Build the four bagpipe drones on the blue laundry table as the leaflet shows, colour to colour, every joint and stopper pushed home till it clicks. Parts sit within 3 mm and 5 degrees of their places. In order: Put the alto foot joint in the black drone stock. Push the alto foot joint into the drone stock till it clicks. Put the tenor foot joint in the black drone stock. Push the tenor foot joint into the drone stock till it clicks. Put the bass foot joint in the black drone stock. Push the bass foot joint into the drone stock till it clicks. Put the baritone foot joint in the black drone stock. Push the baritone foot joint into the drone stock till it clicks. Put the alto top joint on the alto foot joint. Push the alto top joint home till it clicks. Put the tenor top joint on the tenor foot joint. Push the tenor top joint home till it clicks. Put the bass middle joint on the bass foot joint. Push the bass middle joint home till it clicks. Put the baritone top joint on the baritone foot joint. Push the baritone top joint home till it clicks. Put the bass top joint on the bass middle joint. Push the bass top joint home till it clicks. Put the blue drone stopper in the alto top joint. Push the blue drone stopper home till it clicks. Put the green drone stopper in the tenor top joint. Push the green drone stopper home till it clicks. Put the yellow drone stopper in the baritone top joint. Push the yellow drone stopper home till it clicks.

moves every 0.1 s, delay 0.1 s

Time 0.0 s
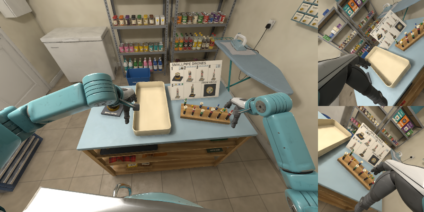C548 R586617340500600500511500599096t515488623i521606624m504606625e596598250 L470597332500600500489500401096t515512623i521394624m504394625e397569293 E506549

hold
B503498497
B512494491
B523489482
B533483473
B542478466
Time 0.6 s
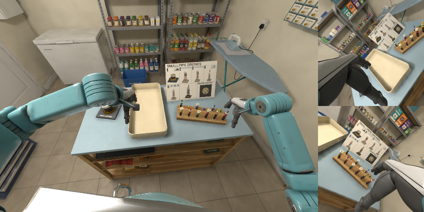C548 R586617340500600500511500599096t515488623i521606624m504606625e597598251 L470597332500600500489500401096t515512623i521394624m504394625e398569293 E506549

B549475461
B553472457
B554471455
B554472456
B551473459
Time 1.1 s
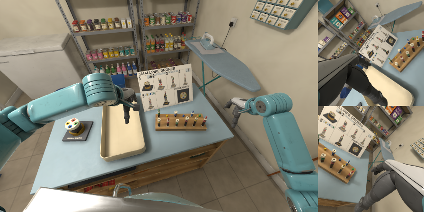C548 R586618340500600500511500599096t515488623i521606624m504606625e594598249 L470597332500600500489500401096t515512623i521394624m504394625e395569288 E506549

B545476463
B538480469
B529485476
B518491484
B507496493
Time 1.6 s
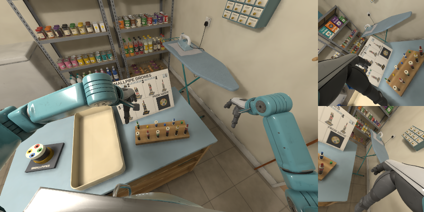C548 R586618340500600500511500599096t515488623i521606624m504606625e595598249 L469597332500600499489499401096t515512623i521394624m504394625e396569290 E506549

hold
hold
hold
hold
hold
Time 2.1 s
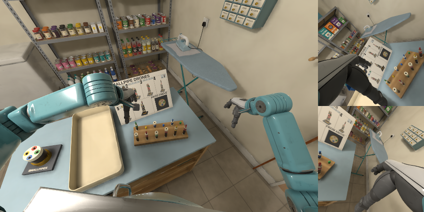C548 R586617340500600500511500599096t515488623i521606624m504606625e597598250 L470597332500600500489500401096t515512623i521394624m504394625e398569293 E506549

hold
hold
R500501500 L500501500
R500505500e501504500 L500505501e502510499
R500511500e501510500 L500510500e504520498
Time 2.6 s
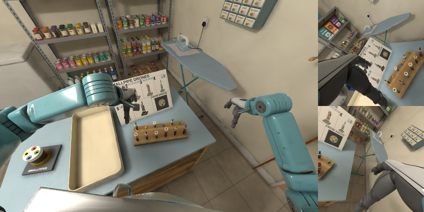C548 R586618340500600500511500599096t515488623i521606624m504606625e597598250 L470597332500600500489500401096t515512623i521394624m504394625e398570292 E506549

R500516500e501516501 L500516500e504526499
R500520501e501520501 L500520500e504529499
R500525500e501522500 L500525500e503531498
R500527500e501523499 L500527500e503532497
R500524500e501522500 L500524500e503530499
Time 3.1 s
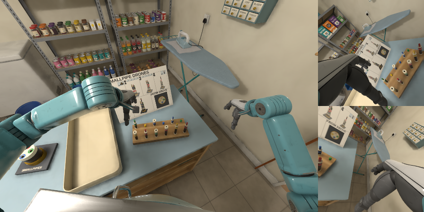C548 R586619338500600500511500599096t515488623i521606624m504606625e597598248 L469599330500600500489500401096t515512623i521394624m504394625e399575289 E506549

R500521500e501522501 L500521500e503527501
R500520500e501522501 L500520501e503526502
R500521500e501522501 L500522500e503527501
R500522500e502521501 L500522500e503527501
R500522500e502521501 L500522500e503526501
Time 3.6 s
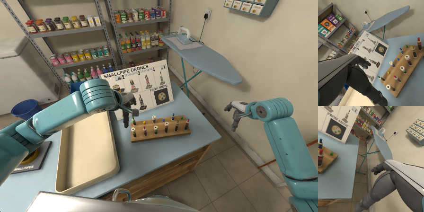C548 R586619336500600500511500599096t515488623i521606624m504606625e597597246 L469599328500600500489500401096t515512623i521394624m504394625e400577287 E506549

R500522500e501522501 L501522500e503526501
R500522500e501522501 L500521500e503526501
R500521500e502521501 L500521500499500500500e503526502
R500520500e502521502 L500521500e503526502
R500519500e502521502 L500520500e503526502
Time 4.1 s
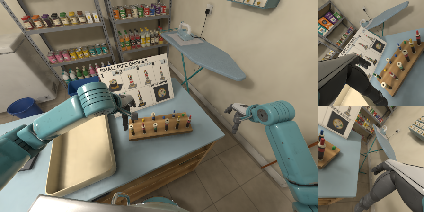C548 R585620333500600500511500599096t515488623i521606624m504606625e598599243 L469599325500600499489499401096t515512623i521394624m504394625e401581285 E506549

R500520500e502521502 L500519500e503526502
R500520500e502521501 L500520500e503527502
R500521500e502521501 L500521500e504528501
R500520500e502521502 L500520500e504528501
R500516500e503520503 L500516499e505527503
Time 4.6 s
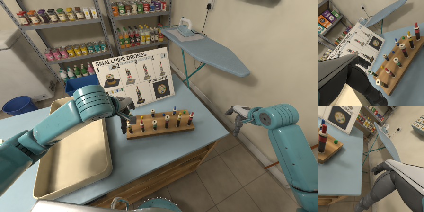C548 R585619329500600500511500599096t515488623i521606624m504606625e599599240 L468599321500600499489499401096t515512623i521394624m504394625e403585282 E506549

R501511500e504517504 L500511500501500500500e507524505
L500505500e506516502
Le504506500
hold
R499501499
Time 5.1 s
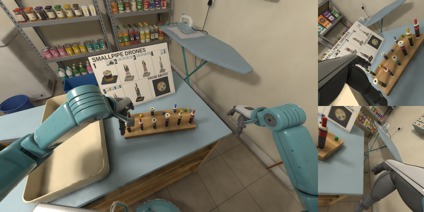C548 R585616327500600500511500599096t515488623i521606624m504606625e600598239 L468596319500600500489500401096t515512623i521394624m504394625e405587281 E506549

hold
hold
Le494492504
Le486479510
L500500500e481470513
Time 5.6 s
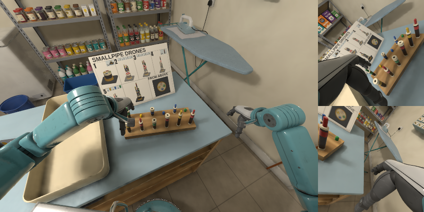C548 R585617327500600500511500599096t515488623i521606624m504606625e600598239 L468596319500600500489500401096t515512623i521394624m504394625e404585282 E506549

Le482467513
Le484466512
Le486466511
Le489467510
Le491467509
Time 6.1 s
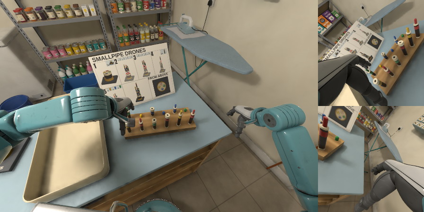C548 R585617327500600500511500599096t515488623i521606624m504606625e600598239 L468596319500600500489500401096t515512623i521394624m504394625e394565290 E506549

Le493467508
Le495468507
Le497468507
Le499468506
Le500473505
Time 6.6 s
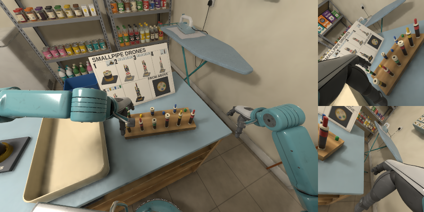C548 R585617327500600500511500599096t515488623i521606624m504606625e600598239 L468596319500600500489500401096t515512623i521394624m504394625e392551293 E506549

hold
hold
hold
hold
E509498
E532492
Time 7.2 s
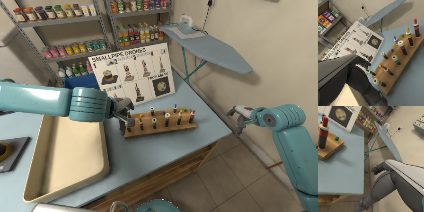C548 R585617326500600500512500599096t515488623i521606624m504606625e600598238 L469596319500600500488500401096t515512623i521394624m504394625e392544295 E507548

E562484
E585478
E587478
E567483
hold
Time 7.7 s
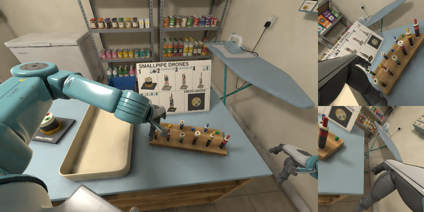C542 R615619285500600500548500588096t515488623i521606624m504606625e595600198 L505598323500600500452500412096t515512623i521394624m504394625e424546329 E529543

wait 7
Li501500500
Li502500500m501500500
Lm502500500
Li502500500
hold
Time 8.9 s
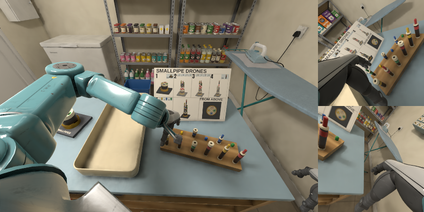C541 R618619279500600500553500585096t515488623i521606624m504606625e593601193 L510599322500600500447500415096t515512623i523395624m506394625e430546333 E532542

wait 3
L508499501t500495501i500508501m500506500
L517497502500501500500t500490501i500514501m500511500
L526495504500504500500t500488501i500514501m500512500
L533493505500506500500t500487500i500511500m500512500e526493504
L541492505500510500500t500488500i500511500m500512500e531492503
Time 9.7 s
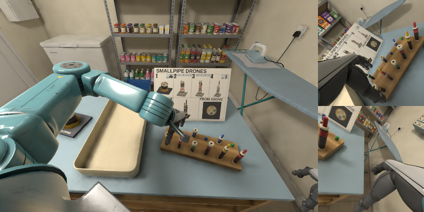C541 R618619279500600500553500585096t515488623i521606624m504606625e593601193 L517598323500600500445500417083t515503624i524407626m506403625e436546334 E532542

L548492505500514500500t500488500i500511500m500512500e533494502
L551491506500517500500t500487500i500511500m500512500e533495501
L552491507501518499500t500488500i500512500m500512500e533495499
L553492507501518499500t500490500i500512500m500512500e535496497
L553493507500517499500t500491500i500506500m500512500e536497495
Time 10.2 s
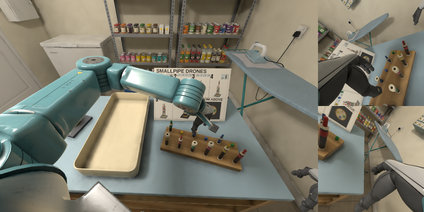C541 R618619279500600500553500585096t515488623i521606624m504606625e593601193 L542593326499600500425499434048t515485624i524424626m506421625e454542335 E532542

L551496506500514499500t500491500i500506500m501505500e537499492
L547499506500511499500t500497500m501505500
L537506504501506499500t500497500
L526512503501503499500t500496499i500504499m500503499
L514514503t501483495i499509497m499509497
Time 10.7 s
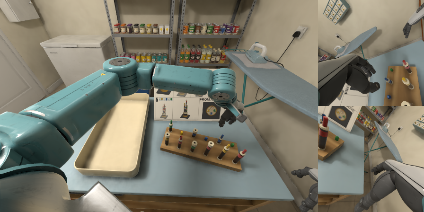C541 R618620279500600500553500585096t515488623i521606624m504606625e593601193 L569593329500600500412500453027t515475624i524433626m507433625e476543330 E532542

R500500500 L505512501500500500500t500498500i500501500m500501500
L501507500i500497501m500499501
hold
hold
Lm500499500
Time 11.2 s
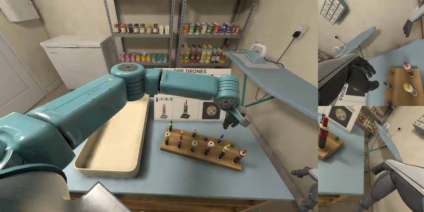C541 R618620279500600500553500585096t515488623i521606624m504606625e593601193 L571597330500600500412500453023t515472624i524434626m507434625e477545329 E532542

hold
hold
L500511499
L499523499
L499533499
L500536500e501517497
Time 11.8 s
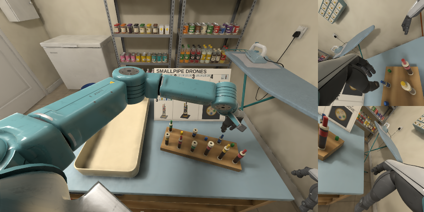C541 R618620279500600500553500585096t515488623i521606624m504606625e593601193 L571606329500600500412500453023t515472624i524434626m507434625e477550328 E532542

L500536500e502516497
L500532500e502516496
L500522500
L500512499
hold
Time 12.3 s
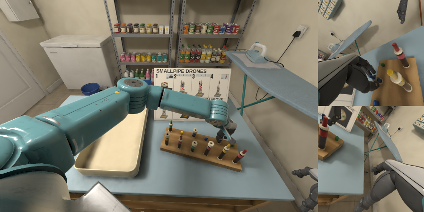C541 R618619279500600500553500585096t515488623i521606624m504606625e593601193 L571619329500600500412500453023t515472624i524434626m507434625e478557326 E532542

L500502500
hold
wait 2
Lt500495500i500506500m500505500
L500499500
Lt500495500i500506500m500505500
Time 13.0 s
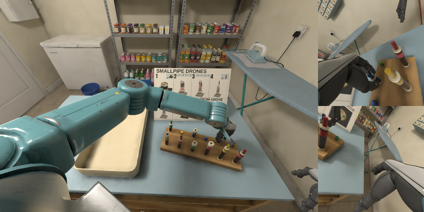C541 R618619279500600500553500585096t515488623i521606624m504606625e593601193 L571620329500600500412500453017t515469624i524438626m507437625e478557326 E532542

Lt500496500i500507500m500505500
Lt500496500i500506500m500505500
Lt500500499i500502499m500501500
Lt500494498i499503498m500501498
Lt501489497i499504498m499503498
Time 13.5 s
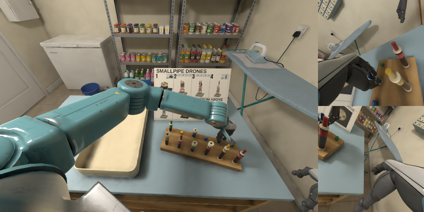C541 R618619279500600500553500585096t515488623i521606624m504606625e593601193 L571620329500600500412500453012t515468624i524442626m507440625e478557326 E532542

Lt501485496i499506498m499505498
Lt502487496
Li498508497m500507497
hold
L500496500
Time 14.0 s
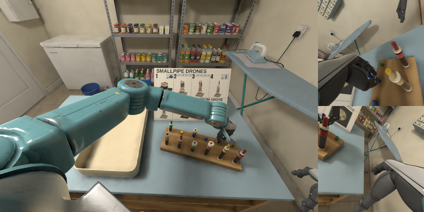C541 R618619279500600500553500585096t515488623i521606624m504606625e593601193 L571620329500600500412500453009t516465624i524442625m506440625e478557326 E532542

L500490500
L500482500
L499475500
L491469502
L479467503e478479512
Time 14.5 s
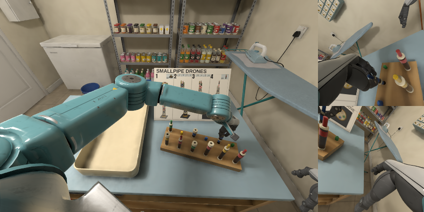C541 R618619279500600500553500585096t515488623i521606624m504606625e593601193 L571611329500600500412500453009t516466624i524442625m506441625e477554328 E532542

L466469504500499500500
L456475504500498500500
L450481505499498500500
L448486505499498501500
L447490505500497501500e449491504
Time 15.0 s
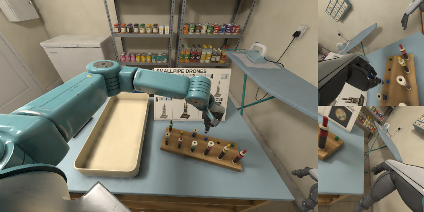C541 R618619279500600500553500585096t515488623i521606624m504606625e593601193 L549597332500600500413500451009t516466624i524442625m506441625e459545334 E532542

L446492505500497500500e446492500
L445494505499497501500e445495495
L445495505499497501500e446495491
L446496505500497501500e446495487
L446497505500497501500e446497482
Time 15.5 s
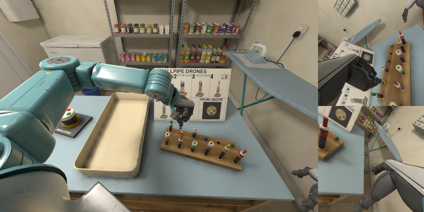C541 R618619279500600500553500585096t515488623i521606624m504606625e593600193 L520593334500600500416500446009t516466624i524442625m506441625e430542333 E532542

L446496505499496500500t500488496i499507498e447497476
L445497505499496500500e447497470
L445498505500496501500
L446499505500496501500
L446499505500496500500
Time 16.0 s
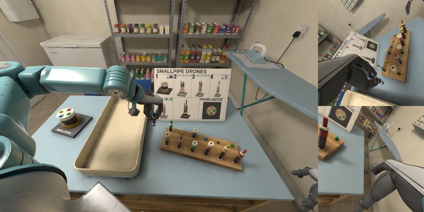C541 R618620279500600500553500585096t515488623i521606624m504606625e593601193 L488592337500600500420500440009t515466624i524443625m506441625e396540315 E532542

L446498505500496500500
L446499504499496501500
L446499505499496501500e471499452
L446499506500496500500e475500450
L446499505500496500500e481500452
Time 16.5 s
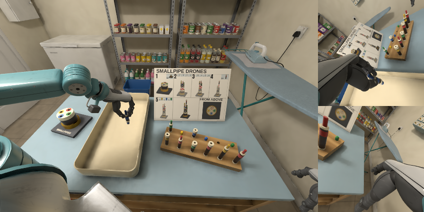C541 R618620279500600500553500585096t515488623i521606624m504606625e593601193 L459591340500600500425500434009t515466624i524443625m506441625e377539288 E532542

L445500505500496501500e486498456
L446500505500497501500e490499460
L446499506500497501500e493500465
L446500506500497501500e496503471
L446500506500497500500
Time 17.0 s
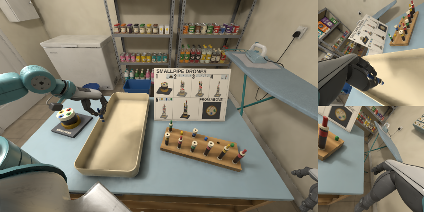C541 R618620279500600500553500585096t515488623i521606624m504606625e593601193 L432591343500600500429500430009t515466624i524443625m506441625e373539270 E532542

L446500506500497500500
L446500507500498501500
L446501508500498501500
L458501506e500506496
L480500503e500505498
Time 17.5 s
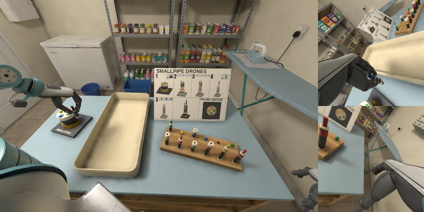C541 R618619279500600500553500585096t515488623i521606624m504606625e593601193 L402591347500600500432501426009t515466624i524443625m506441625e372541260 E532542

hold
L501500500
hold
L488501502
L466501506500499500500t502488497
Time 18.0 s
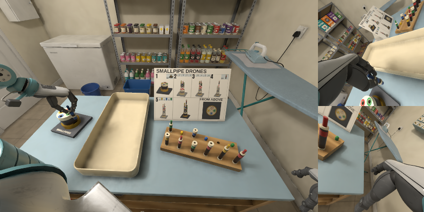C541 R618619279500600500553500585096t515488623i521606624m504606625e593601193 L400591347500600500432500426009t515466624i524443625m506441625e372542260 E532542

L453501510
L451502511
L458502512
L468503514
L479504513
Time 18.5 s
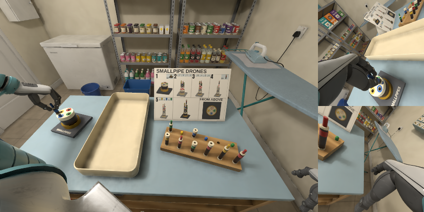C541 R618619279500600500553500585096t515488623i521606624m504606625e593601193 L377592352501600500433501426009t515466624i524443625m506441625e372543266 E532542

L490505510
L497504506
hold
L500501500
hold
hold
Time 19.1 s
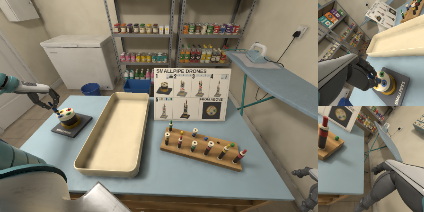C541 R618619279500600500553500585096t515488623i521606624m504606625e593601193 L373593356500600500433500426009t515466624i524443625m506441625e373544272 E532542

hold
L500503502499500500500
L501505503498500499500
L501506502
L501507501
L500507500
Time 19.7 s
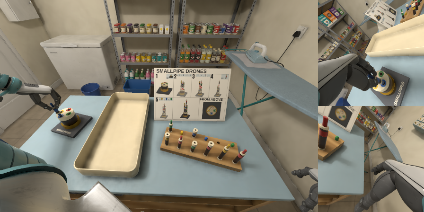C541 R618619279500600500553500585096t515488623i521606624m504606625e593601193 L374596357501600498433499426009t515466624i524443625m506441625e373544274 E532542

L500507500
L500509500
L500509500
L500507500
L500505500
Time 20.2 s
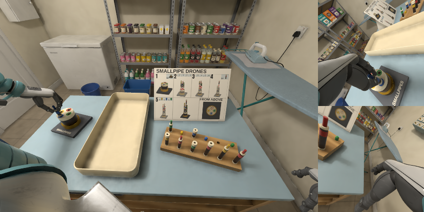C541 R618619279500600500553500585096t515488623i521606624m504606625e593601193 L374600357501600499433500426009t515466624i524443625m506441625e373545274 E532542

hold
hold
hold
L499501500t501494498i499504499m500503499
L499500500t499500500i500501500m500501500
L499497500t500501500i500499500m500499500
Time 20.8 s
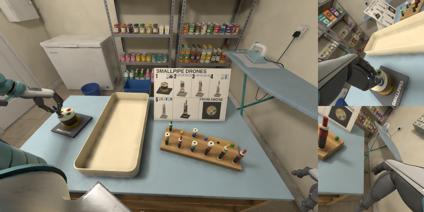C541 R618619279500600500553500585096t515488623i521606624m504606625e593601193 L374600357501600499433500426010t516466624i525442626m506441625e373545274 E532542

L500492500499500500500t500501500i500498500m500498500
L501481501496499501500t500502500i500497500m500497500
L502474503493499503500t500503500i500497500m500497500
L507481509491500503500i500495500
L512493513491500503500i499496500
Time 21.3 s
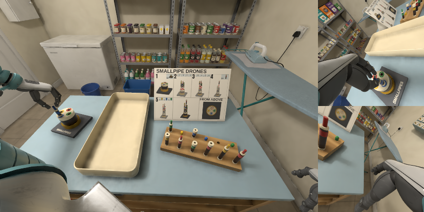C541 R618619279500600500553500585096t515488623i521606624m504606625e593601193 L374592358498600492434493425016t515469625i525439626m506437625e374542276 E532542

L510502511494500502500m500499500
L505505505497500501500
L501507501
L499509500
L499512500
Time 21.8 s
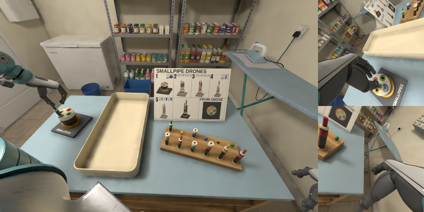C541 R618619279500600500553500585096t515488623i521606624m504606625e593601193 L377593361496599484434485426020t515471625i524436626m506436625e376540285 E532542

L499515500
hold
L497513499
hold
hold
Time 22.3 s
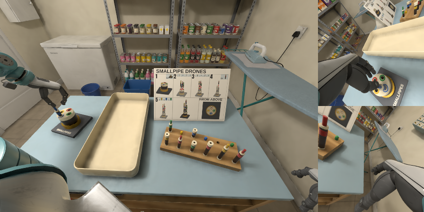C541 R618620279500600500553500585096t515488623i521606624m504606625e593601193 L377594362495599484434485426021t515471624i524436626m506436625e376540286 E532542

L497507499t500499500
L498501499
L501495497
L508491494
L521491490e495503486
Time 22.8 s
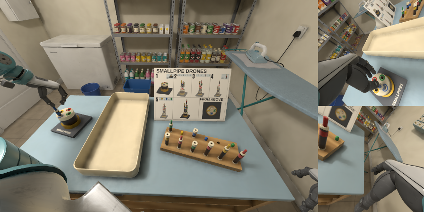C541 R618619279500600500553500585096t515488623i521606624m504606625e593601193 L379592360495598483434484427020t515470624i524436626m506436625e375539283 E532542

L532495488501501500500
L542498489501503499500
L550499490501505499500
L555499492501506499500
L556499493502506498500
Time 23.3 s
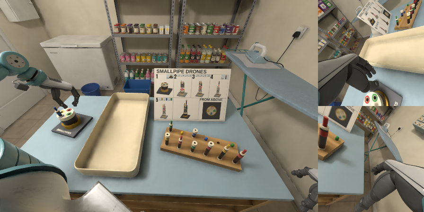C541 R618620279500600500553500585096t515488623i521606624m504606625e593601193 L399591355495599485430486430020t515471624i524436626m506436625e374540277 E532542

L557500494502507498500
L556501495502508498500e503502511
L557501496502509498500
L557501496502509498500
L556501496503509498500
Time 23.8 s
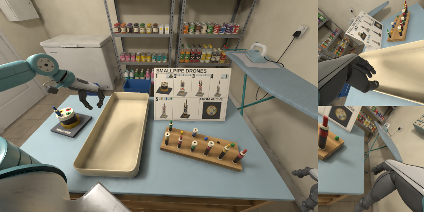C541 R618619278500600500553500585096t515488623i521606624m504606625e593601193 L433590352496599490419491442020t515470624i524436626m506436625e376539284 E532542

L556501496503509498500
L556501497503509498500
L556502497502509498500
L556503497502509498500
L556503496502508498500
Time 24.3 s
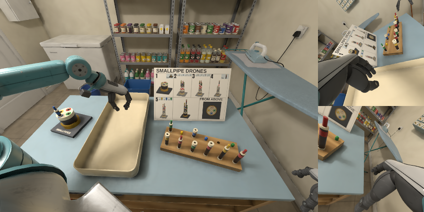C541 R618619278500600500553500585096t515488623i521606624m504606625e593601193 L464591350497600495410495456020t515470624i524436626m506436625e384539301 E532542

L556503497503508498500
L556503497503507498500e532500536
L557504497502506499500
L556505497502505499500
L553508496501504499500
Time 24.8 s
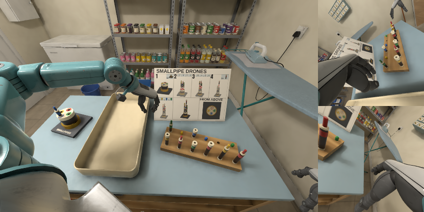C541 R618619279500600500553500585096t515488623i521606624m504606625e593601193 L491594348499600499406498466020t515470624i524436626m506436625e398540317 E532542

L549509497
L540512497
L530514497e525504512
L517514498e516502507
L507511500
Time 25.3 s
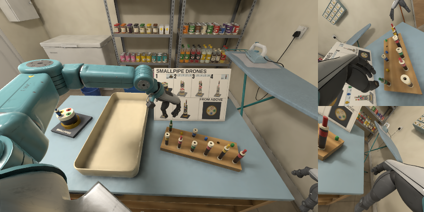C541 R618619279500600500553500585096t515488623i521606624m504606625e593601193 L513600347499600500405499468020t515470624i524436626m506436625e419543330 E532542

hold
L500502500
hold
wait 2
L499511500t500502500i500498500m500498500
L499522500
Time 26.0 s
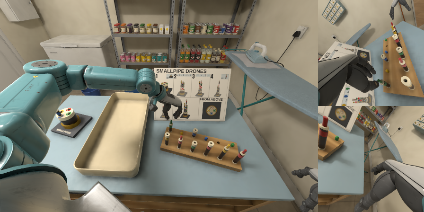C541 R618619279500600500553500585096t515488623i521606624m504606625e593601193 L514602347500600500405500469020t515470624i524436626m506436625e420543330 E532542

L500526500m500498500
L500524501
L500518500
L500511500
L500505500
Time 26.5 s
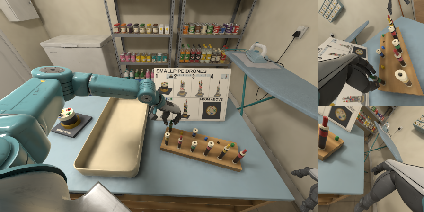C541 R618619279500600500553500585096t515488623i521606624m504606625e593601193 L514614347500600500405500469024t515472624i524434626m506434625e421549330 E532542

hold
hold
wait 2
Lt500495500i500506500m500505500
hold
Lt500495500i500507499m500505500
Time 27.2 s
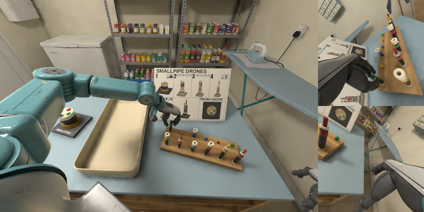C541 R618619279500600500553500585096t515488623i521606624m504606625e593601193 L514615347500600500405500469017t515469624i524438626m506437625e421549330 E532542

Lt500496500i500507499m500505500
Lt500496500i500506500m500505500
Lt500500499i499500500m500501500
L500500500t500494498i499501499m500501499
Lt501489497i499503498m500503498
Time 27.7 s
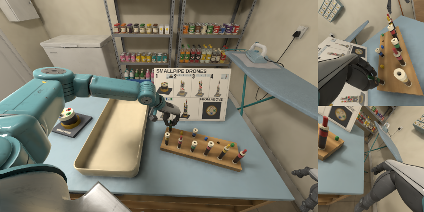C541 R618619279500600500553500585096t515488623i521606624m504606625e593601193 L514615347500600500405500469012t515468624i523441626m506440626e421549330 E532542

Lt501486496i499506498m500505497
Lm500506497
Li499507498m499507497
hold
L500496500
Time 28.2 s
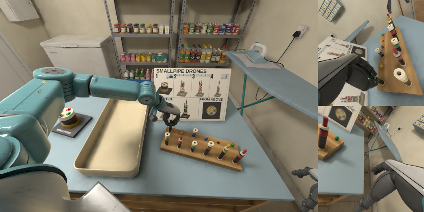C541 R618619279500600500553500585096t515488623i521606624m504606625e593601193 L514615347500600500405500468009t515466624i524442625m506440625e421549330 E532542

L500490500
L499483500
L496476500
L485473501
L470475503500498500500
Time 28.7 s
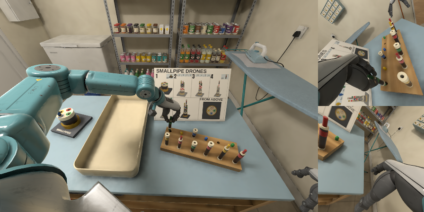C541 R618619279500600500553500585096t515488623i521606624m504606625e593601193 L511605347500600500405500468009t515466624i524443625m506440625e417545329 E532542

L458478503500495500500
L451482503500492500500
L449485503500490500500
L448486502500488500500
L447487502499487500500
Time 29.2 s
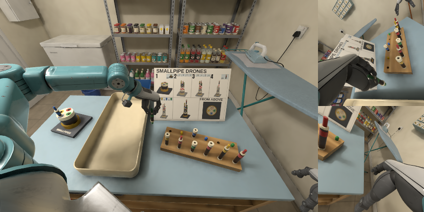C541 R618619279500600500553500585096t515488623i521606624m504606625e593601193 L488596348500600501410500456009t515466624i524443625m506440625e400541318 E532542

L447487503499486500500
L447488503500485501500
L447489503500484501500
L447490502500484500500e477501459
L447491503500484500500e481503459
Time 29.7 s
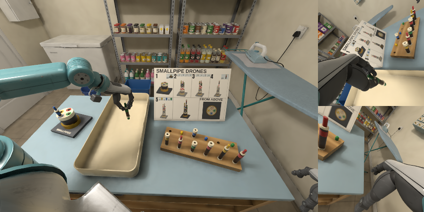C541 R618619279500600500553500585096t515488623i521606624m504606625e593601193 L456589350500600500428500431009t515466624i524443625m506440625e379539292 E532542

L447492503500484500500e485503461
L446492504499484501500e488501464
L446492504500485501500e492501468
L446494505500485501500e493501470
L446495506500486500500e495501473
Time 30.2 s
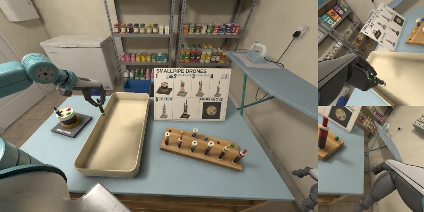C541 R618619279500600500553500585096t515488623i521606624m504606625e593601193 L427585352500600500451500413009t515466624i524443625m506440625e373540273 E532542

L446496507500487500500e497501478
L447499507500489500500e499502485
L447500509500490501500e499501489
L448502510500492501500e499501493
L451505510500495500500e500503499
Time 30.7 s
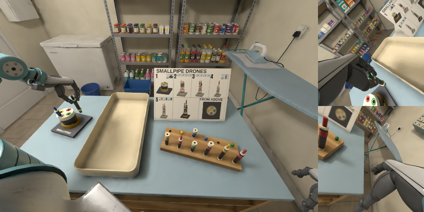C541 R618619279500600500553500585096t515488623i521606624m504606625e593601193 L401584356500600500468500405009t515466624i524443625m506440625e372541265 E532542

L457507510e501504503
L466507510500499501500
L476506508
L485506504
L492506502
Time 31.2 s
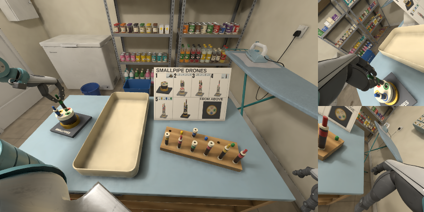C541 R618618278500600500553500585096t515488623i521606624m504606625e594601193 L382586361500600500471500404009t515466624i524443625m506440625e372541267 E532542

L497503501
hold
hold
hold
Lt500489497
hold
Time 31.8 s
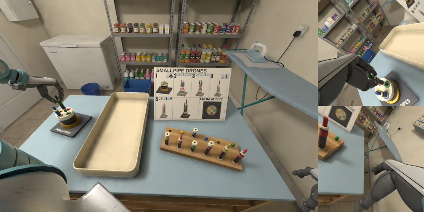C541 R618618278500600500553500585096t515488623i521606624m504606625e594601193 L381587361500600500471500404009t515466624i524443625m506440625e372541267 E532542

hold
L501503500500500499500
L502506500501500498500
L501507500
L500507500
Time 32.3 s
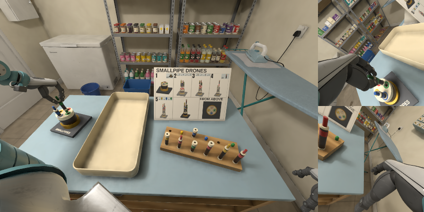C541 R618618278500600500553500585096t515488623i521606624m504606625e594601193 L381589361502600501471501404009t515466624i524443625m506440625e372542266 E532542

L500507500
L500508500
L500509500
L500509500
L500508500
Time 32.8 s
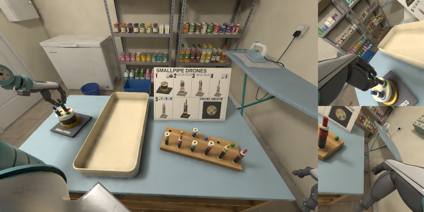C541 R618618278500600500553500585096t515488623i521606624m504606625e593601193 L381593361502600501471502404009t515466624i524443625m506440625e372543267 E532542

L500506500
hold
hold
hold
L499502500t500494498i499503499m500503499
L499500500t500499500i500501500m500501500
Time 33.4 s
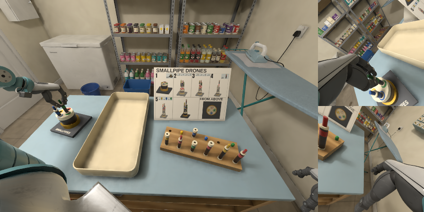C541 R618618278500600500553500585096t515488623i521606624m504606625e593601193 L382594361502600501471502404009t515466624i524443625m506440625e372543267 E532542

L500497500t500501500i500499500m500499500
L500492500499500500500t500501500i500498500m500498500
L500481501495500500500t500502500i500497500m500497500
L500474504492500499500t500503500i500497500m500497500
L502481512490500499500i500495500
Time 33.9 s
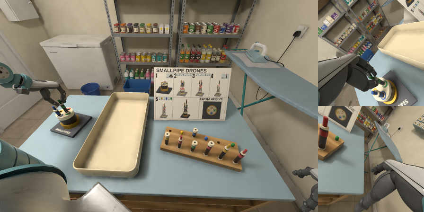C541 R618618278500600500553500585096t515488623i521606624m504606625e594601193 L381590361502600498471499404013t515468624i524441625m506438625e372541268 E532542

L504493518490500499500
L503502514492500500500t501501500m501499500
L501505507496500500500
L500507502i500499500
L500509500
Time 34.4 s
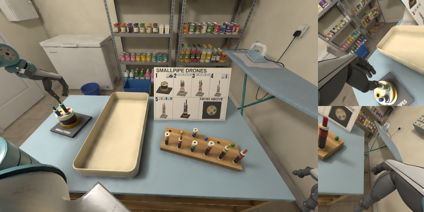C541 R618618278500600500553500585096t515488623i521606624m504606625e594601193 L383586366503599483471485406019t515470624i524436625m506436625e375539281 E532542

L500513499
L500516499
L499513499
hold
hold
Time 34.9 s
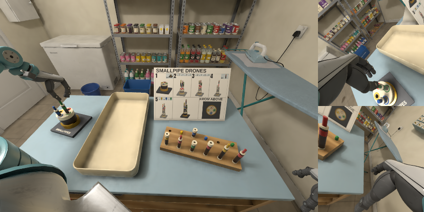C541 R618619279500600500553500585096t515488623i521606624m504606625e593601194 L383588367503599484471485405021t514471624i524436625m507435625e375539282 E532542

L498507499
L498501499
L502496500t501499501
L509492500
L522491499501502500500
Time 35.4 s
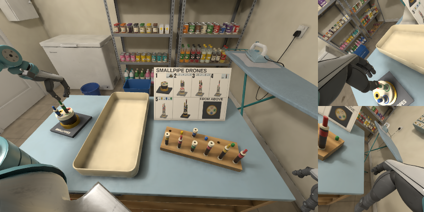C541 R618618278500600500553500585096t515488623i521606624m504606625e594601193 L384587366503598483471484406020t515471625i524436625m507435625e375538281 E532542

L533495498501504500500t500500499e499502498
L542498494501509499500
L548499490501514498500
L548501488500518498500t500501500
L545500489501519498500
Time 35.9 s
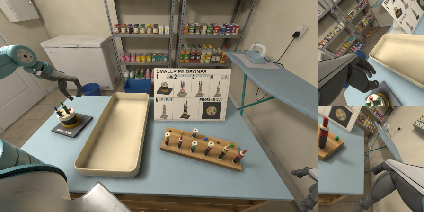C541 R618620279500600500553500585096t515488623i521606624m504606625e593601193 L405586364501599484456486411020t515470624i524436625m507435625e375540282 E532542

L540501489501519498500
L536501488501519498500
L534501489501519498500e503505509
L533501490501519498500
L532501490501519498500
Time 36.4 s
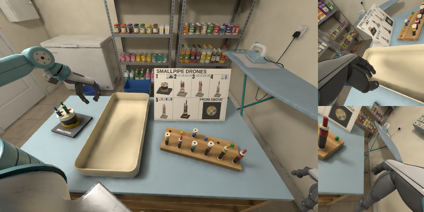C541 R618620279500600500553500585096t515488623i521606624m504606625e593601193 L425586358499599486427490432020t515471624i524436625m507435625e376541286 E532542

L531501489501519499500
L530502489501519499500
L529502490500519498500
L529501491500519498500
L529501490501519498500
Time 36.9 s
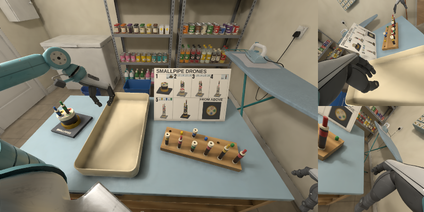C541 R618619279500600500553500585096t515488623i521606624m504606625e593601193 L441587352497599489408493462020t515471624i524436625m507435625e380540293 E532542

L528501490501519499500
L528501490501518499500
L528502491501518498500
L528502490501519498500
L528502490501519498500
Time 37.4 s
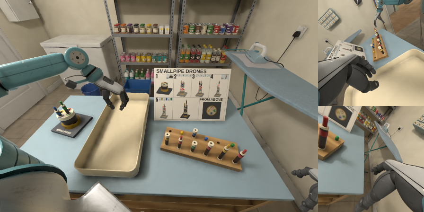C541 R618619279500600500553500585096t515488623i521606624m504606625e593601193 L457588347496600492400496497020t515471624i524436625m507435625e386539303 E532542

L529501490501519498500
L530501490501519499500
L530502489501518499500
L531503489501518498500
L531502489501519498500
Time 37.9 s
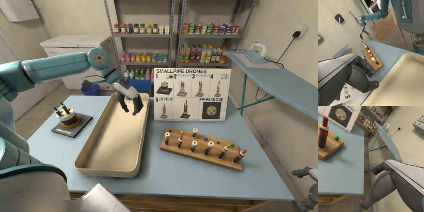C541 R618620279500600500553500585096t515488623i521606624m504606625e593601193 L473589341496600496405498531020t515471624i524436625m507435625e396539315 E532542

L533502488501519498500e526497522
L535503487501519499500
L537503487501519499500
L540504486501518498500
L545505484501518498500
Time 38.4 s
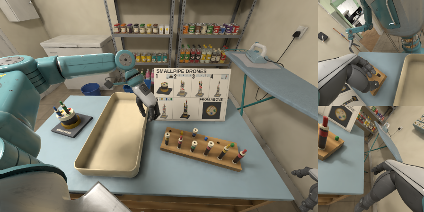C541 R618619279500600500553500585096t515488623i521606624m504606625e593601193 L492590334498600498422499563020t515471624i524436625m507435625e413539327 E532542

L549506483501517498500e549501520
L549508483501512499500e548500516
L545510485501506499500e543502511
L537512488
L527513491
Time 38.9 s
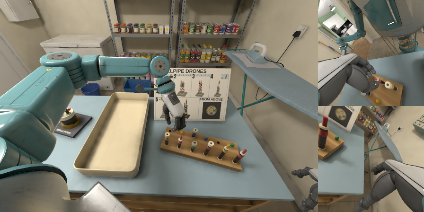C541 R618619279500600500553500585096t515488623i521606624m504606625e593601193 L517594326500600500438500579020t515471624i524436625m507435625e437540334 E532542

L515514495500500500500
L506512498
L502507499
hold
hold
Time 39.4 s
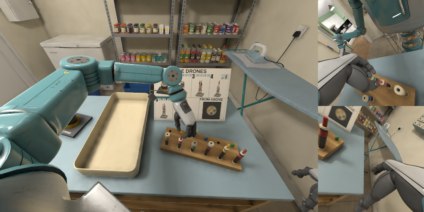C541 R618619279500600500553500585096t515488623i521606624m504606625e593601193 L523600324499600500438500579020t515471624i524436625m507435625e441543335 E532542

hold
hold
L499511501t500502500i500498500m500498500
L499522501
L499526501
L500523501e502509499
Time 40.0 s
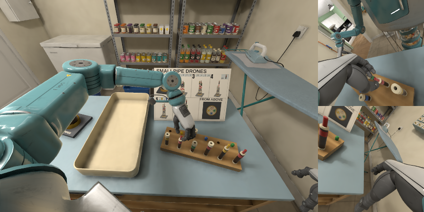C541 R618619279500600500553500585096t515488623i521606624m504606625e593601193 L522606324500600500438500579023t515472624i524434625m507434625e441545335 E532542

L500517500e503504500
L500510500e502503500
L500505500
hold
hold
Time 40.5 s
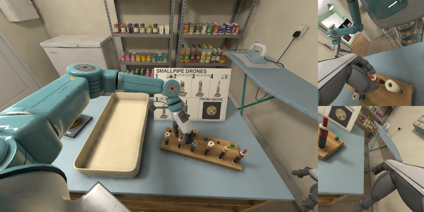C541 R618619279500600500553500585096t515488623i521606624m504606625e593601193 L522613324500600500438500579024t515473624i524434625m507433625e442548335 E532542

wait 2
Lt500495500i500505500m500505500
L500500499
Li500505500m500505500
Lt500496500i500505500m500506500
Lt500496500i500505500m500505500
Lt500499500i500505500m500503500
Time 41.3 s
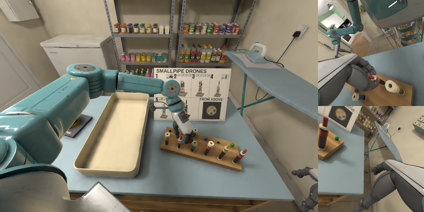C541 R618619279500600500553500585096t515488623i521606624m504606625e593601193 L522613324500600500438500579013t515468624i524440626m507440626e442548335 E532542

Li500501500
Lt500494498i499502499m500504498
Lt501488496i499504498m499506497
Lt501486496i498506498m499507497
hold
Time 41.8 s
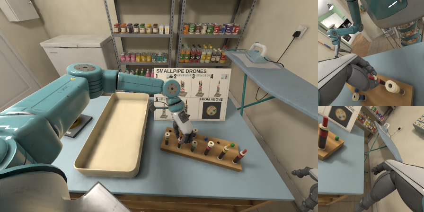C541 R618619279500600500553500585096t515488623i521606624m504606625e593601193 L522613324500600500438500579010t515467624i524442625m506441625e442548335 E532542

hold
L501497500
L501491500
L499482499
L496474498
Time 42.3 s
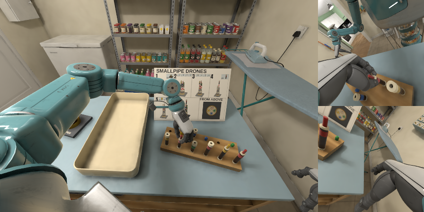C541 R618619279500600500553500585096t515488623i521606624m504606625e593601193 L523611324500600500438500579010t516466624i523442626m506442626e442547335 E532542

L488471494500499500500
L474473488500496500500
L462478486500492500500e453485491
L454482486499488500500e445487485
L450486489499485500500e438492477
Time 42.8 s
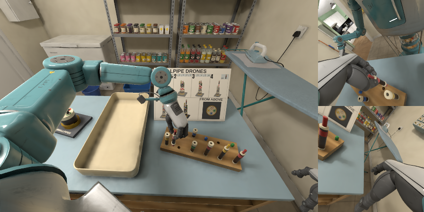C541 R618619279500600500553500585096t515488623i521606624m504606625e593601193 L510596319500600501432499573010t516466624i523442626m506442626e422539331 E532542

L449490493499483500500
L451492496500482500500
L454493499500481501500
L458494502499481501500
L460495505499481500500t499488496
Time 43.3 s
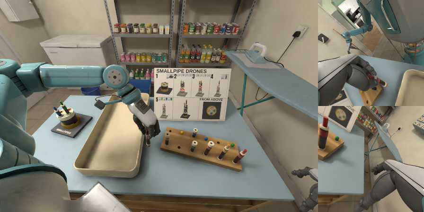C541 R618619279500600500553500585096t515488623i521606624m504606625e593601193 L484591316500600500411500546009t516466624i523442626m506442626e392539311 E532542

L461496506500482500500
L462496507500482501500
L464496509500482501500
L466497511500481500500e481504460
L466497511500481500500e485507462
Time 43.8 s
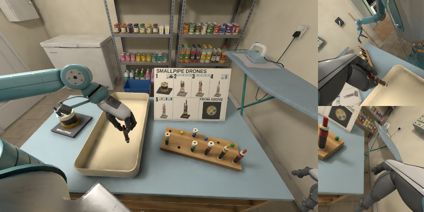C541 R618619279500600500553500585096t515488623i521606624m504606625e593601193 L463589320500600500401500513009t514466624i523442626m506441626e377541288 E532542

L466497512500482500500
L467498513500482500500
L468498514499481501500
L469497515500481501500
L469497516500482500500
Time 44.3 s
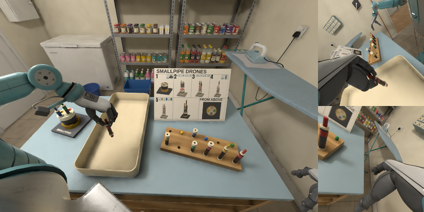C541 R618620279500600500553500585096t515488623i521606624m504606625e593601193 L445588327500600500402500478009t514466624i523442626m506441626e373543271 E532542

L468498517500482500500e497502480
L468498518500481501500e499501486
L469498519500481501500e499501488
L469498520501481500500
L468498522501481500500
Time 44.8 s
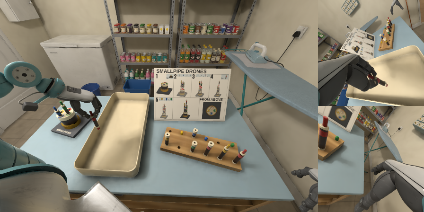C541 R618619279500600500553500585096t515488623i521606624m504606625e593601193 L430586336500600500414500449009t514466624i523442626m506441626e372543265 E532542

L467497524500482500500
L466498526500482500500
L465498528500481501500e500499506
L464498530500481501500
L462498533500482500500
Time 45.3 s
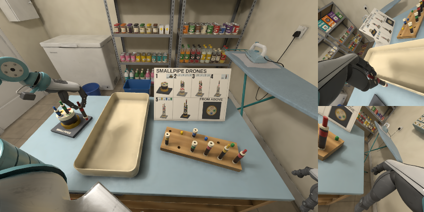C541 R618619279500600500553500585096t515488623i521606624m504606625e593601193 L410585351500600500440500420009t514466624i523442626m506441626e372541266 E532542

L470499527501487500500
L486499513501494501500
L497499503
hold
hold
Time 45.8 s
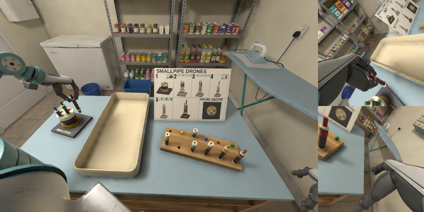C541 R618620279500600500553500585096t515488623i521606624m504606625e593601193 L400585360500600500453500412009t514466624i523442626m506441626e372540270 E532542

L483500515500494500500
L466499530500490500500
L460500533500492500500e505502526
L461501527e506504524
L467501510e503503511
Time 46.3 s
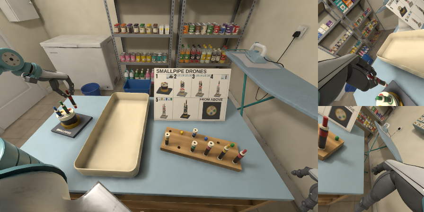C541 R618620279500600500553500585096t515488623i521606624m504606625e593601193 L389585369500600500462500408009t514466624i523442626m506441626e374540277 E532542

L475502495
L485503490
L493505491
hold
L500501499
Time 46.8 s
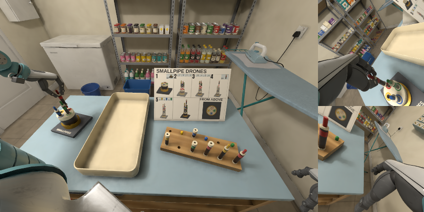C541 R618619279500600500553500585096t515488623i521606624m504606625e593601193 L377586369500600500462500407009t514466624i523442626m506441626e374541277 E532542

hold
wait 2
L501503500501499499500t501489497i499507498m500507497
L501505500502499498500
L500506499502500498500
L500506499
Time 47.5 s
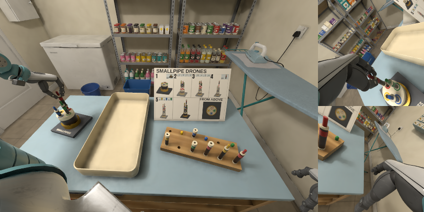C541 R618619279500600500553500585096t515488623i521606624m504606625e593601193 L377587369501600502463502407010t515466624i524442626m506441626e374542276 E532542

L500507500
L500508500
L500509501
L500508501
L500507500
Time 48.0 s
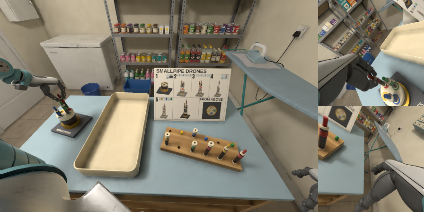C541 R618619279500600500553500585096t515488623i521606624m504606625e593601193 L377592369502600503463503407010t515467624i524443626m506442626e374543276 E532542

L500505500
hold
hold
L500501500t500491497i499504498m500505498
L500500500t500497499i500501499m500502499
L500497500t500501500i500499500m500499500
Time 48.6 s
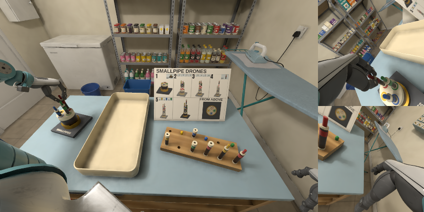C541 R618619279500600500553500585096t515488623i521606624m504606625e593601193 L377593369502600502463503407010t514467624i524442625m506442626e374543276 E532542

L500492500499500500500t500501500i500499500
L500481501495500500500t500502500i500498500m500498500
L501474504491500500500t500502500i500497500m500497500
L503481511489500501500t500503500i500494500m500495500
L505493516489500501500
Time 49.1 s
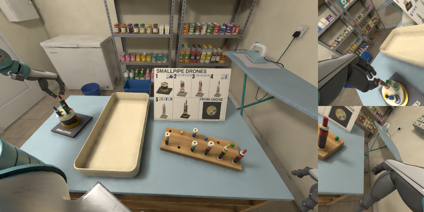C541 R618619279500600500553500585096t515488623i521606624m504606625e593601193 L378584371502600491463492407017t514470624i524439625m506438626e376539284 E532542

L505502513492500500500t501501500i500497500
L502505506496499500500
L500507501
L500509500499500500500
L500512500
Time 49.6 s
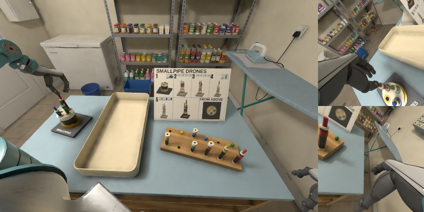C541 R618619279500600500553500585096t515488623i521606624m504606625e593601193 L379586374502599483463485408020t515471624i524436625m506436626e378539291 E532542

L500515501
L499512500
Lt501498500
hold
hold
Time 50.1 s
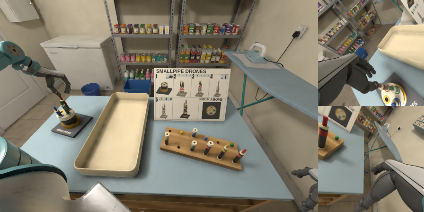C541 R618620279500600500553500585096t515488623i521606624m504606625e593601193 L379587375502598482463484408021t514472624i524436625m506436626e379539292 E532542

L497506500
L497500501t502497501
L501495503t502498501
L507490504
L520491503501501500500t500500499
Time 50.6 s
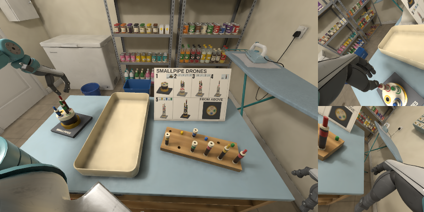C541 R618619279500600500553500585096t515488623i521606624m504606625e593601193 L380585375502598482463484408019t516470625i524436625m506436626e379538292 E532542

L533495501501502500500t499501500
L543498495501505499500
L549498490501509499500t499501500
L553499486501512499500e497503494
L554500484501515498500e499504498
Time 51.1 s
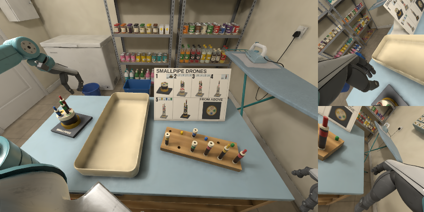C541 R618619279500600500553500585096t515488623i521606624m504606625e593601193 L403583372500599484452486413020t515471625i524436625m506436626e378539290 E532542

L554500483501517498500
L553500483500518498500
L551500483500518498500
L548501483501519498500
L546501483501519498500
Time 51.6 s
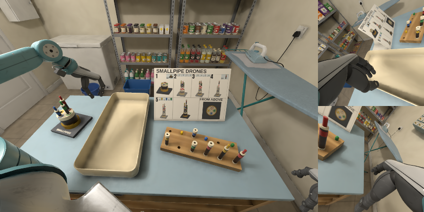C541 R618619279500600500553500585096t515488623i521606624m504606625e593601193 L429583363498599486428488431020t515471624i524436625m506436626e379539291 E532542

L544500484501519498500
L543500484501519498500
L542501484501519498500
L541501485500519498500
L540501485500519498500
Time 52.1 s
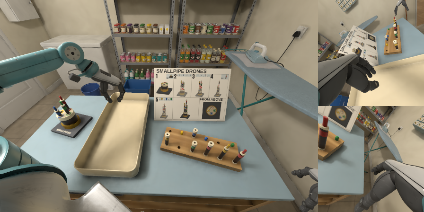C541 R618619279500600500553500585096t515488623i521606624m504606625e593601193 L452584354496599489408492461020t515471624i524436625m506436626e383538299 E532542

L540501485501519498500
L540501485501519498500
L539501485501519498500
L539501485501519498500
L540501484501519498500e524498524
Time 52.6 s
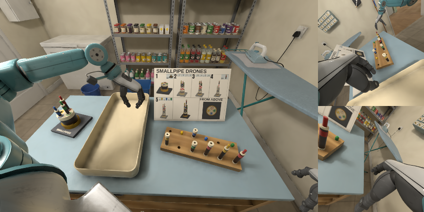C541 R618619279500600500553500585096t515488623i521606624m504606625e593601193 L474584346496600492400495496020t515471624i524436625m506436626e392539311 E532542

L540501484501519498500
L540500485501519498500
L541501484501519499500
L543501483501519499500
L544502482501519498500
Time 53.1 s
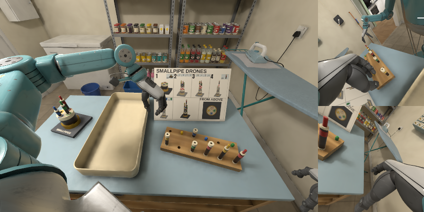C541 R618619279500600500553500585096t515488623i521606624m504606625e593601193 L498584337496600496406498535020t515471624i524436625m506436626e412539326 E532542

L545503482501519498500e543500519
L547502482501518498500e548499517
L550502481501518498500e552500514
L551503479501518498500
L552503479501516498500
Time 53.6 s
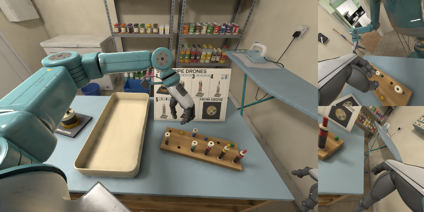C541 R618619279500600500553500585096t515488623i521606624m504606625e593601193 L522586328498600498422499562020t515471624i524436625m506436626e433539334 E532542

L552503480501514498500
L552504480501512499500e557501496
L552506480501509499500e556500492
L550507481501505499500e552502488
L546508483e546504486
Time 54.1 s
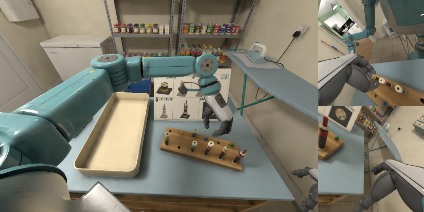C541 R618619279500600500553500585096t515488623i521606624m504606625e593601193 L550588317499600500438500578020t515471624i524436625m506436626e464541333 E532542

L537509486
L528512490
L517512494
L508511497
hold
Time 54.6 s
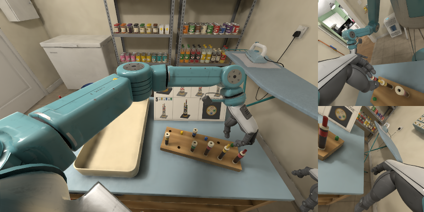C541 R618619279500600500553500585096t515488623i521606624m504606625e593601193 L566594311500600500438500578020t515471624i524436625m506436626e483544326 E532542

L500502501
hold
hold
hold
L499511500t500502500i500498500m500498500
L499522500
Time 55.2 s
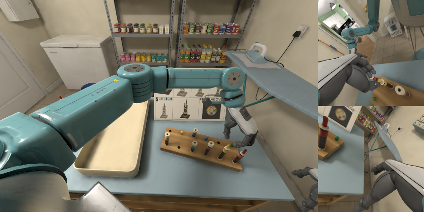C541 R618619279500600500553500585096t515488623i521606624m504606625e593601193 L566596311500600500438500578021t515471624i524435625m506435626e483546326 E532542

L500526501
L500524500
L500518500e502506498
L500510500
L500504500
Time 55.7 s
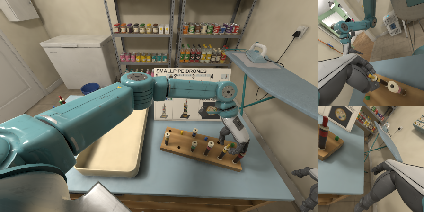C541 R618619279500600500553500585096t515488623i521606624m504606625e593601193 L566607311500600500438500578024t515473624i524434625m506434626e483551325 E532542

hold
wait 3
Lt500494500i500505500m500506500
hold
L501500500i500505500m500506500
Lt500495500i500505500m500506500
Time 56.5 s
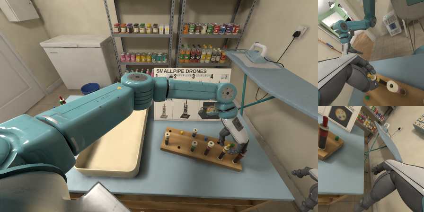C541 R618619279500600500553500585096t515488623i521606624m504606625e593601193 L565608311500600500438500578017t515469625i524437625m506438626e483551325 E532542

Lt500498500i500505500m500506500
Lt500500499i500506500m500501499
Lt501494498i499502499m500503498
Lt501488496i499502498m500504497
Lt501486496i499502498m500505498
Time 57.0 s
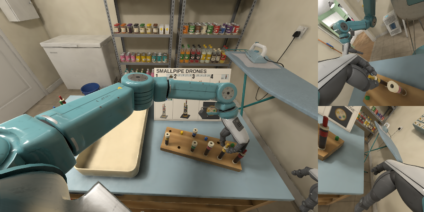C541 R618619279500600500553500585096t515488623i521606624m504606625e593601193 L566608311500600500438500578011t515468624i524442626m506442625e483551325 E532542

Lt501490497
Li499504499
Li499505499
L500496500
L500490500
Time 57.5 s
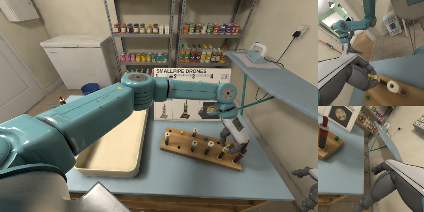C541 R618619279500600500553500585096t515488623i521606624m504606625e593601193 L566608311500600500438500578010t516466624i524440625m507441626e483551325 E532542

L499481500t500490497i499505498
L499473500
L497464501
L493457501500498500500t500491498i499504499
L486453504500495500500e481472510
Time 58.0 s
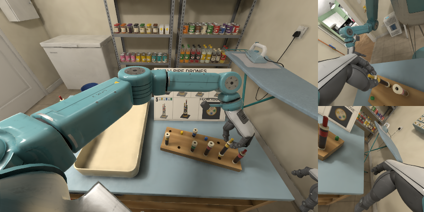C541 R618619279500600500553500585096t515488623i521606624m504606625e593601193 L565594311500600500438500578010t515466624i524441625m507441626e481543327 E532542

L477453506500491500500e471470513
L468457508499488500500e461475514
L462461510499487500500t500489497i499505498e454479512
L458467512500485501500t500488496i499506498m499506497e450479508
L454472513500483501500t500487496m499507497
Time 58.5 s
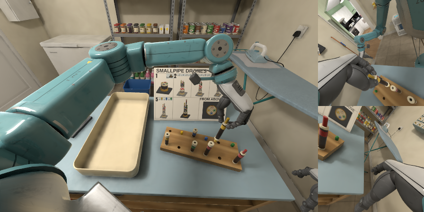C541 R618619278500600500553500585096t515488623i521606624m504606625e593601193 L551572315500600500425500566010t515466624i524440625m507441626e464531333 E532542

L452476513499482500500
L452481513499482500500t501488496i499506498
L454483513500482500500
L456485512500481501500e449492490
L457487511499481501500e453493486
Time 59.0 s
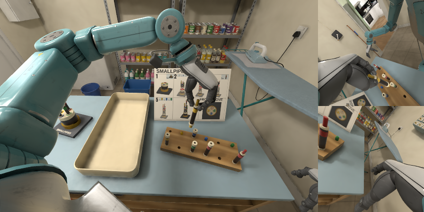C541 R618620279500600500553500585096t515488623i521606624m504606625e593601193 L526560322501600500408500538009t515465624i524441625m506442625e435526333 E532542

L457489511499481501500
L458490512500481501500
L459490512500482500500
L460492511500482500500
L460493511500481501500
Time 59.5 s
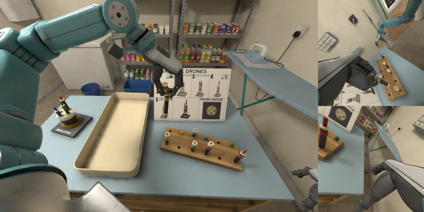C541 R618619279500600500553500585096t515488623i521606624m504606625e593601193 L503554328500600500400500503009t515465624i524441625m506442625e410526324 E532542

L461493511500481501500
L461493511500481500500
L461494510500481500500
L461495510500481501500
L461495511500482501500
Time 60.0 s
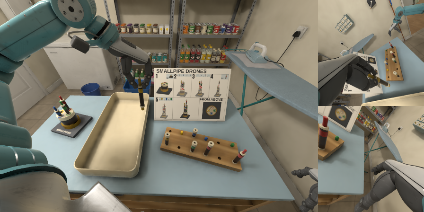C541 R618619279500600500553500585096t515488623i521606624m504606625e593601193 L482550334500600500405500468009t515465624i524441625m506442625e394531312 E532542

L461495511500482500500
L461496511500481500500
L461496511500481501500
L460496511500481501500
L460497511500481500500e489512483
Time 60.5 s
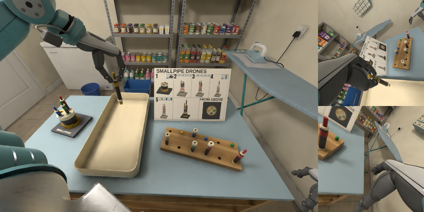C541 R618619279500600500553500585096t515488623i521606624m504606625e593601193 L460548340500600500422500437009t515465624i524441625m506442625e384537301 E532542

L459497511500481500500e490512485
L458497511500481500500e493511485
L457498511500481501500e493509485
L456500512500481501500e495510486
L455500513500481501500e495509488
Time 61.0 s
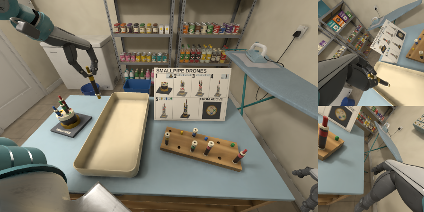C541 R618619278500600500553500585096t515488623i521606624m504606625e593601193 L437546346500600500450500414009t515465624i524441625m506442625e379542292 E532542

L453501513500481500500
L451502513500481501500
L448503514500482501500
L447506515501483501500e497506489
L447509515501483501500e498507491
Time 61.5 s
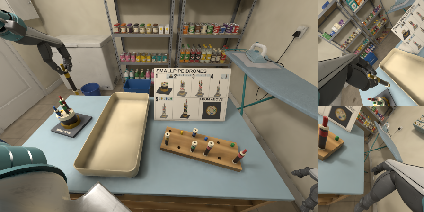C541 R618619279500600500553500585096t515488623i521606624m504606625e593601193 L411547353500600499483499402009t515465624i524441625m506442625e376546285 E532542

L448512514500485500500i498507497m500505498
L450515514500486500500
L461514510500490501500
L482507505
L496502502501499501500
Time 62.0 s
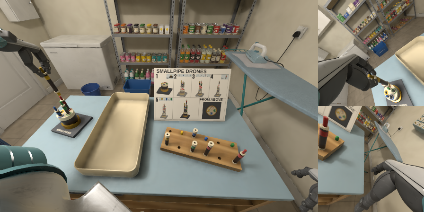C541 R618620279500600500553500585096t515488623i521606624m504606625e593601193 L385554360501600499509499400009t515465624i524441625m506442625e375549280 E532542

hold
hold
L483514505500498500500
L467529509500496500500e499507493
L467539509500497500500e499511489
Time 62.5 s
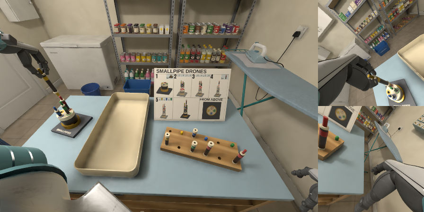C541 R618620279500600500553500585096t515488623i521606624m504606625e593601193 L379558362500600500512500401009t515465624i524441625m506442625e375550278 E532542

L476542507e499511488
L486539504e500512489
L493532501
L497524500
L499518500
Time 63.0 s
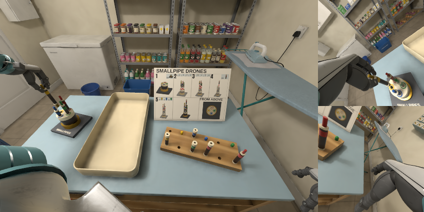C541 R618619279500600500553500585096t515488623i521606624m504606625e593601193 L370576364500600500514500401009t515465624i524441625m506442625e375555274 E532542

L500509500
hold
hold
hold
hold
L500503501500500502500
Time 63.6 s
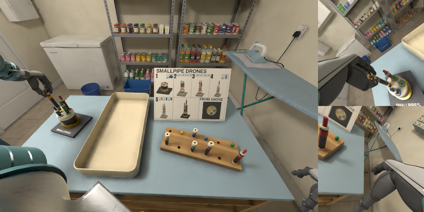C541 R618619279500600500553500585096t515488623i521606624m504606625e593601193 L369581364500600500514500401009t515465624i524441625m506442625e375555272 E532542

L500506501500500504500
L500507500
L500506500t500488496i499507498
L500507500
L500508500
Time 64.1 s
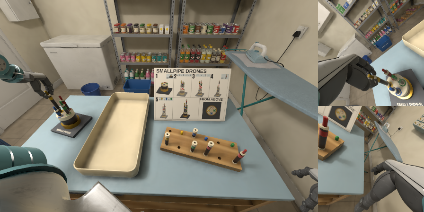C541 R618619279500600500553500585096t515488623i521606624m504606625e593601193 L369584365496600500514500401009t515465624i524441625m506442625e375556271 E532542

L500509500
L500509500
L500507499
L499506499
hold
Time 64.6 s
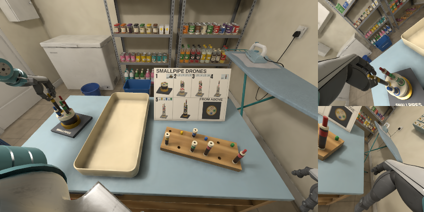C541 R618619279500600500553500585096t515488623i521606624m504606625e593601193 L369588365496600500514501401009t514465624i524441625m506442626e374556271 E532542

hold
L500501500t500491497i499505498m500504498
L500500500t500497499i500502499m500501499
L500497500t500501500i500499500m500499500
L500492500t500501500i500498500m500499500
L499480501497499497500t500502500i500498500m500498500
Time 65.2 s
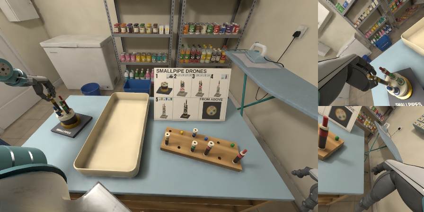C541 R618619279500600500553500585096t515488623i521606624m504606625e593601193 L369587365496600500514500401012t514467624i524440625m506440626e375556271 E532542

L498473504493499494500t500502500i500497500m500497500e502488523
L498480512492500492500t501503500m500495500
L498492518492500492500
L498501514494499494500t501502500m500498500
L499505507497499497500i500499500
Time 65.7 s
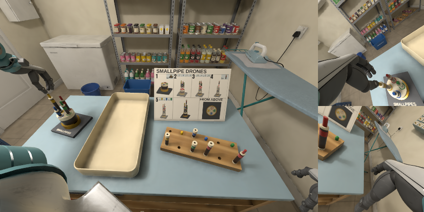C541 R618620279500600500553500585096t515488623i521606624m504606625e593601193 L369579370508599488514487402018t515470624i524437625m506436625e376550282 E532542

L499508502
L500510500
L500512499
L499515499
L499513499
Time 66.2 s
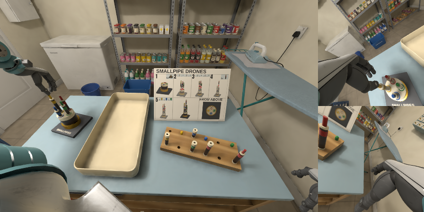C541 R618620279500600500553500585096t515488623i521606624m504606625e593601193 L369582371510599487514485402020t515471624i524436625m506435625e377549285 E532542

L498512499t501500501
hold
hold
L497506498t502500501
L497500498t503500501
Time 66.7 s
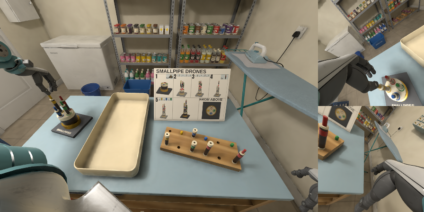C541 R618620279500600500553500585096t515488623i521606624m504606625e593601193 L369582371510598486514485402020t514470624i524436625m506435625e377549286 E532542

L500493498
L505486498
L517485496501501500500t499500500
L530489495500502500500e499503495
L541495493500504500500t499500499e499506495
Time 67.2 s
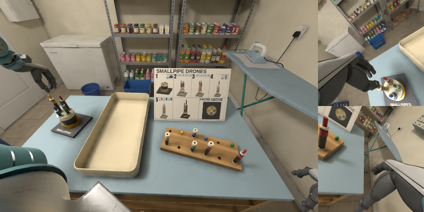C541 R618619279500600500553500585096t515488623i521606624m504606625e593601193 L374577369510599486513485402020t516471625i524436625m506435625e376548284 E532542

L548498492501507500500e499506494
L552500491501509500500e499504495
L554502490501511499500e500503498
L554504490501512499500
L554504491502514499500
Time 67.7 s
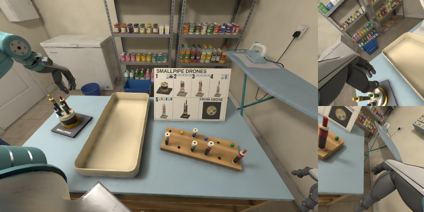C541 R618620279500600500553500585096t515488623i521606624m504606625e593601193 L403577364507599487496487401020t515471624i524436625m506435625e376551282 E532542

L554504491502515499500
L554504490502516499500e503499509
L554505490502516499500
L553505491502517499500
L553506490502518499500
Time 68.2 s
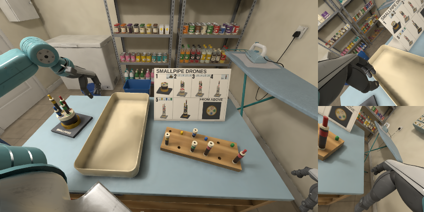C541 R618620279500600500553500585096t515488623i521606624m504606625e593601193 L432579359504599490467491406020t515471624i524436625m506435625e378548287 E532542

L554506490502518499500
L554506490502518499500
L553507490502518500500
L553506491502518500500
L553506491502518499500
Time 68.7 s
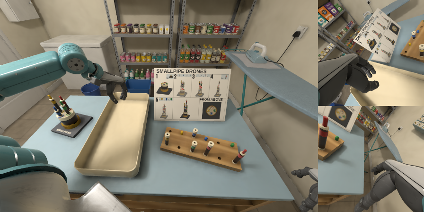C541 R618620279500600500553500585096t515488623i521606624m504606625e593601193 L458582354501600492440494420020t515471624i524436625m506435625e382543297 E532542

L554507490502517499500
L554507490503517499500
L553507490503516499500e531484532
L553507490502516499500e535484531
L553507490502515499500e540485531
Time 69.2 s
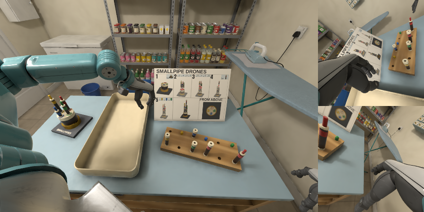C541 R618620279500600500553500585096t515488623i521606624m504606625e593601193 L488587349500600496418498443020t515471624i524436625m506435625e396535315 E532542

L553509491502513500500e544488528
L553508491502512499500e546490525
L552508490501511499500
L552510490501509499500
L552510491501507499500
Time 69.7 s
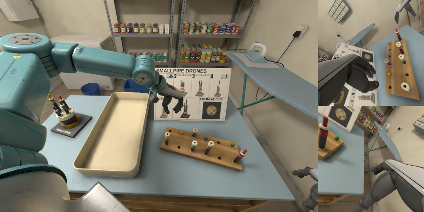C541 R618619278500600500553500585096t515488623i521606624m504606625e593601193 L516590343499600499407499464020t515471624i524436625m506435625e420527329 E532542

L549512491501505500500
L545513492
L537514493
L527514495e527506502
L515513498e517503500
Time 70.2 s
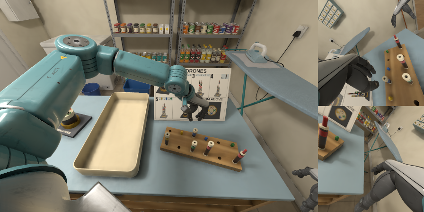C541 R618619278500600500553500585096t515488623i521606624m504606625e593601193 L541598338499600500405499469020t515471624i524436625m506435625e448530335 E532542

L506511500e507505500
L501506500500500499500e502503500
L500504500e500501500
L500500500e500500500
Le500500500
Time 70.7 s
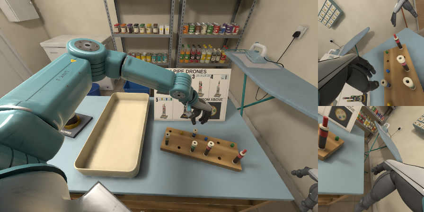C541 R618620279500600500553500585096t515488623i521606624m504606625e593601193 L543602339500600500405500469020t515471624i524436625m506435625e450532335 E532542

hold
hold
hold
L500514500t500503500i500496500m500497500
L499527500
L499532500
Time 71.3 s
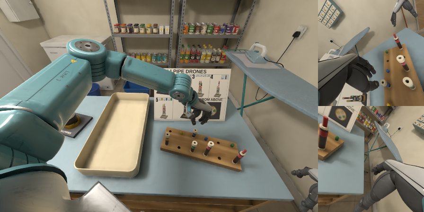C541 R618620279500600500553500585096t515488623i521606624m504606625e593601193 L543606339500600500405500469023t515472624i524434625m506434625e451535335 E532542

L500530500
L501522499
L500512499
L500505500
L500501501
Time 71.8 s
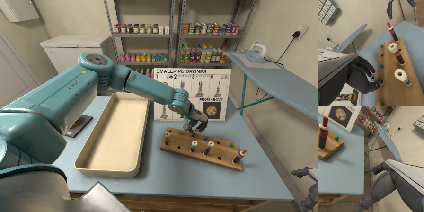C541 R618620279500600500553500585096t515488623i521606624m504606625e593601193 L542617338500600500405500469027t515474624i524432625m506433625e452541335 E532542

hold
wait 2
Lt500495500i500504500m500505500
hold
Li500504500m500505500
Lt500496500i499504500m500506499
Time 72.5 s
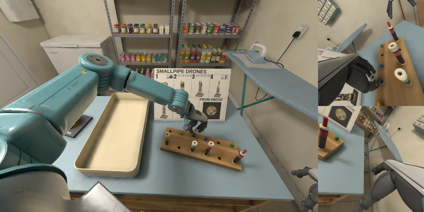C541 R618620279500600500553500585096t515488623i521606624m504606625e593601193 L543617338500600500405500469019t515470624i524435625m506437626e452542335 E532542

Li500504500m500506500
Lt500501500i500504500m500501500
Lt500498500i499500500m500501500
Lt500493498i499501499m500503498
Lt501487496i499503498m500505497
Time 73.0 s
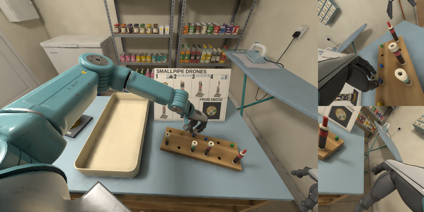C541 R618620279500600500553500585096t515488623i521606624m504606625e593601193 L543617338500600500405500469016t515470625i524438625m506439626e452542335 E532542

Lt501491497i500504499
Lt500491498m500505498
Lt500492498i499505499
L500497500
L500491500t500491497
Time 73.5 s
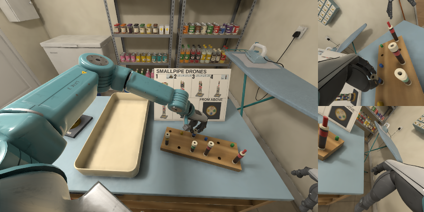C541 R618620279500600500553500585096t515488623i521606624m504606625e593601193 L542617338500600500405500469014t516468624i524438625m507440625e452541335 E532542

L498483500
L494476500t500490497
L482474501e480481500
L467477503500499500500e466482498
L455482503i499505499m499506498
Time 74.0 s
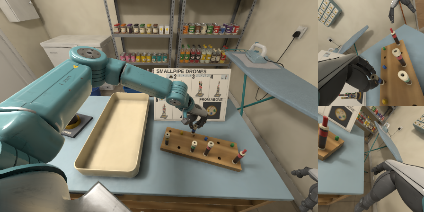C541 R618620279500600500553500585096t515488623i521606624m504606625e593601193 L539608339500600500405500469014t516468624i524438625m507440625e447536335 E532542

L449485504500499500500t501489497i499506499
L447487504500498501500t501488496i499506498m500507497
L447488503499497501500t501488497m500506497
L446489503
L446489503500498500500
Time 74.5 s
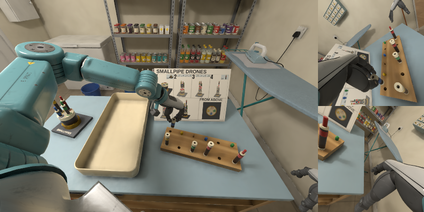C541 R618620279500600500553500585096t515488623i521606624m504606625e593601193 L512600341500600500406500466013t516468624i524438625m506440625e419533329 E532542

L446490503500497500500
L445491503499496501500
L445491503499497501500
L446491503500497501500
L446491504500496501500e467520456
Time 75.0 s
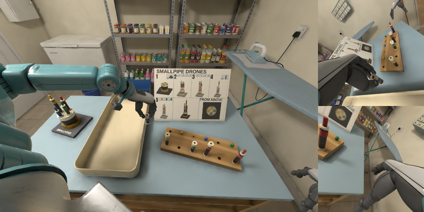C541 R618620279500600500553500585096t515488623i521606624m504606625e593601193 L480594342500600500408500460013t516468624i524438625m506441625e388539306 E532542

L446491504500496500500e473524456
L446491503499497500500
L445491503499497501500
L444492504500496501500
L445492505500496501500e492515469
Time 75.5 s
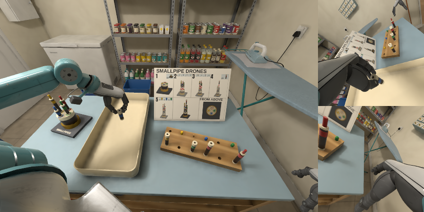C541 R618619279500600500553500585096t515488623i521606624m504606625e593601193 L454588344501600500411501455013t516468624i524438625m506441625e378548288 E532542

L445491504500497501500e495516473
L445491504500497501500
L445492505499497501500
L445492506499497501500
L445492506500497501500e499503491
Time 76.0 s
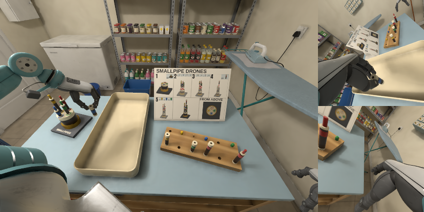C541 R618619279500600500553500585096t515488623i521606624m504606625e593601193 L424584346500600500413500450013t516468624i524438625m506441625e375555273 E532542

L445492506500497501500e500503496
L446492506e500498503
L446493508500498501500e500495507
L448493509500498501500e500491512
L451493511t500488496m500505498e502491517
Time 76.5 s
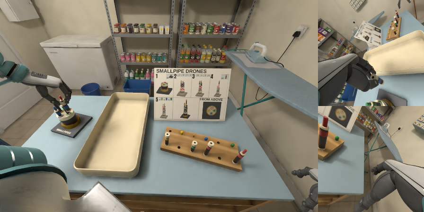C541 R618619279500600500553500585096t515488623i521606624m504606625e593601193 L392579349501600500416501446013t516468624i524438625m506441625e374554273 E532542

L457495513
L466498515
L478501514
L490503511
L497503507
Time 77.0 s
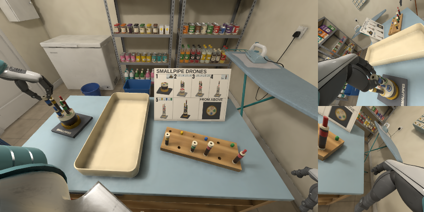C541 R618620279500600500553500585096t515488623i521606624m504606625e593601193 L374579356501600500416501446013t515467624i524438625m506440625e376549283 E532542

L500502504
hold
hold
hold
hold
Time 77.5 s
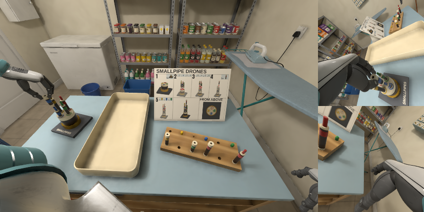C541 R618620279500600500553500585096t515488623i521606624m504606625e593601193 L373579357500600500416500445013t515467624i524438625m506440625e376549284 E532542

L500503500500500499500
L499505501499500498500
L499506501
L500506501500500499500
L500507500
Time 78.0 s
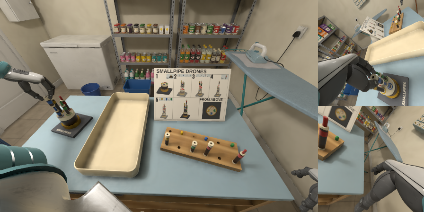C541 R618620279500600500553500585096t515488623i521606624m504606625e593601193 L373582357502600499416501445013t515467624i524438625m506440625e377549284 E532542

L500507500
L500508500
L500509500
L500507500
hold
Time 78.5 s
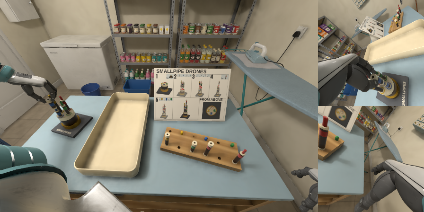C541 R618620279500600500553500585096t515488623i521606624m504606625e593601193 L373586358502600500416502446013t515467624i524438625m506440625e376550284 E532542

hold
hold
Lt500491498i500504499m500505499
L499500500t500497499i500501499m500502499
L499497500t500501500i500499500m500499500
L500495500t500501500
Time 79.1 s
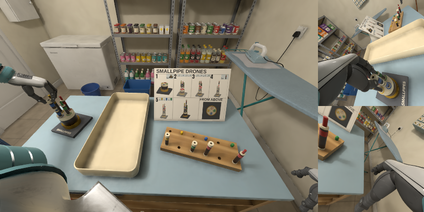C541 R618620279500600500553500585096t515488623i521606624m504606625e593601193 L373586358502600500416501445014t515468624i524438625m506440626e376549284 E532542

L502490501496500503500t500501500i500498500m500498500
L504488503493500505500t500502500i500498500m500497500
L511492507492500506500
L516497510492499506500t500502500m500497500
L513502507494499505500
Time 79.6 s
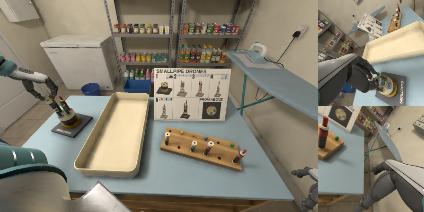C541 R618620279500600500553500585096t515488623i521606624m504606625e593601193 L376582359495599490417490446020t515471624i524435625m506436625e378545289 E532542

L507505504496500502500t500501500m500498500
L502510501
L500513500500500500500
L499514499
L498516498
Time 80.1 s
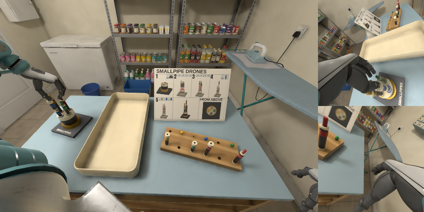C541 R618620279500600500553500585096t515488623i521606624m504606625e593601193 L379585361491599485417485446022t514472624i524435625m506434626e378545291 E532542

L498513499t502501501
hold
L496511499t504500501
Lt504499501
hold
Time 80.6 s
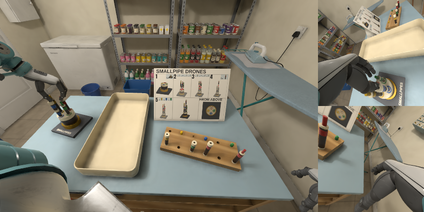C541 R618620279500600500553500585096t515488623i521606624m504606625e593601193 L379586361490599486417484446024t513473624i524435625m506434626e378545291 E532542

L496505498t504499501
L496500498
L499495496t504499500
L506491493t503500500
L519492490500501499500t499500500e496507489
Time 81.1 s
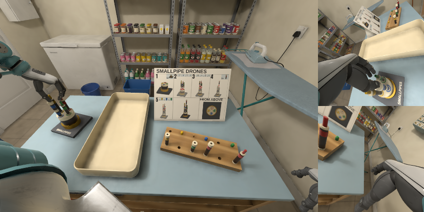C541 R618620279500600500553500585096t515488623i521606624m504606625e593601193 L379584360491598485417484446022t517472625i524435625m506434626e378545289 E532542

L529496487500503499500t498501500e495509485
L539499485500506499500e495508484
L546500484500509499500e497507488
L550501485500512498500
L552502486500514497500
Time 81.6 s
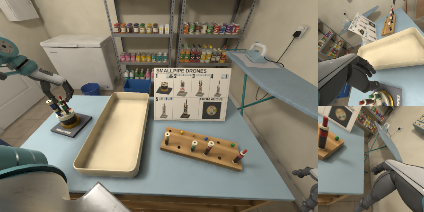C541 R618619279500600500553500585096t515488623i521606624m504606625e593601193 L398582352490599486412485455023t516472625i524435625m506434626e376548283 E532542

L553504486500516497500
L552504486501518497500
L550503488501519497500
L548503489500519497500e506498516
L546503489500519498500
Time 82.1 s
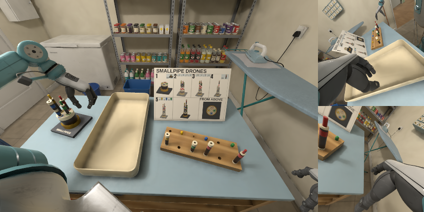C541 R618619279500600500553500585096t515488623i521606624m504606625e593601193 L426584345491599490402489485023t516472625i524435625m506434626e377547287 E532542

L544503490500518498500
L543503490500518497500
L543503490500518497500
L542503490501519497500
L542503490501519497500
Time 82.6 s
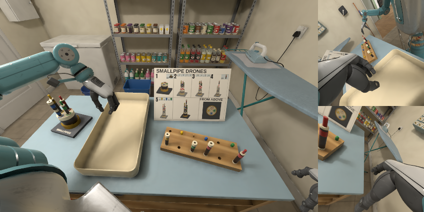C541 R618619279500600500553500585096t515488623i521606624m504606625e593601193 L447585340491599493402493516023t516472625i524435625m506434626e382543297 E532542

L542503490500518498500
L542504491500518498500
L542504491500518497500
L543504490501518497500e532486531
L545504490501519498500e537485530
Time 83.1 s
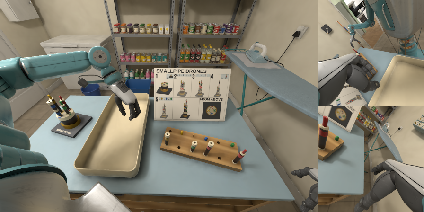C541 R618619279500600500553500585096t515488623i521606624m504606625e593601193 L473588334494600497414497552023t516472625i524435625m506434626e398534317 E532542

L547504490501519498500e541488529
L549505489500518497500e545492527
L551505488500517497500e551494525
L552505488500516498500e554498522
L552506488501515498500e554499517
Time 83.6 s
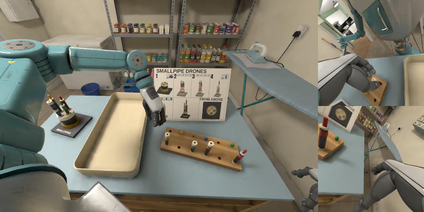C541 R618619279500600500553500585096t515488623i521606624m504606625e593601193 L496590329497600499434499575023t516472625i524435625m506434626e418530329 E532542

L552508488501513498500e556503513
L552508488501511498500e555504508
L549510489500507499500e552507504
L545510490e545506500
L536513491500500499500e534506498
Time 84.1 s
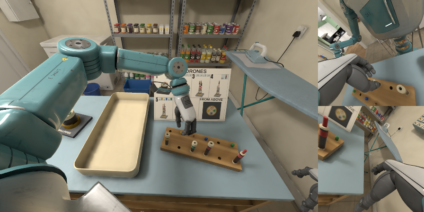C541 R618619279500600500553500585096t515488623i521606624m504606625e593601193 L527595322499600500453500588023t516472625i524435625m506434626e453532335 E532542

L527513494
L515513497
L506511499
L501507499
hold
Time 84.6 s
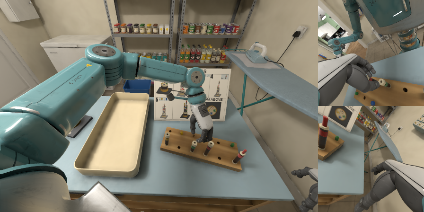C541 R618620279500600500553500585096t515488623i521606624m504606625e593601193 L537601319500600500453500588023t516472625i524435625m506434626e461536334 E532542

L500500500
hold
hold
hold
L500510501t499502500i500497501m500498500
L500521501
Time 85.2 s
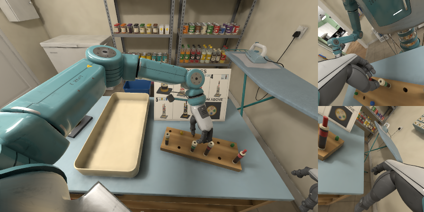C541 R618620279500600500553500585096t515488623i521606624m504606625e593601193 L537602320500600500453500588023t516472625i524435625m506434626e461536334 E532542

L500525501i500498500
L500522501
L500516500
L500510500
L500505500e502499500
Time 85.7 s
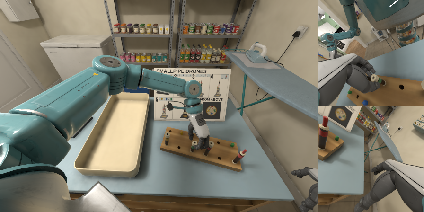C541 R618620279500600500553500585096t515488623i521606624m504606625e593601193 L537613320500600500453500588027t515474625i524432625m506432626e462543334 E532542

hold
hold
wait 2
Lt500493500i500505500m500506500
hold
L500500499t500493500m500506500
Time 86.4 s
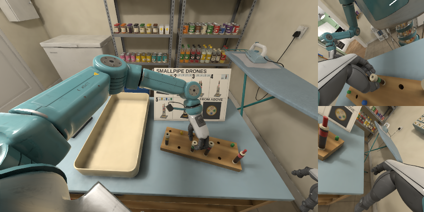C541 R618619279500600500553500585096t515488623i521606624m504606625e593601193 L537613320500600500453500588022t515472625i524434625m506435626e463542334 E532542

Lt500494499i500505500m500506499
Lt500499499i500505500m500501499
Lt500496499i500501500m500502499
Lt501490497i499502498m500504498
Lt501486496i499503498m500505498
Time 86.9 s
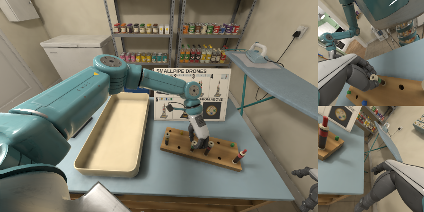C541 R618619279500600500553500585096t515488623i521606624m504606625e593601193 L537613319500600500453500588016t515469625i524439626m506438625e463542334 E532542

Lt501489497
hold
L501496500
L501490500
L498483499
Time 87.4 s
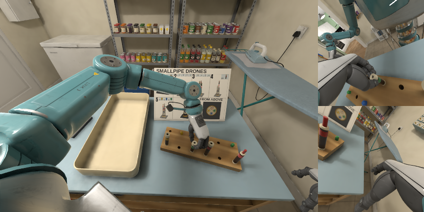C541 R618619279500600500553500585096t515488623i521606624m504606625e593601193 L537612319500600500453500588014t515467624i524437625m507438625e462541334 E532542

L493477499
L483474498500499500500
L469476495500496500500e462480503
L457479495500492500500e449480501
L451482496500487500500t501489497i499505499m499506498e442485497
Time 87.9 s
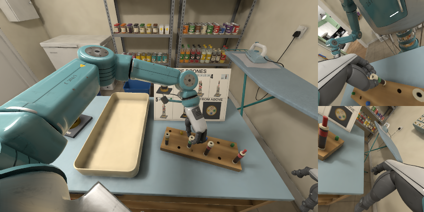C541 R618619279500600500553500585096t515488623i521606624m504606625e593601193 L530601318500600500450500587014t515467624i524437625m507438625e452535335 E532542

L450484498499484500500t501488497i499506499e436487491
L450485499499483500500t501487496i499507498
L453486500499482501500m500507497
L456488501499482501500
L459489503500482501500
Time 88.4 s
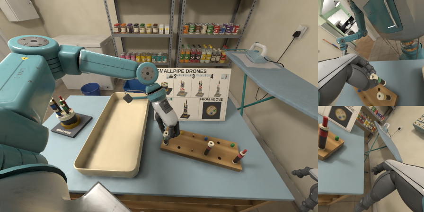C541 R618619279500600500553500585096t515488623i521606624m504606625e593601193 L501592317500600500425500566013t515466624i524438625m506439625e413529326 E532542

L461489505500482501500
L462490505500481500500
L464491505500481500500
L465491506500482501500
L466491507499482501500
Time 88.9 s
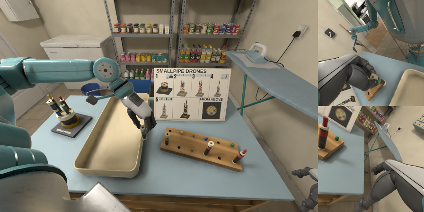C541 R618619279500600500553500585096t515488623i521606624m504606625e593601193 L480586320500600501407500536013t515466624i524438625m506439625e389537308 E532542

L466492508499482500500
L466492508500481500500
L467492508500481501500e483523466
L468492509500482501500
L468492510500482500500
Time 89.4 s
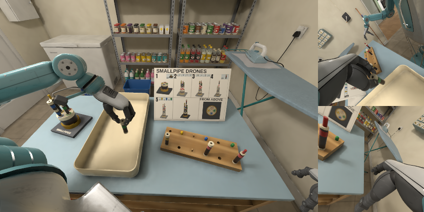C541 R618619279500600500553500585096t515488623i521606624m504606625e593601193 L462582324500600500400500502013t515466624i524438625m506439625e378549289 E532542

L467492511500482500500
L467492511500482501500e495513477
L467492512500481501500e496513478
L467492513500481500500e498510481
L466492514500482500500e497507482
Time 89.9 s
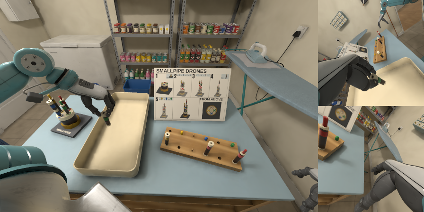C541 R618619278500600500553500585096t515488623i521606624m504606625e593601193 L446578329500600500404500471013t515466624i524438625m506439625e376555278 E532542

L465493515500482501500e498505486
L464493516500481501500e499503489
L463492517500481500500e499503490
L461492519500482500500i498507498m500506498e499500494
L459492522500482501500e499498498
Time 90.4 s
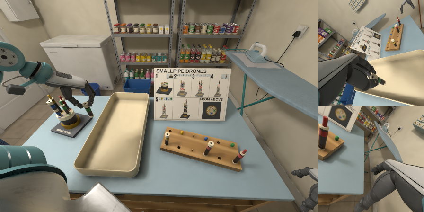C541 R618619279500600500553500585096t515488623i521606624m504606625e593601193 L425573339501600500422500437013t515466624i524438625m506439625e375558270 E532542

L456493523500482501500e499496500
L465495519501486501500e499497500
L483498509e500500501
L497499502t500490497i499506498m500505498
L501499500500500500500t500492497i499505498m500504498
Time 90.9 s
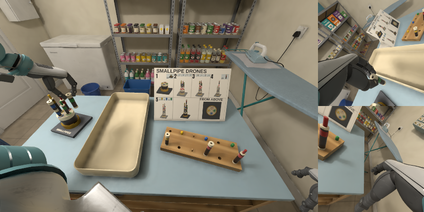C541 R618619279500600500553500585096t515488623i521606624m504606625e593601193 L408571347500600500438500421013t515466624i524438625m506439625e375557270 E532542

hold
L489499506500497500500m500504499
L470497517500492500500
L458496523500491500500
L455498523500494500500e501493514
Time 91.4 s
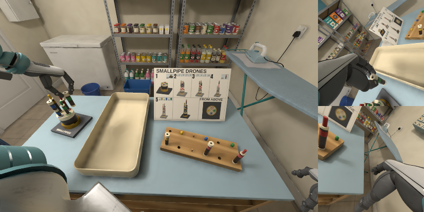C541 R618619279500600500553500585096t515488623i521606624m504606625e593601193 L400570352500600500444500417014t515467624i524438625m507439626e374555273 E532542

L460499520t501489497i499506499m500505498e502494516
L467500516t501488497e502494514
L475502511t501487496i499507498m499506497
L484504506
L492504503
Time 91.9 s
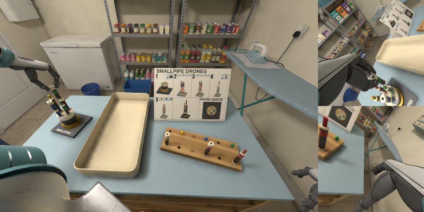C541 R618619279500600500553500585096t515488623i521606624m504606625e593601193 L383570360501600500447500415013t515467624i524438625m507439626e375552278 E532542

Lt500489497i499505498m500504498
L500500500500500501500t500491498m500503499
hold
hold
Li499504499
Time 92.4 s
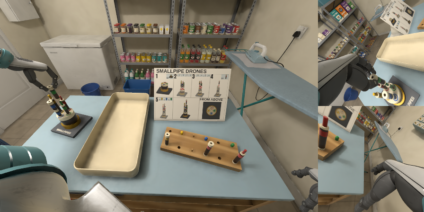C541 R618619279500600500553500585096t515488623i521606624m504606625e593601193 L381571361500600500447500415014t514467624i524438625m506439625e375552279 E532542

hold
hold
L500503500501500501500
L500506499502500502500
L500507499502500501500
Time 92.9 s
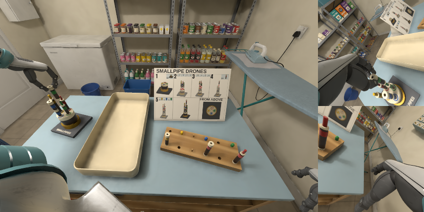C541 R618619279500600500553500585096t515488623i521606624m504606625e593601193 L381572361499600501447500415014t514467624i524438625m506438625e375553278 E532542

L500507500
L500507500
L500508500
L500509500
L500509500
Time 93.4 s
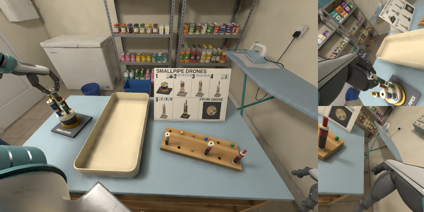C541 R618619279500600500553500585096t515488623i521606624m504606625e593601193 L381576361498600502447501415014t514467624i524438625m506438625e375554276 E532542

L499506500
L499505500t502490497i499506498m500505498
Lt502489497i499507498
Lt502488496m500506498
Li498507498
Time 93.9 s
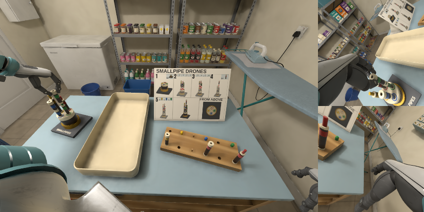C541 R618619279500600500553500585096t515488623i521606624m504606625e593601193 L381577361498600503447501415013t515466624i524438625m506439625e375554276 E532542

hold
Lt501491497i499505498m500504498
L499501500t500497499i500502499m500501499
L499500500t500501500i501500500m500499500
L499497500t500501500i500498500m500498500
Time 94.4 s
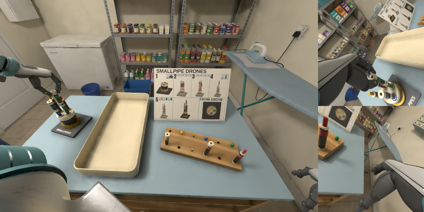C541 R618619279500600500553500585096t515488623i521606624m504606625e593601193 L381577361498600502447501415014t515467624i524438625m506439625e375554275 E532542

L500494500499500500500t500502500i500498500m500498500
L500489501495500500500t500502500i500497500m500497500
L501487504491499500500t500502500
L507490512489499500500t500503500
L512497517489500500500
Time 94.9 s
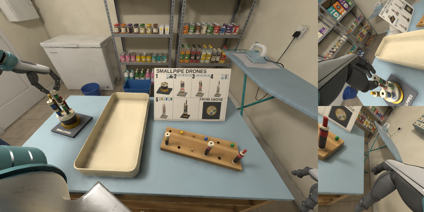C541 R618619279500600500553500585096t515488623i521606624m504606625e593601193 L381573362498600495447495415020t514470624i524434625m506435625e375550280 E532542

L510502513492500500500t501502500i499501500
L504506506496500500500
L501510502
L499514501
L499516500
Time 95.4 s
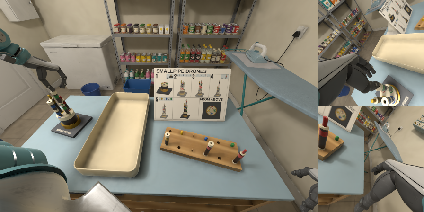C541 R618619279500600500553500585096t515488623i521606624m504606625e593601193 L385575367499599483447485416023t516473624i524435625m506435625e378545289 E532542

L498517499i500499500
L496517499t497498500
hold
Lt497497500
hold
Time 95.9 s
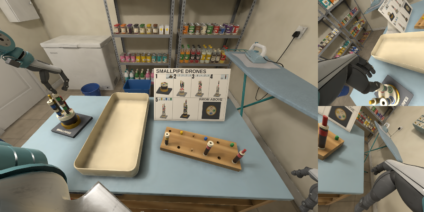C541 R618620279500600500553500585096t515488623i521606624m504606625e593601193 L385577367498598483447484416025t517474624i524434625m506435625e378545289 E532542

Lt496496500
L495508499
L494505499
L495503500e500506498
L497499500
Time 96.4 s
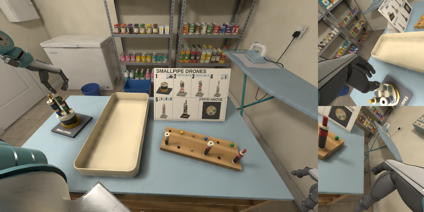C541 R618619279500600500553500585096t515488623i521606624m504606625e593601193 L384577366498598482448484416022t516471624i524434625m506435625e378546289 E532542

L502494500t497499500
L508488500t499500500
L520487499t501502500m501499500
L532490497t502502500
L542494493500502500500
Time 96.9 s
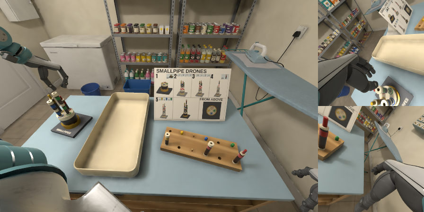C541 R618619279500600500553500585096t515488623i521606624m504606625e593601193 L388573366498599483448485416021t513470624i524434625m506435625e378546289 E532542

L548496490500504499500
L552498487501506499500
L553500486501507499500e500502499
L554502485501508498500e501502502
L554503484501509498500e502499505
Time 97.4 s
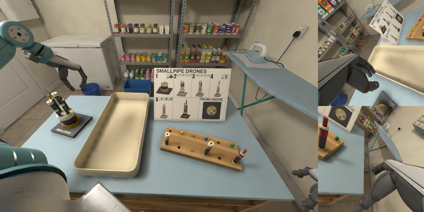C541 R618619279500600500553500585096t515488623i521606624m504606625e593601193 L417571360497599485440486421023t515472624i524434625m507434625e378546288 E532542

L553503484501509499500e503499507
L553503484501510499500
L553504484501510498500
L553505483501511498500
L553505483501511498500
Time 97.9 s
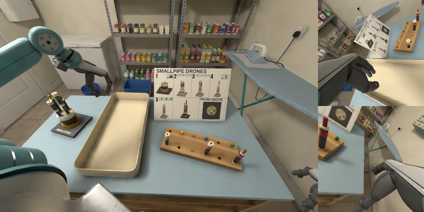C541 R618619279500600500553500585096t515488623i521606624m504606625e593601193 L446573351496599488426489433023t515472624i524434625m507434625e380543295 E532542

L552505483501511498500
L552505483502512498500
L552506483502512498500
L553506483502512498500
L553506482501512498500
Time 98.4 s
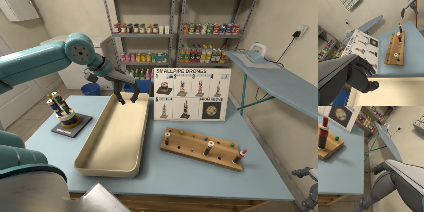C541 R618619279500600500553500585096t515488623i521606624m504606625e593601193 L474576342497600491413493450023t515472624i524434625m507434625e390536309 E532542

Re500500500 L552505482501512499500e532484530
L552505483502512499500e536483530
L552506483502512498500e540484528
L552507482502511498500
L552506483502511498500
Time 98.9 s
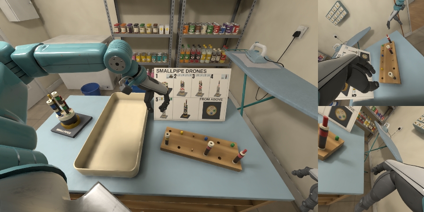C541 R618619279500600500553500585096t515488623i521606624m504606625e593601193 L500579333497600494405495469023t515472624i524434625m507434625e406529322 E532542

L552506483501511498500
L552507483501510498500
L552507482501509498500e553495513
L552507482502509499500
L552508483502508499500
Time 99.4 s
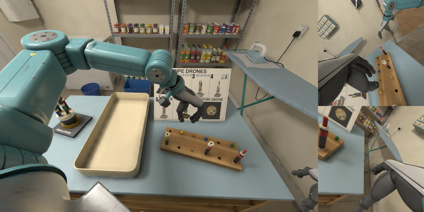C541 R618619279500600500553500585096t515488623i521606624m504606625e593601193 L531583322498600498401498490023t515472624i524434625m507434625e440526334 E532542

L552508483501507498500
L551508483501507498500e553503497
L551509483501506499500
L551510484501504499500
L549512485
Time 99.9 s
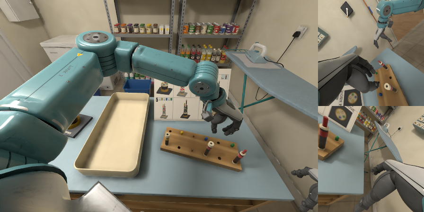C541 R618620279500600500553500585096t515488623i521606624m504606625e593601193 L556587314499600500400499502023t515472624i524434625m507434625e463528333 E532542

L545512487
L536513490e537508485
L527514493
L516513497
L507511499
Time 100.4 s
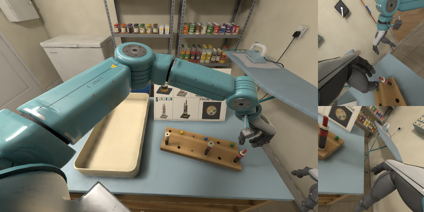C541 R618619279500600500553500585096t515488623i521606624m504606625e593601193 L579595306500600500400500503023t515472624i524434625m507434625e486534324 E532542

L501507500
hold
hold
hold
hold
L500510500t500501500
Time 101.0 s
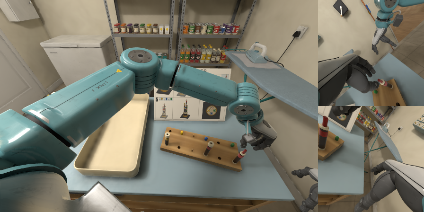C541 R618619279500600500553500585096t515488623i521606624m504606625e593601193 L580597306500600500400500503023t515472624i524434625m507434625e486535324 E532542

L499521499
L499526499
L500524500
L500518500
L500511500
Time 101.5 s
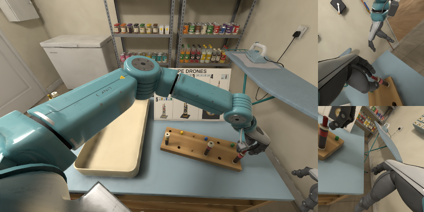C541 R618619279500600500553500585096t515488623i521606624m504606625e593601193 L580607306500600500400500503024t515473624i524434625m507434625e487541324 E532542

hold
L500501500
hold
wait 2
Lt501495500i500503500m500505500
hold
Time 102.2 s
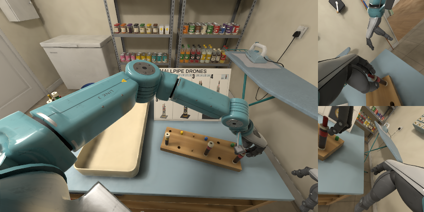C541 R618619279500600500553500585096t515488623i521606624m504606625e593601193 L580610306500600500400500503024t515473624i524434625m507434625e487542324 E532542

L501500500i500503500m500505500
Lt500496500i500504500m500505500
L500500499t500496500m500505500
Lt500496500i500504500m500505500
Lt500501500i500504501m499500500
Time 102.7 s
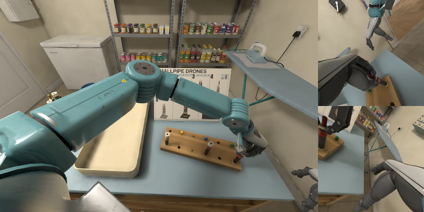C541 R618619279500600500553500585096t515488623i521606624m504606625e593601193 L580610306500600500400500503012t515467625i524439625m507441626e488542324 E532542

Lt500498499i500499500m499502499
Lt500493498i500501499m499504498
Lt501487496i499502498m500506497
Lt501489497m500505498
Li499504499m500505498
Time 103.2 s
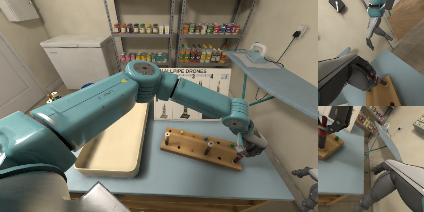C541 R618619279500600500553500585096t515488623i521606624m504606625e593601193 L580610306500600500400500503010t516466624i524439625m506442625e487542324 E532542

L500497500
L500490500t500492498e501490500
L500481500
L499473500
L493466502
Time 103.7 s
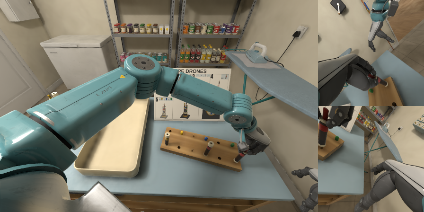C541 R618619279500600500553500585096t515488623i521606624m504606625e593601193 L580602306500600500400500503010t516466624i524440625m506442625e487537324 E532542

L485460505500499500500
L475460508500497500500
L464464512500494501500t499491497e465473512
L457470515500493501500t500489497i499505499m500506498e458475512
L453476516499492500500t500488496i499505498e453482511
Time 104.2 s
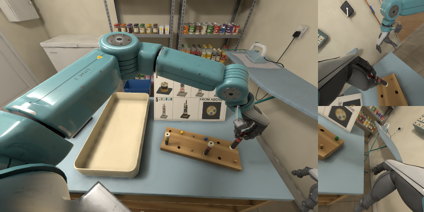C541 R618619279500600500553500585096t515488623i521606624m504606625e593601193 L564583311500600501400500496010t515466624i524440625m506442626e471524330 E532542

L450481517499491500500t500488496i499506498m500507497e450488509
L449484518500489501500e449489506
L448488518500489501500e448493502
L448489518500488501500e447496499
L448491519499487501500e447497495
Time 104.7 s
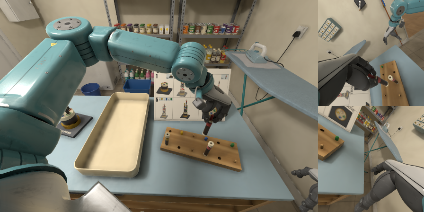C541 R618620279500600500553500585096t515488623i521606624m504606625e593601193 L540575320500600501402501479009t515465624i524440625m507442626e448520333 E532542

L448492519499487501500e448499491
L448493519500487501500
L448493519500486501500
L447493519500485500500
L447494519500485501500
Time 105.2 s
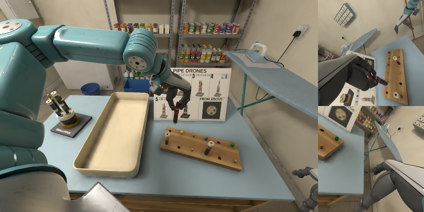C541 R618619278500600500553500585096t515488623i521606624m504606625e593601193 L509569331501600500412501452009t515465624i524440625m507442626e414522325 E532542

L448495519500486501500
L448495519500486501500e459514473
L447496519500485501500
L448496518500485501500
L448496519500485501500
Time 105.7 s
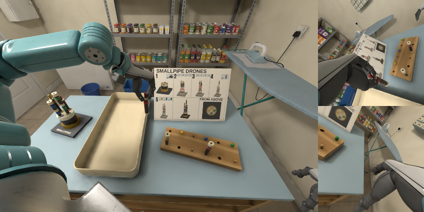C541 R618619279500600500553500585096t515488623i521606624m504606625e593601193 L481567341500600500428500430009t515465624i524440625m507442626e392532311 E532542

L448496519500485500500
L447496518500486500500
L447497518500486501500
L448497519500487501500
L448497519500487501500e490517479
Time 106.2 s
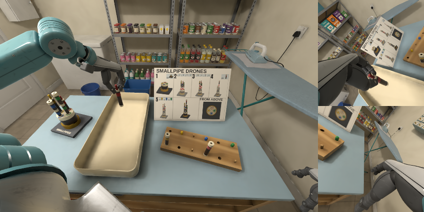C541 R618619279500600500553500585096t515488623i521606624m504606625e593601193 L452565351500600500449500414009t515465624i524440625m507442626e381543295 E532542

L447497518500488501500e492516481
L447497517500488500500e493513482
L448497517500489500500e494510484
L448498517500490501500e496508488
L447498517500491501500e498506492
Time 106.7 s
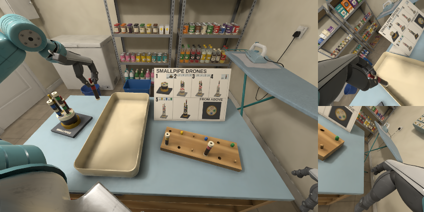C541 R618619279500600500553500585096t515488623i521606624m504606625e593601193 L426564360501600500466500406009t515465624i524440625m507442626e378549288 E532542

L447498516500492501500e498505493
L459499512500494501500
L480499506
hold
L501500500
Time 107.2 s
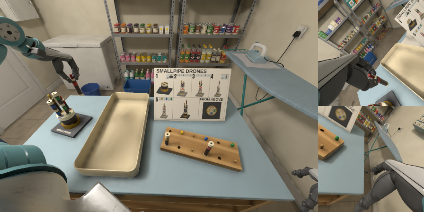C541 R618619279500600500553500585096t515488623i521606624m504606625e593601193 L407563366500600499476499403009t515465624i524440625m507442626e377551285 E532542

hold
hold
L478499506501498500500
L455499511501497500500
L447499512500498500500e501500502
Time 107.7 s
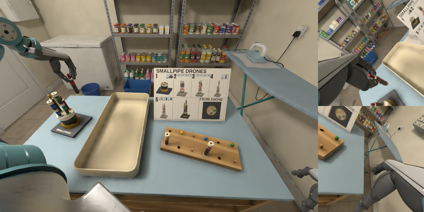C541 R618619279500600500553500585096t515488623i521606624m504606625e593601193 L397563368500600500479500402009t515465624i524440625m507442626e377551284 E532542

L451500509e502500506
L460501504
L469502500
L480503497
L490505495
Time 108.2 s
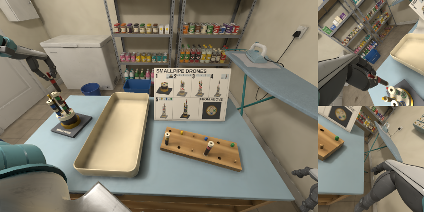C541 R618619279500600500553500585096t515488623i521606624m504606625e593601193 L379563370500600500479500402009t515465624i524440625m507442626e377550286 E532542

hold
L499501499
L500500500
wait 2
L500503500501500501500
L499505499502500501500
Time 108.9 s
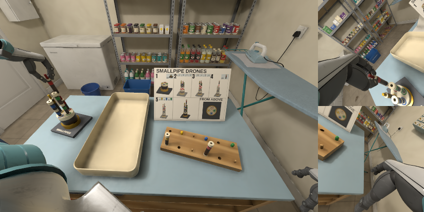C541 R618619279500600500553500585096t515488623i521606624m504606625e593601193 L377565369499600501479501402009t515465624i524440625m507442626e377552284 E532542

L499506499
L500506500501500500500
L500507500
L500508500
L500509500
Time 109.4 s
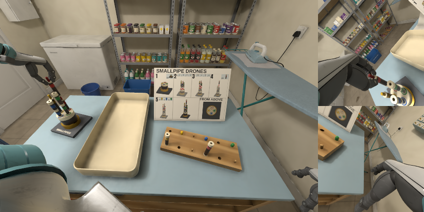C541 R618619279500600500553500585096t515488623i521606624m504606625e593601193 L377569369499600502479502402009t515465624i524440625m507442626e376553282 E532542

L500509500
L499507500
hold
hold
L500502500
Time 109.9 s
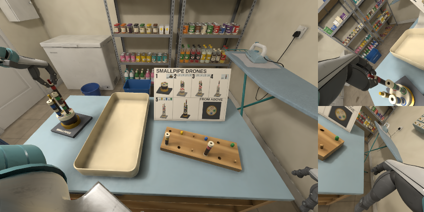C541 R618619279500600500553500585096t515488623i521606624m504606625e593601193 L377571369499600503479502402009t515465624i524440625m507442625e376554281 E532542

hold
hold
L499501500t500492498i499505498m499505498
L499499500t500497499i500502499m500502499
L500496500t500501500i500499500m500499500
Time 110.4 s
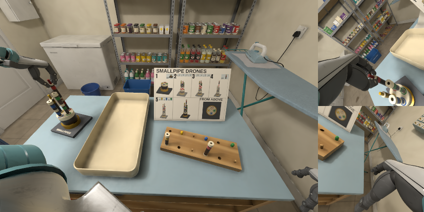C541 R618619279500600500553500585096t515488623i521606624m504606625e593601193 L376571369499600502479502402010t515466624i524440625m506442625e376554281 E532542

L500492500t500501500i500498500
L499481501496499499500t500501500i500497500m500498500
L500475504491499497500t500502500i500497500m500496500
L503482512488500496500t500503500m500494500
L505493518489500497500t500503500m500496500
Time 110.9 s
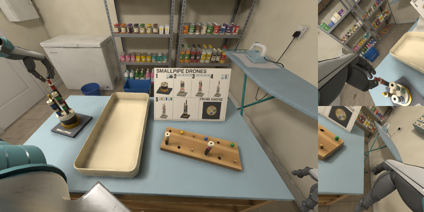C541 R618619279500600500553500585096t515488623i521606624m504606625e593601193 L377563371503600491480492402016t515468624i524436625m507438625e378546290 E532542

L504501514492500498500
L502505506496500499500
L500510501
L500513500
L500514500
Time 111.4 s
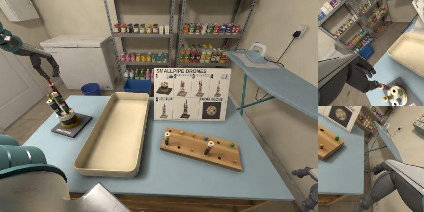C541 R618619279500600500553500585096t515488623i521606624m504606625e593601193 L378565374505599484479485403020t515471624i524436625m507436626e381542296 E532542

L499516500
L498513500
hold
L496512500t502500501
hold
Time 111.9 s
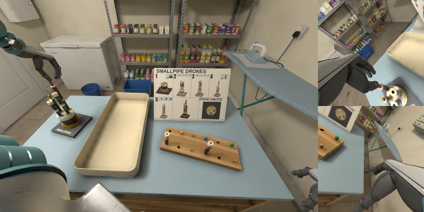C541 R618619279500600500553500585096t515488623i521606624m504606625e593601193 L379566375504599484479485403020t514471624i524436625m507436626e380542296 E532542

L496511499
L495506499
L495500500t502499500
L499496503
L506492505
L520494504501502500500t499500500
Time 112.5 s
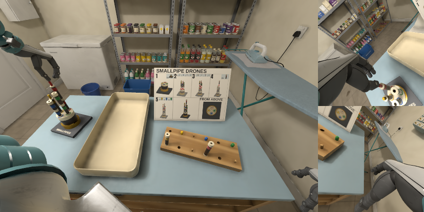C541 R618619278500600500553500585096t515488623i521606624m504606625e593601193 L378565375504598483479485403019t516470625i524436625m507436626e381542296 E532542

L533501501500504500500
L543507494501508499500e497508492
L549509488502513499500e496511492
L551510485502517498500
L550510484501519498500
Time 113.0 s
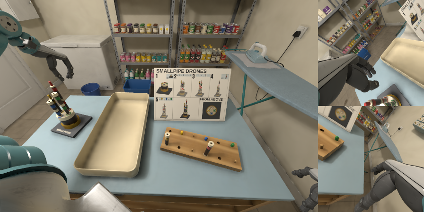C541 R618619279500600500553500585096t515488623i521606624m504606625e593601193 L399567373502599485465487407019t515470625i524436625m507436626e380545293 E532542

L546510483501519498500
L542510483502519498500
L539509484502520498500
L538509485501520498500
L537509486501519498500e502502503
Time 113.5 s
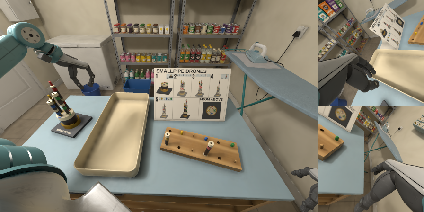C541 R618619279500600500553500585096t515488623i521606624m504606625e593601193 L422572364500599488434490425019t515470625i524436625m507436626e379546292 E532542

L535508486502519498500e503501506
L534508486502520498500e503499506
L534509485501520499500
L534508486502519499500
L534509486502519498500
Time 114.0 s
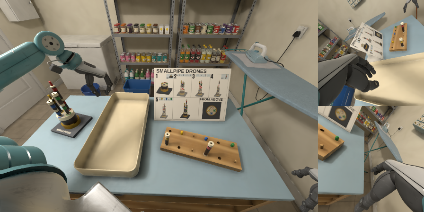C541 R618619279500600500553500585096t515488623i521606624m504606625e593601193 L439576357498600491413494451019t515470625i524436625m507436626e381545294 E532542

L534508485501519498500
L534509485501519499500
L535509485502519499500
L536510484502519498500
L537510484501519498500
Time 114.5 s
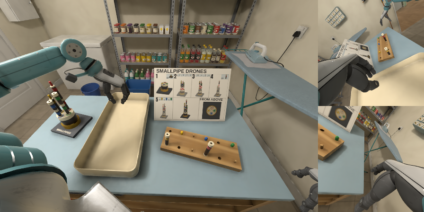C541 R618619279500600500553500585096t515488623i521606624m504606625e593601193 L460582348497600495401497488019t515470625i524436625m507436626e386540303 E532542

L539510483501519498500
L542512482502519498500
L545513480502519499500e526485528
L547515480502518499500e533485530
L549516480501516498500e537487529
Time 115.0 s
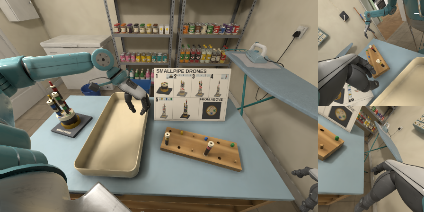C541 R618620279500600500553500585096t515488623i521606624m504606625e593601193 L483588338498600499403499523019t515470625i524436625m507436626e400533318 E532542

L547518480501511499500e539493526
L543518482501506499500e537495522
L535518486e533499517
L526518490e525501512
L515516494e516501507
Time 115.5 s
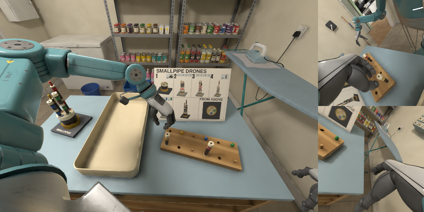C541 R618619279500600500553500585096t515488623i521606624m504606625e593601193 L505598329499600500407499537019t515470625i524436625m507436626e418530329 E532542

L506512498e507503503
L501507500
hold
hold
hold
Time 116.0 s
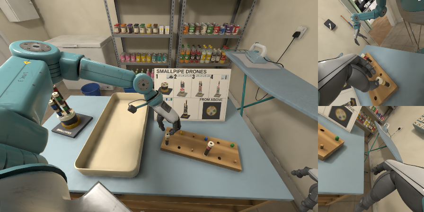C541 R618620279500600500553500585096t515488623i521606624m504606625e593601193 L508603328500600500407500537019t515470625i524436625m507436626e420532330 E532542

hold
hold
L501507500t500503500i500497501m500497500
L501514500t500504500i500496501m500496500
L500515500
L500513500i500498500
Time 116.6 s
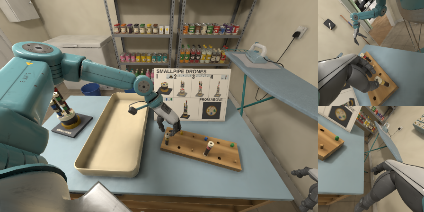C541 R618620279500600500553500585096t515488623i521606624m504606625e593601193 L508607328500600500407500537025t515473625i524433626m507433626e421534330 E532542

L500511500
L500509500
hold
L500501500
hold
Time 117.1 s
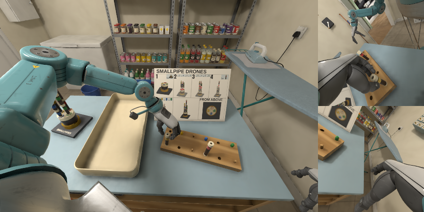C541 R618620279500600500553500585096t515488623i521606624m504606625e593601193 L508611328500600500407500537027t515474625i524432626m507432626e422535331 E532542

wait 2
Lt500494500i500506500m500506500
hold
L499500500t500494500i500506500m500506500
Lt500495500i500506500m500506500
Lt500500499i500506500m500506500
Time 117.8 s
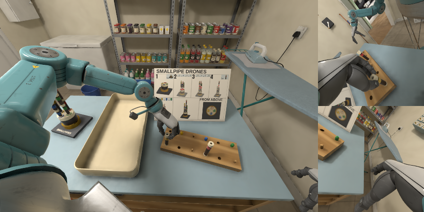C541 R618620279500600500553500585096t515488623i521606624m504606625e593601193 L508611328500600500407500537017t515469625i524438626m507438626e421535331 E532542

Lt500496499i499502499m500502499
L500501500t501490497i499503498m499503498
Lt501484495i499504498m499504497
Li499505498
Li499507498m500506497
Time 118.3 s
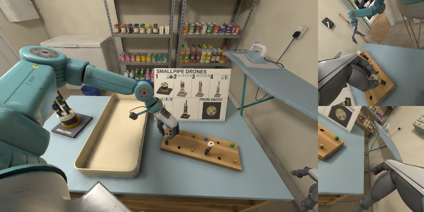C541 R618620279500600500553500585096t515488623i521606624m504606625e593601193 L508611328500600500407500537013t516467624i524439626m506439625e421535331 E532542

L500496500t501488497
L500490500m500507497
L498482500
L494475501e489488495
L483471503500498500500
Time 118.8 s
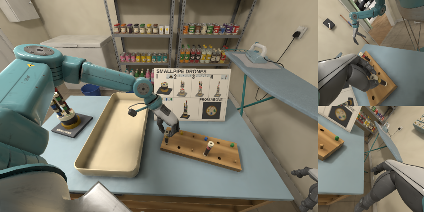C541 R618620279500600500553500585096t515488623i521606624m504606625e593601193 L507604328500600500407500537013t515468624i524439625m506439625e419532329 E532542

L469472506500494501500
L459474508499490500500
L453476509499485500500
L453479508500482500500
L455481507500481501500
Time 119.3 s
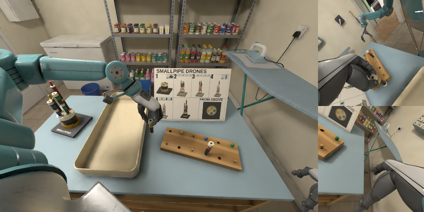C541 R618619279500600500553500585096t515488623i521606624m504606625e593601193 L485590332501600500401500516013t515468624i524439625m506439625e395534314 E532542

L458483507500481501500
L461485507500481501500
L464487506499481500500
L465487506499481500500e483522469
L466488505500481501500e487522472
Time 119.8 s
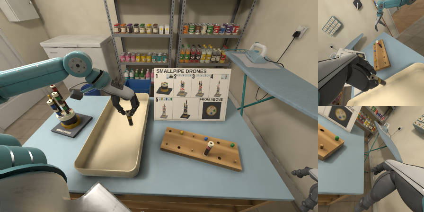C541 R618619279500600500553500585096t515488623i521606624m504606625e593601193 L466582335500600500401500484013t515468624i524439625m506439625e383543299 E532542

L467488505500481501500
L468488505500481500500
L468489505500481500500
L468490505500481501500
L468489505500481501500e497511483
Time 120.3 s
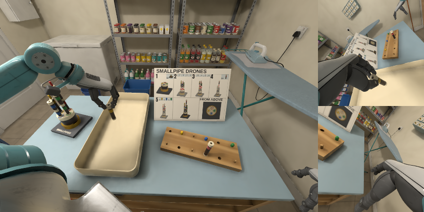C541 R618619279500600500553500585096t515488623i521606624m504606625e593601193 L448576338500600500413500450013t515468624i524439625m506439625e377553284 E532542

L469489505500481500500e499511486
L469489506500481500500
L468489506500481500500
L468490505500481501500
L468490505500481501500e499504491
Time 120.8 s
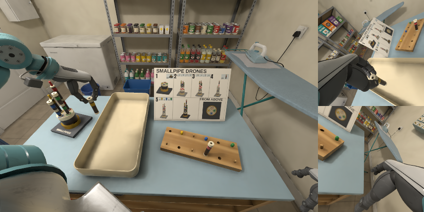C541 R618619279500600500553500585096t515488623i521606624m504606625e593601193 L429569341500600500439500420013t515468624i524439625m506439625e375557274 E532542

L467489506500481500500e500503494
L466489507500481500500e499501494
L465489506500480501500e499499495
L464489507500480501500e499498497
L462489508500481500500e499497498
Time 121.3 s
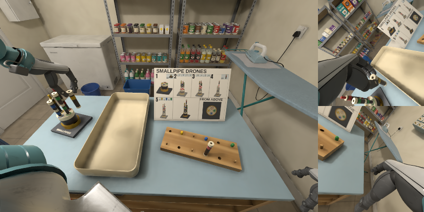C541 R618619279500600500553500585096t515488623i521606624m504606625e593601193 L411564345500600500472500404013t515468624i524439625m506439625e375558271 E532542

L460489509500481500500e499496500
L456487510500481501500e499494503
L453487512500482501500e499493505
L450488515500483501500e499490507
L450491518500487501500e500491510
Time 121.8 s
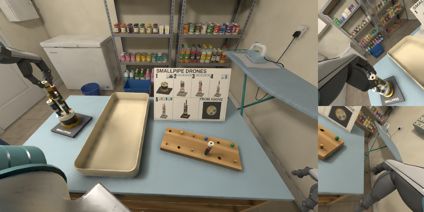C541 R618619279500600500553500585096t515488623i521606624m504606625e593601193 L386557351500600500506500400013t515468624i524439625m506439625e375554273 E532542

L453495522500492501500i498507498m500506498
L463501525
L476507525501499501500
L488511521
L496512514
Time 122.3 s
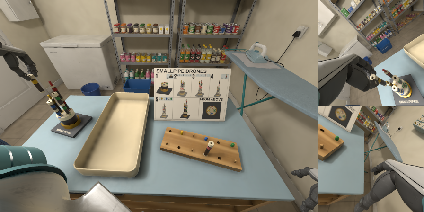C541 R618619279500600500553500585096t515488623i521606624m504606625e593601193 L369558363500600500514500401013t515468624i524439626m506439625e375550279 E532542

L500508507
L501503502
hold
hold
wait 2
L501503500500500499500
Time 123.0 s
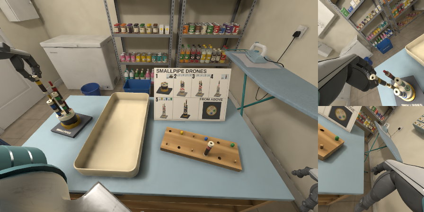C541 R618619279500600500553500585096t515488623i521606624m504606625e593601193 L369560365500600500514500401013t515468624i524439626m506439625e375550280 E532542

L501506501
L500507501
L500507500
L500507499t500487496
L500508500
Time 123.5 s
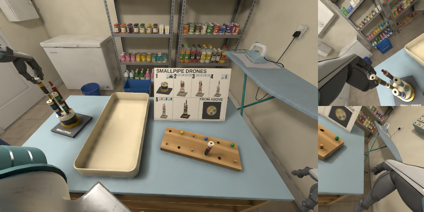C541 R618619279500600500553500585096t515488623i521606624m504606625e593601193 L369564365500600500514500401013t515468624i524439626m506439625e375551278 E532542

L500509500
L500509500
L500507500e501506499
L499505500
hold
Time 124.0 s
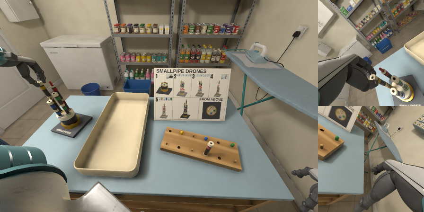C541 R618619279500600500553500585096t515488623i521606624m504606625e593601193 L370567365500600501514501401013t515467624i524439626m506439625e375552277 E532542

hold
hold
L499503500t501493498i500504499m500503499
Lt500499500i500501500m500501500
L499500500t500501500i500499500m500499500
L499496500499500499500t500502500i499498500m500498500
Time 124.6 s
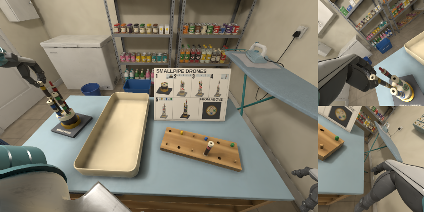C541 R618619279500600500553500585096t515488623i521606624m504606625e593601193 L369568365500600501514500401014t515468624i524439626m506439626e375553277 E532542

L499490501496500497500t500502500i499497500m500497500
L499486504493500496500t500502500i500497500m500497500
L499490512492499495500t500503500i500497500m500497500
L498496518492499495500t500502500
L499502515494500497500
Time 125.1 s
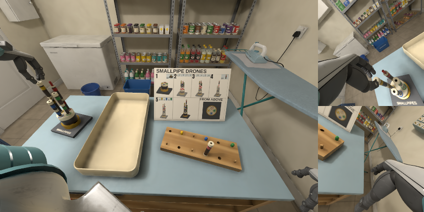C541 R618619279500600500553500585096t515488623i521606624m504606625e593601193 L369563368507599490514489402022t514472625i523435626m506435626e378545288 E532542

L500505507497500498500t501500500
L499509502
L499512500
L499515499
L498517499
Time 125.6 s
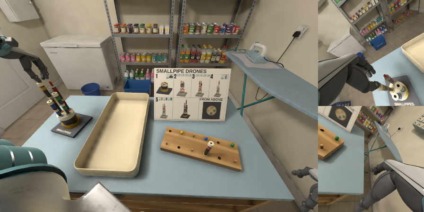C541 R618619279500600500553500585096t515488623i521606624m504606625e593601193 L369566371510599486514485402024t516473625i523434626m506434626e378545290 E532542

L498513500t498499500
Lt498498500
hold
Lt497498500
Lt497497500
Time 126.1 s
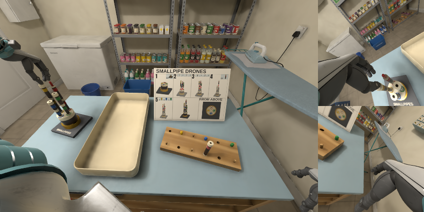C541 R618620279500600500553500585096t515488623i521606624m504606625e593601193 L369567371511598486514484402024t516474624i523434626m506434626e378544290 E532542

L495509500
L494506500
L495503500t497497500
L497499500
L499492499t497498499
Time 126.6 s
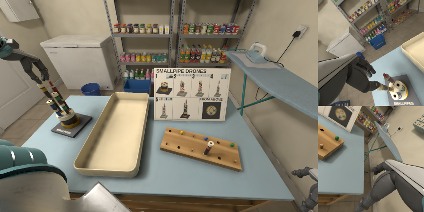C541 R618619279500600500553500585096t515488623i521606624m504606625e593601193 L368567371511598485514484402023t515472625i523434626m506434626e378544290 E532542

L504485498
L515481495t501501500
L527483492501502500500t502502500
L539490489501504500500e498507493
L548496486500506500500e498510492
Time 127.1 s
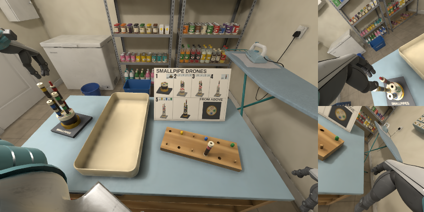C541 R618619279500600500553500585096t515488623i521606624m504606625e593601193 L377559368510599487512486402022t514471624i523434626m506434626e378544289 E532542

L552501484500508500500
L554503484501510500500
L554506483501511499500
L554507484501513499500
L554508484501514499500e500503499
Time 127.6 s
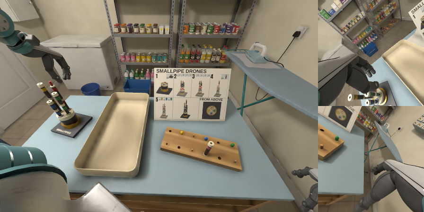C541 R618619279500600500553500585096t515488623i521606624m504606625e593601193 L408561359506599487493488401023t515472624i523434626m506434626e377547285 E532542

L554509484502514499500e502504503
L554509484502515499500
L554510484502516499500
L554511484501517499500
L554510484501517499500
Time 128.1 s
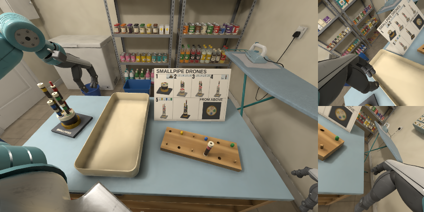C541 R618620279500600500553500585096t515488623i521606624m504606625e593601193 L436566350503599490465491407023t515472624i523434626m506434626e378547288 E532542

L554510484502517499500
L554511484502517499500e510492521
L553511484502517499500
L553511485502517499500
L553511484502517499500
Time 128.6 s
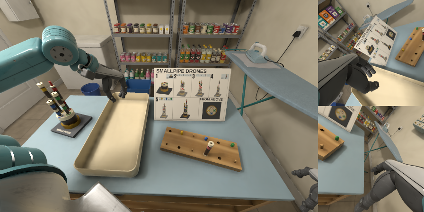C541 R618619279500600500553500585096t515488623i521606624m504606625e593601193 L465572341501600493438495422023t515472624i523434626m506434626e384540300 E532542

L553511484502516499500
L553512484502516499500
L553512484502516499500
L552512484502515499500e538484534
L552512485502514499500e543485532
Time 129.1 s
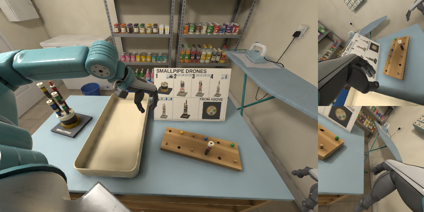C541 R618619279500600500553500585096t515488623i521606624m504606625e593601193 L491577333500600496419497441023t515472624i523434626m506434626e396533315 E532542

L553513485502513499500e547487530
L553514485502512499500e551492526
L552513485502511499500e553494522
L552513484501510499500
L552514484501508499500
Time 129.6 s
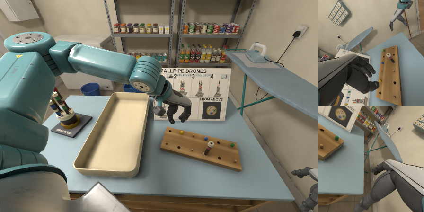C541 R618619279500600500553500585096t515488623i521606624m504606625e593601193 L522585324499600499407499463023t515472624i523434626m506434626e429527332 E532542

L551515485501506500500
L549516486501504500500
L545517488e550508501
L536517490e541507498
L527517493
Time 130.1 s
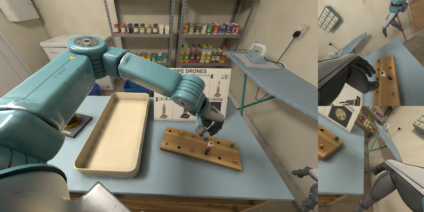C541 R618619279500600500553500585096t515488623i521606624m504606625e593601193 L547594316499600500405499469023t515472624i523434626m506434626e457530334 E532542

L516515496
L507512499
L501507500
hold
hold
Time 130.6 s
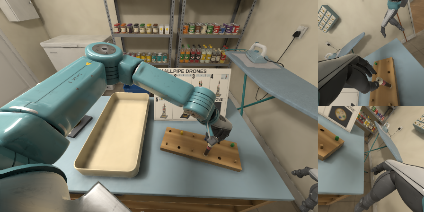C541 R618619279500600500553500585096t515488623i521606624m504606625e593601193 L551600315499600500405499469023t515472624i523434626m506434626e462534334 E532542

hold
hold
L500507500t500502500i500498499m500498499
L500514500
L500515500
L500512500
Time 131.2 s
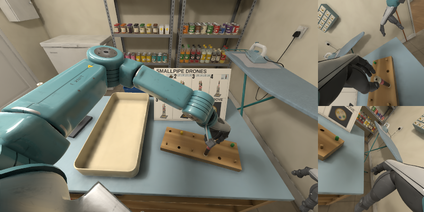C541 R618619279500600500553500585096t515488623i521606624m504606625e593601193 L551603315499600500405499469026t515474624i523433625m506432625e462536334 E532542

L500511500
L500509500
hold
hold
hold
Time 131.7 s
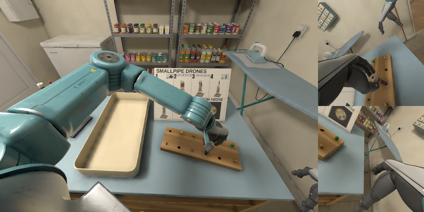C541 R618619279500600500553500585096t515488623i521606624m504606625e593601193 L551607315499600500405500469027t515474624i523432625m506432625e462539334 E532542

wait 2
L500501500t500496500i500503500m500504500
hold
Lt500496500m500504500
L500499499t500496500i500503500m500504500
L499493499i500503500m500504500
L499486500t500497500i500503500m500504500
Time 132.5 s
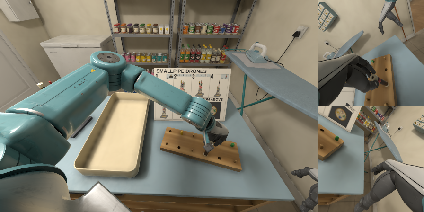C541 R618619279500600500553500585096t515488623i521606624m504606625e593601193 L551607314499600500405499469018t515469624i523436625m506437625e462540334 E532542

L495479502t500501500i500504500m500502500e493484501
L489473504t500497499i500499500m500501500e487479501
L476472508500498500500t501492498i500501500m500502499
L463474513500496500500t502486496i499503499m500504498
L454477516500495500500i499505498m500505497
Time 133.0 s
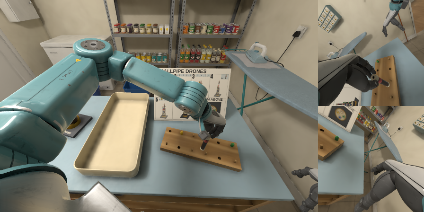C541 R618619279500600500553500585096t515488623i521606624m504606625e593601193 L543595317500600500406500467015t515468624i524436625m507439625e455532335 E532542

L451479517499493500500t501489497i499507498m499507497
L450480517499491500500e446490491
L450481518500490501500
L450482519500489501500t500489497m500505498
L449482519500488501500
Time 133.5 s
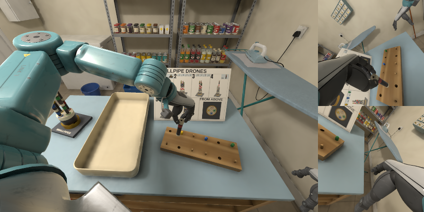C541 R618619278500600500553500585096t515488623i521606624m504606625e593601193 L517583326500600500412500453013t516467624i524437625m506440624e426527331 E532542

L449482519500487501500
L449482518500486500500
L449483519500485500500
L449483519500485501500
L449483519500485501500
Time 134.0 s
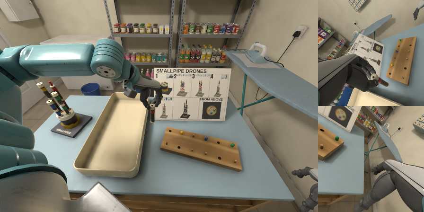C541 R618619279500600500553500585096t515488623i521606624m504606625e593601193 L489574337501600500426501432013t515467624i524437625m506440624e400531318 E532542

L449484519500485501500
L449483519500485501500
L449483519500484501500
L449484519500484500500
Re500499500 L449484519500485500500e488514480
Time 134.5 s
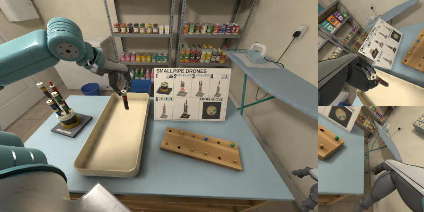C541 R618619279500600500553500585096t515488623i521606624m504606625e593601193 L462565347500600500448500414013t515467624i524437625m506440624e385538302 E532542

L449484518500486501500
L450484518500486501500
L449484518500486501500
L449484518500487501500
L449484518500487501500e498505495
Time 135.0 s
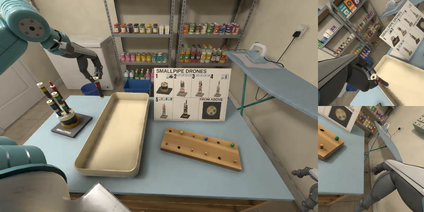C541 R618619279500600500553500585096t515488623i521606624m504606625e593601193 L434556357500600500473500404013t515467624i524437625m506440624e380544293 E532542

L449484518500488501500e499504498
L448485517500490501500e500501500
L448485516500491501500t500489497i499507498m500504499
L448484515501492500500
L448485514501493500500
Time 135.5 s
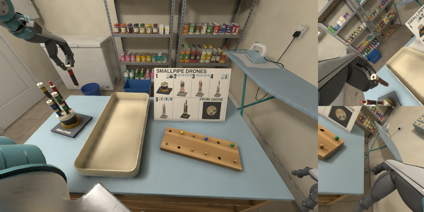C541 R618619279500600500553500585096t515488623i521606624m504606625e593601193 L406548366500600499492499400013t515467624i524437625m506440625e379545292 E532542

L449486513500496501500
L453487510
L460491505
L468494500
L480499496
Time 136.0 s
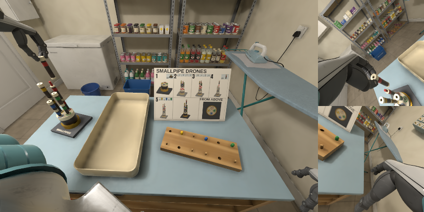C541 R618619279500600500553500585096t515488623i521606624m504606625e593601193 L380541370501600499497499400013t515466624i524437625m506440625e380541295 E532542

L491503495
L497503497
hold
hold
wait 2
L499502500502500500500e500506498
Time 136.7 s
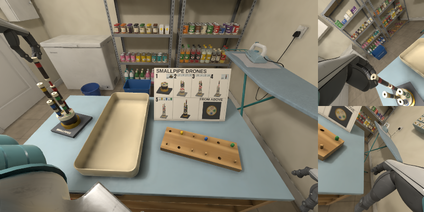C541 R618619279500600500553500585096t515488623i521606624m504606625e593601193 L377542369500600500497500400013t515466624i524437625m506440625e380542293 E532542

L498504499504500501500e499510495
hold
L500501500
hold
hold
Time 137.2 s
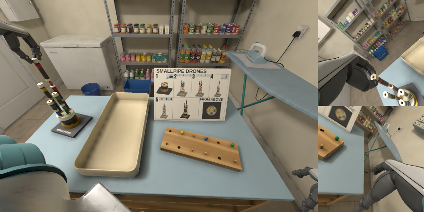C541 R618619279500600500553500585096t515488623i521606624m504606625e594601193 L377543369499600503497503400013t515466624i524437625m506440625e379545292 E532542

hold
hold
hold
L500502499500500499500
L499504499501500499500
L499506499
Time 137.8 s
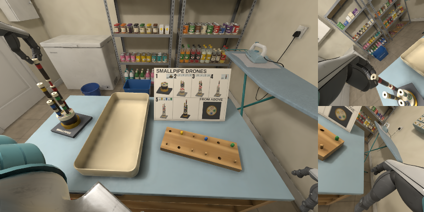C541 R618619279500600500553500585096t515488623i521606624m504606625e593601193 L377544369500600504497504400013t515466624i524437625m506440625e379545291 E532542

L500507500
L500508500
L500509500
L500507500
L499505500
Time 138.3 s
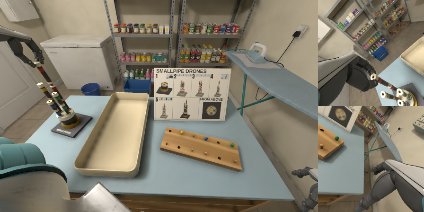C541 R618619279500600500553500585096t515488623i521606624m504606625e593601193 L377547369500600505497505400013t514466624i524437625m506440625e378547289 E532542

hold
Lt502490497i498508498
hold
hold
L499501500t501495499i499504499m500502499
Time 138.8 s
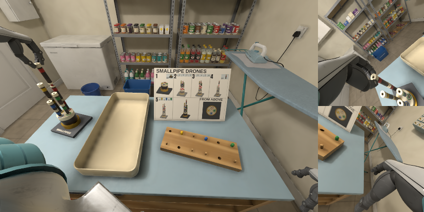C541 R618619279500600500553500585096t515488623i521606624m504606625e593601193 L376548369500600504497504400013t515467624i523438625m506440625e378548289 E532542

L499500500t500499500i501500500m500499500
L500498501t500501500i500499500
L500495501499500500500t500501500i500498500m500498500
L499491502495500498500t500502500i500498500m500498500
L499489504491500497500t500502500i500497500m500497500
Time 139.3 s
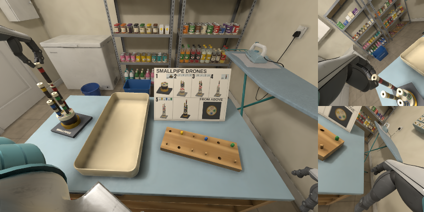C541 R618619279500600500553500585096t515488623i521606624m504606625e593601193 L376546369500600503497503400017t514469624i524435626m506438625e379547290 E532542

L502492512489500496500t500502500i500498500m500497500
L503497518489499496500t500502500i500500499m500497500
L502502515492499497500t501502500i500501500
L501506508496500499500
L500510502
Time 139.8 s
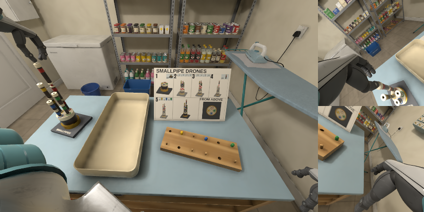C541 R618619279500600500553500585096t515488623i521606624m504606625e593601193 L377545374507599485497485401022t515472624i524434625m506434625e385535302 E532542

L500513500500500500500
L499515500
L498517501
L496517501t498498500
Lt496497500
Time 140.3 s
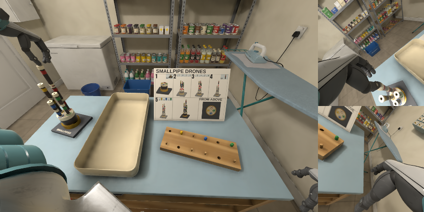C541 R618620279500600500553500585096t515488623i521606624m504606625e593601194 L378547375508599485496485401025t519475624i524435626m506434625e384536302 E532542

Lt495496500
Lt494495500
hold
L494518501t493494499
L494520501t493493499
hold
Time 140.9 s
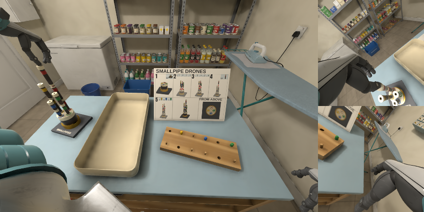C541 R618620279500600500553500585096t515488623i521606624m504606625e593601194 L378547375508598484496484401026t518475625i524435626m506434625e384536303 E532542

Lt493492499
Lt493492499
Lt494493499
hold
Lt496495499
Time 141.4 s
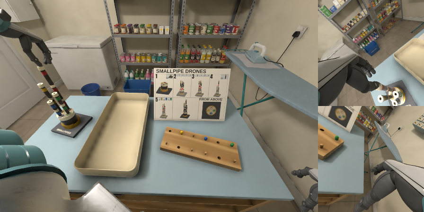C541 R618620279500600500553500585096t515488623i521606624m504606625e593601194 L378548375508598484496484401021t513471624i524435626m506434625e384536302 E532542

Lt497497499
Lt498498500
Lt498500500
Lt499501501
L494515500t499503501
L493512499t499504502
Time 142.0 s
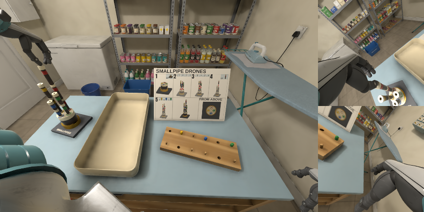C541 R618619279500600500553500585096t515488623i521606624m504606625e593601194 L378548375508599485496485401018t513467623i524435626m506434625e384537302 E532542

L492508497t499504502
L493504497t499504502
L495500498t499503501
L497493500
L499487500t500502500
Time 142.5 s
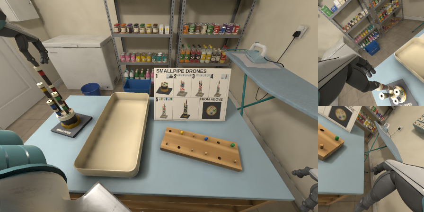C541 R618619279500600500553500585096t515488623i521606624m504606625e594601193 L376547374507598484497484401023t514472625i524435626m506434625e384536301 E532542

L501489499t501500499
hold
hold
L500500501t501500500
hold
hold
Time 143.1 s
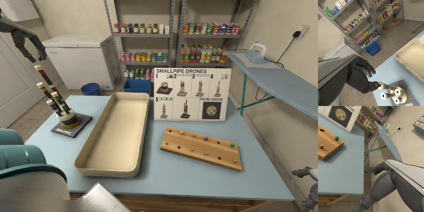C541 R618619279500600500553500585096t515488623i521606624m504606625e593601193 L377544374507599485497485401023t515472624i524435626m506434625e385535302 E532542

Lt500503501i500495501m500503498
Lt500514502i498482502m499514488
Lt500528501i495469501m499521471
Lt500534499i495466498m500520460
Lt501528497i494477496m501507465
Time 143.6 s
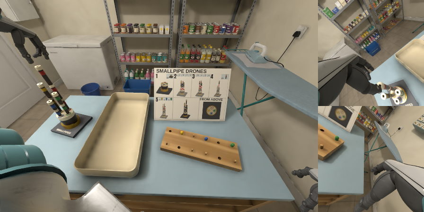C541 R618619279500600500553500585096t515488623i521606624m504606625e593601193 L377544374507599485497485401051t515497626i520405627m505455598e385535302 E532542

Li495489497m501501477
hold
Lt500502499
hold
Lt500494502i500507502
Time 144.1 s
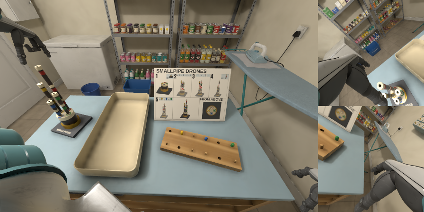C541 R618619279500600500553500585096t515488623i521606624m504606625e593601193 L377544374507599485497485401071t516512623i515395624m506456575e385535302 E532542

L507503498t500488502i500514502
L515506497t500483501i500517501
L524509495500501500500t500489500i500513500
L532511493i500511500
L540514491500504499500i500512500
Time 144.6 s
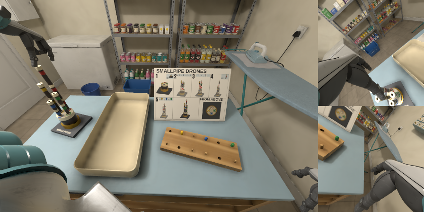C541 R618619279500600500553500585096t515488623i521606624m504606625e593601193 L386548371507599485496485401045t515495627i515414625m506456575e382539298 E532542

L545516490500506498500t500499498i500512500
Re500500499 L549518490500508498500t500493499i500512500e496511492
L551519489500509497500t500490500i500512500e498510495
L552518489500510497500t500489500i500505500
L552518489499512497500t500489500i500505500
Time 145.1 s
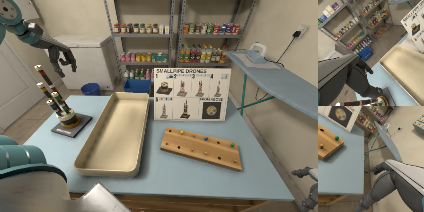C541 R618619279500600500553500585096t515488623i521606624m504606625e593601193 L410556366507599484483486403031t516489625i515431626m506456575e380543294 E532542

L552518489500513497500t500490500
L551519490500513497500t500489500
L551519490500514497500t500496499i500506499m500500499
L552518490500515496500t501480495i503522493m500500497
L552518489500515496500t500497500i499500500m500500499
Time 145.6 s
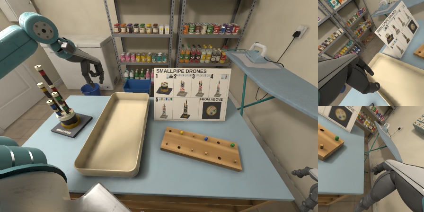C541 R618619279500600500553500585096t515488623i521606624m504606625e593601193 L440567360507598482456487411011t516474624i516440624m506456574e381542296 E532542

L552518489500515497500t500488497i501508497
L551518490500515497500t499506502i498487503m500500502
L551519490500515496500m500500501
L551519490501516496500
L551519490501516497500
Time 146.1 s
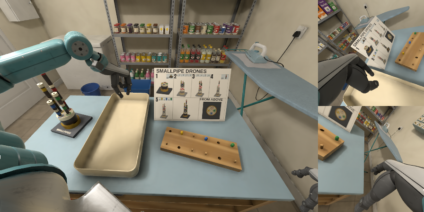C541 R618619279500600500553500585096t515488623i521606624m504606625e594601193 L468577354507598480432490427011t515472624i515435625m506456574e388538306 E532542

L552518489500515497500e524489527
L551519489500515496500e527489528
L551519490500515496500e530490527
L551519490500514497500
L551518490501513497500
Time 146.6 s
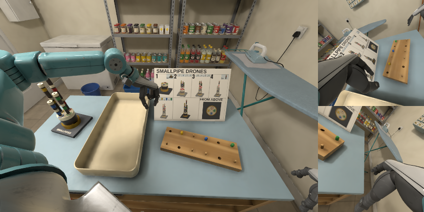C541 R618619279500600500553500585096t515488623i521606624m504606625e593601193 L496588347506597478414494449013t515473624i515434625m506456574e404533321 E532542

L550519489501512497500
L550520490501512497500
L551520490500511497500e548504520
L551520490500510498500e547505516
L550520489501509498500e550510513
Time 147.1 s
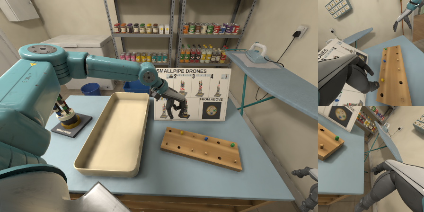C541 R618619278500600500553500585096t515488623i521606624m504606625e593601193 L521597342506597477406497467013t515473624i515434625m506456574e423534331 E532542

L550521489501507498500e550513509
L549522490500505498500e549514505
L547522490500503499500e547514501
L543523491e544514498
L535522493e536514496
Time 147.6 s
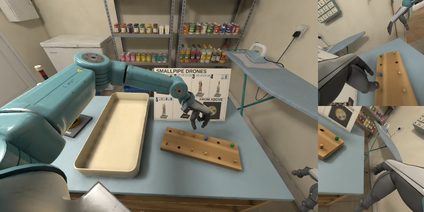C541 R618619279500600500553500585096t515488623i521606624m504606625e593601193 L549610336505597476403499477013t515473624i515434625m506456574e455542335 E532542

L525521495e527513495
L515516498501500499500e516510496
L507513499e508508498
L501508500e504504500
hold
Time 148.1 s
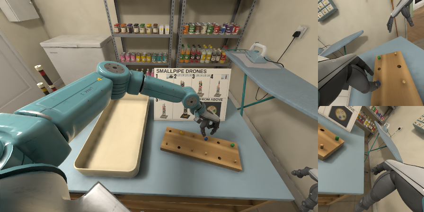C541 R618619279500600500553500585096t515488623i521606624m504606625e593601193 L557618334505597477403500477013t515473624i515434625m506456574e463547333 E532542

hold
hold
L500500500
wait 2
L500507500
L501514500
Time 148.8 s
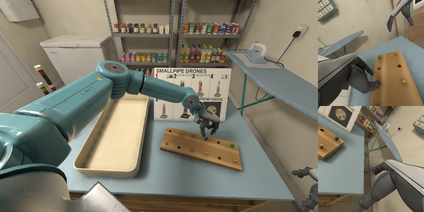C541 R618619279500600500553500585096t515488623i521606624m504606625e594601193 L557618334506597477403500477013t515473624i515434625m506456574e464547333 E532542

L501516500
L500514500
L500511500
L500508500
L500504500
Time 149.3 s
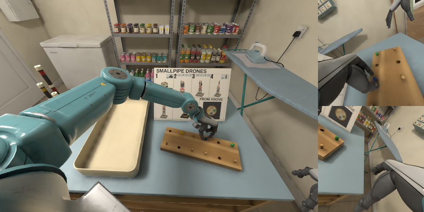C541 R618619279500600500553500585096t515488623i521606624m504606625e594601193 L557625334505597477403500477013t515473624i515434625m506456574e465551332 E532542

hold
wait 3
Lt500495500i500504500
L500501500
Lt500495500i500504500
Lt500496500i500504500
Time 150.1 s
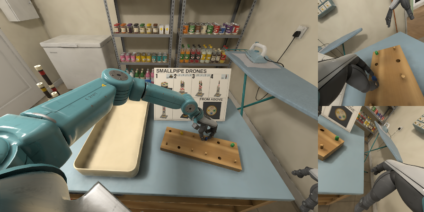C541 R618619279500600500553500585096t515488623i521606624m504606625e594601193 L557626334505597477403500477008t515470624i515436625m506456574e465552332 E532542

Lt500496500i500504500
Lt500496500i501505500
Lt500499500i500501500
Lt501495498i501506498m500500499
Lt501489496i502511496m500500497
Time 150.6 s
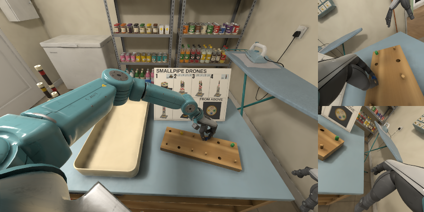C541 R618619279500600500553500585096t515488623i521606624m504606625e594601193 L557627334506597477403500477003t515466625i516440626m506456574e465552332 E532542

Lt501485494i502515494
Lt501485495m500500497
Li502514495m500500497
Lm500500497
L500499499m500500497
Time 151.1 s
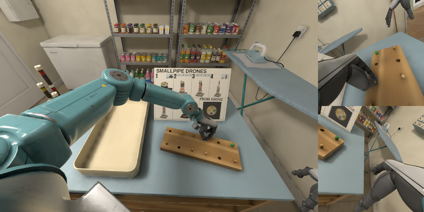C541 R618619279500600500553500585096t515488623i521606624m504606625e593601193 L557627334505597477403500477001t515465624i516442625m506456570e465552332 E532542

L500498499m500500497
hold
Lm500500497
hold
hold
L501493500m500500497
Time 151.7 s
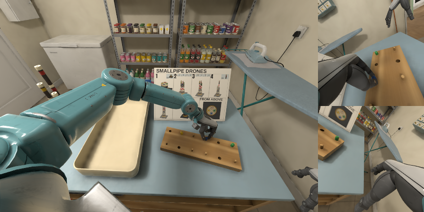C541 R618619279500600500553500585096t515488623i521606624m504606625e593601193 L557626334505597477403500477001t515465624i516441625m506456565e465552332 E532542

L499486501
L493480504
L485477507
L472477512499496500500e471480506
L461480516499492500500
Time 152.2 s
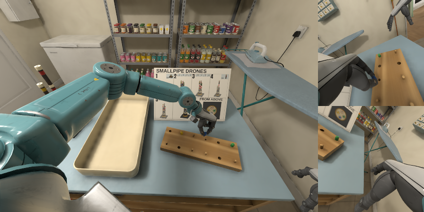C541 R618619279500600500553500585096t515488623i521606624m504606625e593601193 L553617336506597477403500477001t515465624i516441625m507456563e460547334 E532542

L453482516500488500500
L449484515500484501500
L450485513500482500500
L452487510500481500500
L455489509499481500500
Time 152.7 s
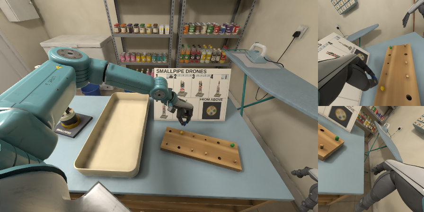C541 R618620279500600500553500585096t515488623i521606624m504606625e593601193 L527608344512597480413501451001t515465624i516441625m507456563e435537334 E532542

L457490508499481500500e460496487
L460490506500481501500
L462491505500481501500
L463491505499481500500
L464492504499481500500
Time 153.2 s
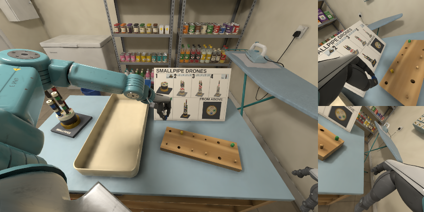C541 R618619278500600500553500585096t515488623i521606624m504606625e593601193 L505602348519597485436500424001t515465624i516441625m507456563e412536327 E532542

L465492503500481500500
L466492503500480501500
L466493503500480501500
L466493503500481500500
L467493502500481500500
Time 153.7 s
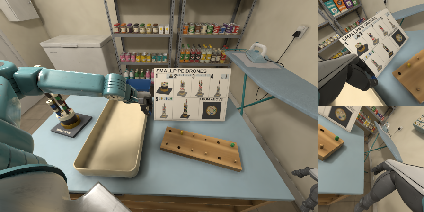C541 R618619278500600500553500585096t515488623i521606624m504606625e593601193 L486598350523597492468500405001t515465624i516441625m507456563e397538316 E532542

L467493501500481500500
L467494501500481501500
L468494501499481501500
L468493501499481500500
L467493500500481500500t503486495m500499500
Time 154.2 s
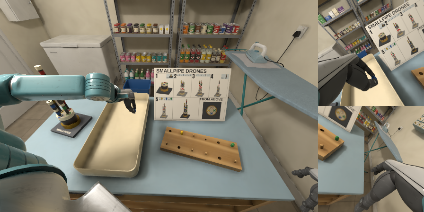C541 R618619278500600500553500585096t515488623i521606624m504606625e594601193 L468594351524597501503500400001t515465624i516441625m507456563e388540306 E532542

L467493500500481501500
L467493500500481501500
L467493500500481500500
L467494500500481500500
Re500499500 L466494499500481500500e492507485
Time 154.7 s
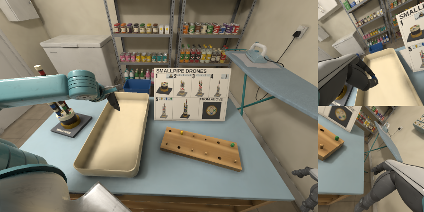C541 R618619278500600500553500585096t515488623i521606624m504606625e594601193 L450590352523597509538500408001t516465624i516441625m507455563e381542296 E532542

L465493499500481501500e492507484
L464492499500481501500e494507485
L463493499500480500500
L462493499500480500500
L460492498500481501500
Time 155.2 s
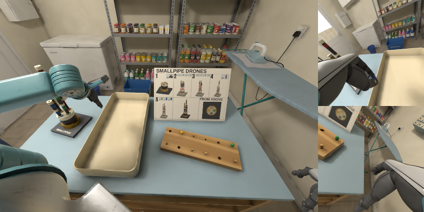C541 R618619278500600500553500585096t515488623i521606624m504606625e594601193 L428586351517597518571500430001t516465624i516441625m507455563e377546285 E532542

L457491498500481501500
L455491498500481500500
L451491497500481500500e497509481
L451491497500483500500t500486496
L469494498500489500500
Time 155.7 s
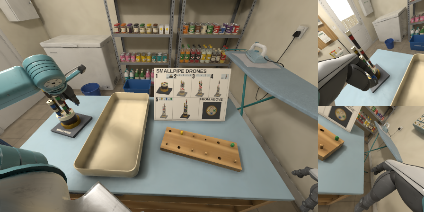C541 R618619279500600500553500585096t515488623i521606624m504606625e594601193 L403581350511597522591500458001t516465624i516441625m507455563e374550275 E532542

hold
L500500501
L500500501500500501500
L496500500500499501500
L477496499500495500500
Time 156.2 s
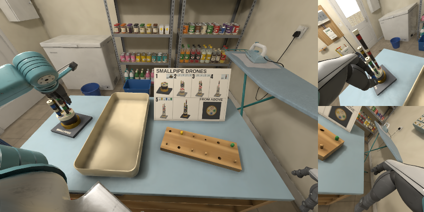C541 R618619279500600500553500585096t515488623i521606624m504606625e594601193 L400581350509597523592500462001t515465624i516441625m507455563e374550274 E532542

L457492499500490500500
L448491500e496495481
L451492503500497500500
L462494510
L474497516
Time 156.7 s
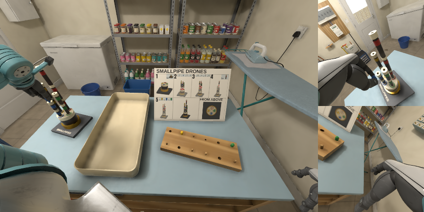C541 R618619279500600500553500585096t515488623i521606624m504606625e594601193 L378577351507597523596499471001t515465624i516441625m507455563e373549267 E532542

L487501515
L497504510
hold
hold
L501500501
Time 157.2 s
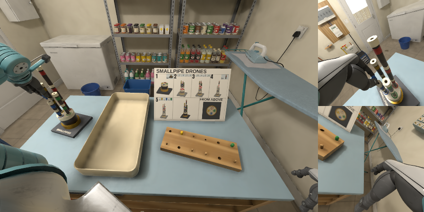C541 R618620279500600500553500585096t515488623i521606624m504606625e593601193 L373578357507597523596500471001t515465624i516441625m507455563e373547270 E532542

hold
L500500500
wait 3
L501503500
L502506499
L502506499
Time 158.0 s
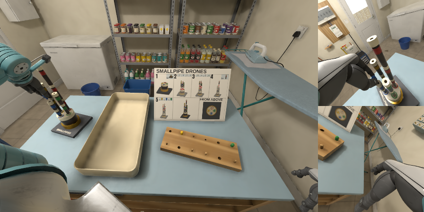C541 R618620279500600500553500585096t515488623i521606624m504606625e593601193 L373578357507597523596500471001t515465624i516441625m507455563e373547270 E532542

L501506499
L500506500
L499506500
L499507500
L500509500
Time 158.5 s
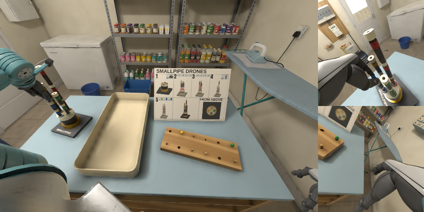C541 R618620279500600500553500585096t515488623i521606624m504606625e593601193 L374582357507597524596500471001t515464624i516441625m507455563e373548269 E532542

L500508500
L500506500
L500503500
L500501500
L500500500
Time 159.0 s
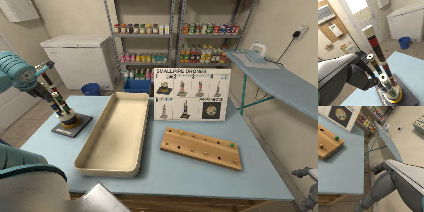C541 R618620279500600500553500585096t515488623i521606624m504606625e593601193 L374583357507597524596500471001t515464624i516441625m507455563e373548269 E532542

hold
hold
L500501500
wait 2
L500502500t501493498i501507498
Lt500499500i500501500
L500499500t500501500i500499500
L500496500499500500500t500502500i500499500
L499490502495501498500t500502500i500498500
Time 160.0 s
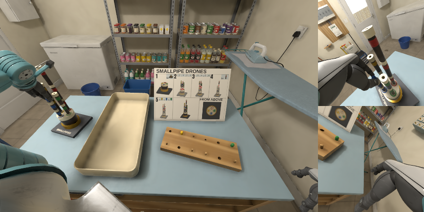C541 R618620279500600500553500585096t515488623i521606624m504606625e593601193 L374582357507597523596500471004t515466625i516439626m507455563e373548269 E532542

L497486503490501495500t500503500i500498500e503497519
L490489505488501494500t500503500i500497500m500500501
L485496507489501495500t500503500m500502504
L488501505492500496500m500503506
L494505502495500498500m500501505
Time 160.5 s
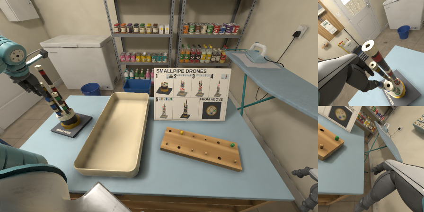C541 R618619279500600500553500585096t515488623i521606624m504606625e594601193 L369578358516599505595486471008t515470624i516436626m507457566e374545278 E532542

L497507501m500500503
L499509501m500500502
L500513500m500500502
L500516500m500500502
L499516500m500500502
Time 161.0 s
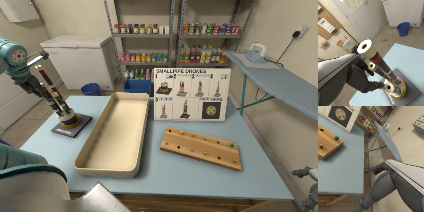C541 R618619279500600500553500585096t515488623i521606624m504606625e593601193 L369580359517598504594485471011t514473625i516436626m507457570e374545279 E532542

Lt501497500m500500502
Lt501496500m500500502
Lt501495500m500500502
L498513500t502494500
L498506500m499499501
L498497501t502493499
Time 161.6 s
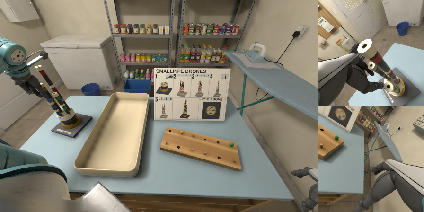C541 R618620279500600500553500585096t515488623i521606624m504606625e593601193 L369580359519598503594483471012t514474625i516436626m507457573e374544279 E532542

L499494501t502494499
L500494500t501496499
L500495499t500501500m500500501
Lt499503500
hold
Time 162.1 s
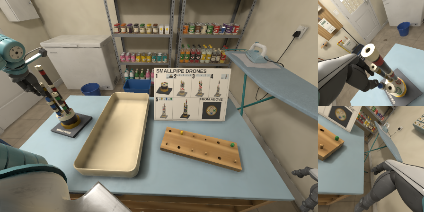C541 R618619279500600500553500585096t515488623i521606624m504606625e594601193 L369577358517599503595485471007t516468624i516436626m506456574e374544279 E532542

hold
hold
L500504501
L499507502
L499509501
L499509501
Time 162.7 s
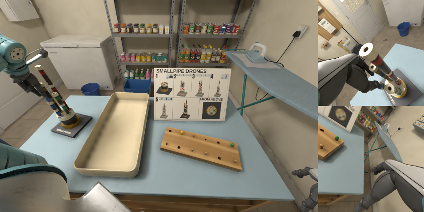C541 R618619279500600500553500585096t515488623i521606624m504606625e594601193 L368579359516599503595485471009t515470624i516436626m506456574e374544279 E532542

L498512501
L498517501t500500501
hold
L499512500
Lt500502501
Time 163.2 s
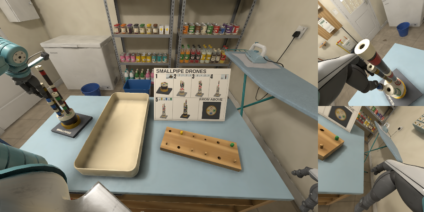C541 R618619279500600500553500585096t515488623i521606624m504606625e593601193 L368581360517598504594485471008t515469624i516436626m506456574e374544279 E532542

L499512500t500503501
hold
Lt501504502
L499511500
L499506499t501505502
L499500498e500503500
L499494495
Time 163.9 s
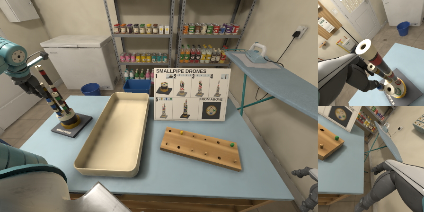C541 R618619279500600500553500585096t515488623i521606624m504606625e593601193 L368581359517598503594484471009t516470625i516436626m506456574e374544279 E532542

L501489491
L507486482t499499499
L515487476500501500500t499498499
L530491477500504501500e496489482
L543495482500508501500e496480484
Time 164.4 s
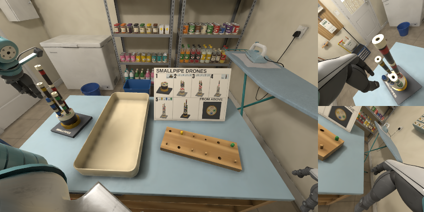C541 R618619279500600500553500585096t515488623i521606624m504606625e594601193 L375575350516599503594486469010t515472625i516436626m506456574e373543272 E532542

L552500487500511501500t500499500e499481495
L555503493500512501500e501491506
L556505497501514501500e502498513
L556506499501516501500e503499518
L555507499501517502500e505500524
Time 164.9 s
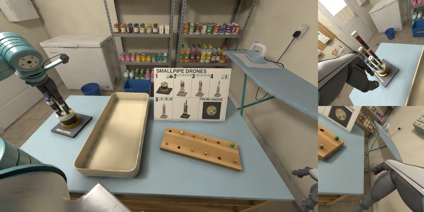C541 R618619279500600500553500585096t515488623i521606624m504606625e594601193 L401576345513599502586489450009t515471625i516436626m506456574e373539272 E532542

L555508500501518502500
L553507501501519502500
L551508500500519502500
L549507500501519502500
L547508500501519502500
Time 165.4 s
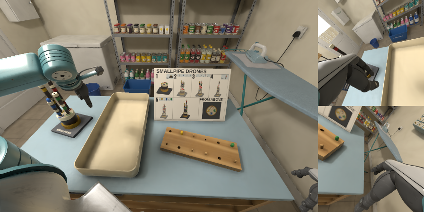C541 R618620279500600500553500585096t515488623i521606624m504606625e593601193 L432580345508600499561495421009t515471625i516436626m506456574e379538291 E532542

L546508500501519503500
L545507500501518503500
L544507500501518502500
L543508499501519502500
L543508499501519502500
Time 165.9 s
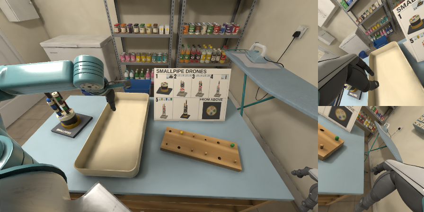C541 R618620279500600500553500585096t515488623i521606624m504606625e593601193 L456584345502600500530499405009t515471625i516436626m506456574e390539309 E532542

L543507499502519502500
L542508499501518502500
L542508499501518502500e527503523
L542508499502519502500e528502521
L543507498502519502500
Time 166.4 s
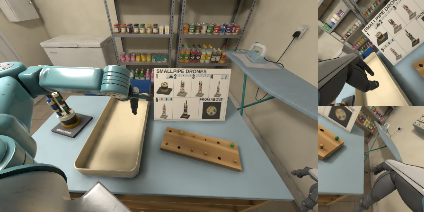C541 R618620279500600500553500585096t515488623i521606624m504606625e593601193 L479589344498600502496502400009t515471625i516436626m506456574e405541322 E532542

L543508497501519503500
L543508497501519503500
L543509497501518502500
L544509497501518502500
L546509496501519502500e534501512
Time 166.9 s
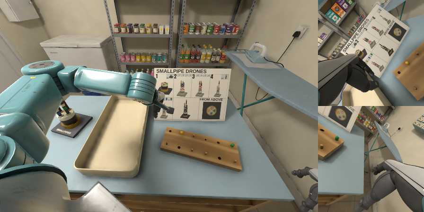C541 R618619279500600500553500585096t515488623i521606624m504606625e594601193 L502593343494600505462503408009t515471625i516436626m506456574e423545331 E532542

L547509495502519502500
L549509495502519502500
L550511494501518502500
L551512493501518502500
L553512492501518502500e542503501
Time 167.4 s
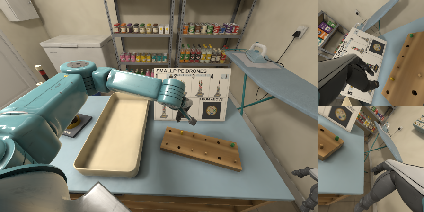C541 R618619278500600500553500585096t515488623i521606624m504606625e594601193 L526598340492599510435502424009t515471625i516436626m506456574e440546335 E532542

L553511491501517502500
L553511490501515501500
L553513489501513501500
L549512490501511501500
L530508493501507500500
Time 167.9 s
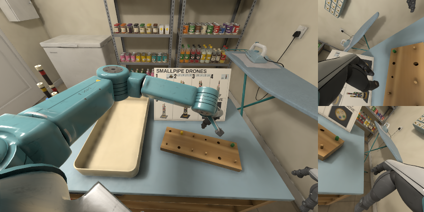C541 R618619279500600500553500585096t515488623i521606624m504606625e593601193 L557605335491599514415500447009t515471625i516436626m506456574e469550331 E532542

L510503498
L500500501
hold
hold
hold
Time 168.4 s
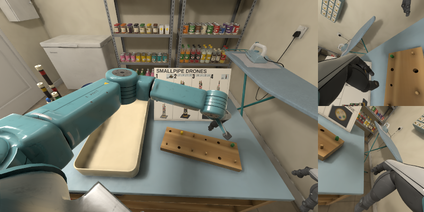C541 R618619279500600500553500585096t515488623i521606624m504606625e593601193 L560606334492599515414501449009t515471625i516436626m506456574e471550331 E532542

L521506494500502501500e521500492
L543512488500504501500e541503482
L550515484e547507476
L544517484500501500500e542510474
L535517486e534510475
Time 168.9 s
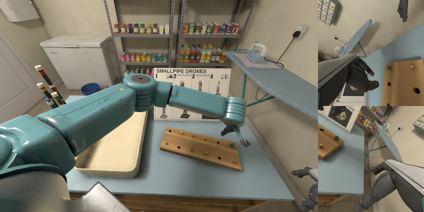C541 R618619279500600500553500585096t515488623i521606624m504606625e593601193 L578612328491598515412499452009t515471625i516436626m506456574e489553321 E532542

L527516489e525513477
L516514493e514515484
L507512496e505513491
L502507499e501508496
hold
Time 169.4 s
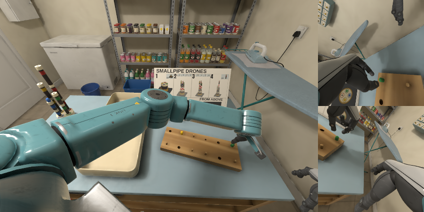C541 R618619279500600500553500585096t515488623i521606624m504606625e594601193 L586618325491598515412499453009t515471625i516436626m506456574e497558314 E532542

hold
hold
hold
L500507500t500502500i499498500
L500514500
L500516500
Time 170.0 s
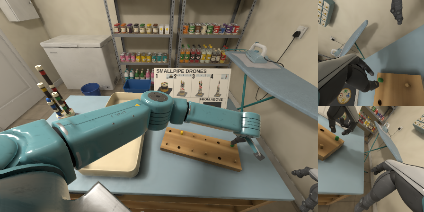C541 R618619279500600500553500585096t515488623i521606624m504606625e594601193 L586621325492598515412500452011t515472625i515435626m506456574e497561313 E532542

L500514500i500499500
L500511500
L500509500
L500505500
hold
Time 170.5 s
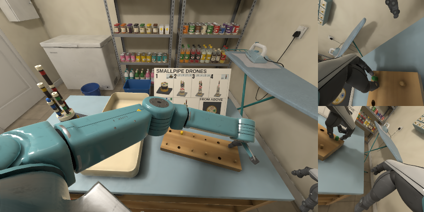C541 R618619279500600500553500585096t515488623i521606624m504606625e594601193 L586627325491598515412500452012t515472625i515434626m506456574e497563311 E532542

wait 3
Lt500494500i500505500
hold
L500500499t500494500i500506500
Lt500494500i500506500
Lt500495500i501506500
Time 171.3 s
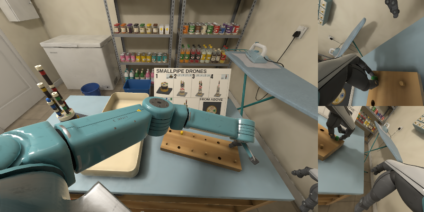C541 R618619279500600500553500585096t515488623i521606624m504606625e594601193 L586627325492598515412500453004t515467625i515439626m506456574e497563311 E532542

Lt500497499i500504499
Lt501491497i502509497m500500498
Lt502485494i503514494m500500497
Lt502484494i503515494
Lt502483494i503517494m500500497
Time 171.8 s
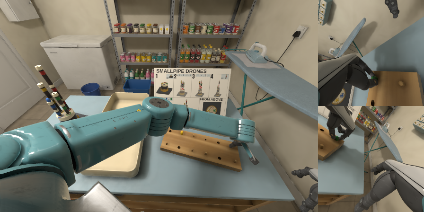C541 R618619279500600500553500585096t515488623i521606624m504606625e593601193 L586627325492598515412500452001t515465625i516441626m506456573e497563311 E532542

L501499500i502517494m500500497
L501498500m500500497
L500498500m500500497
hold
Lm500500497
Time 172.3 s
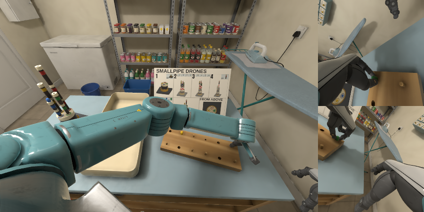C541 R618619279500600500553500585096t515488623i521606624m504606625e593601193 L586626325492598515412500453001t515464624i517441626m506456569e497563311 E532542

hold
Lt503484495m500500497
L500497500
L500491500m500499497
L496483500
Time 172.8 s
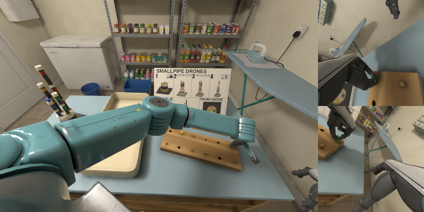C541 R618619279500600500553500585096t515488623i521606624m504606625e593601193 L586624325492598515412500452001t515465624i517442626m506456564e497562312 E532542

L490478501
L479476504e479486522
L466477506500501500500e468486528
L456479508e458489530
L450481508e454490527
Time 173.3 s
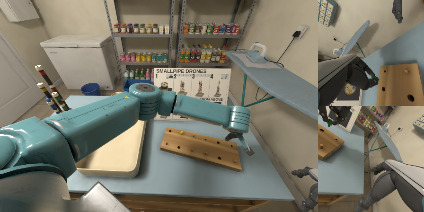C541 R618619279500600500553500585096t515488623i521606624m504606625e594601193 L572612327492598516412501453001t515465624i517442626m506455563e483556324 E532542

L448482508499501501500
L447483508
L447484509500501501500
L447484509500501501500
L447484508500502501500e445486508
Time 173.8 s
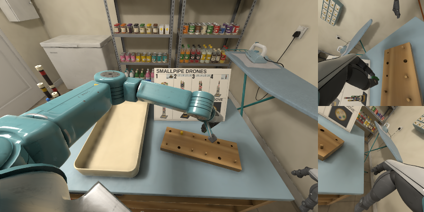C541 R618620279500600500553500585096t515488623i521606624m504606625e593601193 L547604331493598516411501455001t515465624i517442626m506455563e461553333 E532542

L446484508e444485503
L446485508499501501500e443487498
L447485508499502501500e442488493
L447486508e442488488
L446486509500502500500
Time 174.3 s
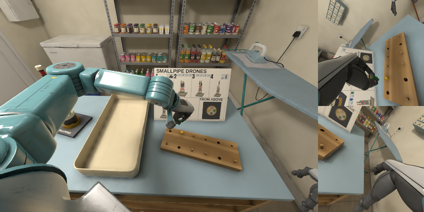C541 R618619279500600500553500585096t515488623i521606624m504606625e593601193 L519595335493598516409500458001t515465624i517442626m506455563e431546333 E532542

L446486509500502500500
L447485508499502501500
L447485508499502501500
L447486508
L447486509500502500500
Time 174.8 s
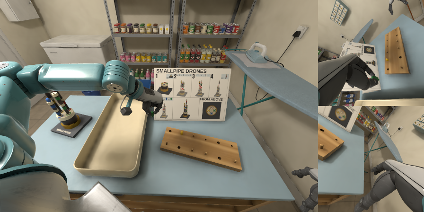C541 R618619279500600500553500585096t515488623i521606624m504606625e594601193 L487587340493598516408500461001t515465624i517442626m506455563e395540314 E532542

L447487509
L447487509500502501500
L447487509500502501500
L446487509e479501460
L446487509500502501500t504484495
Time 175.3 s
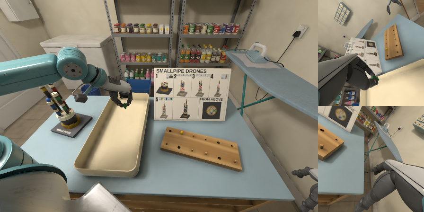C541 R618619279500600500553500585096t515488623i521606624m504606625e594601193 L458579345494598517407500464001t515465624i517442626m506455563e378538291 E532542

L447488509
L447489509499502501500
L447489509
L446489510500501500500
L446490510500501500500e497504488
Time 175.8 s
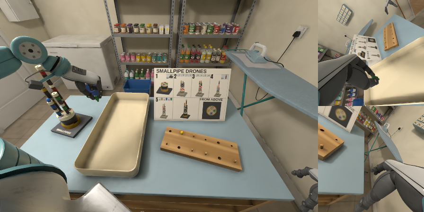C541 R618619279500600500553500585096t515488623i521606624m504606625e593601193 L429573350495599516406500467001t517465625i516442626m506455563e374539277 E532542

L446490510500502501500e499505495
L446491511e500503500
L447493512
L448494512
L450496512
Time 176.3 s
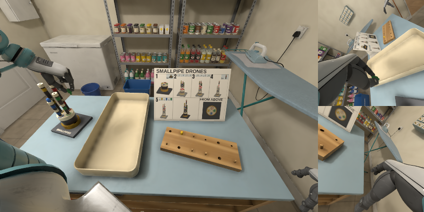C541 R618619279500600500553500585096t515488623i521606624m504606625e594601193 L403569356495599516405501469001t517465625i516442626m506455563e373541276 E532542

L456498511t501484494
L464500510
L474501508
L484503505500500501500
L492504503
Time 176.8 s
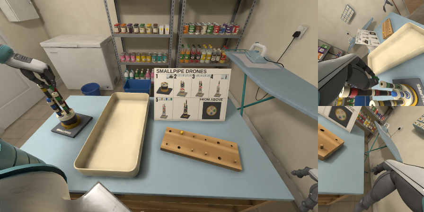C541 R618620279500600500553500585096t515488623i521606624m504606625e593601193 L383569361495599517405500469001t517465624i516442626m506455563e375539283 E532542

hold
hold
L500500500
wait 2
L499503501
L498505502499500500500
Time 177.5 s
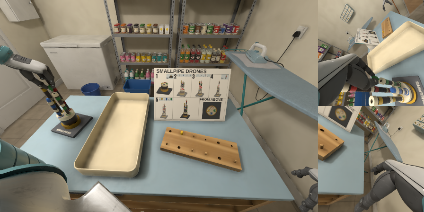C541 R618620279500600500553500585096t515488623i521606624m504606625e593601193 L382569361494598517405500469001t517465624i516442626m506455563e375539283 E532542

L498506502
L499506501
L500506500
L500506500
L500507500
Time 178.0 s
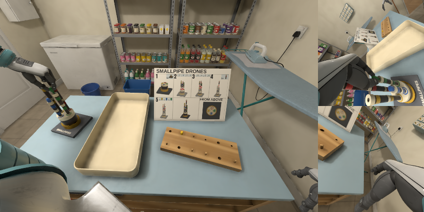C541 R618620279500600500553500585096t515488623i521606624m504606625e593601193 L381573362495599516405500469001t517465624i516442626m506455563e376539284 E532542

L500509500
L500508500
hold
L499503500
L498501500499500500500
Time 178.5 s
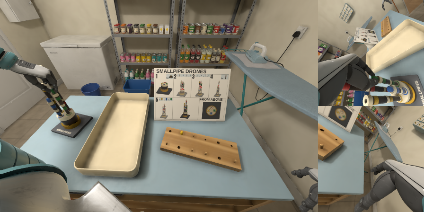C541 R618620279500600500553500585096t515488623i521606624m504606625e593601193 L381574362495599516405500469001t516464624i516442626m506455563e375539283 E532542

hold
L499501501
hold
Lt500485495
L500501500
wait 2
L500502500t501488496i502513495
Lt500496499i500505499
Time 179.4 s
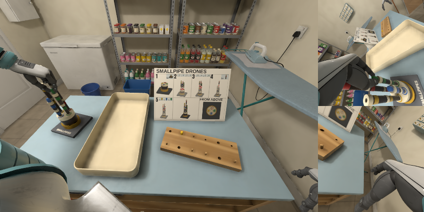C541 R618620279500600500553500585096t515488623i521606624m504606625e593601193 L381574362495599516405500469002t516465624i516441626m506455563e375539283 E532542

L499500500t500501500i500499500
L499496500499500500500t500501500
L500490502493500502500t500502500i500498500
L503486504487499503500t500502500i500498500
L511490507484499504500t500504500i499495500m500500502
L517497507484499504500i499496500m500499504
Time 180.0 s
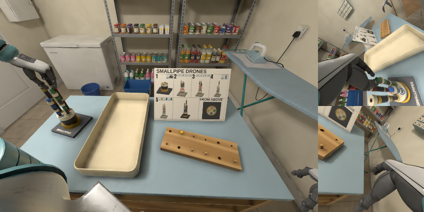C541 R618620279500600500553500585096t515488623i521606624m504606625e593601193 L382570362492600503405493469006t516467625i516438626m506455563e378538289 E532542

L513502505488499503500i499498499m500501507
L506505502494499502500m500501504
L501507501498500501500t500501500m500501506
L500509500m500501505
L499513500t499501500m500501504
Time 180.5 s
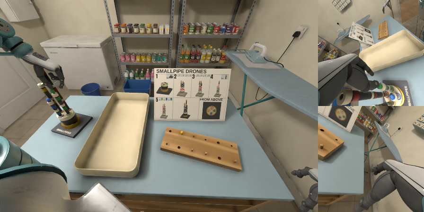C541 R618620279500600500553500585096t515488623i521606624m504606625e593601193 L386571364488599488406485469010t516471624i515435625m506456571e383537299 E532542

L498516501m500500502
L496515501m500500502
hold
hold
L497505501
L498500501
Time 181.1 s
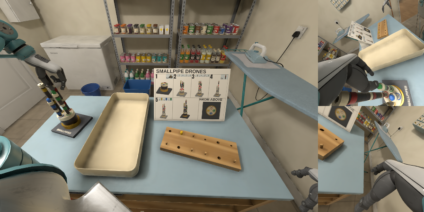C541 R618620279500600500553500585096t515488623i521606624m504606625e593601193 L386573364487598488406484469009t515470624i515436625m506457574e382537299 E532542

L503495501t499501501
L510492500
L523493498
L534499498t501499500
L544504497500501499500
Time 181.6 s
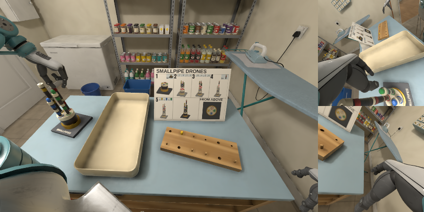C541 R618619279500600500553500585096t515488623i521606624m504606625e593601193 L393570363488599488406484470010t514471625i515436625m506457574e382537297 E532542

L551507495501503498500
L554510493501504498500
L555512493501504498500
L555514493501504497500e501504504
L555515492502505497500e504504507
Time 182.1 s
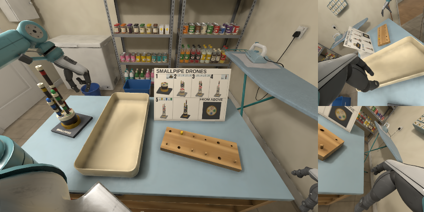C541 R618619279500600500553500585096t515488623i521606624m504606625e594601193 L421575360489599490404487475009t515471625i515436625m506457574e381537296 E532542

L555515492502505497500e506503510
L554516492501505497500
L554517492501506497500
L554517491502506497500
L553517491502505497500
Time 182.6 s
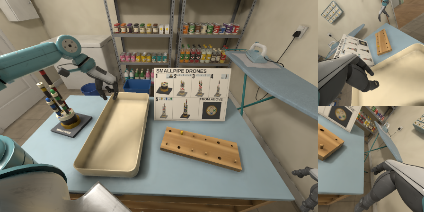C541 R618619278500600500553500585096t515488623i521606624m504606625e594601193 L451584356492599493402491484009t515471625i515436625m506457574e386538304 E532542

L553517491502505497500
L553518491502506497500
L552519491502506498500e524505525
L552518491502505498500e527505525
L553518491502505497500e529507524
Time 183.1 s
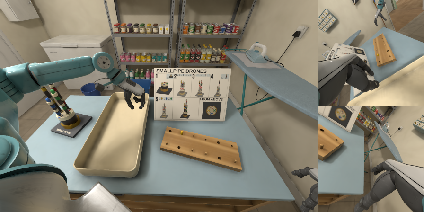C541 R618619279500600500553500585096t515488623i521606624m504606625e594601193 L480593351496600497400495494009t515471625i515436625m506457574e399542317 E532542

L553520490501505498500e533510524
L552520491501504498500e537511523
L551521491501503498500e537511520
L551521491501503498500e540511518
L549521492
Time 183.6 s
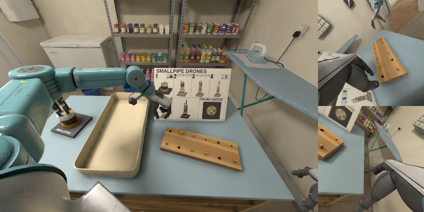C541 R618619279500600500553500585096t515488623i521606624m504606625e594601193 L508604346499600499400499502009t515471625i515436625m506457574e419547329 E532542

L545522493501501499500
L536522495
L526520496
L515517498
L506513499
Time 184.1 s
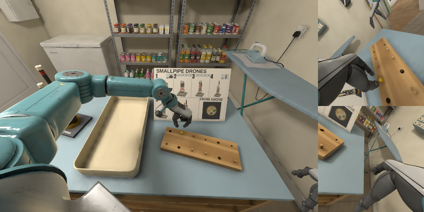C541 R618619279500600500553500585096t515488623i521606624m504606625e593601193 L527615343500600500400500504009t515471625i515436625m506457574e434553333 E532542

L501508500
hold
hold
hold
hold
L499507500t500502500i500498500
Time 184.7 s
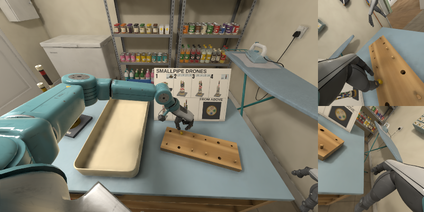C541 R618619279500600500553500585096t515488623i521606624m504606625e594601193 L529618342500600500400500503009t515471625i515436625m506457574e436555333 E532542

L499513500
L500515500
L500513500
L500511500
L500509500
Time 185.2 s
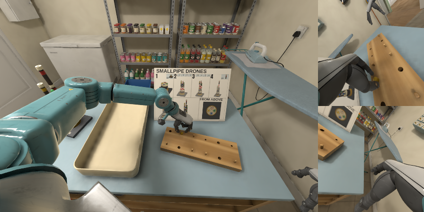C541 R618619279500600500553500585096t515488623i521606624m504606625e594601193 L528625342500600500400500503012t515472625i515434625m506457575e437558332 E532542

L500505500
hold
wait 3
L500500501t500493499i500504500
hold
Lt500494500i500504500
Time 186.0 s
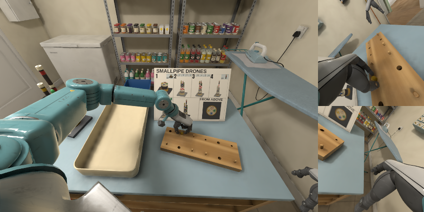C541 R618619279500600500553500585096t515488623i521606624m504606625e594601193 L528627343500600500400500503009t515470624i515435625m506457575e437559332 E532542

L500501500t500496500i500504500
Lt500497500i500504500
Lt500496500i501505500
Lt500497499i500503499m500500499
Lt500491497i501508497m500500497
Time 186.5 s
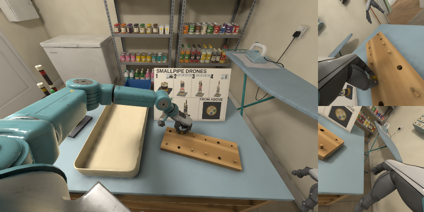C541 R618619279500600500553500585096t515488623i521606624m504606625e594601193 L528627343500600500400500503002t515465625i515439626m506457575e437559332 E532542

Lt501486495i502513495
Lt501485495i502514495m500500497
Li503515495m500500497
Lm500500497
L500499500m500500497
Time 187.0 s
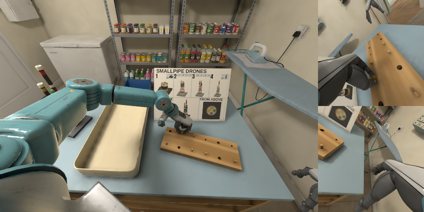C541 R618619279500600500553500585096t515488623i521606624m504606625e594601193 L528627343500600500400500503000t515464624i516441625m506457570e437559332 E532542

L500498500t502485495m500500497
hold
Li501514495m500500497
hold
Lm500500497
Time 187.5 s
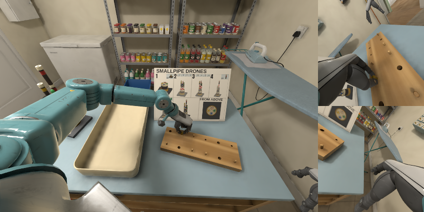C541 R618619279500600500553500585096t515488623i521606624m504606625e594601193 L528626343500600500400500503000t515464624i516441625m506456566e437559332 E532542

hold
L500496500
L500490500m500499498e500492502
L498483501
L494478504
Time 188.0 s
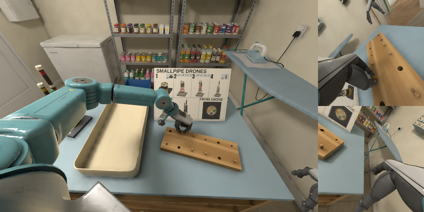C541 R618619279500600500553500585096t515488623i521606624m504606625e593601193 L528623343500600500400500503001t515464624i516441625m507456563e436556332 E532542

L485474508500499500500
L474472512500497500500
L465470514500494500500
L459471514499491500500
L457471513499488500500
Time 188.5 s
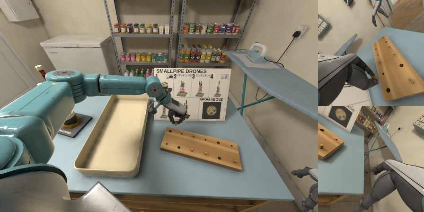C541 R618619279500600500553500585096t515488623i521606624m504606625e593601193 L516609348500600501400500497001t515464624i516441625m507455563e421549330 E532542

L455473511500487501500
L454473510500485501500
L453474508499484500500
L453474507500483500500
L454475506500482500500
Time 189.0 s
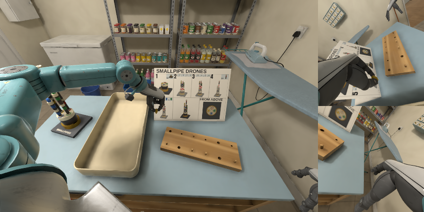C541 R618619279500600500553500585096t515488623i521606624m504606625e593601193 L491594354500600500405500470001t515464624i516441625m507455563e399542318 E532542

L455476505500482500500
L455477503499482500500
L456478502499482501500
L457479502500481501500
L458479502500481500500
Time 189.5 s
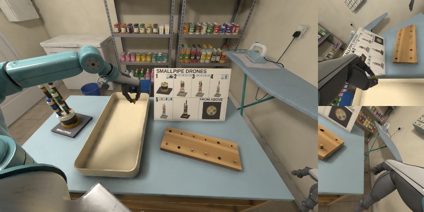C541 R618619279500600500553500585096t515488623i521606624m504606625e594601193 L466581356500600500420500439001t515464624i516441625m507455563e385538302 E532542

L458479500500482500500e483501473
L458479500500482501500
L458480500500482501500
L457480499499481500500
L457479498500481500500
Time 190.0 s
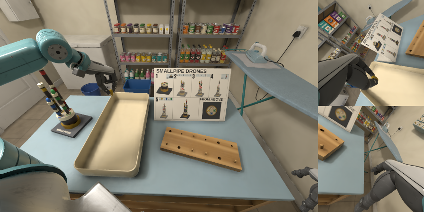C541 R618619279500600500553500585096t515488623i521606624m504606625e594601193 L446571356500600500443500418001t515464624i516441625m507455563e378538290 E532542

L456479498500482500500
L454480498500482501500
L452480497500482501500e495504482
L451480497500482500500
L450480497500483500500
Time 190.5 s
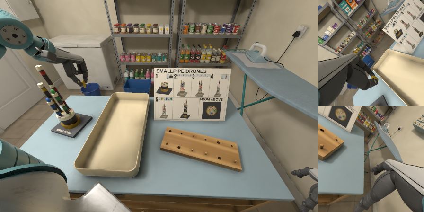C541 R618619279500600500553500585096t515488623i521606624m504606625e593601193 L421560355500600500474500403001t515464624i516441625m507455563e374539278 E532542

L450481497500484501500
L450482497500485501500
L448484498500486500500
L447487500500488500500e499501494
L447491502500490501500
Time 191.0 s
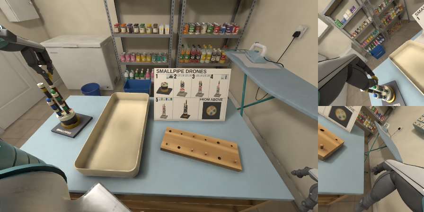C541 R618620279500600500553500585096t515488623i521606624m504606625e593601193 L394550353501600500504500400001t515464624i516441625m507455563e372538270 E532542

L452500509499493501500
L460512517
L473520522
L487522522
L496520518
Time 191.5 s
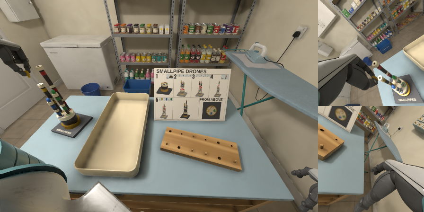C541 R618620279500600500553500585096t515488623i521606624m504606625e593601193 L370552359501600499514499401001t515464624i516441625m507455563e373538273 E532542

L500516511
L501510506
hold
hold
L500500500
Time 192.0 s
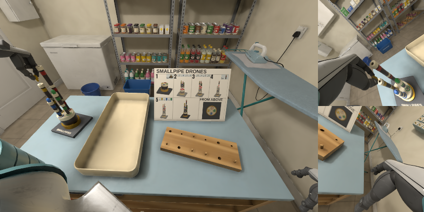C541 R618620279500600500553500585096t515488623i521606624m504606625e593601193 L370559365500600499514500401001t515464624i516441625m507455563e373538275 E532542

hold
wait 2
L500503500501500499500
L499506499
L499507499
L499506500
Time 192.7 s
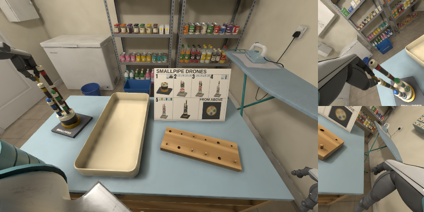C541 R618620279500600500553500585096t515488623i521606624m504606625e593601193 L369561365501600500514500401001t515464624i516441625m507455563e373539274 E532542

L500505500
L500506500
L500507500
L500509500
L500508500e500505499
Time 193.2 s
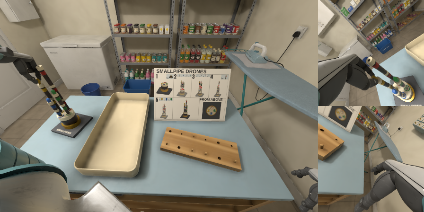C541 R618620279500600500553500585096t515488623i521606624m504606625e593601193 L369564365501600501514501401001t515464624i516441625m507455563e373539273 E532542

hold
L500503500
L499501500
L499500500
hold
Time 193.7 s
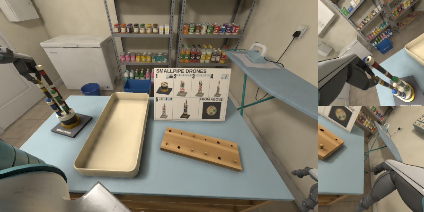C541 R618619279500600500553500585096t515488623i521606624m504606625e593601193 L369564365501600501514501401001t515464624i516441625m507455563e373540273 E532542

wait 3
L500502500t501493498i501507498
Lt500499500i500501500
L500499500t500501500i500499500
L500496501499500499500t500502500i500499500
L499490502496500498500t500502500i500498500
L498486504493500496500t500502500i500497500
L498490511492500495500t500504500m500500502
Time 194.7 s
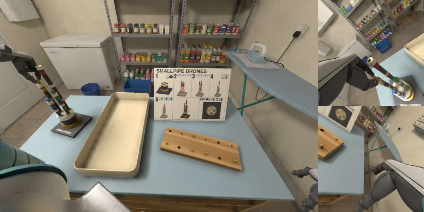C541 R618619279500600500553500585096t515488623i521606624m504606625e594601193 L369562365502600498514498401004t515466624i516439626m507455563e373539275 E532542

L498496517492499495500
L499502514494499497500m500501507
L500505507497500498500m500501505
L499507502t500501500m500501508
L499509500
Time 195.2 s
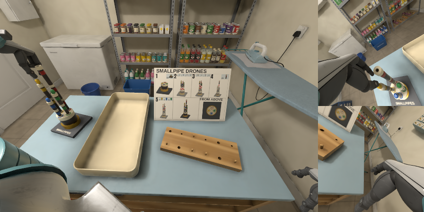C541 R618619278500600500553500585096t515488623i521606624m504606625e593601193 L369560370510599486514485402009t515470624i516436626m507456568e377536288 E532542

L499512500m500500505
L499515500
L499512500
L498512500
hold
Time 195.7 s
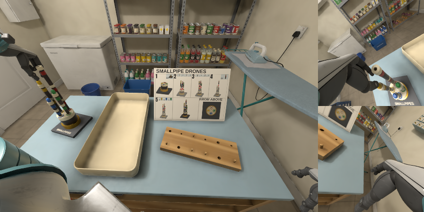C541 R618620279500600500553500585096t515488623i521606624m504606625e593601193 L369562371510599487514485402009t514470624i516436626m507457574e377537288 E532542

Lt501500501
L498511501
L497506501
L497500501
L498493500
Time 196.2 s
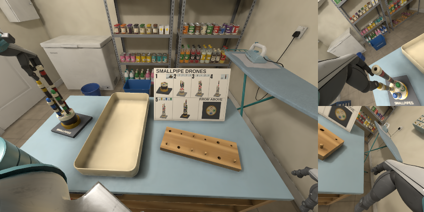C541 R618619279500600500553500585096t515488623i521606624m504606625e593601193 L368562371510598485514484402010t515471625i516436626m507457574e377536288 E532542

L499487498
L499481492
L498478486
L497480475
L495483464
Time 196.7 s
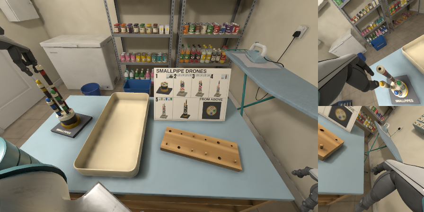C541 R618619279500600500553500585096t515488623i521606624m504606625e594601193 L368554366510599487514485402009t516471625i516436626m507457574e376536285 E532542

L494487456e490505468
L494490453e491507467
L494494454e493507466
L494496457
L495498464
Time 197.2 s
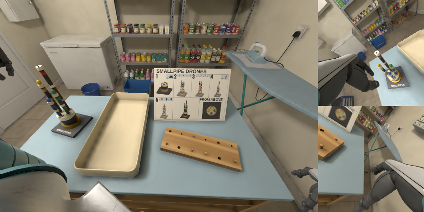C541 R618620279500600500553500585096t515488623i521606624m504606625e594601193 L365549345510599487514486402009t516471625i516436626m507457574e373539270 E532542

L496501471e499499471
L497505481e500498476
L498506489
L499504496
L500502499
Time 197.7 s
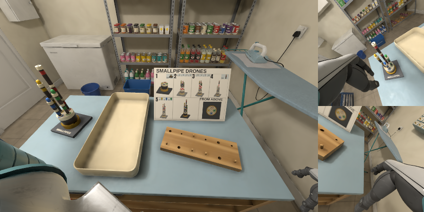C541 R618619279500600500553500585096t515488623i521606624m504606625e594601193 L363549331510599487514485402009t516471625i516436626m507457574e372540257 E532542

hold
hold
hold
hold
hold
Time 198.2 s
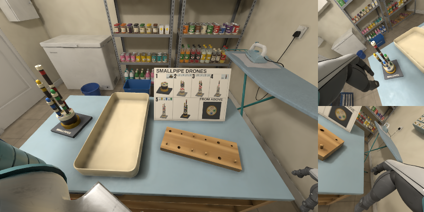C541 R618619279500600500553500585096t515488623i521606624m504606625e594601193 L363550331510599486514485402009t516471625i516436626m507457574e372540257 E532542

hold
hold
hold
hold
hold
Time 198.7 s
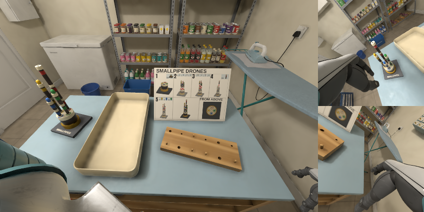C541 R618619279500600500553500585096t515488623i521606624m504606625e594601193 L363550331510599486514485402009t516471625i516436626m507457574e372540257 E532542

done
